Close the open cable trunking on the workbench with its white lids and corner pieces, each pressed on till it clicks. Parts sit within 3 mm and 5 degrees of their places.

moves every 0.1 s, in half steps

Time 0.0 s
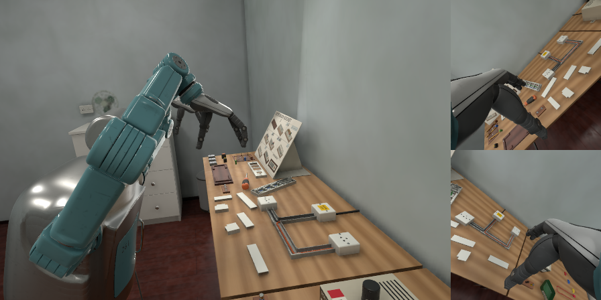C516 R492549427500600500600500499096t515488623i521606624m504606625e451532363 L461557517500600500400500500096t515512623i521394624m504394625e420560566

hold
hold
R500502500 L500496500
Re500496498 L498492500e498492500
L498488500e498490500
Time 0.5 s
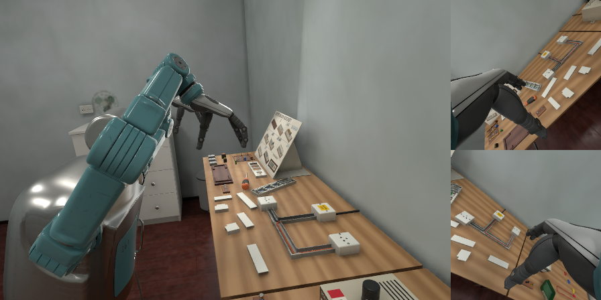C516 R492549427500600500600500499096t515488623i521606624m504606625e451532363 L460556517500600500400500500096t515512623i521394624m504394625e420559566

R500500500e498490496 L498486500e498486500
Re498490494 L500484500e498484500
Re498488494 L500480500e496480500
Re498486494 L498478500e496478500
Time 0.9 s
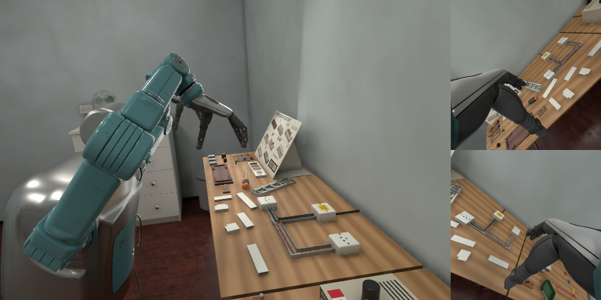C516 R492549427500600500600500499096t515488623i521606624m504606625e451530362 L460552517500600500400500501096t515512623i521394624m504394625e419555566

Re498484492 L500474500e496476500
Re496482492 L500472500e496472498
Re496480492 L500468500e496470498
R502502500e496478492 L500466500500500498500e496468498
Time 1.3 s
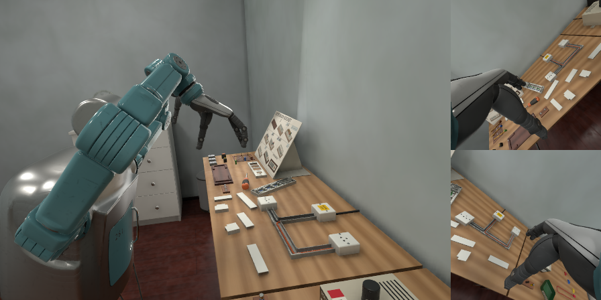C516 R492549427500600500600500500096t515488623i521606624m504606625e450526360 L460545517500600500400500501096t515512623i521394624m504394625e418549566

Re496476492 L500464500e496466498
R500502500e496476492 L498462500e496464498
Re496476492 L500460500e496460496
Re494474494 L500460500e494460496
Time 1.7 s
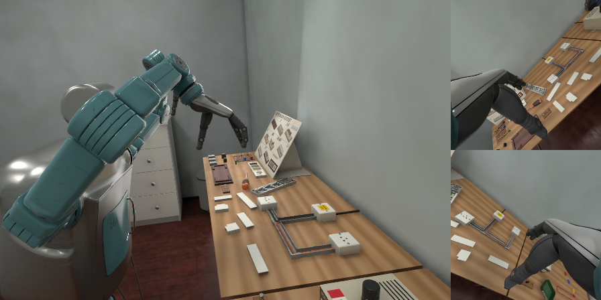C516 R492550427500600500600500500096t515488623i521606624m504606625e449521359 L460537517501600500400501500096t515512623i521394624m504394625e417542565

Re494474494 L500458500e496460496
Re496474494 L500456500e498458494
Re496474494 L500454500e498456494
Re496474496 L500454500e498456494
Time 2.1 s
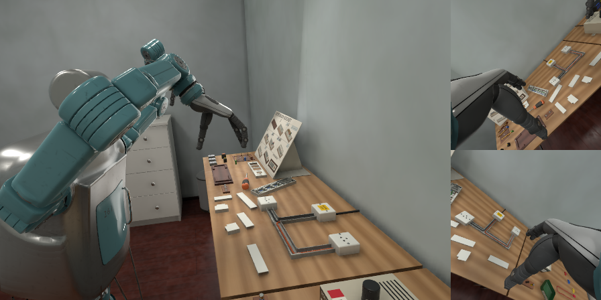C516 R492550427500600500600500499096t515488623i521606624m504606625e448515358 L460527517501600500400501501096t515512623i521394624m504394625e417533564

Re496474496 L500454500e498456494
Re494472496 L502454500e498456494
Re496474498 L500456500e498458494
R500500500e496474498 L500460500e496460496
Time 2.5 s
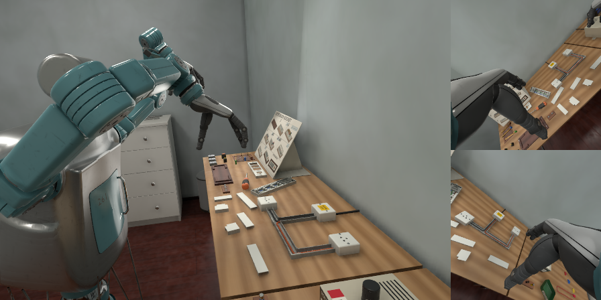C516 R492550427500600500600500499096t515488623i521606624m504606625e447509357 L460517517501600500400501501096t515512623i521394624m504394625e416524563

Re496474498 L500458500e496460496
Re496474498 L500460500e496460496
Re498476500 L500460500e496460496
Re498474500 L502460500e498460496
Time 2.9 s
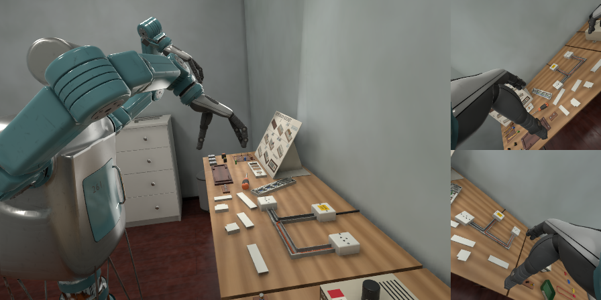C516 R492550427500600500600500499096t515488623i521606624m504606625e446504357 L460509517501600500400501500096t515512623i521394624m504394625e415515562

R500500500e498474500 L502458500e496458496
Re498474500 L500458500e496458496
Re498474500 L500460500e496460498
Re498472502 L502464500e494460500
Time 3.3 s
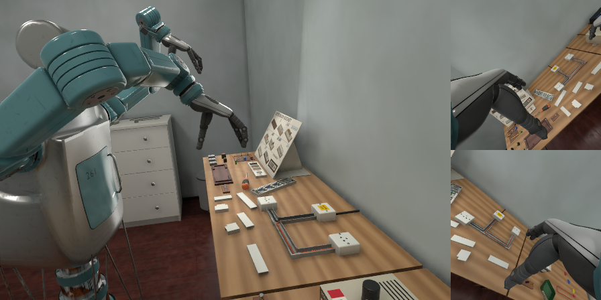C516 R492549427500600500600500500096t515488623i521606624m504606625e446498357 L460500517501600500400501501096t515512623i521394624m504394625e415506562

R500500500e498472502 L502466500e492460500
Re498478502 L500468500e494464500
Re498482502 L500470500e498470498
R500500500e498484502 L502472500500500502500e500472496
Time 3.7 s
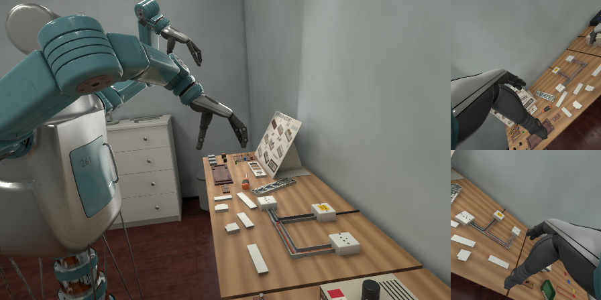C516 R492550427500600500600500499096t515488623i521606624m504606625e445493357 L460493517501600500400501500096t515512623i521394624m504394625e414499562

R500498500e498486502 L502474500e500474496
Re500488500 L500478500e498478498
Re500488500 L500480500e498482500
R500498500 L500484500e498484500
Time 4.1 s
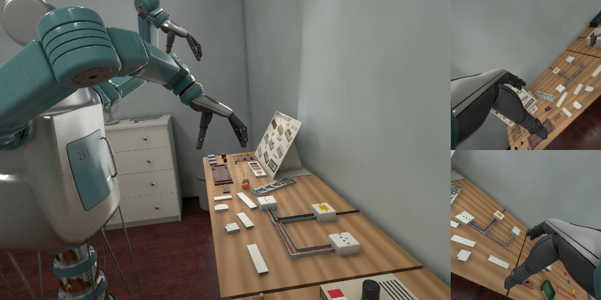C516 R492549427500600500600500500096t515488623i521606624m504606625e445490358 L460489517500600500400500500096t515512623i521394624m504394625e413494561

R500498500 L500488500e498488500
L500490500
hold
L500496500
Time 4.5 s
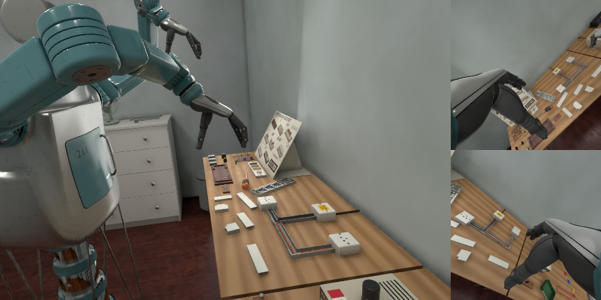C516 R492549427500600500600500499096t515488623i521606624m504606625e445489358 L460487517500600500400500500096t515512623i521394624m504394625e413492561

R500498500
hold
hold
B502500504
B509499514
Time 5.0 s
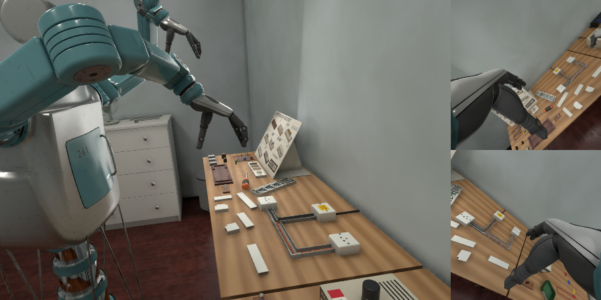C516 R492549428500600500600500500096t515488623i521606624m504606625e446489358 L460487518500600500400500500096t515512623i521394624m504394625e413492561

B519497528
B529497543
B537496555
L504502502 B543496564
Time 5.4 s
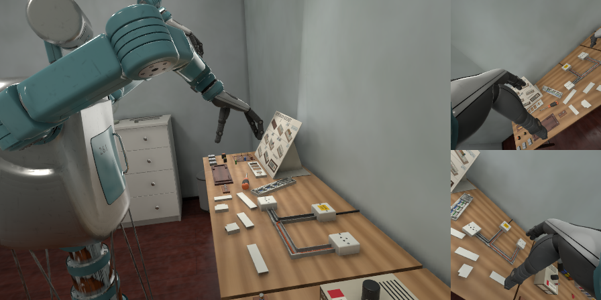C516 R506549445500600500599500514096t515488623i521606624m504606625e466489367 L462487529500600500401500486096t515512623i521394624m504394625e409492565

B546496569
B547496570
B546496568
B542497564
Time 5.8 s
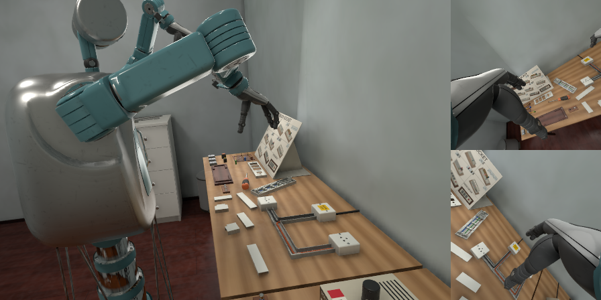C516 R522549473500600500594500535096t515488623i521606624m504606625e500489389 L461487547500600500406500465096t515512623i521394624m504394625e402492570

B537497556
B529497544
B520498530
B510499515
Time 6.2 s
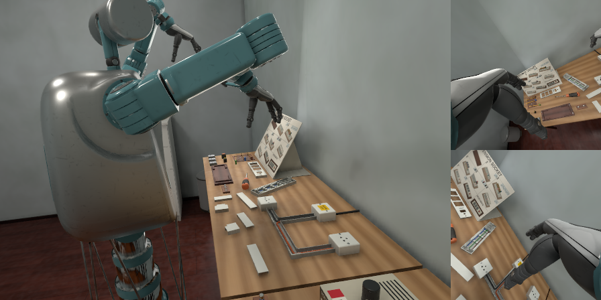C516 R529549491500600499589500546096t515488623i521606624m504606625e519489407 L459487557500600500411500454096t515512623i521394624m504394625e397492573

hold
hold
hold
hold
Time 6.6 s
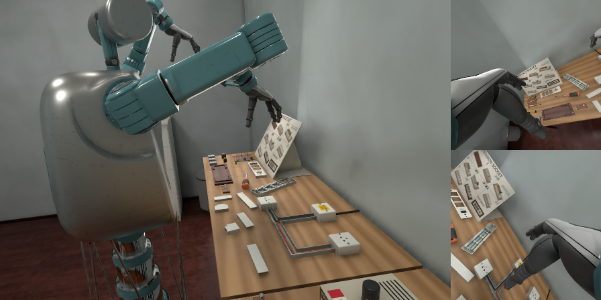C516 R528549491500600500589500546096t515488623i521606624m504606625e519489408 L459487556500600500411500454096t515512623i521394624m504394625e397492573

hold
hold
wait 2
R498504502500500502500
R490512502504500508500
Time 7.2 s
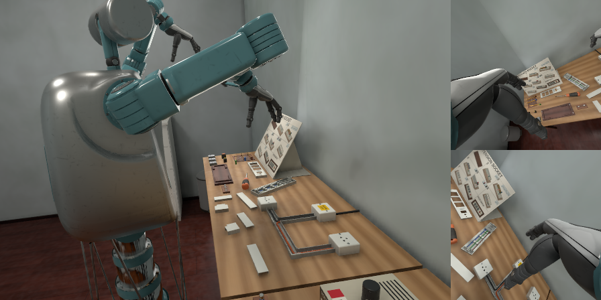C516 R528549491499600500589501546096t515488623i521606624m504606625e519490408 L459487557500600500411500454096t515512623i521394624m504394625e397492573

R478522504506500518500
R466532506508502526500
R456540508512504536500
R444544510516506544500
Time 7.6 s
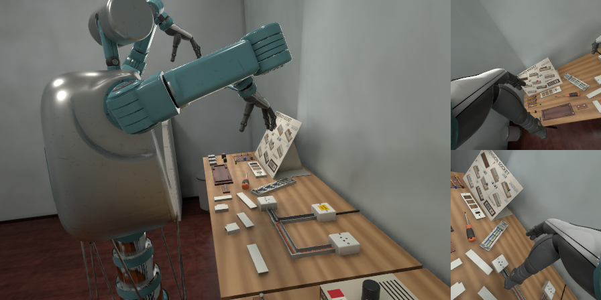C516 R520556493481598506588514545096t515488623i521606624m504606625e522495407 L459487557500600500411500454096t515512623i521394624m504394625e397492573

R434546509518508552500
R424542509520510560500
R418536509521516568500e514564470
R414524513523520576500e510568472
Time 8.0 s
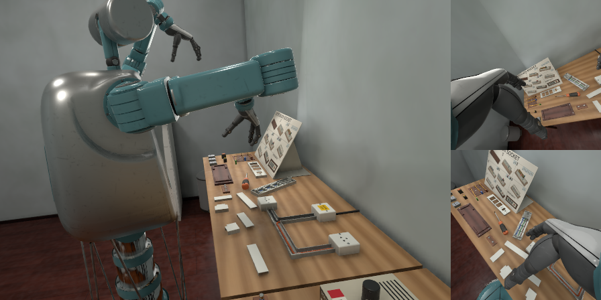C516 R503564496443579522579544542096t515488623i521606624m504606625e525508402 L459487557500600500411500454096t515512623i521394624m504394625e397492573

R410504523525526584500
R410482533527532594500
R422460537527540602500
R446446536525546610500
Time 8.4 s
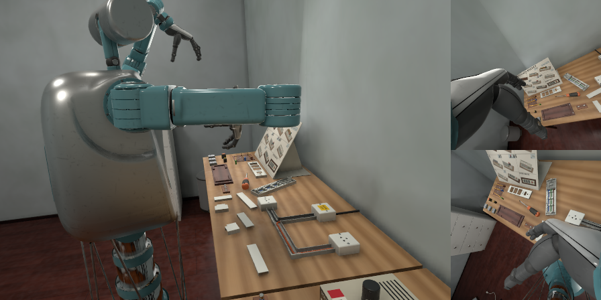C516 R484559503416522550545580540096t515488623i521606624m504606625e526525397 L459487557500600500411500454096t515512623i521394624m504394625e397492573

R474438530523550616500
R504432530519552622500
R526422536519552628500
R544418538519548632500
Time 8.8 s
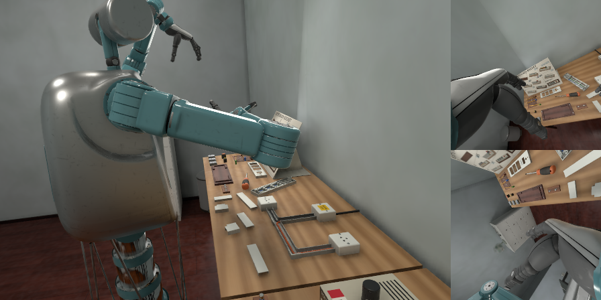C516 R484541511455450574483586547096t515488623i521606624m504606625e521544392 L459487556500600500411500454096t515512623i521394624m504394625e397492573

R560426532521544636500
R580448519521542638500e456580522
R596478503523540640500e452576520
R602508487525538640500e446574518
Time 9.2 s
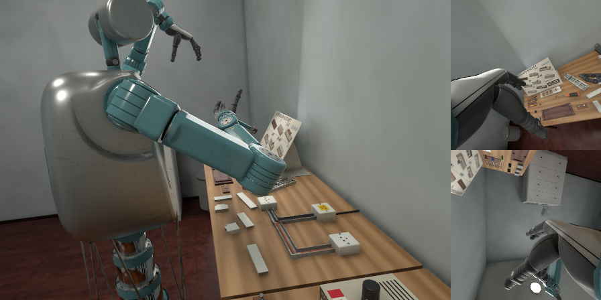C516 R504529515542438566437532571096t515488623i521606624m504606625e512560396 L459487557500600500411500454096t515512623i521394624m504394625e397492573

R600542473525538640500e440574516
R590574461527540636500e436568512
R574600453527542630500e432562511
R556614446527544624500e430556509
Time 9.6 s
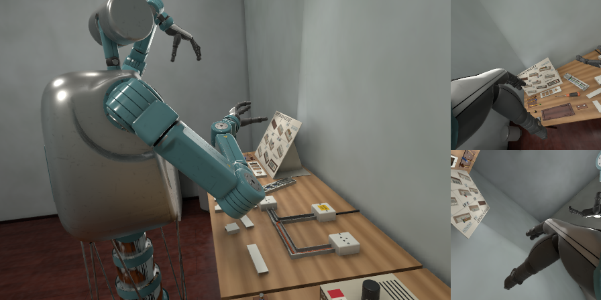C516 R526546506592501538465461585096t515488623i521606624m504606625e499575398 L459487557500600500411500454096t515512623i521394624m504394625e397492573

R534626440527546618500e430550507
R512630436525548608500e432544505
R492628436521550600500e434538505
R474620438517550590500e438532506
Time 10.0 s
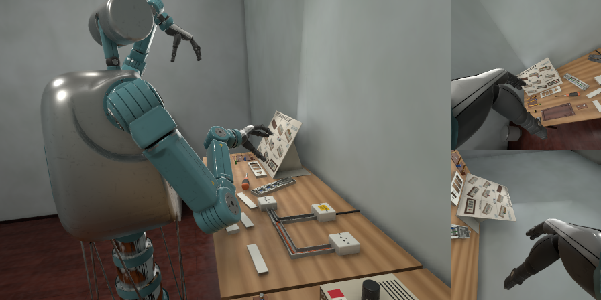C516 R529576492572568515536445576096t515488623i521606624m504606625e485584399 L459487557500600500411500454096t515512623i521394624m504394625e397492573

R462608440513548580500e440526504
R454594442507546572500e446522504
R452580448506542562500e452518504
R452568454502538552500e458514502
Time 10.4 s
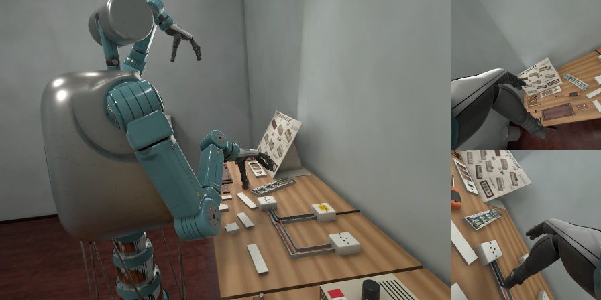C516 R518598479529595504581473552096t515488623i521606624m504606625e473589399 L459487557500600500411500454096t515512623i521394624m504394625e397492573

R454554460500532542500e464510502
R460540468500526534500e470506502
R470530476500520526500e478504502
R480518486498514516500e486502502
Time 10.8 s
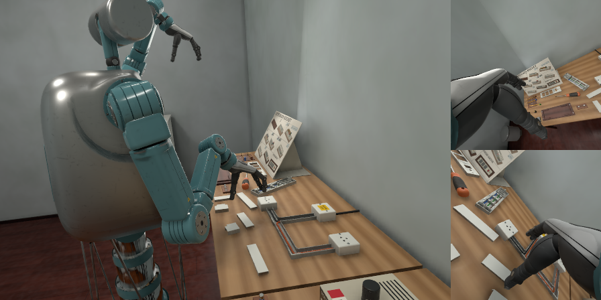C516 R508608472504600501594496534096t515488623i521606624m504606625e467591398 L459487556500600500411500454096t515512623i521394624m504394625e397492573

R490510492498508508500e494502502
hold
R500500500
hold
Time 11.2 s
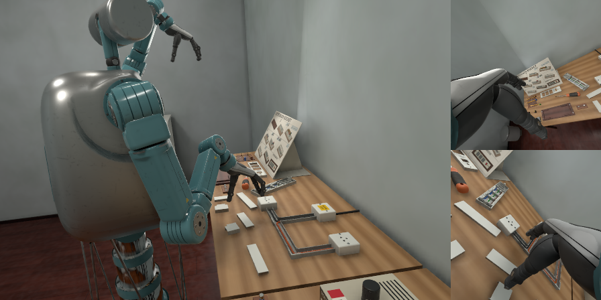C516 R507609471500600500595500531096t515488623i521606624m504606625e466591399 L459487557500600500411500454096t515512623i521394624m504394625e397492573

hold
R500508500t500504501i500496501m500496500
R500520500t500510501i500490501m500490500
R500548498t500511501i500488501m500488500e498502478
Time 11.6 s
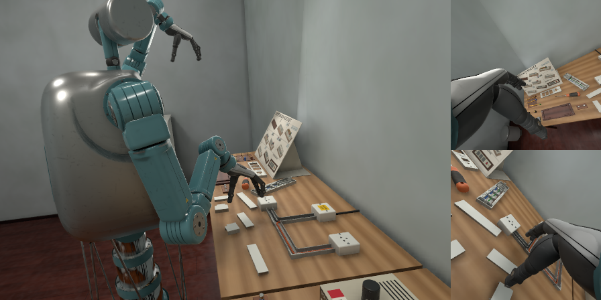C516 R507611471500600500595500531095t515492624i521601625m504602625e465591398 L459487557500600500411500454096t515512623i521394624m504394625e397492573

R500568500500498500500t500512500i500488500m500488500e514498466
R500564500t500512500i500489500m500488500e524494468
R500544500t500512500i500489500m500488500e526492476
R500524500t500513500i500488500m500488500e516496488
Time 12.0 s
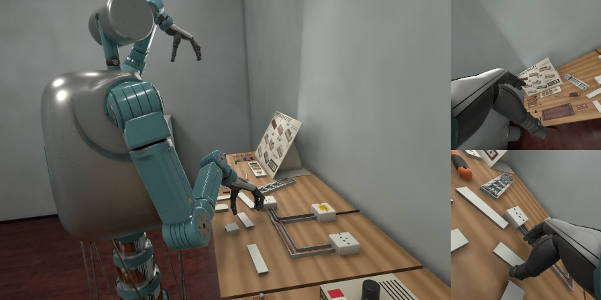C516 R507623471500600500595500531065t515507624i521586626m504587625e469590392 L459487556500600500411500454096t515512623i521394624m504394625e397492573

Rt500501500i500499500m500496500
Rt500512499i500494499m500497499
Rt500501500i500498500m500498500
Rt500504500i500495500m500495500
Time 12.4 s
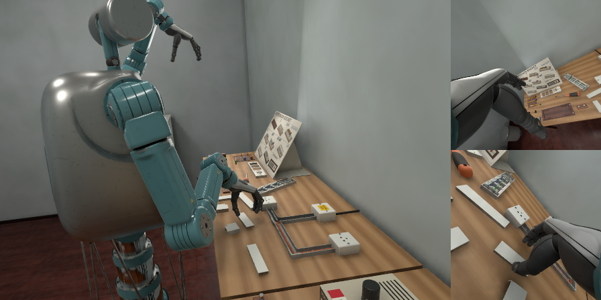C516 R507624471500600500595500531048t515517624i521579625m504581625e470590392 L459487557500600500411500454096t515512623i521394624m504394625e397492573

Rt500501500
Rt501517497i500489498m500496499
R500502500t500502500i500498500m500499500
R500504500t500498500i500501500
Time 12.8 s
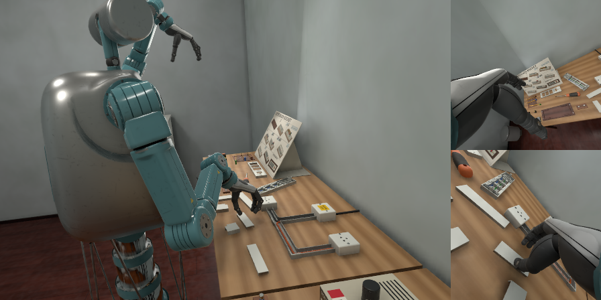C516 R507624471500600500595500531034t516525623i521571624m504576625e470590392 L459487557500600500411500454096t515512623i521394624m504394625e397492573

R500512500
R500524500
R500530500
R500532500
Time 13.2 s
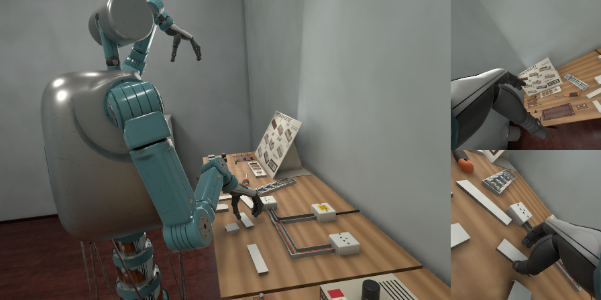C516 R507628471500600500595500531044t515518624i521576625m504577625e469590391 L459487557500600500411500454096t515512623i521394624m504394625e397492573

R500528500502502500500
R500520500
R498514498
hold
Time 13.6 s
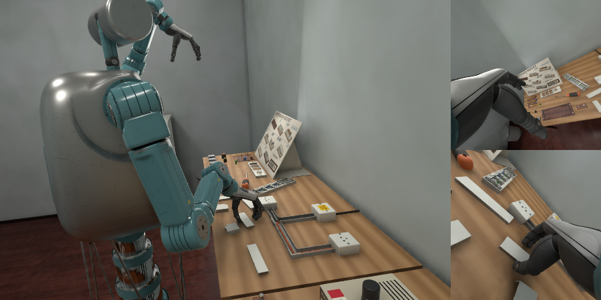C516 R507631471500600501595499531044t515517624i521575625m504576625e468591391 L458487556500600500411500454096t515512623i521394624m504394625e397492573

Rt501500501i500501501
hold
Ri500502501m500500501
R500512498t501504500i500496500m500495500
R500506498t501505500i500494500
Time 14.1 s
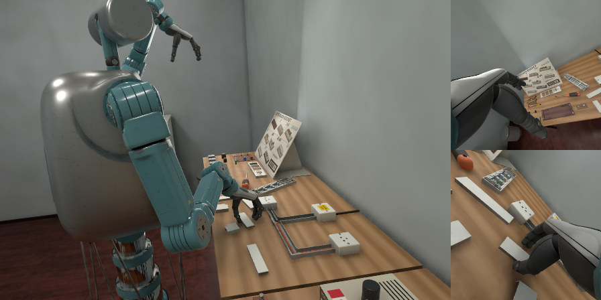C516 R507631471500600501595500531042t515517624i521575626m504575625e468591391 L459487556500600500411500454096t515512623i521394624m504394625e397492573

R498502498m500495500
R498500498t500505500i500494500m500495500
Rt500504500i500493499m500495500
Rt500504500i500493500m500495500
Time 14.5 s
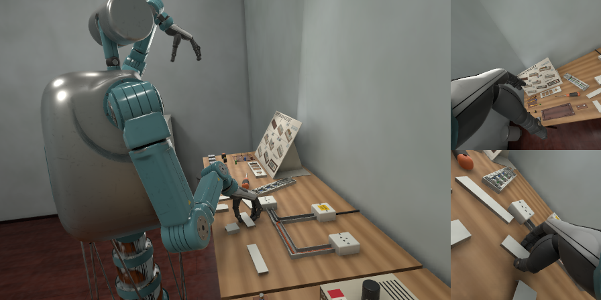C516 R507631471500600501595500531030t515523624i521568625m504568625e468591391 L459487557500600500411500454096t515512623i521394624m504394625e397492573

Rt500504500i500494500m500495500
Rt500504500i500495500m500495500
Rt500499500i500500499m500495500
Rt500504499i500496499m500500499
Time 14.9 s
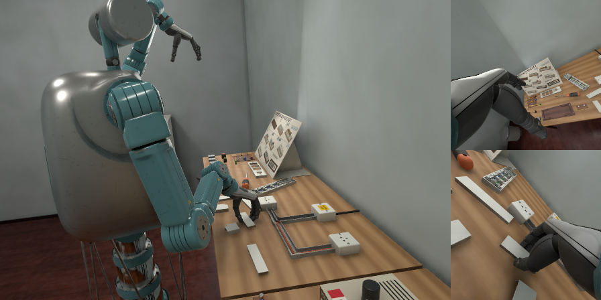C516 R507631471500600501595500531027t515523625i521565625m504564626e468591391 L459487557500600500411500454096t515512623i521394624m504394625e397492573

Rt501509498i500494498m500499499
Rt501515497i500491498m500498499
Rt501515497i500491498m500496499
R500498500
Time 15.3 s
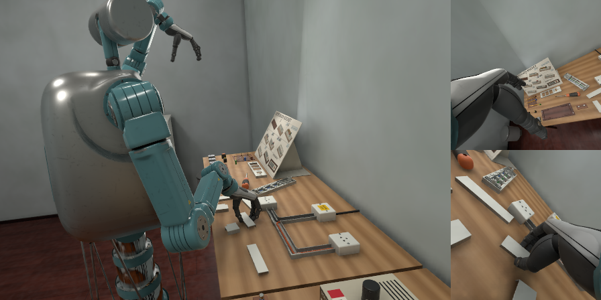C516 R507631471500600501595500531024t515525624i521564626m504565625e468591391 L459487557500600500411500454096t515512623i521394624m504394625e397492573

R500490500i499490497
R500476500
R500454500
R502444498500498500500e518494506
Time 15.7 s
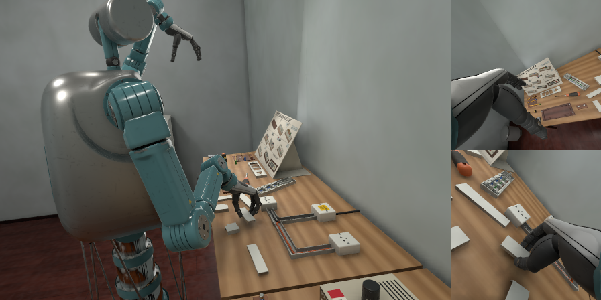C516 R507624471500600501595500531024t515525624i521564626m504565625e469591392 L459487557500600500411500454096t515512623i521394624m504394625e397492573

R506448496500496500500
R512466488498490502500
R522484478498482504500
R530496466498474504500
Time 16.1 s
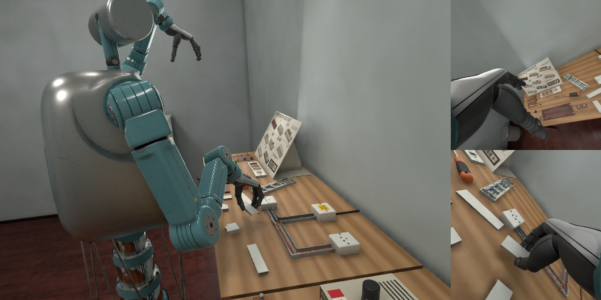C516 R510618467498600500592502540024t515525625i521564626m504565625e474589389 L459487557500600500411500454096t515512623i521394624m504394625e397492573

R536498458498468504500
R540500454496464506500
R542500454496462506500
R542500454496462506500
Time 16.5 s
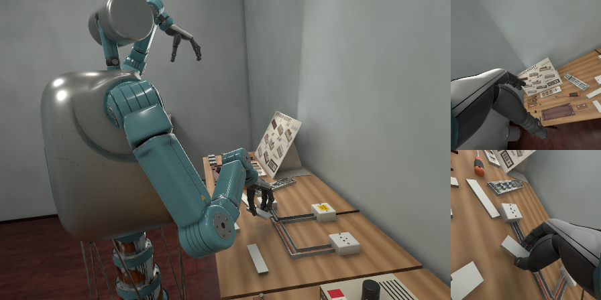C516 R519618457495600496578506563024t515525625i521564626m504565625e482583376 L459487557500600500411500454096t515512623i521394624m504394625e397492573

R542500454496462506500
R542498454496462504500
R542500454496462504500
R542498454496462504500
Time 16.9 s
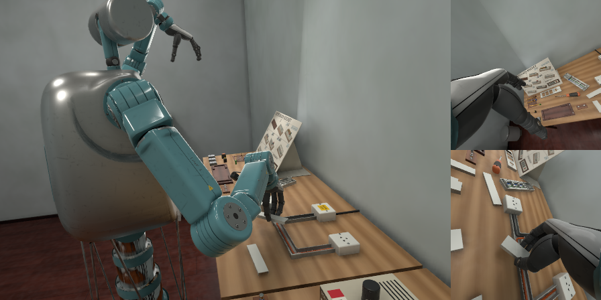C516 R528618447494599491557511582024t515525625i521564626m504565625e490574365 L459487557500600500411500454096t515512623i521394624m504394625e397492573

R540498454496462504500
R540498454496462504500
R540500454494462504500
R540500454494462502500
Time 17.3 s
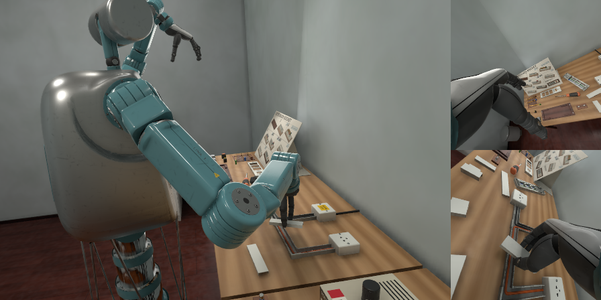C516 R536617437495599486532515594024t515525624i521564626m504565625e497565359 L459487557500600500411500454096t515512623i521394624m504394625e397492573

R540500454494462502500
R540500454494462502500
R540500454494462500500
R538500458494464500500
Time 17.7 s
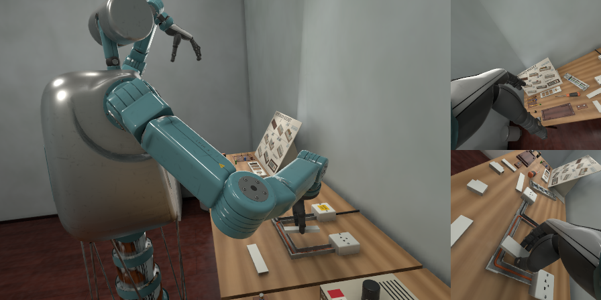C516 R545617427499598481505519598024t515525624i521564626m504565625e501560359 L459487557500600500411500454096t515512623i521394624m504394625e397492573

R534502462494468500500
R528512470494476500500
R524530482496484500500
R520536492498492500500
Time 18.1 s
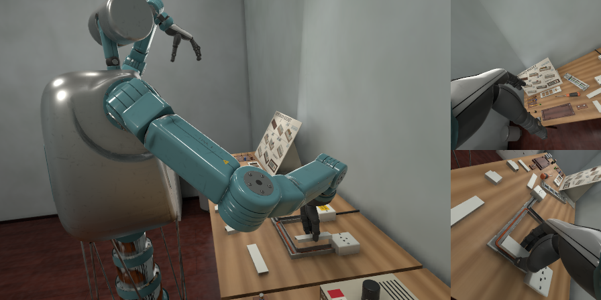C516 R551621422501598478489522597024t515525624i521564626m504565625e504559362 L459487557500600500411500454096t515512623i521394624m504394625e397492573

R514530498
R508518500
hold
R500502500500498498500
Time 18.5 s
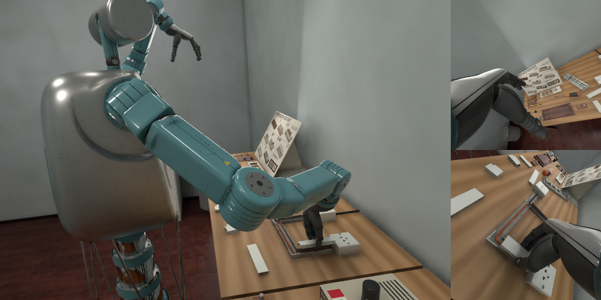C516 R553624422502598478489522597024t515525624i521564626m504565625e505560365 L459487557500600500411500454096t515512623i521394624m504394625e397492573

hold
hold
R494502502
R490504502500502500500
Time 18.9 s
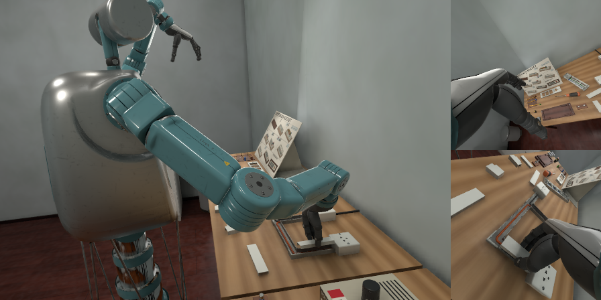C516 R552625422502598478488522597024t515525624i521564626m504565625e504561364 L459487557500600500411500454096t515512623i521394624m504394625e397492573

R494508502
R502508502
R508508502
R510508500
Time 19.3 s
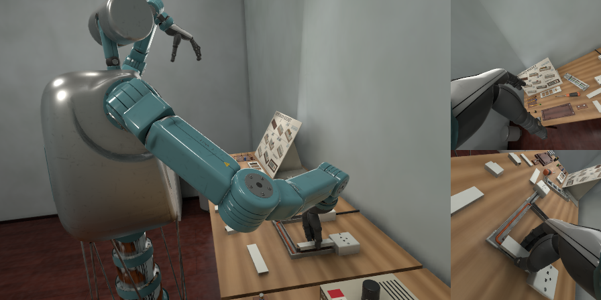C516 R553626422502598478489522597024t515525624i521564626m504565625e504561365 L459487557500600500411500454096t515512623i521394624m504394625e397492573

R506508498
R502508496502500500500
R502506492
R502504490506500502500
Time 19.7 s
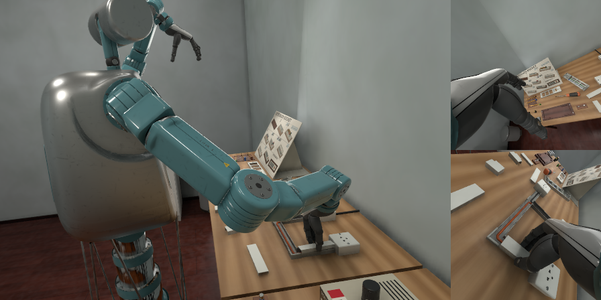C516 R553628422502598479489521597024t515525625i521564626m504565625e504562365 L459487557500600500411500454096t515512623i521394624m504394625e397492573

R500504490518500502500
R500506490528500504500
R500508492528500504500
R500510496522500502500
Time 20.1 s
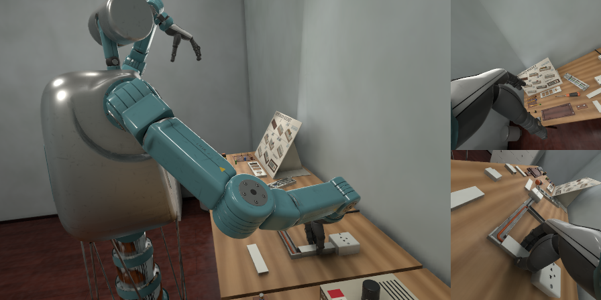C516 R553629421499600497488503599024t515525625i521564626m504565625e501563363 L459487557500600500411500454096t515512623i521394624m504394625e397492573

R500506498512500500500
hold
hold
R500510500t502518495i500488497m500494498
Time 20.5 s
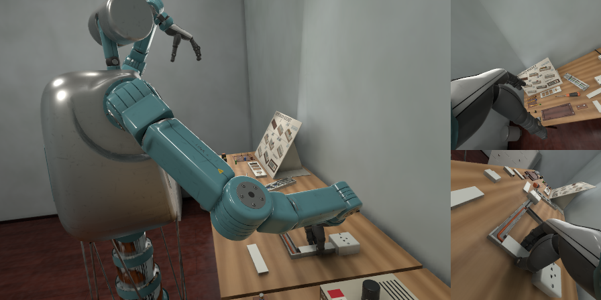C516 R553629421500600501489499599024t515525624i521564625m504565625e500564362 L459487557500600500411500454096t515512623i521394624m504394625e397492573

R498518500t503530489i499480493m500490496
R498526500t505540482i499474489m501487494
R498534500
R498534500t504540482i500473488m501487495
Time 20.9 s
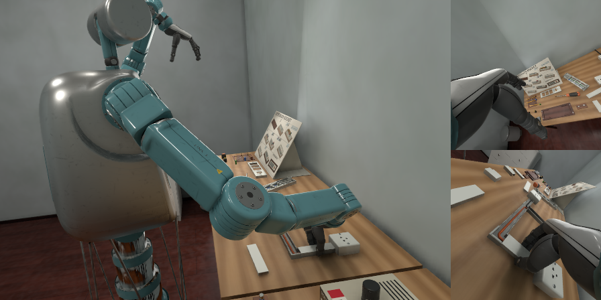C516 R553630421500600501489499599022t515525624i519562625m505563624e500564363 L458487556500600500411500454096t515512623i521394624m504394625e397492573

hold
R500520498
R500508498
R500500498
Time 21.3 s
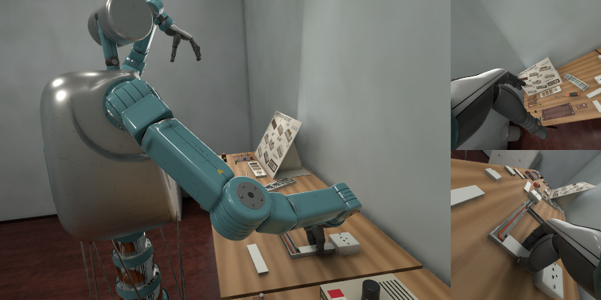C516 R553630421500600501488499599022t515525624i518562625m505563624e500564363 L459487557500600500411500454096t515512623i521394624m504394625e397492573

R500494498
R500492500
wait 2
R502496500t504532489i502479492m500490496
Rt501511498i501493498m500496499
Rt500499500i499500500m500501500
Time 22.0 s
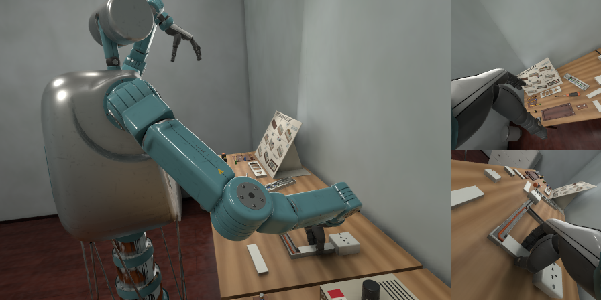C516 R553630421499600501488499599023t515525624i520563625m504564625e500564363 L459487557500600500411500454096t515512623i521394624m504394625e397492573

R500496500i499501500m500501500
R500482500t500499500i499502500m500502500
R500464500t500501499i500500499m500500499
R498450502t500497500i499503500m500503500
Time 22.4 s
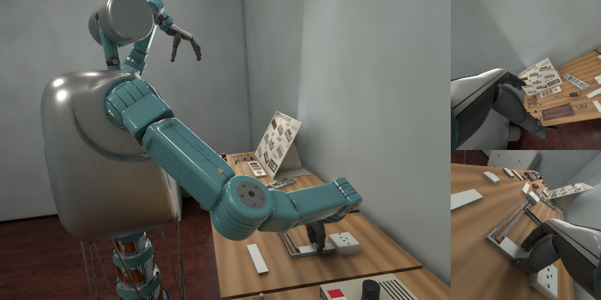C516 R553626421500600501489499599027t515523624i518565625m504565625e501563361 L459487557500600500411500454096t515512623i521394624m504394625e397492573

R494448506t500496500i501507500m500506500
R484464522t500497500i502507500e504486486
R472484540t500499500m500504500
R456496562i502502500m500502500
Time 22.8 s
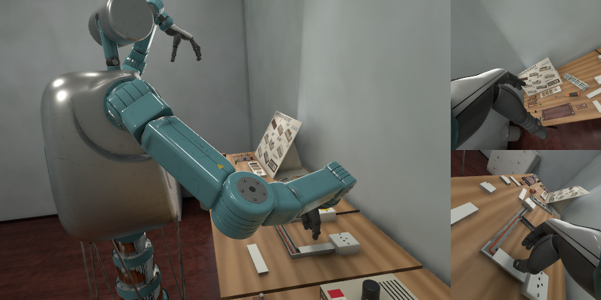C516 R550618425500600500489500599036t515520624i520572625m504571625e501560358 L459487557500600500411500454096t515512623i521394624m504394625e397492573

R445500578t500501500
R439500588
R437500590
R437500590500498500500
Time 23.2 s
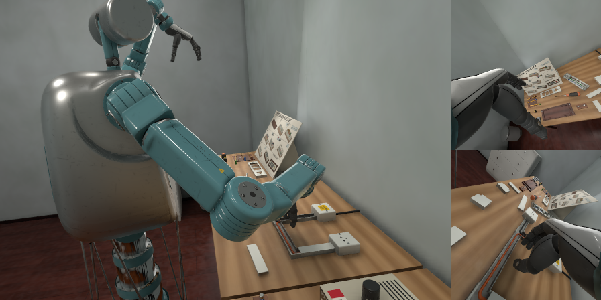C516 R537618443500600500488500599036t515521624i521572625m504572625e500565363 L459487557500600500411500454096t515512623i521394624m504394625e397492573

R437500590
R437500590
R437500590
R437500590
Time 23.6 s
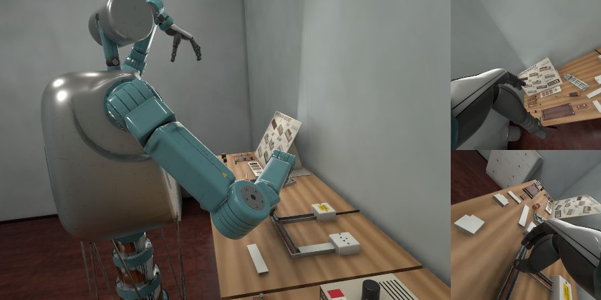C516 R524618462500600500488500599036t515521624i521572625m504572625e500570374 L459487557500600500411500454096t515512623i521394624m504394625e397492573

R437500590502498500500
R439500590
R437500590
R437500590
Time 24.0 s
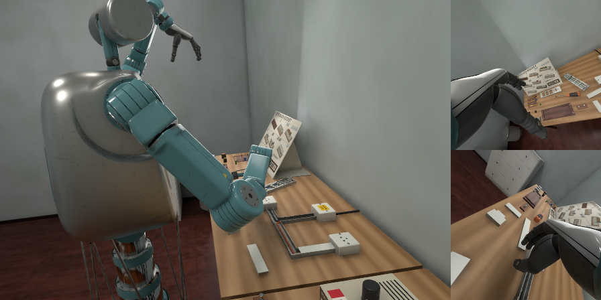C516 R511618481499600500487500599036t515521624i521572625m504572625e498576389 L459487557500600500411500454096t515512623i521394624m504394625e397492573

R437498590
R437500590500498500500
R437500590
R439500588
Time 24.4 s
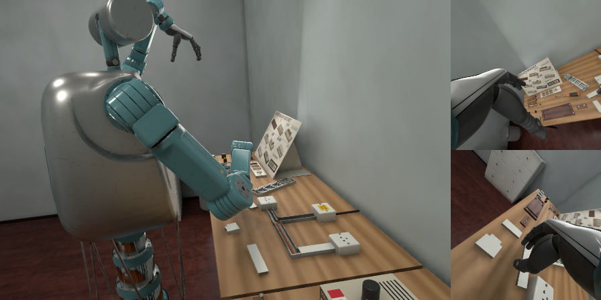C516 R497618501499600500486500599036t515521624i521572625m504572625e494578407 L459487557500600500411500454096t515512623i521394624m504394625e397492573

R441502584
R447510572
R460520558
R476524536
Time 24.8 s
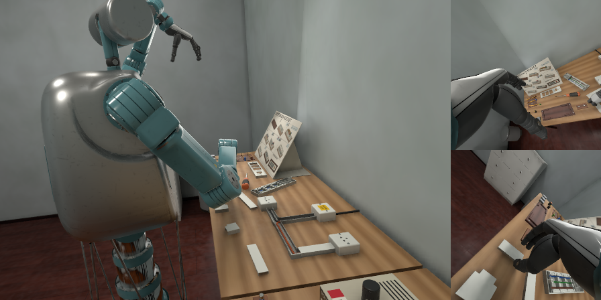C516 R486620516499600500486500599036t515521624i521572625m504572625e488577421 L459487557500600500411500454096t515512623i521394624m504394625e397492573

R488522516500500498500e496494514
R496514504
hold
hold
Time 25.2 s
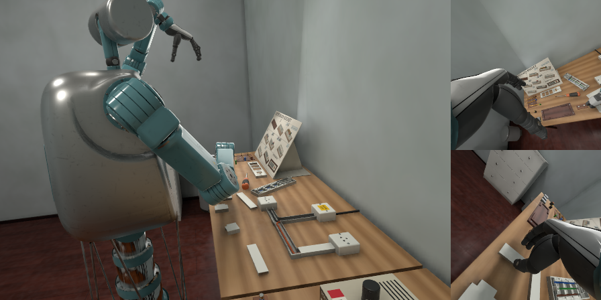C516 R485623518500600500486500599036t515521624i521572625m504572625e487577423 L459487556500600500411500454096t515512623i521394624m504394625e397492573

hold
R500506500
R500514498
R500528498
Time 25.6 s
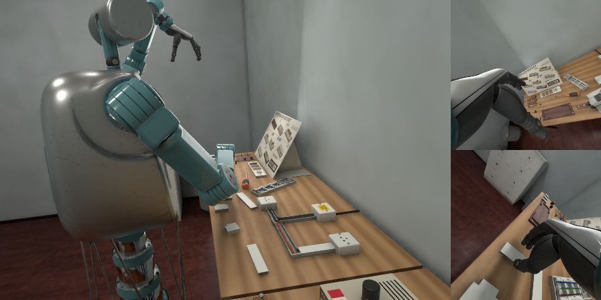C516 R485625518500600500486500599036t515521624i521572625m504572625e487577423 L459487557500600500411500454096t515512623i521394624m504394625e397492573

R500538496t500502500i500498500m500498500
R500534496500500502500t500505500i500495500m500496500
R500522498m500496500
Rt500504500i500495500m500496500
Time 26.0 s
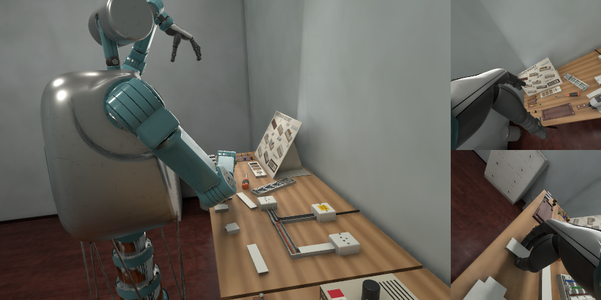C516 R485631518499600500486500599028t515525624i521568625m504568625e485578423 L459487556500600500411500454096t515512623i521394624m504394625e397492573

R500504500t500503500i500496500m500496500
Rt500501500i500495500m500495500
Ri500499500m500501500
Rt501506499i500497499m500500499
Rt501512497i500495498m500499499
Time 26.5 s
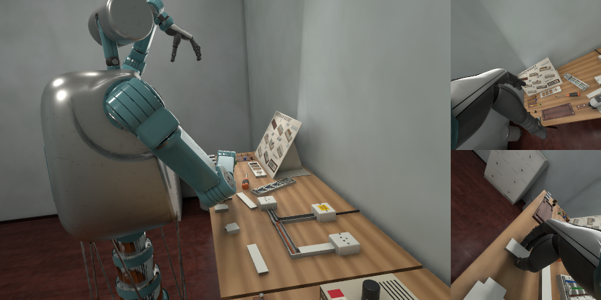C516 R485631518499600500486500599027t515525624i521566625m504567625e485578423 L459487556500600500411500454096t515512623i521394624m504394625e397492573

Rt501515497i500493498m500496499
Rt501513497
Ri500492498m500496499
Rt501512497
R500502498
R500496498
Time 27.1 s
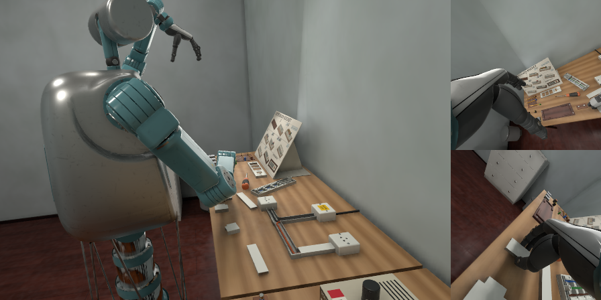C516 R485631518499600500486500599024t515527624i521566625m504566625e485578423 L459487557500600500411500454096t515512623i521394624m504394625e397492573

R500484498
R502460500
R502442500
R504444498500504500500
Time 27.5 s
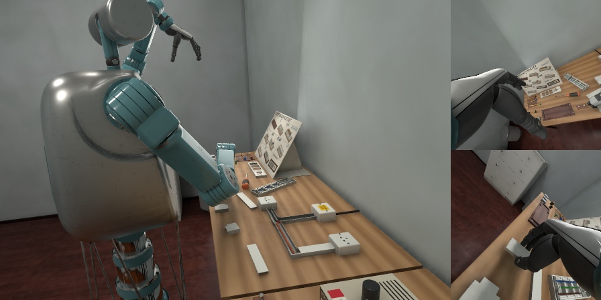C516 R485622517499600500486500599024t515526624i521566625m504566625e487577422 L459487557500600500411500454096t515512623i521394624m504394625e397492573

R510460492498508500500
R518478482498516500500
R526492474496526500500
R534500468494534500500
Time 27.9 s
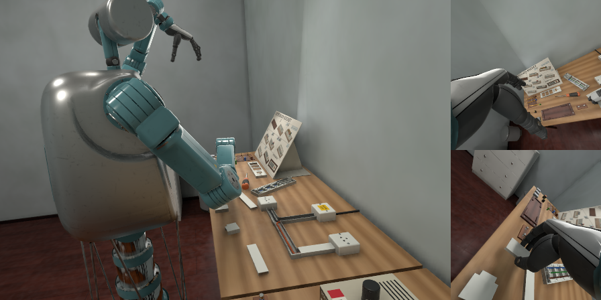C516 R490618513499600498501502600024t515526624i521566625m504566625e488578419 L459487556500600500411500454096t515512623i521394624m504394625e397492573

R540500464494538500500
R540500462494540500500
R540500462494540502500
R540500464496538502500
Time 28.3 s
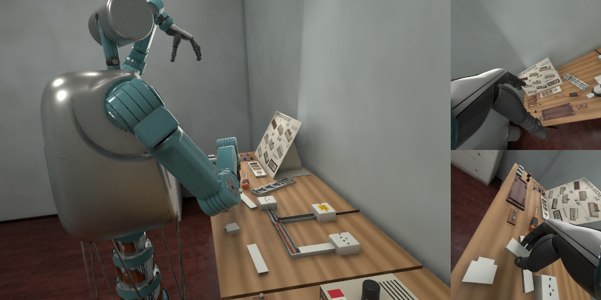C516 R498618505497600494530506595024t515526624i521566625m504566625e488580414 L459487557500600500411500454096t515512623i521394624m504394625e397492573

R542500462494538502500
R542500462494540502500
R540498462494540502500
R540500462494538502500
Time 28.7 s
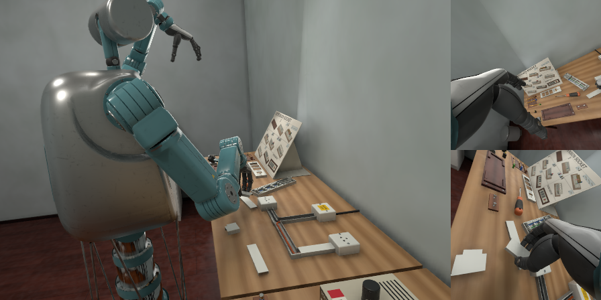C516 R507618497493599492556511582024t515526624i521566625m504566625e487582410 L459487557500600500411500454096t515512623i521394624m504394625e397492573

R540500462496538502500
R542500460496540504500
R542498460496540504500
R540500462496538504500
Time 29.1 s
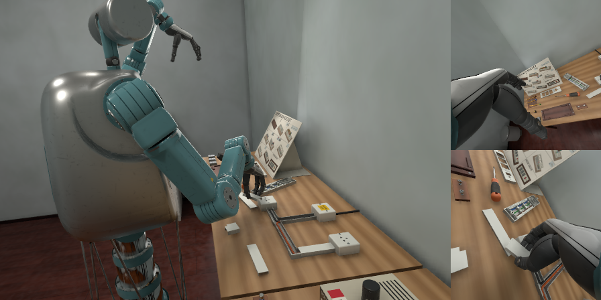C516 R516617489488599492577514563024t515526624i521566625m504566625e486583408 L459487557500600500411500454096t515512623i521394624m504394625e397492573

R540500462496538504500e508498492
R542500462496538504500e524490488
R542498460496540504500e528486486
R542500460496540506500e530484484
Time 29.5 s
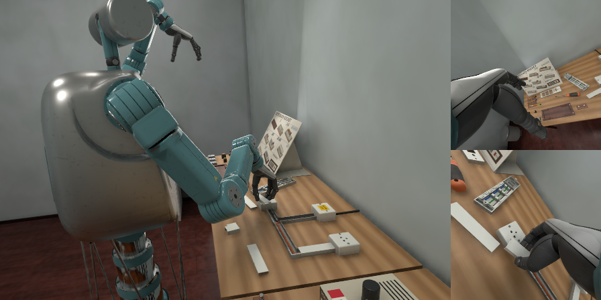C516 R524617480482598494591519538024t515526624i521566625m504566625e489581405 L459487557500600500411500454096t515512623i521394624m504394625e397492573

R540500462498538504500e524486486
R538500466498534504500
R532504470498530504500
R520520486500522502500i499492498m500495498
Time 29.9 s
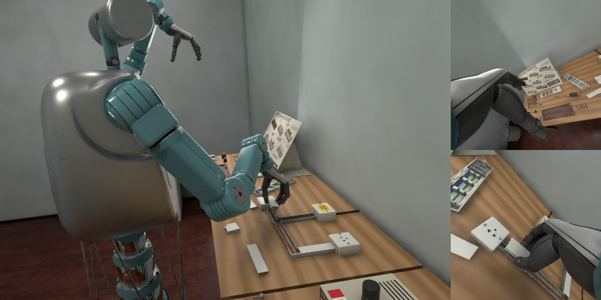C516 R532618474478598498596522514024t515527624i521566625m504566625e493579404 L459487556500600500411500454096t515512623i521394624m504394625e397492573

R510536500500512502500
R504536506
R500524506
R498512504
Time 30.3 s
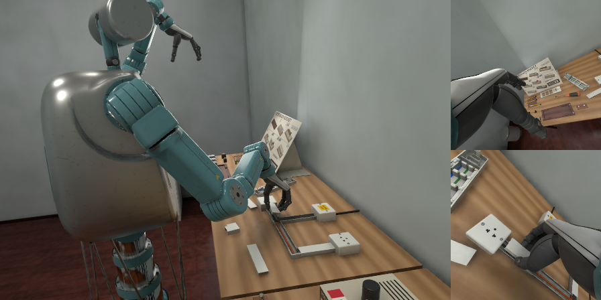C516 R532625475477597498597523511024t515526624i521566625m504566625e491580405 L459487557500600500411500454096t515512623i521394624m504394625e397492573

hold
hold
hold
R500504504500502498500
R500508508500504498500
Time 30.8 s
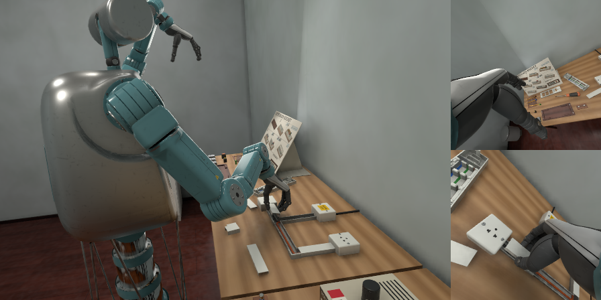C516 R532625475478598498597522510024t515526624i521566625m504566625e491580405 L459487556500600500411500454096t515512623i521394624m504394625e397492573

R500510512
R500508512
R498508506
R496508502
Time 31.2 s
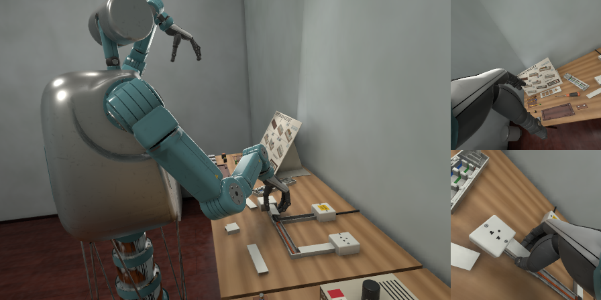C516 R532627477478598498597522510024t514526624i521565625m504566625e490580407 L459487556500600500411500454096t515512623i521394624m504394625e397492573

R492506500502500498500
R490504498502500494500
R490504498502500482500
R490506498502500472500
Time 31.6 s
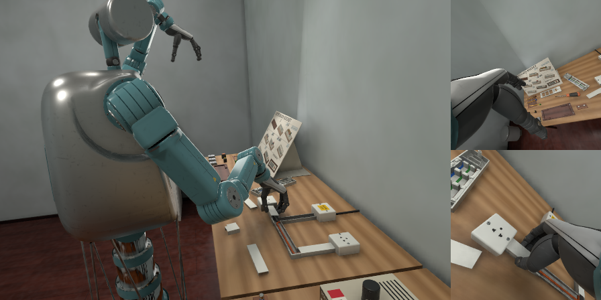C516 R531628477487599500599513510024t515527624i521566625m504566625e488582405 L459487557500600500411500454096t515512623i521394624m504394625e397492573

R492508498502500472500
R494510498502500478500
hold
R498502500500500496500
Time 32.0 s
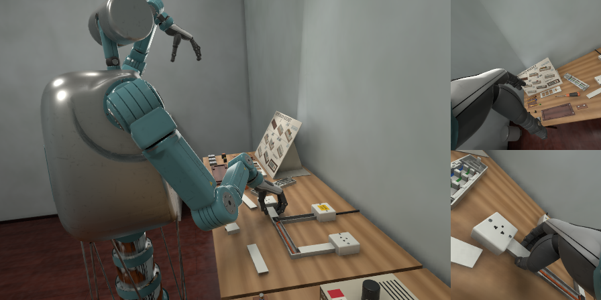C516 R531629476500600501600500510024t515527624i521566625m504566625e485584402 L459487557500600500411500454096t515512623i521394624m504394625e397492573

hold
hold
R500508500t502516496i500490497m501494498
R500516500t504528490i499482493m501490496
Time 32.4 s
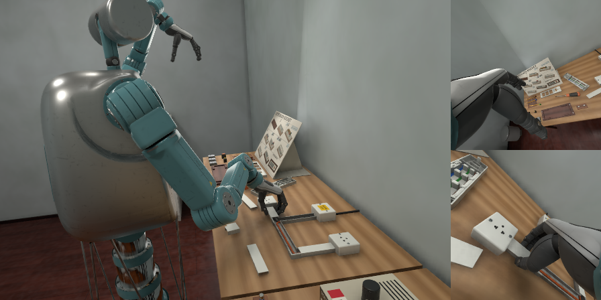C516 R531630477501600501600499510024t515527624i521565625m504566624e485584403 L459487556500600500411500454096t515512623i521394624m504394625e397492573

R500524500t505538484i499475490m501487495
R498532500t505538483m500487495
R498532498t505539483m500488496
hold
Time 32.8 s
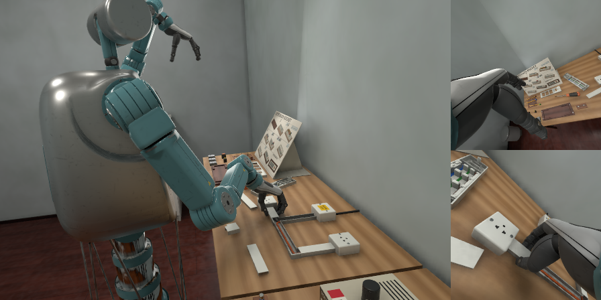C516 R531631477501600502599499510022t513527624i518564624m504565624e485584403 L458487556500600500411500454096t515512623i521394624m504394625e397492573

R498520496
R498506496e506498496
R498498498
R500492498
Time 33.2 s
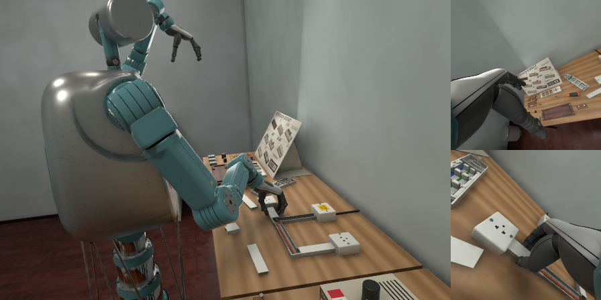C516 R531630477500600501599500510022t514528624i518565625m504566625e486584403 L459487557500600500411500454096t515512623i521394624m504394625e397492573

R500492498
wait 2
Rt502520494i501486496m500493498
R500496498t500499500i500499500m500499500
R500498500i500501500m500501500
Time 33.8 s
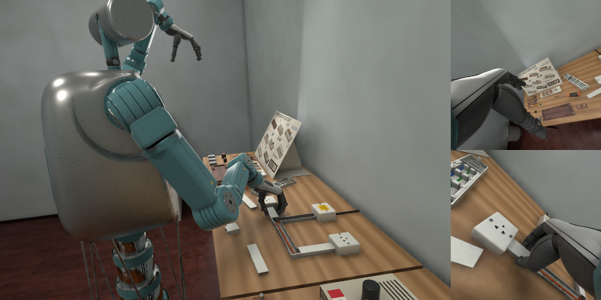C516 R531630477500600501599500510025t514526624i519566625m504567625e486584402 L459487557500600500411500454096t515512623i521394624m504394625e397492573

R500496500t500499500i499501500m500502500
R500480498t500499500i499502500m500502500
R500462500t500500499i500500499m500500499
R498450502t500494500i500505500m500504500
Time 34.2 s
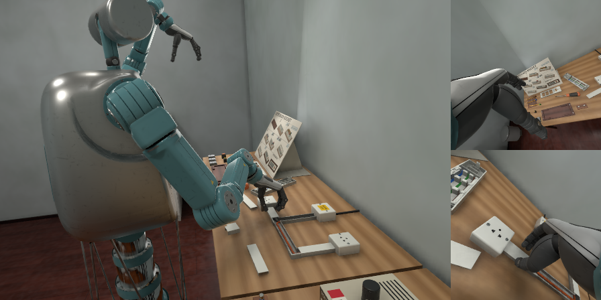C516 R530624477500600501600500510028t514525624i518568625m504569625e486583402 L459487556500600500411500454096t515512623i521394624m504394625e397492573

R494448508500498500500t501495500i502504500m500503500
R484464526500494500500
R474484546500490500500t501499500i502501500m500501500
R459496566498486500500
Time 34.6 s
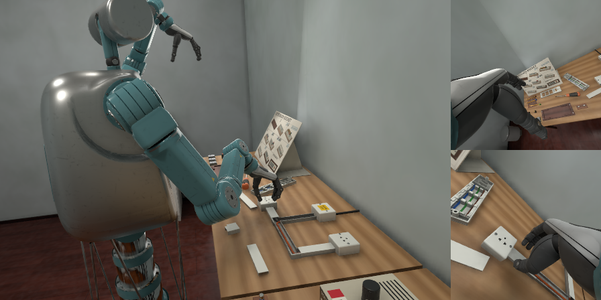C516 R526618483500600501599500515036t515521624i520572625m504572625e487582407 L459487556500600500411500454096t515512623i521394624m504394625e397492573

R447500582498484500500i501500500e492490560
R441500590500482500500
R443502590500482500500e494482564
R451510578500484500500e506474556
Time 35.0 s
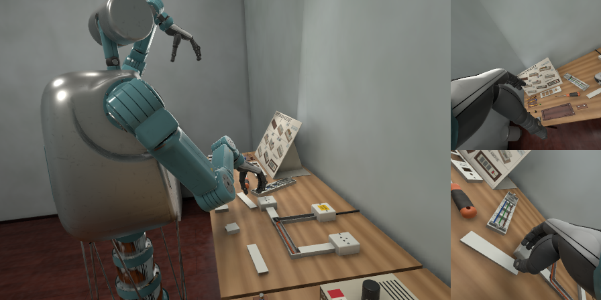C516 R514618502500600500596500528036t515521624i521572625m504572625e485580420 L459487557500600500411500454096t515512623i521394624m504394625e397492573

R462520560500486500500e514472542
R478524536e510482524
R490522516500496500500e506492512
R496512506e504496504
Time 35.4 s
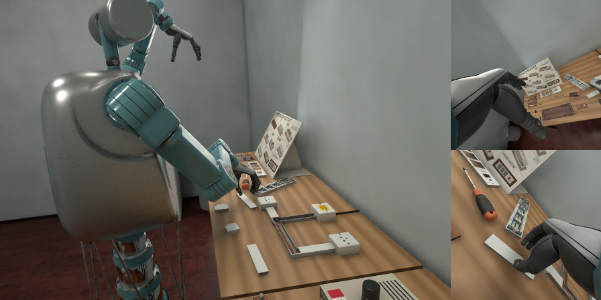C516 R510623509501600499594499533036t515521624i521572625m504572625e487576427 L459487557500600500411500454096t515512623i521394624m504394625e397492573

R498504502
hold
hold
R500506500
R498514498e506498498
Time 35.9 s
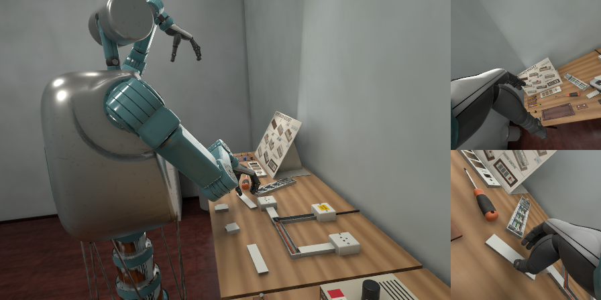C516 R510624509501600500594500533036t515521624i521572625m504572625e487575427 L459487557500600500411500454096t515512623i521394624m504394625e397492573

R496528498502500502500e512494496
R496538498e512494496
R496532498e508496498
R498520496500498500500e506496498
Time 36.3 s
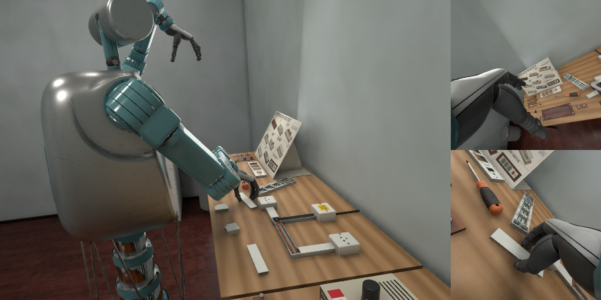C516 R509630508500600500594500533036t515521624i521572625m504572625e489574426 L459487557500600500411500454096t515512623i521394624m504394625e397492573

R494510496e508496496
R490504496e508496498
hold
R496502498
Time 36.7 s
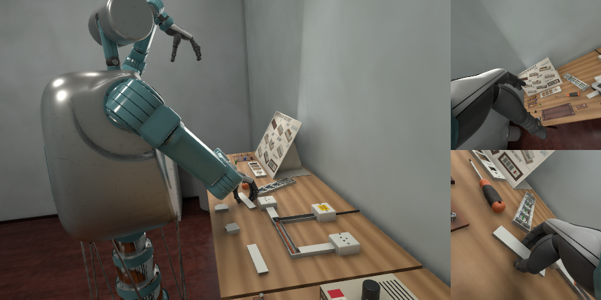C516 R508631508500600501594500534036t515522624i521572625m504572625e490573426 L459487557500600500411500454096t515512623i521394624m504394625e397492573

Rm501500500
Rt500504500i500495500m500495500
hold
Rm500495500
Rt500503500i500495500m500495500
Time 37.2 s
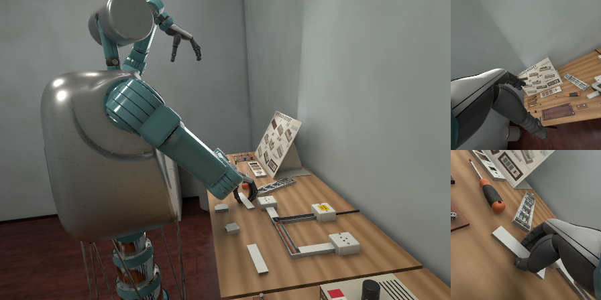C516 R508631508500600501594500534029t515525624i521569625m504568625e490574426 L459487557500600500411500454096t515512623i521394624m504394625e397492573

Rt500503500i500495500m500495500
Rt500498500i500495500m500499500
Rt500499500i500499500m500499500
Rt501505499i500497499m500498499
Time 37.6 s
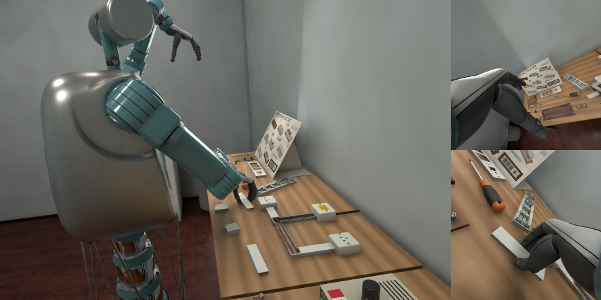C516 R508631508500600501594500534028t515523624i521566626m504566626e490574426 L459487556500600500411500454096t515512623i521394624m504394625e397492573

Rt501512498i500494498m500496499
Rt501515497i500492497m500495498
Rt501513497i500492498
Rt501513497m501495498
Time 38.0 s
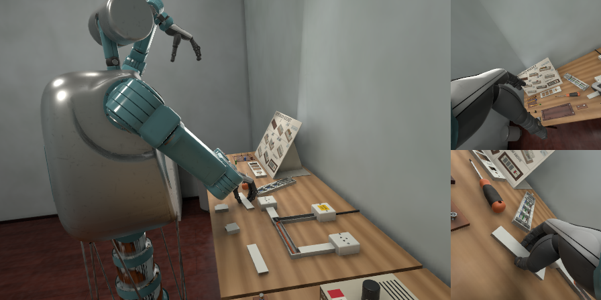C516 R507631508500600501594500534024t515526624i521566625m504565625e490574426 L459487556500600500411500454096t515512623i521394624m504394625e397492573

hold
hold
hold
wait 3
R500494500
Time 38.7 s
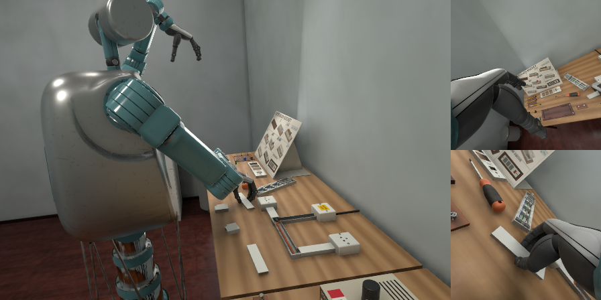C516 R507631508500600501594500534024t515526624i521565625m505565625e490574426 L459487556500600500411500454096t515512623i521394624m504394625e397492573

R500482500
R500460502
R500442498
R504446490500502502500
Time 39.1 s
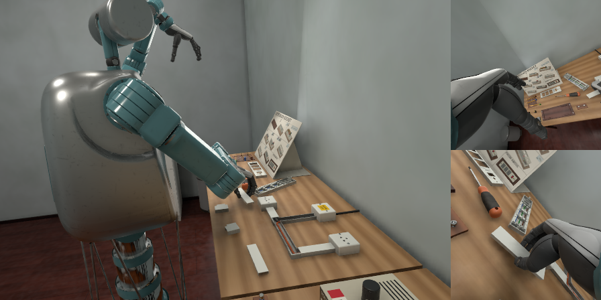C516 R507623508500600501594500534024t515526624i521565625m505565625e492572425 L459487557500600500411500454096t515512623i521394624m504394625e397492573

R512460478
R522478454500504504500
R533492430498504506500e532502436
R539500410498506510500e535502416
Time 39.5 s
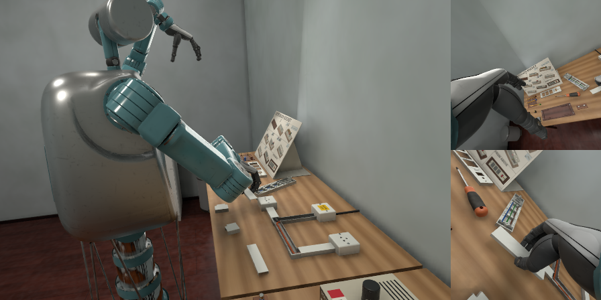C516 R511618498497600500595503532024t515526624i521565625m505565625e497573417 L459487557500600500411500454096t515512623i521394624m504394625e397492573

R545498402500508510500e531500406
R547500396500508510500e525496402
R547500396500506512500e521490402
R547500396500508512500e517486402
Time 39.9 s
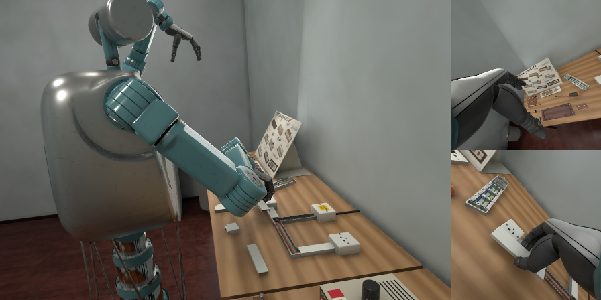C516 R521618477489599501596510527024t515526624i521565625m505565625e503572396 L459487557500600500411500454096t515512623i521394624m504394625e397492573

R547500396498508510500e513480406
R547500398498508510500
R545500398500508510500
R541500406500506510500
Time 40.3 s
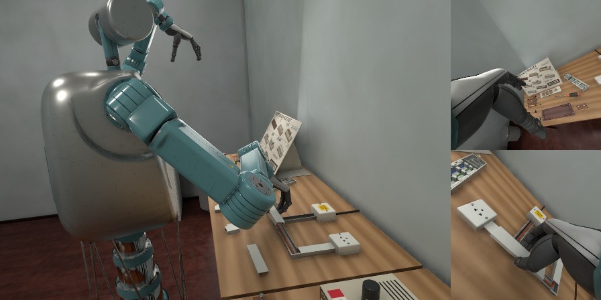C516 R530618455482598502596518521024t515526624i521565625m505565625e504567376 L459487557500600500411500454096t515512623i521394624m504394625e397492573

R537504418500506510500
R526520442
R516536466500502504500
R508536486
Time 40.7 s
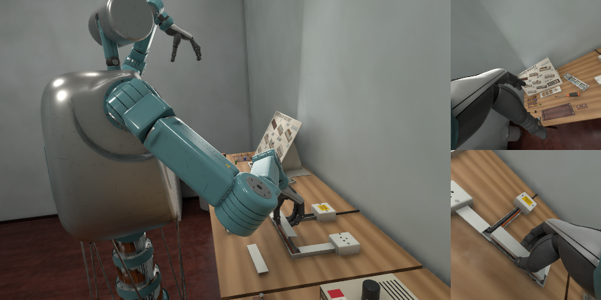C516 R536621442477597503596523518024t515526624i521565625m505565625e503563365 L459487556500600500411500454096t515512623i521394624m504394625e397492573

R502526494
R500514500
hold
hold
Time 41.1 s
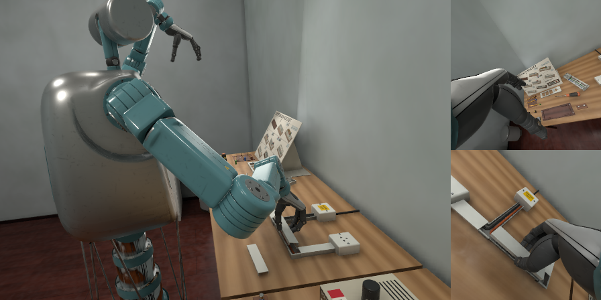C516 R536625441476597503596523518024t515526624i521565625m505565625e502564366 L459487557500600500411500454096t515512623i521394624m504394625e397492573

hold
R500502500500502498500
R500504500
R498508500
R500510498
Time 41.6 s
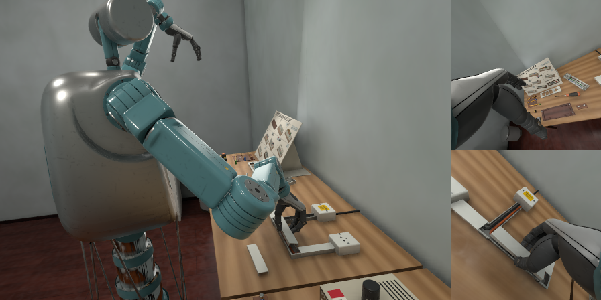C516 R536626441477597503596522517024t515526624i521565625m505565625e501565366 L459487557500600500411500454096t515512623i521394624m504394625e397492573

R500508496
R500504494
R498504496494500500500
R498504500492500498500
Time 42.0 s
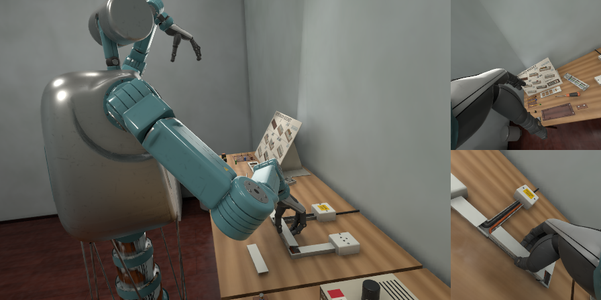C516 R536627440477597501596522517024t515526624i521565625m505565625e501565366 L459487556500600500411500454096t515512623i521394624m504394625e397492573

R494504502494500496500e506500508
R490502500498502494500
R490502500500502482500
R490506500502500472500
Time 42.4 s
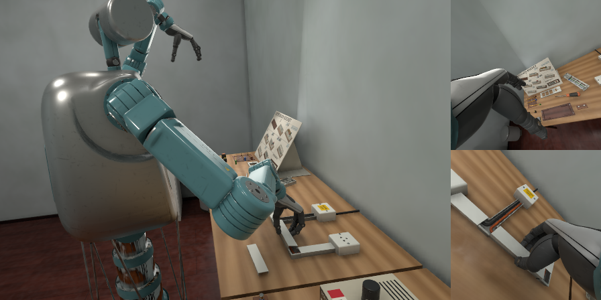C516 R535628440484599499598516515024t515526624i521566625m505565625e501566366 L459487557500600500411500454096t515512623i521394624m504394625e397492573

R492508500504498472500
R494510500502498478500
R498506500502500488500
hold
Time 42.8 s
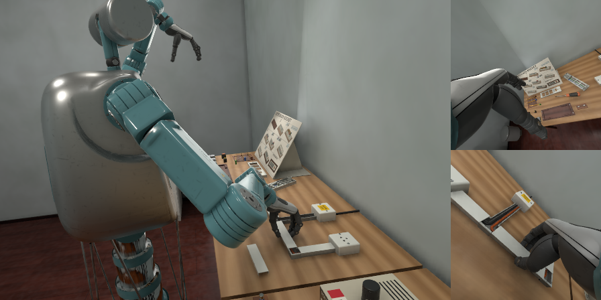C516 R535629440500600501599500516024t515526624i521566625m505565625e497568364 L459487557500600500411500454096t515512623i521394624m504394625e397492573

hold
R500508500t502517495i499490497m500493498
R500514500t504529489i499482493m500489496
R500524500t505539483i499475490m500486495
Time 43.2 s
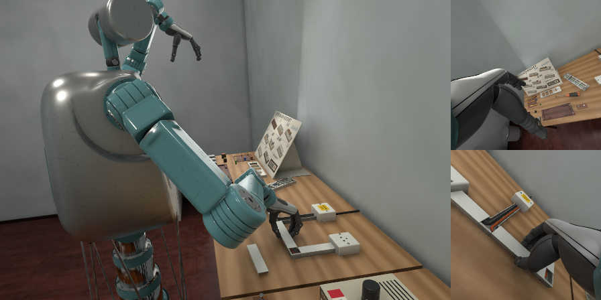C516 R535630441501600501599499516023t515526624i521565625m505565625e497568364 L459487556500600500411500454096t515512623i521394624m504394625e397492573

R500532500
R498532500t504539483i498476490m500487495
hold
R498518500
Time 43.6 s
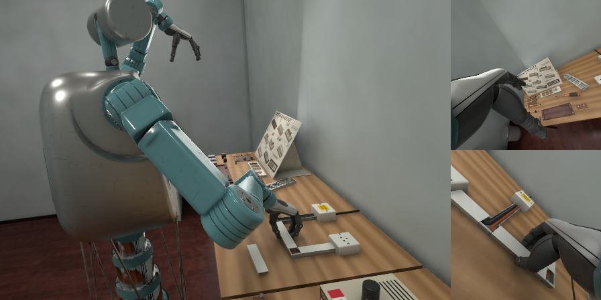C516 R535631441501600502599498516022t515526624i521563624m504563624e497569365 L458487556500600500411500454096t515512623i521394624m504394625e397492573

R498506498
R498498498
R498492498
R498490498
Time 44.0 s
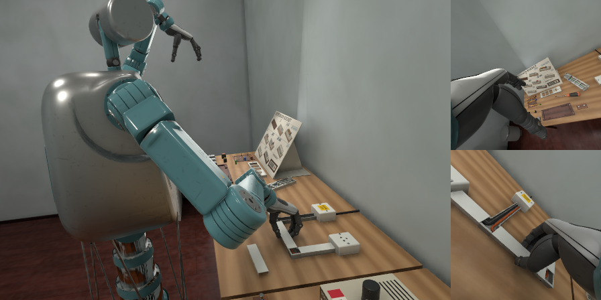C516 R535630441500600501599500516022t515526624i520564625m504564625e497569365 L459487557500600500411500454096t515512623i521394624m504394625e397492573

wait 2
R500494498t503530489i500481493m501489496
R500496500t501511497i500493498m500496498
Rt500499500i500501500m500501500
Rt500499500
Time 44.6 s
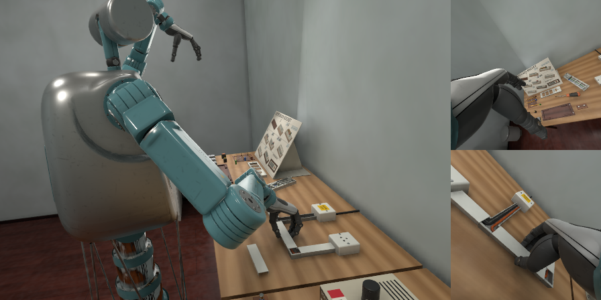C516 R535630441500600501599500516025t515526624i520566625m504565625e497569364 L459487557500600500411500454096t515512623i521394624m504394625e397492573

R500482498t500498500i500501500m500502500
R498466498t500498500i500502500m500502500
R498452498t500495500i500505500m500506500e514480494
R496448496t500492500i500510500m500510500
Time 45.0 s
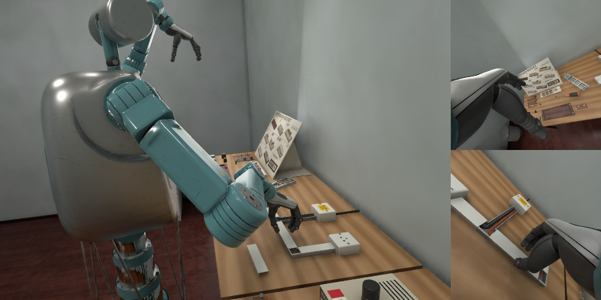C516 R535623440500600501599500516030t515523624i520568625m504568625e498566363 L459487556500600500411500454096t515512623i521394624m504394625e397492573

R486462486i500508500
R470480472t500496500
R452492454498500500500t500499500
R438498440i501500500
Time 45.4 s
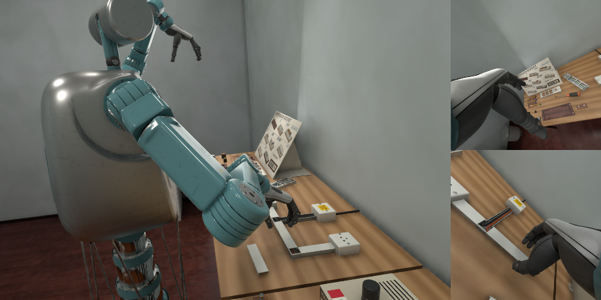C516 R529618435500600501599499516045t515517624i520576625m504577625e497563357 L459487557500600500411500454096t515512623i521394624m504394625e397492573

R429502431
R429504431
R438512442e478466452
R454522456498498500500
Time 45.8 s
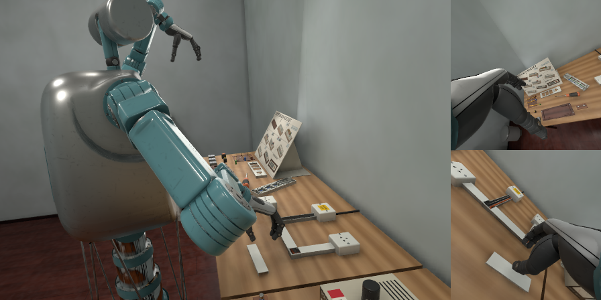C516 R514619421501600501599499516044t515517624i521576625m504577625e491556344 L459487556500600500411500454096t515512623i521394624m504394625e397492573

R472526474
R486522488
R494514494
hold
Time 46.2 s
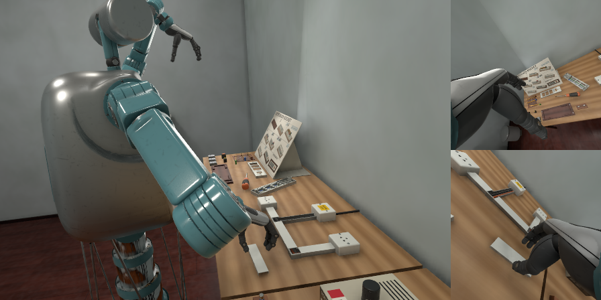C516 R510623417501600500599499517044t515517624i521576625m504577625e489555342 L459487557500600500411500454096t515512623i521394624m504394625e397492573

hold
hold
R502506500
R502514500
R502528500
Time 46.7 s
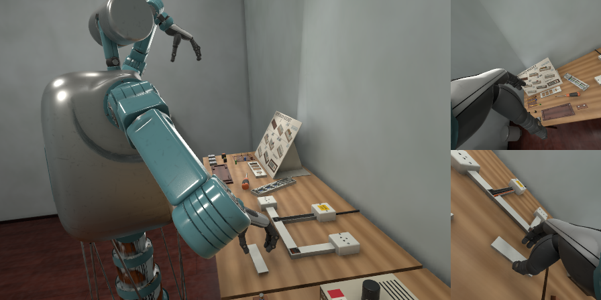C516 R510625417501600500599499517044t515517624i521576625m504577625e489556342 L459487557500600500411500454096t515512623i521394624m504394625e397492573

R502538500500500502500t500503500i500498500m501497500
R500534500t500505500i500495500m501495500
R502520500t500505500m500495500
R500510500t500505500i500496500m500495500
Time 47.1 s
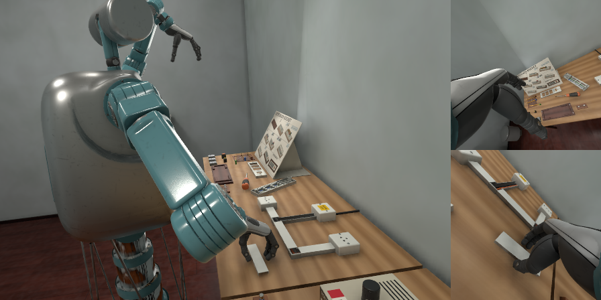C516 R511631417500600500599500517037t515521624i521572625m504573625e487558343 L459487557500600500411500454096t515512623i521394624m504394625e397492573

Rt500504500i500496500m500495500
Rt500504500i500496500m500495500
Rt501505500i500496500m500495500
Rt501505500i500496500m500495500
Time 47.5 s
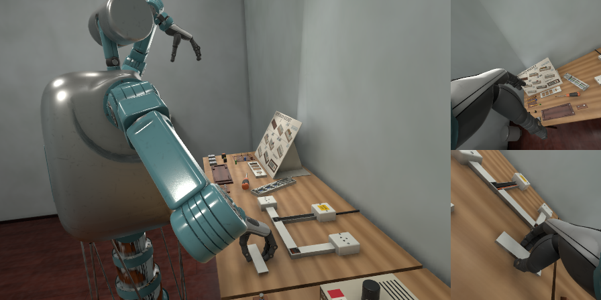C516 R510631417499600500599501517030t514522625i521568625m504567625e487558343 L459487557500600500411500454096t515512623i521394624m504394625e397492573

Rt501506500i500496500m500495500
Rt501507500i500496500m500495500
Rt501502499i500495500m500500499
Rt501506499i500499500m500499499
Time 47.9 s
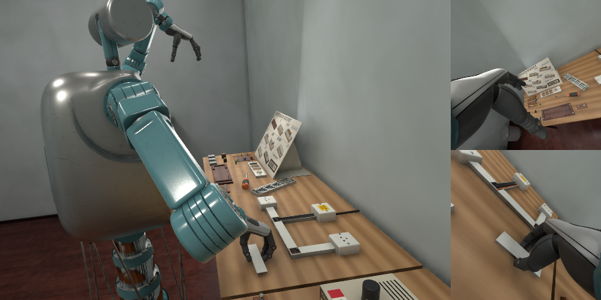C516 R510631417499600500599501517026t515523625i521564626m504564626e487558343 L459487557500600500411500454096t515512623i521394624m504394625e397492573

Rt501511498i499497499m500497499
R500502498t501517497i499495498m500495499
R502496498t502518496i499493498
R502486500i500492498m500494498
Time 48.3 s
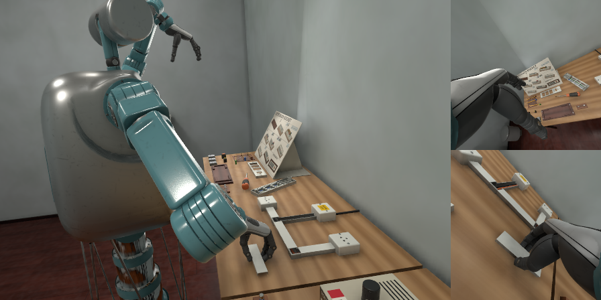C516 R511631417499600500599501517024t515525625i521564625m504564626e488558343 L459487557500600500411500454096t515512623i521394624m504394625e397492573

R502462500t501515496i500491497
R500444500i500490497m500493497
R502444504500498500500
R506458508500494500500
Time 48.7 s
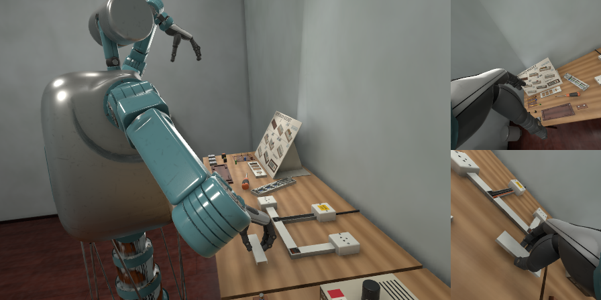C516 R511621417500600500598500518024t515525625i521564625m504564625e489554341 L459487557500600500411500454096t515512623i521394624m504394625e397492573

R514476518500484502500
R520490528498476504500
R528498536498470506500
R532500542498464506500
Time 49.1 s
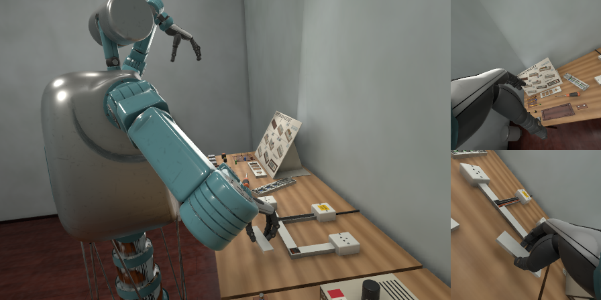C516 R515618422497600499594503533024t515525625i521564625m504564625e492553343 L459487557500600500411500454096t515512623i521394624m504394625e397492573

R532498544498462504500e528492520
R532498544498462504500
R532500544498462506500
R532500544498462506500
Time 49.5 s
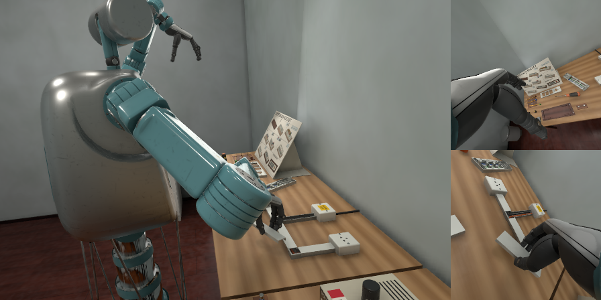C516 R521618432494600496581507558024t515525625i521564625m504564625e498552348 L459487557500600500411500454096t515512623i521394624m504394625e397492573

R532498544498462504500t499515496m501494498
R532498544496462504500
R532498544496462504500
R530498544496460504500
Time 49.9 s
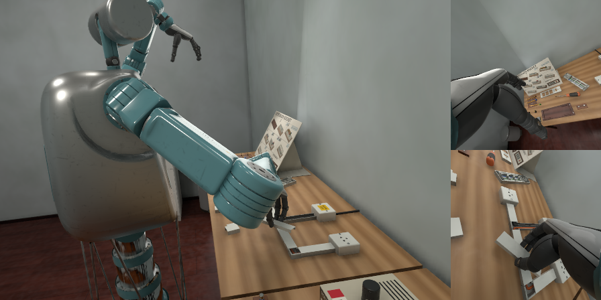C516 R528618441492599491562512578024t514525625i521564625m504564626e505552356 L459487557500600500411500454096t515512623i521394624m504394625e397492573

R532498544496460502500
R532500544496462502500
R530500544496462502500
R530498546494462502500
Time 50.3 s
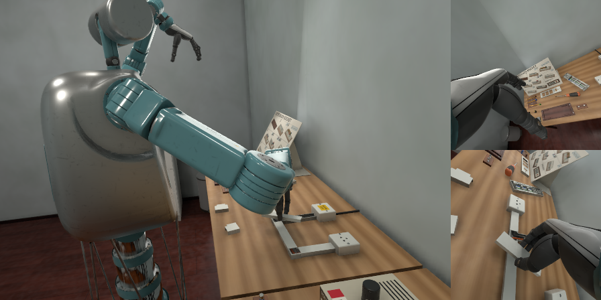C516 R535617450494599486537515592024t513525625i521564625m504564626e511552366 L459487557500600500411500454096t515512623i521394624m504394625e397492573

R530498546494462502500t502516497i499492498
R530500544494462502500
R530500542494462500500
R530498542496462500500
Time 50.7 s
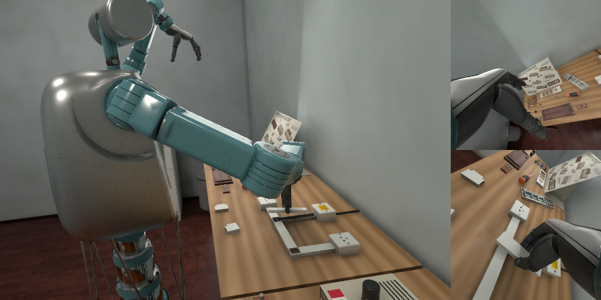C516 R541617460497598480510520597024t514525625i521564625m504564626e516552381 L459487557500600500411500454096t515512623i521394624m504394625e397492573

R528502538496466500500
R526508532496472498500
R522522522496480498500
R518536514498488500500
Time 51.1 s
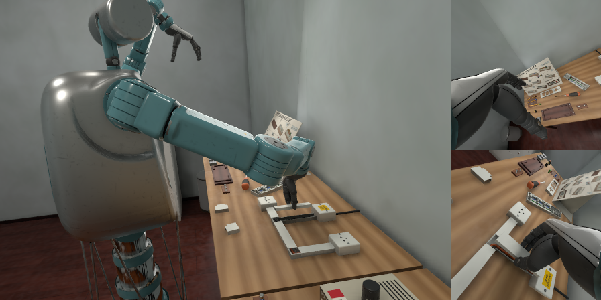C516 R547619467502597477489523597024t514525625i521564626m504564626e517552394 L459487557500600500411500454096t515512623i521394624m504394625e397492573

R514534506
R510524502
R504512500
R500504500500500498500
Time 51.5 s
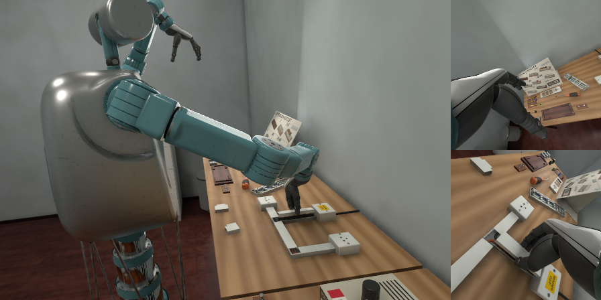C516 R549625468502597477487523597024t514525625i521564626m504564626e516554399 L459487557500600500411500454096t515512623i521394624m504394625e397492573

hold
hold
R504506500502498502500
R508510498504498504500
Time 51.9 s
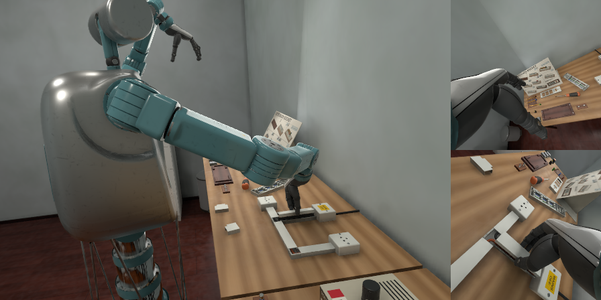C516 R549625467502597478487522597024t514525625i521564626m504564626e516554399 L459487556500600500411500454096t515512623i521394624m504394625e397492573

R510510500
R510508500
R506508500
R502508498
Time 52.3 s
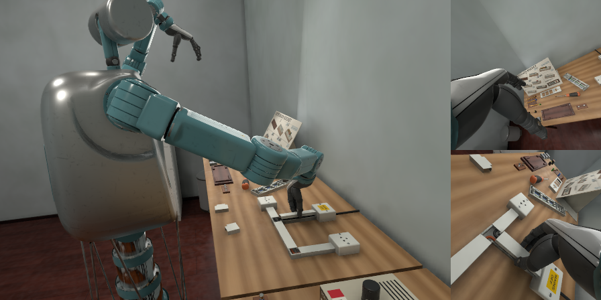C516 R551627467501598479486521597024t515525625i521564626m504564626e516555401 L459487557500600500411500454096t515512623i521394624m504394625e397492573

R500506492
R500502490506500500500
R500502490518498502500
R500506490528498504500
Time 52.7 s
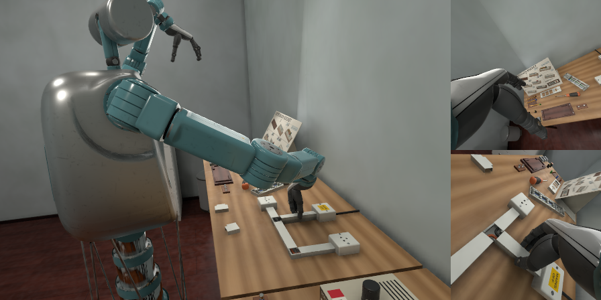C516 R551628466501599485485515598024t515525625i521564626m504564626e515556397 L459487557500600500411500454096t515512623i521394624m504394625e397492573

R500508492528500504500
R500510496522500502500
R500506498512500502500
hold
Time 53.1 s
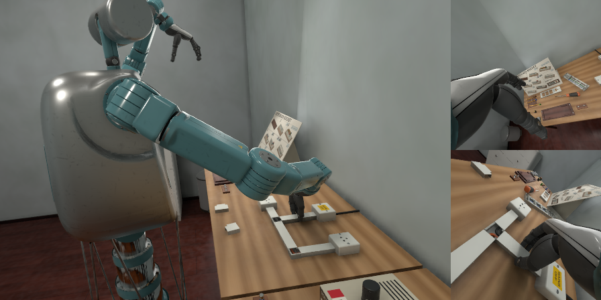C516 R551629466499600501485499599024t515525625i521564626m504564626e513560393 L459487556500600500411500454096t515512623i521394624m504394625e397492573

hold
R500510500500500500500t501519495i500488496m500492497
R498516500t502531489i500480492m500488495
R498526500t504541481i499474488m500485493
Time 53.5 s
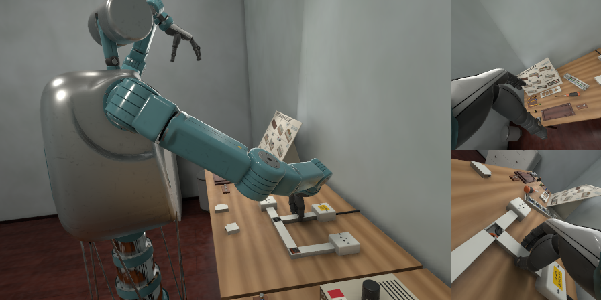C516 R551630466499600501485499599023t515525625i521563625m504563625e513560393 L458487556500600500411500454096t515512623i521394624m504394625e397492573

R498534498
R498534498t505542481i497476490
Ri494478490m501487495
R494518494i492479491
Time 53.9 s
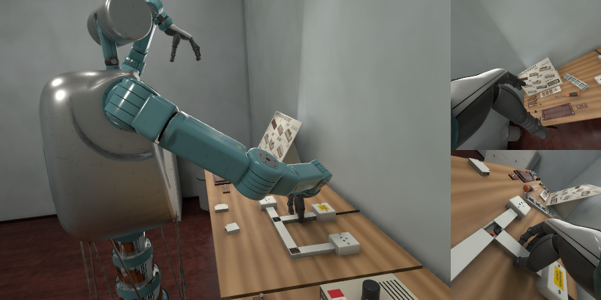C516 R552631467499600502486498599022t517523625i529560624m504561623e512560395 L458487556500600500411500454096t515512623i521394624m504394625e397492573

R494506494e504496490
R496498496
R498490496i498476489
hold
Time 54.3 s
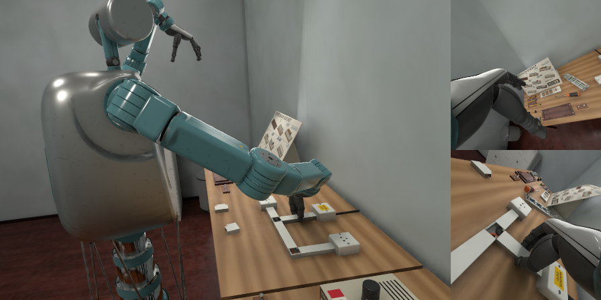C516 R551630466499600501485499599022t515526624i523563625m505563625e513559392 L459487557500600500411500454096t515512623i521394624m504394625e397492573

Rm500485493
R494492498i490477490
hold
Rt503533488i491480492m500489496
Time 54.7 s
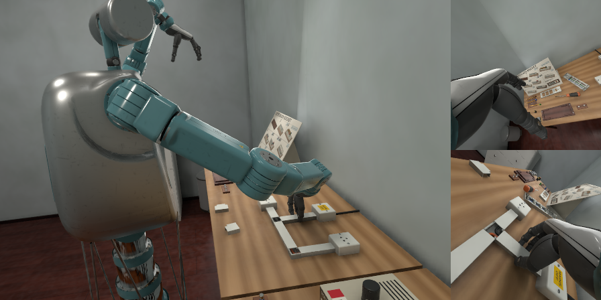C516 R551630466498600501486499599022t515526624i525563625m504563625e513559392 L459487557500600500411500454096t515512623i521394624m504394625e397492573

R498494500t503511498i501493498m501495499
R500496500t503498500i507499500m501499500
R500498500t502498500i506500499m501500499
R498498498t501498499i504501499m501501499
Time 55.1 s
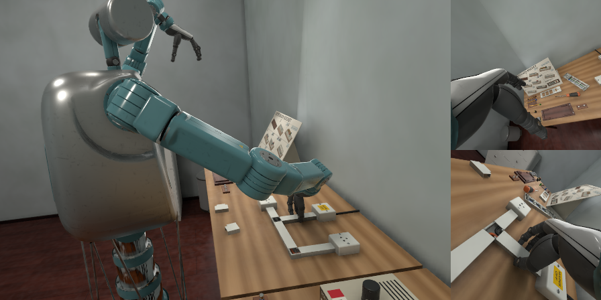C516 R551630466498600501486499599026t516523625i530565625m504564626e513559393 L459487557500600500411500454096t515512623i521394624m504394625e397492573

R496484498t501498499i502501499m500502499
R498466498t500497500i499505500m500505500
R500448500t499493500i496511501m500511500
R500442502t499495500i495510501m500510500
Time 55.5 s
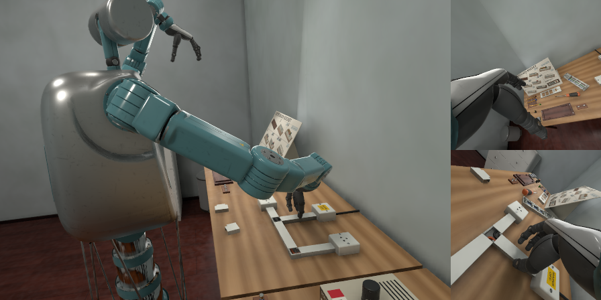C516 R551623466498600501485499599035t516520624i530570625m504570625e514557390 L459487556500600500411500454096t515512623i521394624m504394625e397492573

R500454500i494507500
R500474500i495502500
R502488500t499500500i495501500
Ri497500500
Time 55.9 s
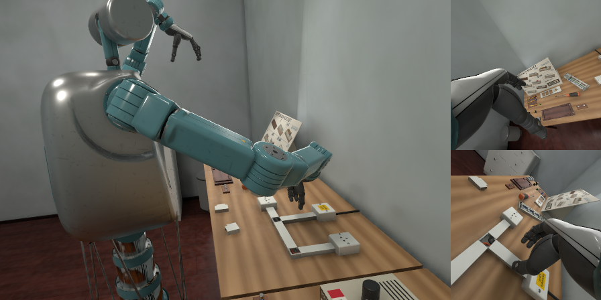C516 R551617466498600501485499599045t516517624i523577625m505576625e516555387 L459487557500600500411500454096t515512623i521394624m504394625e397492573

hold
Rt500501500
hold
Rt500497501i499504501m500496498
Rt500488502i498514502m500480487
Rt500478501i495523500m501472471
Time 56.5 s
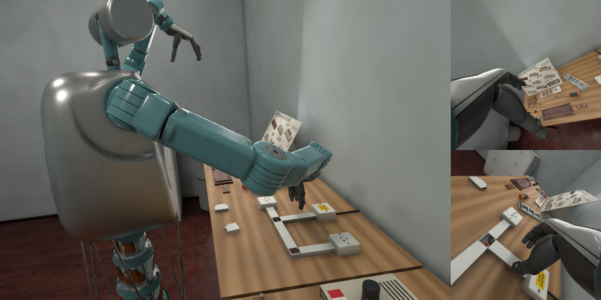C516 R551617466498600501485499599047t515513625i521581627m504570622e516555387 L459487557500600500411500454096t515512623i521394624m504394625e397492573

Rt500475498i495524497m502473458
Rt500482497m502486464
Rm501495481
Rm500498493
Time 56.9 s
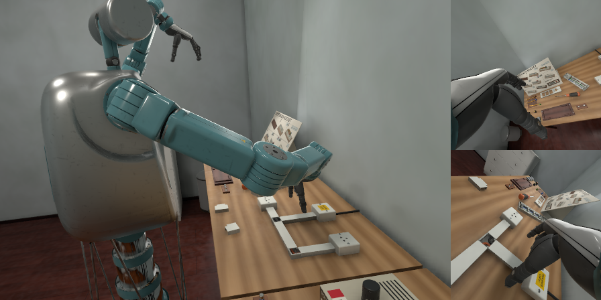C516 R551617466498600501485499599070t515489623i516605624m506544578e516555387 L459487557500600500411500454096t515512623i521394624m504394625e397492573

Rm500500496
hold
hold
R494500500t500503501i499491502
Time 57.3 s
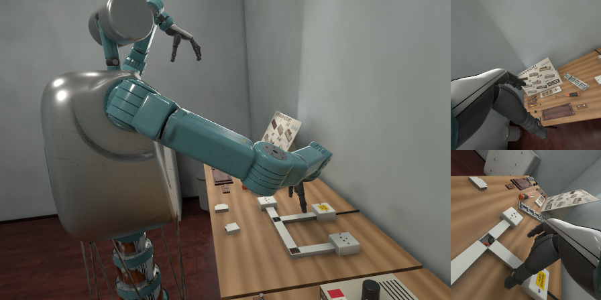C516 R551617466498600501485499599071t515488623i516605624m506544575e516555387 L459487557500600500411500454096t515512623i521394624m504394625e397492573

R486500498500498500500t500508502i499485502
R466502494500494500500t500511501i499483501
R444502490500492500500t500512500i500488500
R420502485500488500500t500510500i500489500
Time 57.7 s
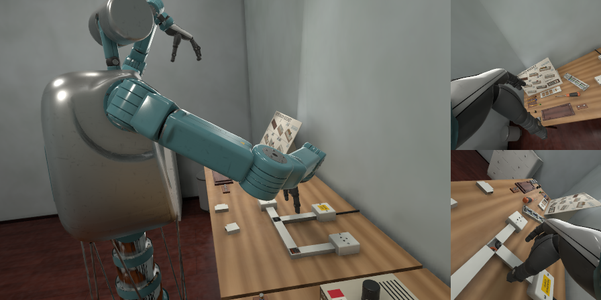C516 R544617465498600501482499598052t515499625i515588625m506544574e514555383 L459487557500600500411500454096t515512623i521394624m504394625e397492573

R404502483500484498500t500510500i500495500e488500448
R396502481500484500500t500512500i500495500
R394502481500484500500t500504500i500496500
R392502481500484500500t501515499i502482498m500500498
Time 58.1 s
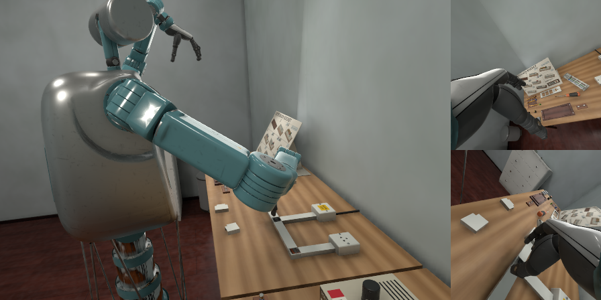C516 R523617461500600500471500596037t515511625i515581625m506544574e511556372 L459487557500600500411500454096t515512623i521394624m504394625e397492573

R394502481500482500500t500501500i500498500m500499500
R396504481500482500500t500503500
R398504483500484500500i499508501m500500501
R412512485498486502500
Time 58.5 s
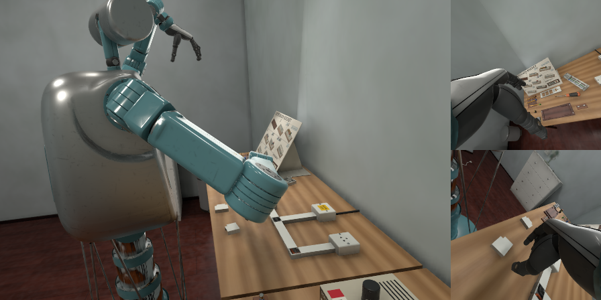C516 R500618457501600500459500591031t515514625i515578625m506543574e508557366 L459487557500600500411500454096t515512623i521394624m504394625e397492573

R430520487500488502500
R456524492500492500500
R478520496
R492512500
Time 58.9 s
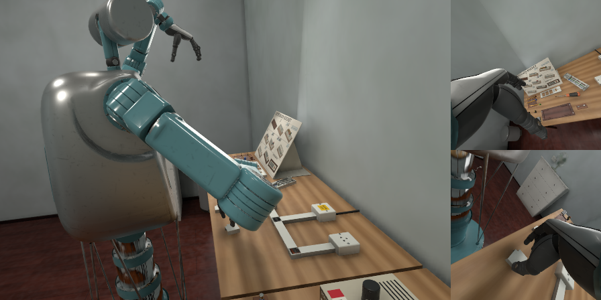C516 R490622455501600500454500589031t515515625i515579626m506544574e505560365 L459487556500600500411500454096t515512623i521394624m504394625e397492573

hold
hold
hold
R500506500
R500514500
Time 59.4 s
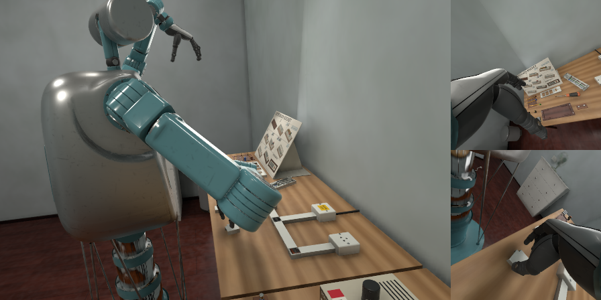C516 R490623455500600500454500589031t515515625i515579626m506544574e505561365 L459487557500600500411500454096t515512623i521394624m504394625e397492573

R500526500500502502500
R502536500t500504500i500497500
R502532500500502500500t500506500i500495500
R500520500t500506500i500494500
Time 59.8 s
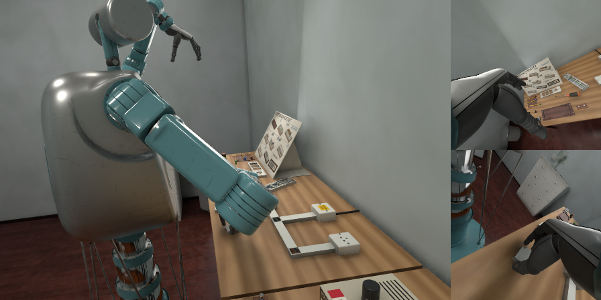C516 R490629455499600500455500589028t515517625i515577626m506544574e503563366 L459487557500600500411500454096t515512623i521394624m504394625e397492573

R500508500t500505500i500494500
Rt500504500i500494500
Rt500504500i500494500
Rt500504500i500494500
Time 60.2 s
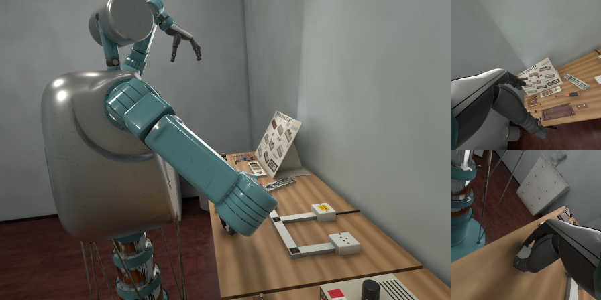C516 R490630455500600500455500589019t515522625i515570626m506544574e503563366 L459487557500600500411500454096t515512623i521394624m504394625e397492573

Rt500501499i500498499
Rt500508498i501492498m500500499
Rt501515496i502486496m500500497
Rt501519495i502482495
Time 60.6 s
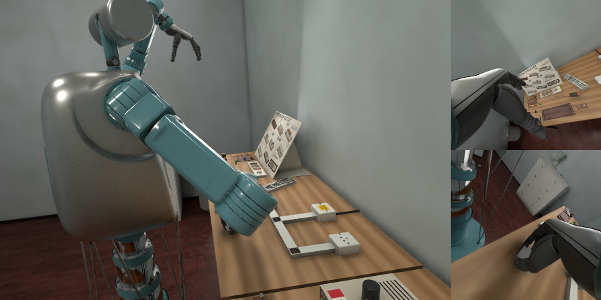C516 R490630455500600500455500589017t515524624i515568625m506544573e503563366 L459487557500600500411500454096t515512623i521394624m504394625e397492573

Rm500500497
Ri503482495m500500497
Rt502518496i503482495m500500497
R500492500m500500497
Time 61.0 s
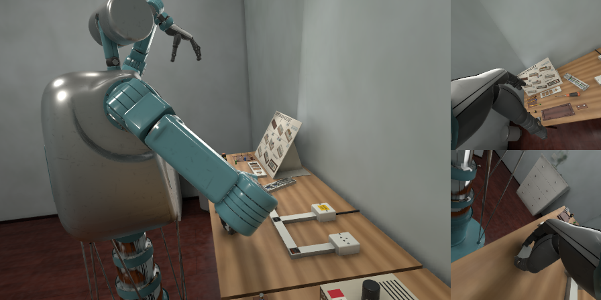C516 R490630455500600500455500589016t515524624i516567625m506544569e503563366 L459487557500600500411500454096t515512623i521394624m504394625e397492573

R500480500
R502460500m500500497
R502444500500502500500e516474492
R504446498500504500500
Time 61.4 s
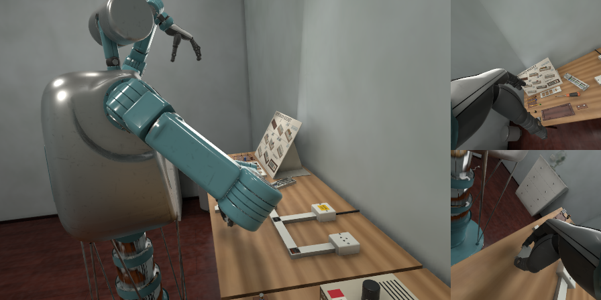C516 R490621455500600500456500590016t515524624i515568625m507544566e505560365 L459487557500600500411500454096t515512623i521394624m504394625e397492573

R506460496500508502500m500500497
R516478488500518502500
R524494482502526502500
R530500478502532504500m500501499
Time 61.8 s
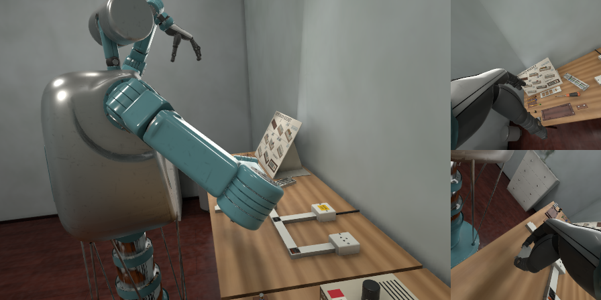C516 R494617452499600501469499595016t515524624i515568625m507544563e505557360 L459487557500600500411500454096t515512623i521394624m504394625e397492573

R532500474502536504500
R536500474502540502500
R534502474504540502500
R534500474504540502500
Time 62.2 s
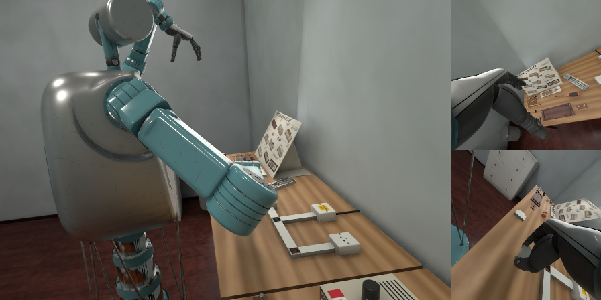C516 R501617447497600504498496600017t515524624i515568625m507545563e501554352 L459487557500600500411500454096t515512623i521394624m504394625e397492573

R536500472502538502500
R536500474502538502500
R534500474504540502500
R534500474504540500500
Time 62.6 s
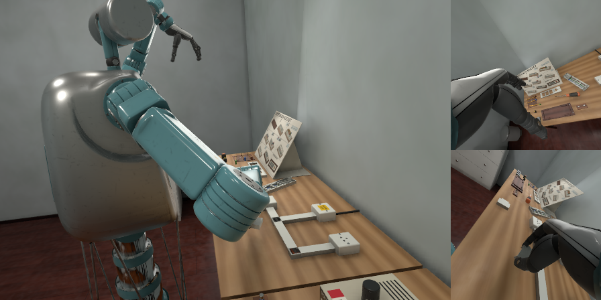C516 R509617441496600507527494596017t515524624i515568625m507545563e497552346 L459487557500600500411500454096t515512623i521394624m504394625e397492573

R534502474504538500500
R534502472504538500500
R534500472504540500500
R534500474504540500500
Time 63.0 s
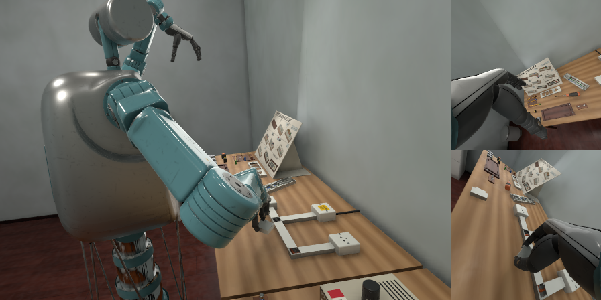C516 R516617436499599511553492584017t515524624i515568625m507545563e492551342 L459487557500600500411500454096t515512623i521394624m504394625e397492573

R534500474502540500500
R534500474502540500500
R534500474504540498500
R534500474504538498500
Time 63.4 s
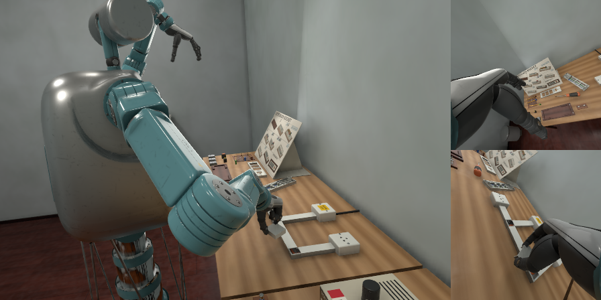C516 R524617430502599513575490565017t515524624i515568625m507545563e488553339 L459487557500600500411500454096t515512623i521394624m504394625e397492573

R534500474504538498500
R534500476504540498500
R532500476502540498500
R532500476502536498500
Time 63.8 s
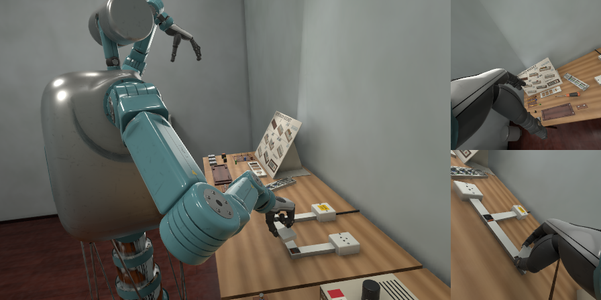C516 R531617425507599514590488541017t515524624i515568625m507545563e484556339 L459487557500600500411500454096t515512623i521394624m504394625e397492573

R528504478502532498500e492514506
R522518484502524498500
R512530490500516498500
R506532496500508500500
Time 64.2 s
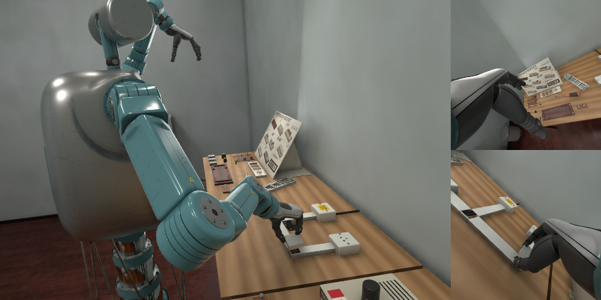C516 R535621422510599514596486526017t515524624i515568625m507545563e482560341 L459487557500600500411500454096t515512623i521394624m504394625e397492573

R502526498
R500514500
Rt503518495
hold
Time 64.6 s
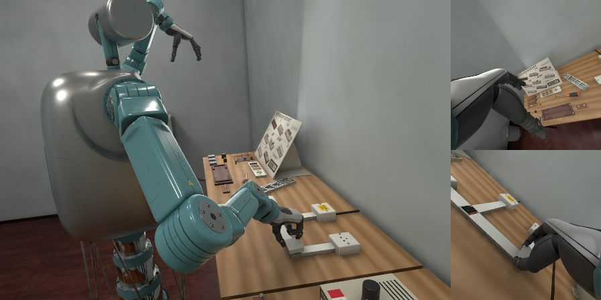C516 R535624422510599514596487526017t516524624i515568625m507545563e481562342 L459487557500600500411500454096t515512623i521394624m504394625e397492573

hold
R500510500500500498500
R502516500
R504514504498500498500
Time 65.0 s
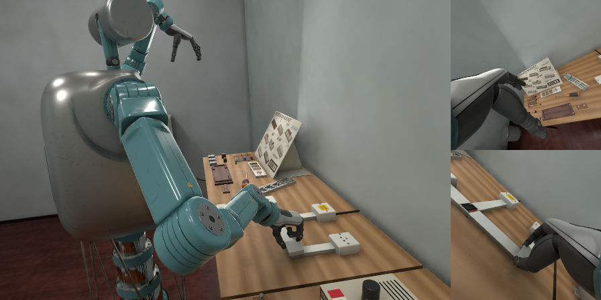C516 R536626422511598514596486526017t516524624i515568625m507545563e480563343 L459487557500600500411500454096t515512623i521394624m504394625e397492573

R508506508498500500500
R510506508492500510500
R508508508484498518500
R504512504488498516500
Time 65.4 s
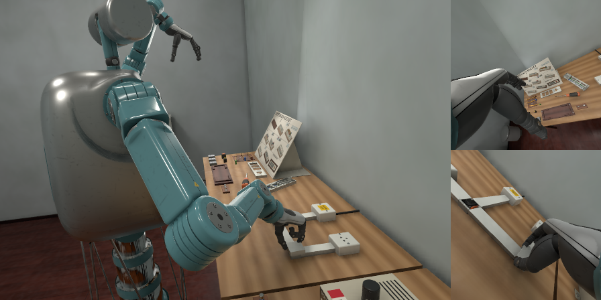C516 R537628423503600506596495527017t516524624i515567625m507545563e484565346 L459487556500600500411500454096t515512623i521394624m504394625e397492573

R500514500496500510500
R498510500
hold
hold
hold
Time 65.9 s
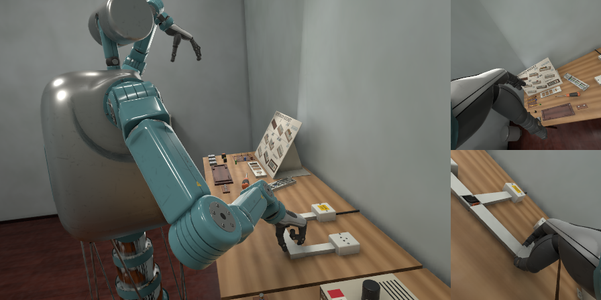C516 R537629423501600506596498527017t516524624i515567625m507545563e485565348 L459487557500600500411500454096t515512623i521394624m504394625e397492573

hold
Rt502514497i502487497
Rt500505499i500495499
Rt500499500i500501500
Rt500498500i500501500
Rt500498500i500501500
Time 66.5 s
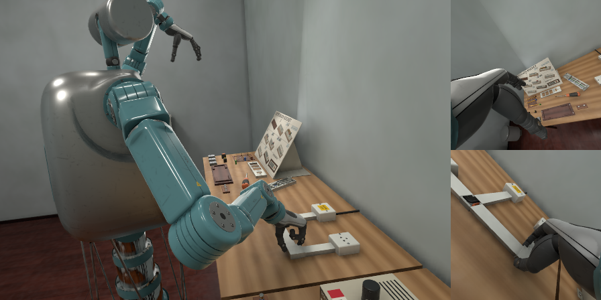C516 R537629423501600506596498527020t515522624i515570626m507545563e485565348 L459487557500600500411500454096t515512623i521394624m504394625e397492573

Rt500498500i500502500
Rt500495500i500506500m500500502
Ri500507499m500499506
hold
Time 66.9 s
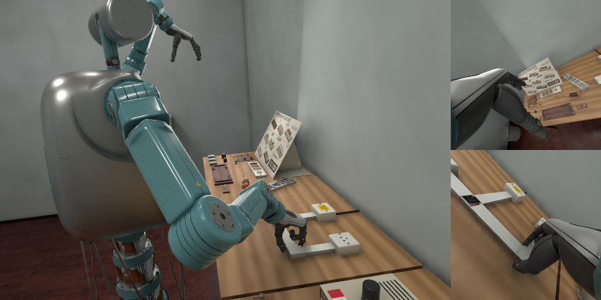C516 R537629423500600506596498527026t515518624i515575625m507544567e485565348 L459487557500600500411500454096t515512623i521394624m504394625e397492573

Ri500502500m500500506
Rm500500506
R500498498
R500494498
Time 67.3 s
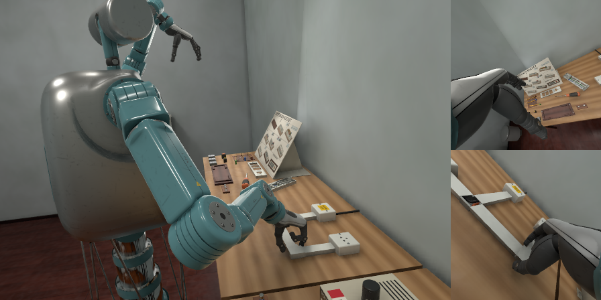C516 R537629423501600506596498527028t515517624i515577625m507544573e485565347 L459487557500600500411500454096t515512623i521394624m504394625e397492573

R498482498498500500500
R494472496m500500501
R482478484496500500500
R470492474492500500500
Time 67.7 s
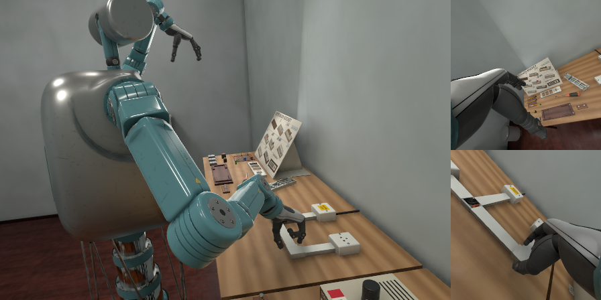C516 R534625420501600503596499527028t515517624i515577626m507544574e485563345 L459487557500600500411500454096t515512623i521394624m504394625e397492573

R472500474492500500500
R480502480
R490510490498500502500
R496518498
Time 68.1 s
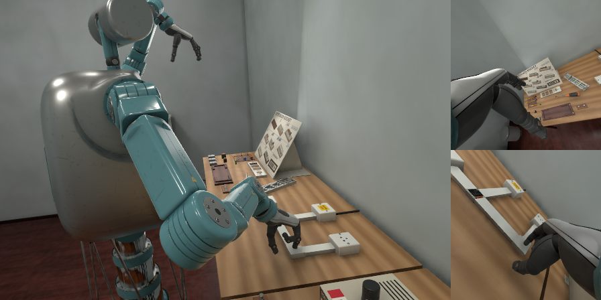C516 R530626417500600500596500527028t515517624i515577625m507544574e483560342 L459487557500600500411500454096t515512623i521394624m504394625e397492573

R498524500
R498526498e500506504
R496532498
R496538498
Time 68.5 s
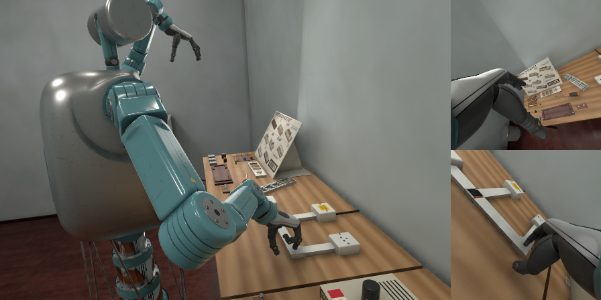C516 R531627417503600501596496527026t515517624i515573624m507544574e483561343 L458487557500600500411500454096t515512623i521394624m504394625e397492573

Ri501504501
R490536496i501506502
Ri501507502
Ri501508502
R490534496i501509503
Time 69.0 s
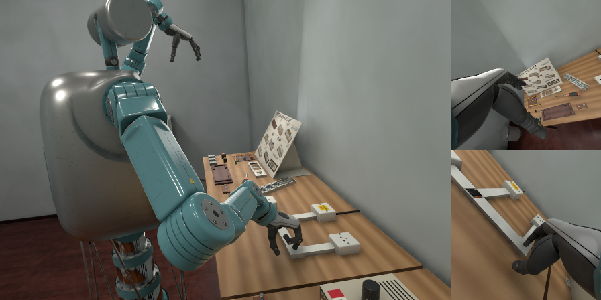C516 R532627417505600502596495527025t515517624i515572624m507544574e483562343 L458487557500600500411500454096t515512623i521394624m504394625e397492573

R490526496i501510503
R492516498t500497500i502513503
R494492498i502514502
R496468500i502514501
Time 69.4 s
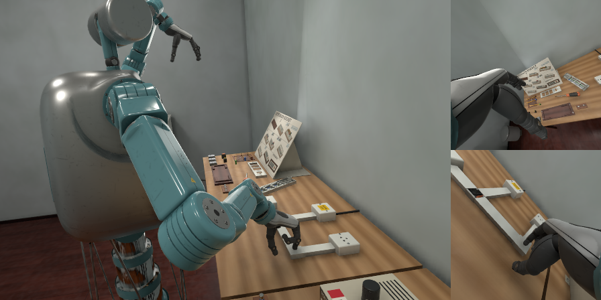C516 R530626417502600501596498527032t515516624i516581627m507544574e483561342 L458487556500600500411500454096t515512623i521394624m504394625e397492573

R498452508498496504500i500505499
R492454514498492502500i499495499
R482472532500486500500i498492499
R474492552500478500500
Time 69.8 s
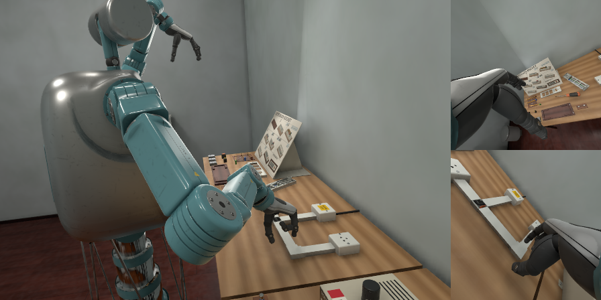C516 R528618420501600500595499532034t515514624i516582626m507544574e486558342 L459487556500600500411500454096t515512623i521394624m504394625e397492573

R463500570500468502500
R457500580500464502500
R455500584500462500500e514534546
R455502584500462500500e516532550
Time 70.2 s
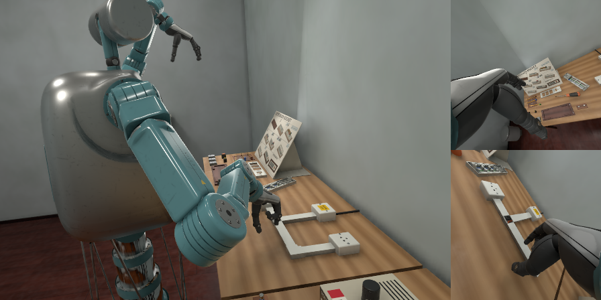C516 R520618436500600500584500555032t515514624i515580626m507544574e488566350 L459487557500600500411500454096t515512623i521394624m504394625e397492573

R455502584500460500500e516530552
R453500586500460500500e516530556
R453500586500462500500
R455500584500462502500
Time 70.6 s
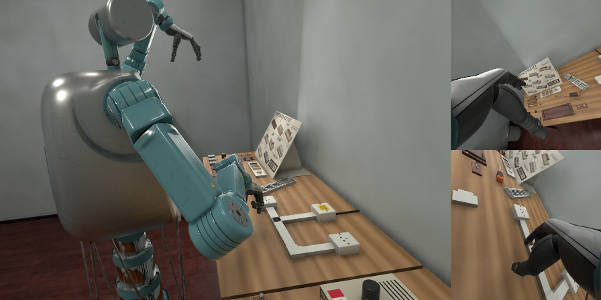C516 R510618455501600499565500576032t515514624i515580626m507544574e491572363 L459487557500600500411500454096t515512623i521394624m504394625e397492573

R455500584502462502500
R455500584502462500500
R455500586500462500500
R455500586500462500500
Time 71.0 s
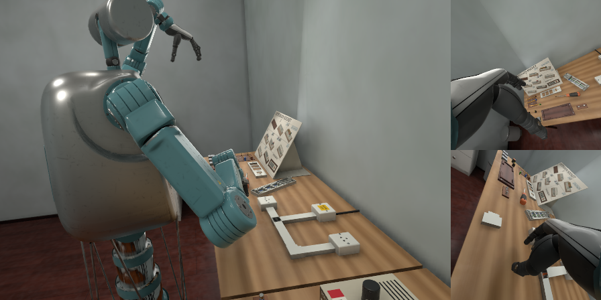C516 R500618473501600499541500591032t515514624i515580626m507544574e494577378 L459487556500600500411500454096t515512623i521394624m504394625e397492573

R455500584500462502500
R455502580502462502500
R461510570502468500500
R470518556500476500500e506496554
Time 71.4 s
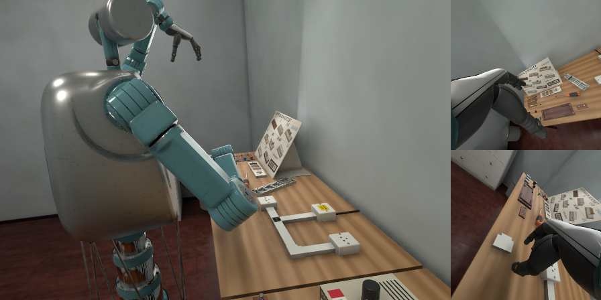C516 R491619490501600500515500599032t515514624i515580626m507544574e496577394 L459487557500600500411500454096t515512623i521394624m504394625e397492573

R482522536500484500500
R492520518502492500500
R496512504
hold
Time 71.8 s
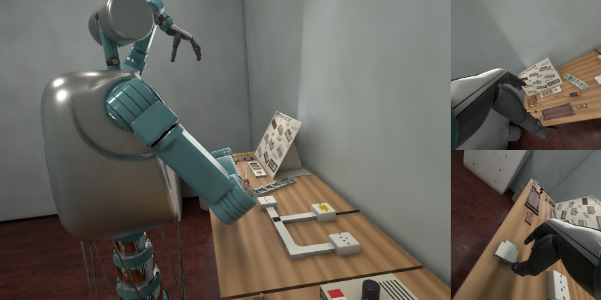C516 R489623495501600500507500600032t515514624i515580626m507544574e496577399 L459487557500600500411500454096t515512623i521394624m504394625e397492573

R500502500500500500500
hold
R500500500
hold
R500506500
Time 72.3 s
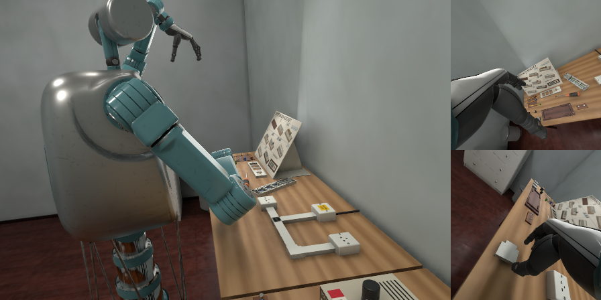C516 R489623495501600500507500600032t515514624i515580626m507544574e496577399 L459487557500600500411500454096t515512623i521394624m504394625e397492573

R500514500
R498526500
R498536500500500502500t500502500i500497500
R500532500t500504500i500495500
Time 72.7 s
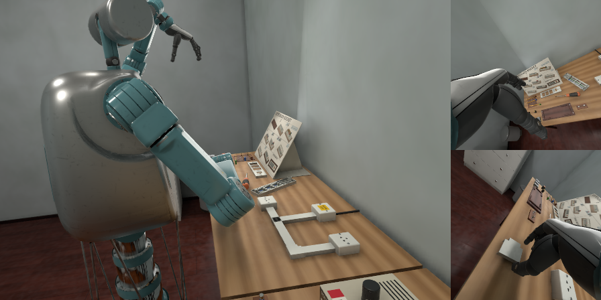C516 R488627495500600500507500600032t515514624i515579626m507544574e495578399 L459487557500600500411500454096t515512623i521394624m504394625e397492573

R500520500i500495500
Rt500504500i500494500
Rt500504500i500494500
R500500500t500504500i500494500
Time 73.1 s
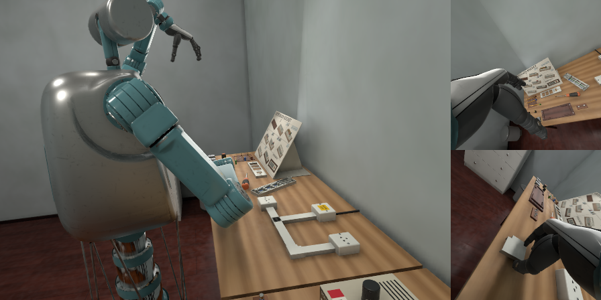C516 R488630495500600500507500600024t515519624i515572626m507544574e494579398 L459487557500600500411500454096t515512623i521394624m504394625e397492573

Rt500504500i500494500
Rt500504500i500494500
Rt499500500i501493500
Rt500505499i501493498m500500499
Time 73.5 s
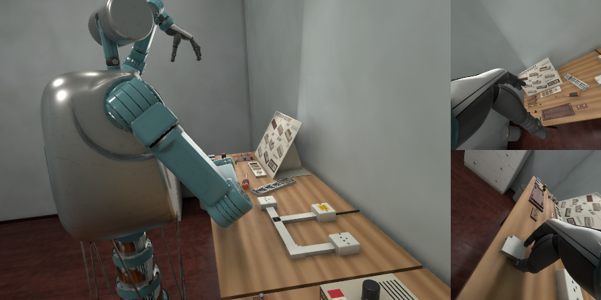C516 R488630495500600500507500600019t515521624i515568626m507544574e494579398 L459487557500600500411500454096t515512623i521394624m504394625e397492573

Rt501513497i502487496m500500497
Rt502520495i503483494
Ri502484495m500500497
Rt501520496i502483495m500500497
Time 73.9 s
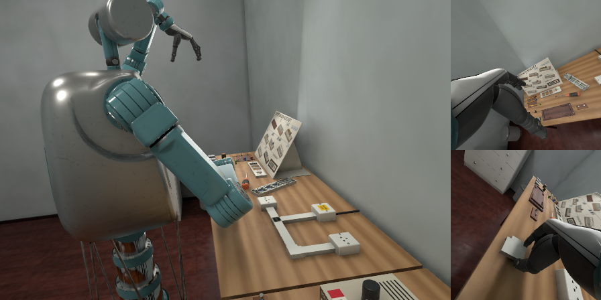C516 R488630495500600500507500600017t515522624i516566625m507544571e494579398 L459487557500600500411500454096t515512623i521394624m504394625e397492573

R500492500m500500497
R500482500m500500497
R500460500
R500444500i503482494m500500497
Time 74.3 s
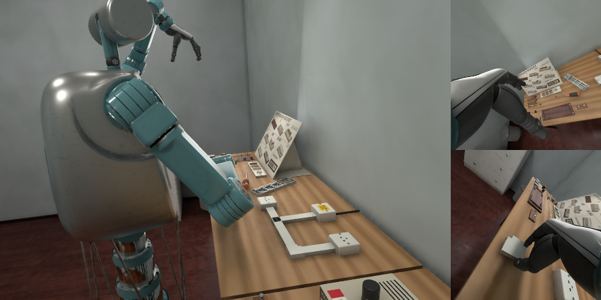C516 R488626495500600500507500600017t515523624i515566625m507544568e495578398 L459487557500600500411500454096t515512623i521394624m504394625e397492573

R504446498500504500500
R508460494500508500500
R516478486500516500500m500500497
R524492478502526500500
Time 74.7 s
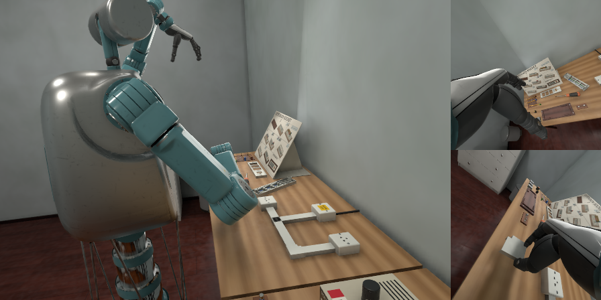C516 R490617493500600500513500599017t515523624i515566625m507544565e497577397 L459487557500600500411500454096t515512623i521394624m504394625e397492573

R530500472504532500500
R534500470504536500500
R536500468504538500500
R536500468504540498500
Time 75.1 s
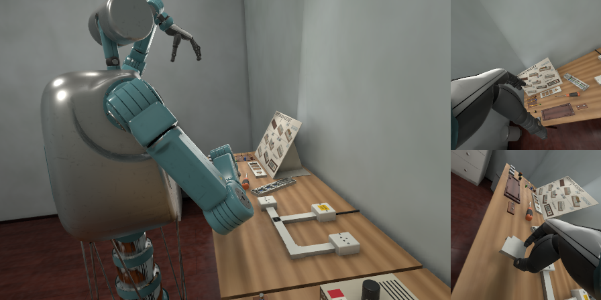C516 R497617487500600503538497592017t515523624i515566625m507544563e493579391 L459487557500600500411500454096t515512623i521394624m504394625e397492573

R536500468504540498500
R536500468504538498500
R536500468504538498500e486508482
R536500468502540496500e486508486
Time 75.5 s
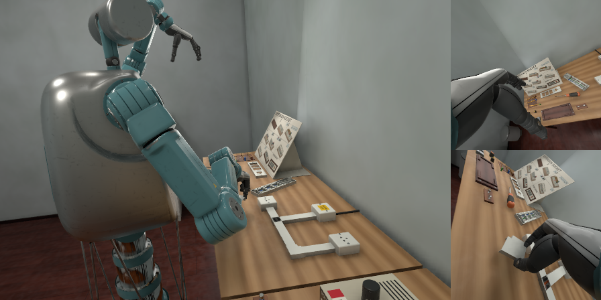C516 R505617480502600506563494577017t515523624i515566625m507544563e489582386 L459487557500600500411500454096t515512623i521394624m504394625e397492573

R536500468502538496500
R536500470504538496500
R534502468502538498500
R534500468502538496500
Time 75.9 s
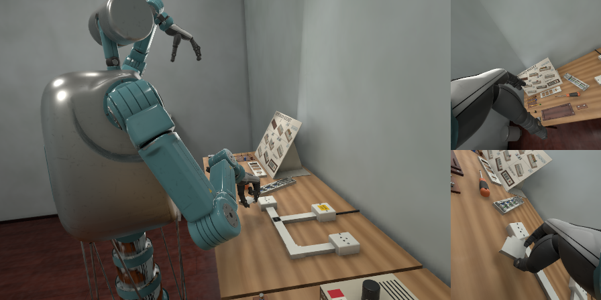C516 R513617474506600507582491556017t515523624i515566625m507544563e485583384 L459487556500600500411500454096t515512623i521394624m504394625e397492573

R536500470502540496500
R536500470502540496500
R536500470502538496500
R534500468502538496500
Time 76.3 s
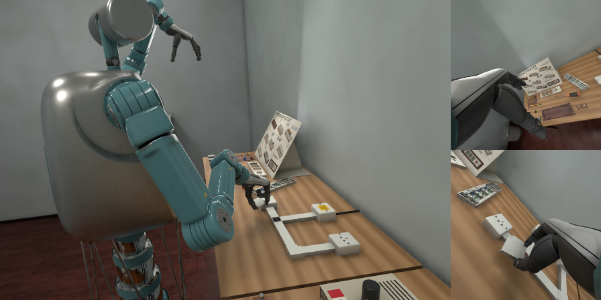C516 R521617467511599507595488530017t515523624i515566625m507544563e482585385 L459487557500600500411500454096t515512623i521394624m504394625e397492573

R534500468500538496500
R534500470500538494500e498502514
R534500472500536494500
R530504476500532496500
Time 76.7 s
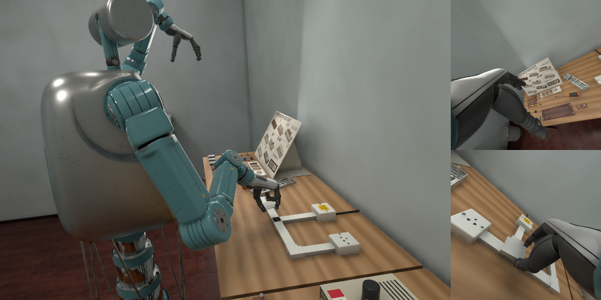C516 R528617460515599504599484503017t515523624i515566625m507544563e480586387 L459487557500600500411500454096t515512623i521394624m504394625e397492573

R520518482500524498500
R512532490500514498500
R506534494
R502526498
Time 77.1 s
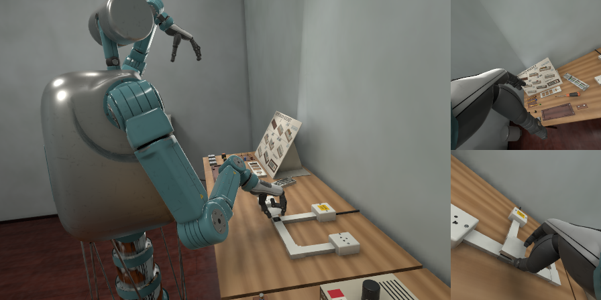C516 R532622458517599502598483491017t515523624i515566625m507544563e478587389 L459487557500600500411500454096t515512623i521394624m504394625e397492573

R500514500500500500500
hold
hold
hold
R498508500
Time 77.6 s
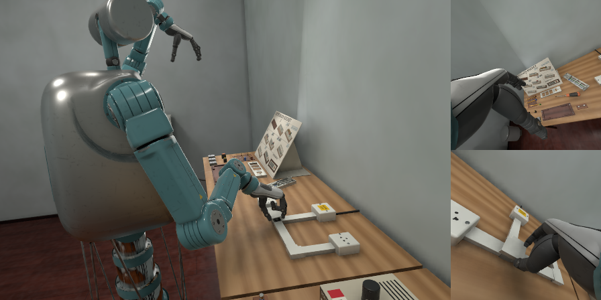C516 R532624458517599502598483491017t515523624i515566625m507544563e478587389 L459487557500600500411500454096t515512623i521394624m504394625e397492573

R498516500
R502514500502500502500
R508506500506500504500
R510504498510500506500
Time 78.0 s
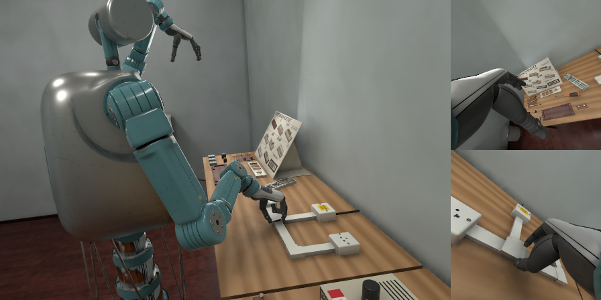C516 R532627458515599504598485491017t515523624i515566625m507544563e478587388 L459487557500600500411500454096t515512623i521394624m504394625e397492573

R506506496512500508500
R504504500508500508500
R502502506502500508500t503519495i503483495m500501499
R502500510486500510500
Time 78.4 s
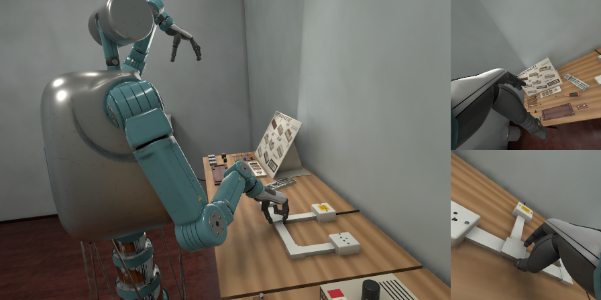C516 R533627458510599509599491490017t514523624i515566625m507544563e478587387 L459487556500600500411500454096t515512623i521394624m504394625e397492573

R502500510474498512500
R502506508478496512500
R502512502490494510500
R502510500496496506500
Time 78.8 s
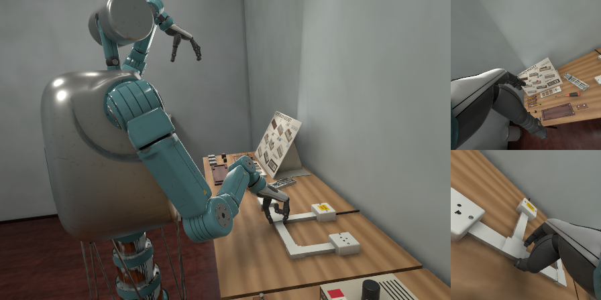C516 R533629459502600495600498493017t515523624i516566625m507545562e481586393 L459487557500600500411500454096t515512623i521394624m504394625e397492573

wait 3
Rt502514497i501487496
Rt501505499i501495499
Rt500499500i500501500
Rt500499500i501501500
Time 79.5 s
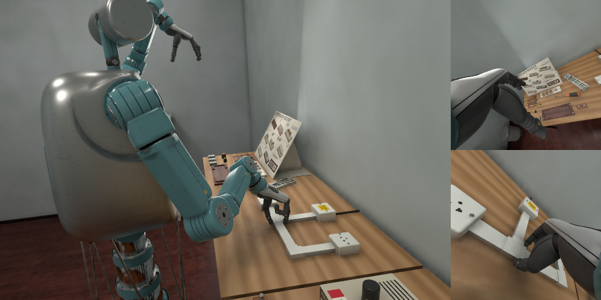C516 R533629459501600495600499494020t515522624i515568626m507545562e482586394 L459487556500600500411500454096t515512623i521394624m504394625e397492573

Rt500498500i500502500
Rt500498500i500502500
Rt500495500i500507500m500499502
Rt500494500i500509500m500499506
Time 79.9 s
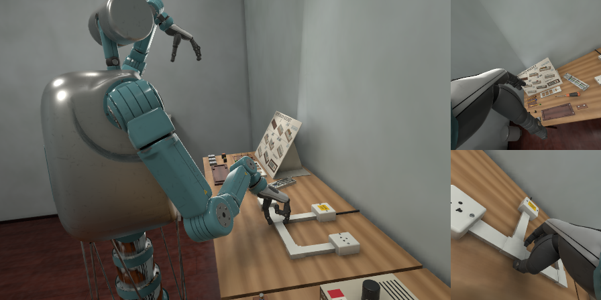C516 R533629459501600495600499494025t515518624i515572626m507544563e482586394 L459487557500600500411500454096t515512623i521394624m504394625e397492573

Rt500497500i500509499m500499508
Ri500504500m500499507
R500500500t500501500i500500499m499500506
Ri500498500
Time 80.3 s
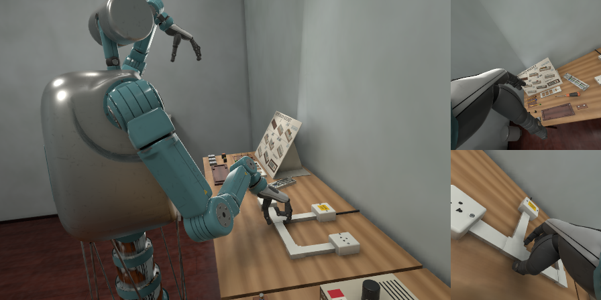C516 R533629459501600495600499494029t515516624i515577625m506543572e482586394 L459487557500600500411500454096t515512623i521394624m504394625e397492573

R500498500
R500488500m500500501
R498478500m500500501e510496498
R492478504502500500500
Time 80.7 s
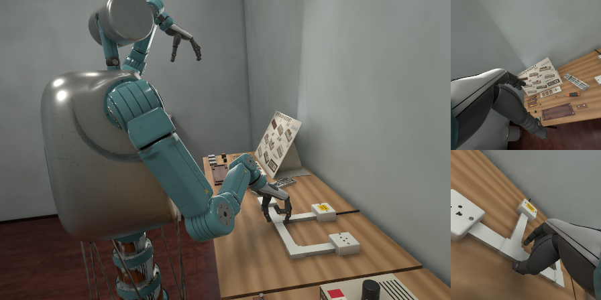C516 R533626459501600495600499494028t515517624i515576625m506543574e482586394 L459487557500600500411500454096t515512623i521394624m504394625e397492573

R484484510
R470492520506500502500
R462498524508500502500
R468500518
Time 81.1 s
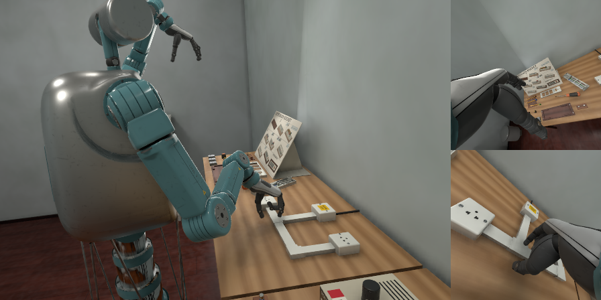C516 R526625463500600499600500494028t515517624i515576625m506544574e480587395 L459487557500600500411500454096t515512623i521394624m504394625e397492573

R480502510502500500500
R492510506
R498518502
R500522500
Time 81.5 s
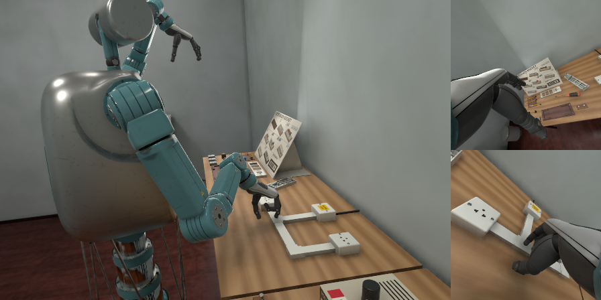C516 R525626464501600500600499494028t515517624i515576625m506544574e479587395 L459487557500600500411500454096t515512623i521394624m504394625e397492573

R498524498
R498530498i500501501
R496534498
R496534498i500503502
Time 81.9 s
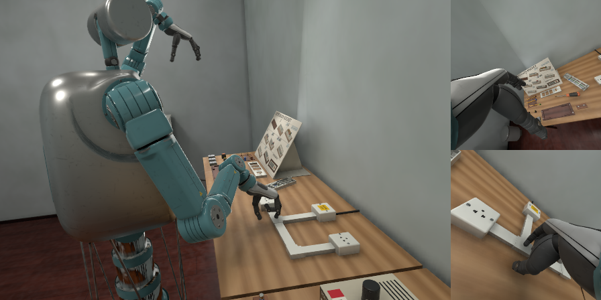C516 R526627464504600501600496493027t515517624i514573624m506543574e478588395 L458487556500600500411500454096t515512623i521394624m504394625e397492573

R494534498498498508500i501504502
Ri501505502
R494534496i501506502
R494532496i501507502
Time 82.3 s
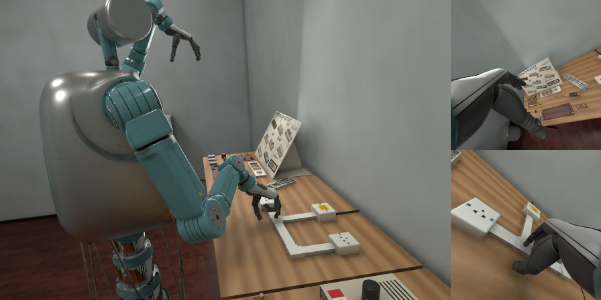C516 R525627464504600501600496494027t515517624i514573625m506543574e478588395 L458487556500600500411500454096t515512623i521394624m504394625e397492573

R494526498i502507502
R496512496t500498500i502510502
R496484496t500493500i502516501
R496452492t500487500i502523499e516492498
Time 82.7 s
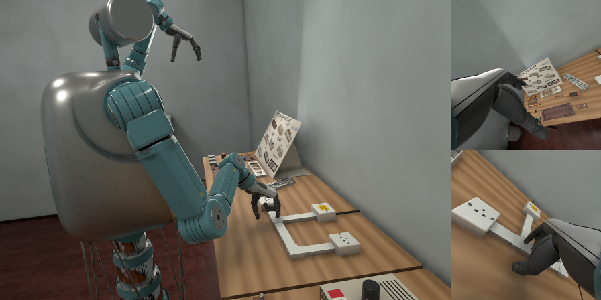C516 R524624464501600500600499494036t515513624i516586626m506544574e478588395 L459487557500600500411500454096t515512623i521394624m504394625e397492573

R490424482t500487500i500515499e518490490
R480418468i499504499e512492482
R474428460i498497500e506496476
R476440458i499496500
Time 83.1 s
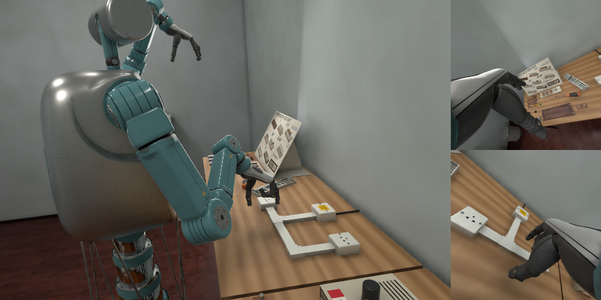C516 R520608457500600500600500495051t515502624i515593625m506544574e481586391 L459487556500600500411500454096t515512623i521394624m504394625e397492573

R482460468
R488478482i500499500
R494492492
hold
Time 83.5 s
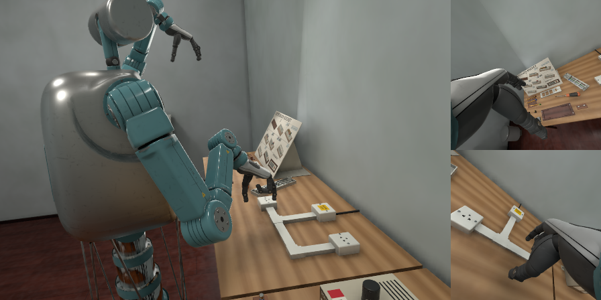C516 R518604453500600500600500494051t515502624i515592625m506544574e481586389 L459487557500600500411500454096t515512623i521394624m504394625e397492573

hold
hold
hold
hold
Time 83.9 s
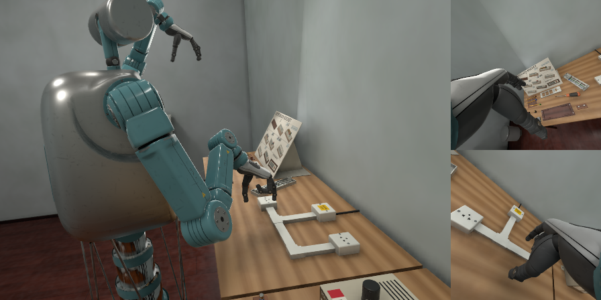C516 R518604453500600500600500494051t515502624i515592625m506544574e481586389 L459487557500600500411500454096t515512623i521394624m504394625e397492573

hold
hold
hold
hold
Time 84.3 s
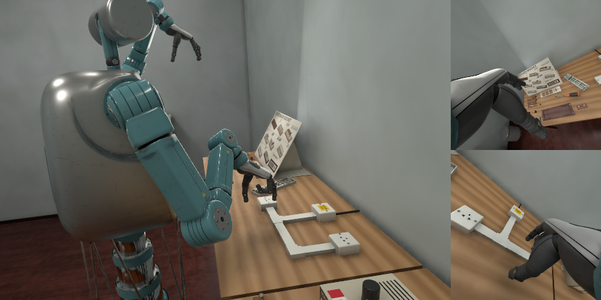C516 R518604453500600500600500494051t515502624i515592625m506544574e481586389 L459487557500600500411500454096t515512623i521394624m504394625e397492573

done
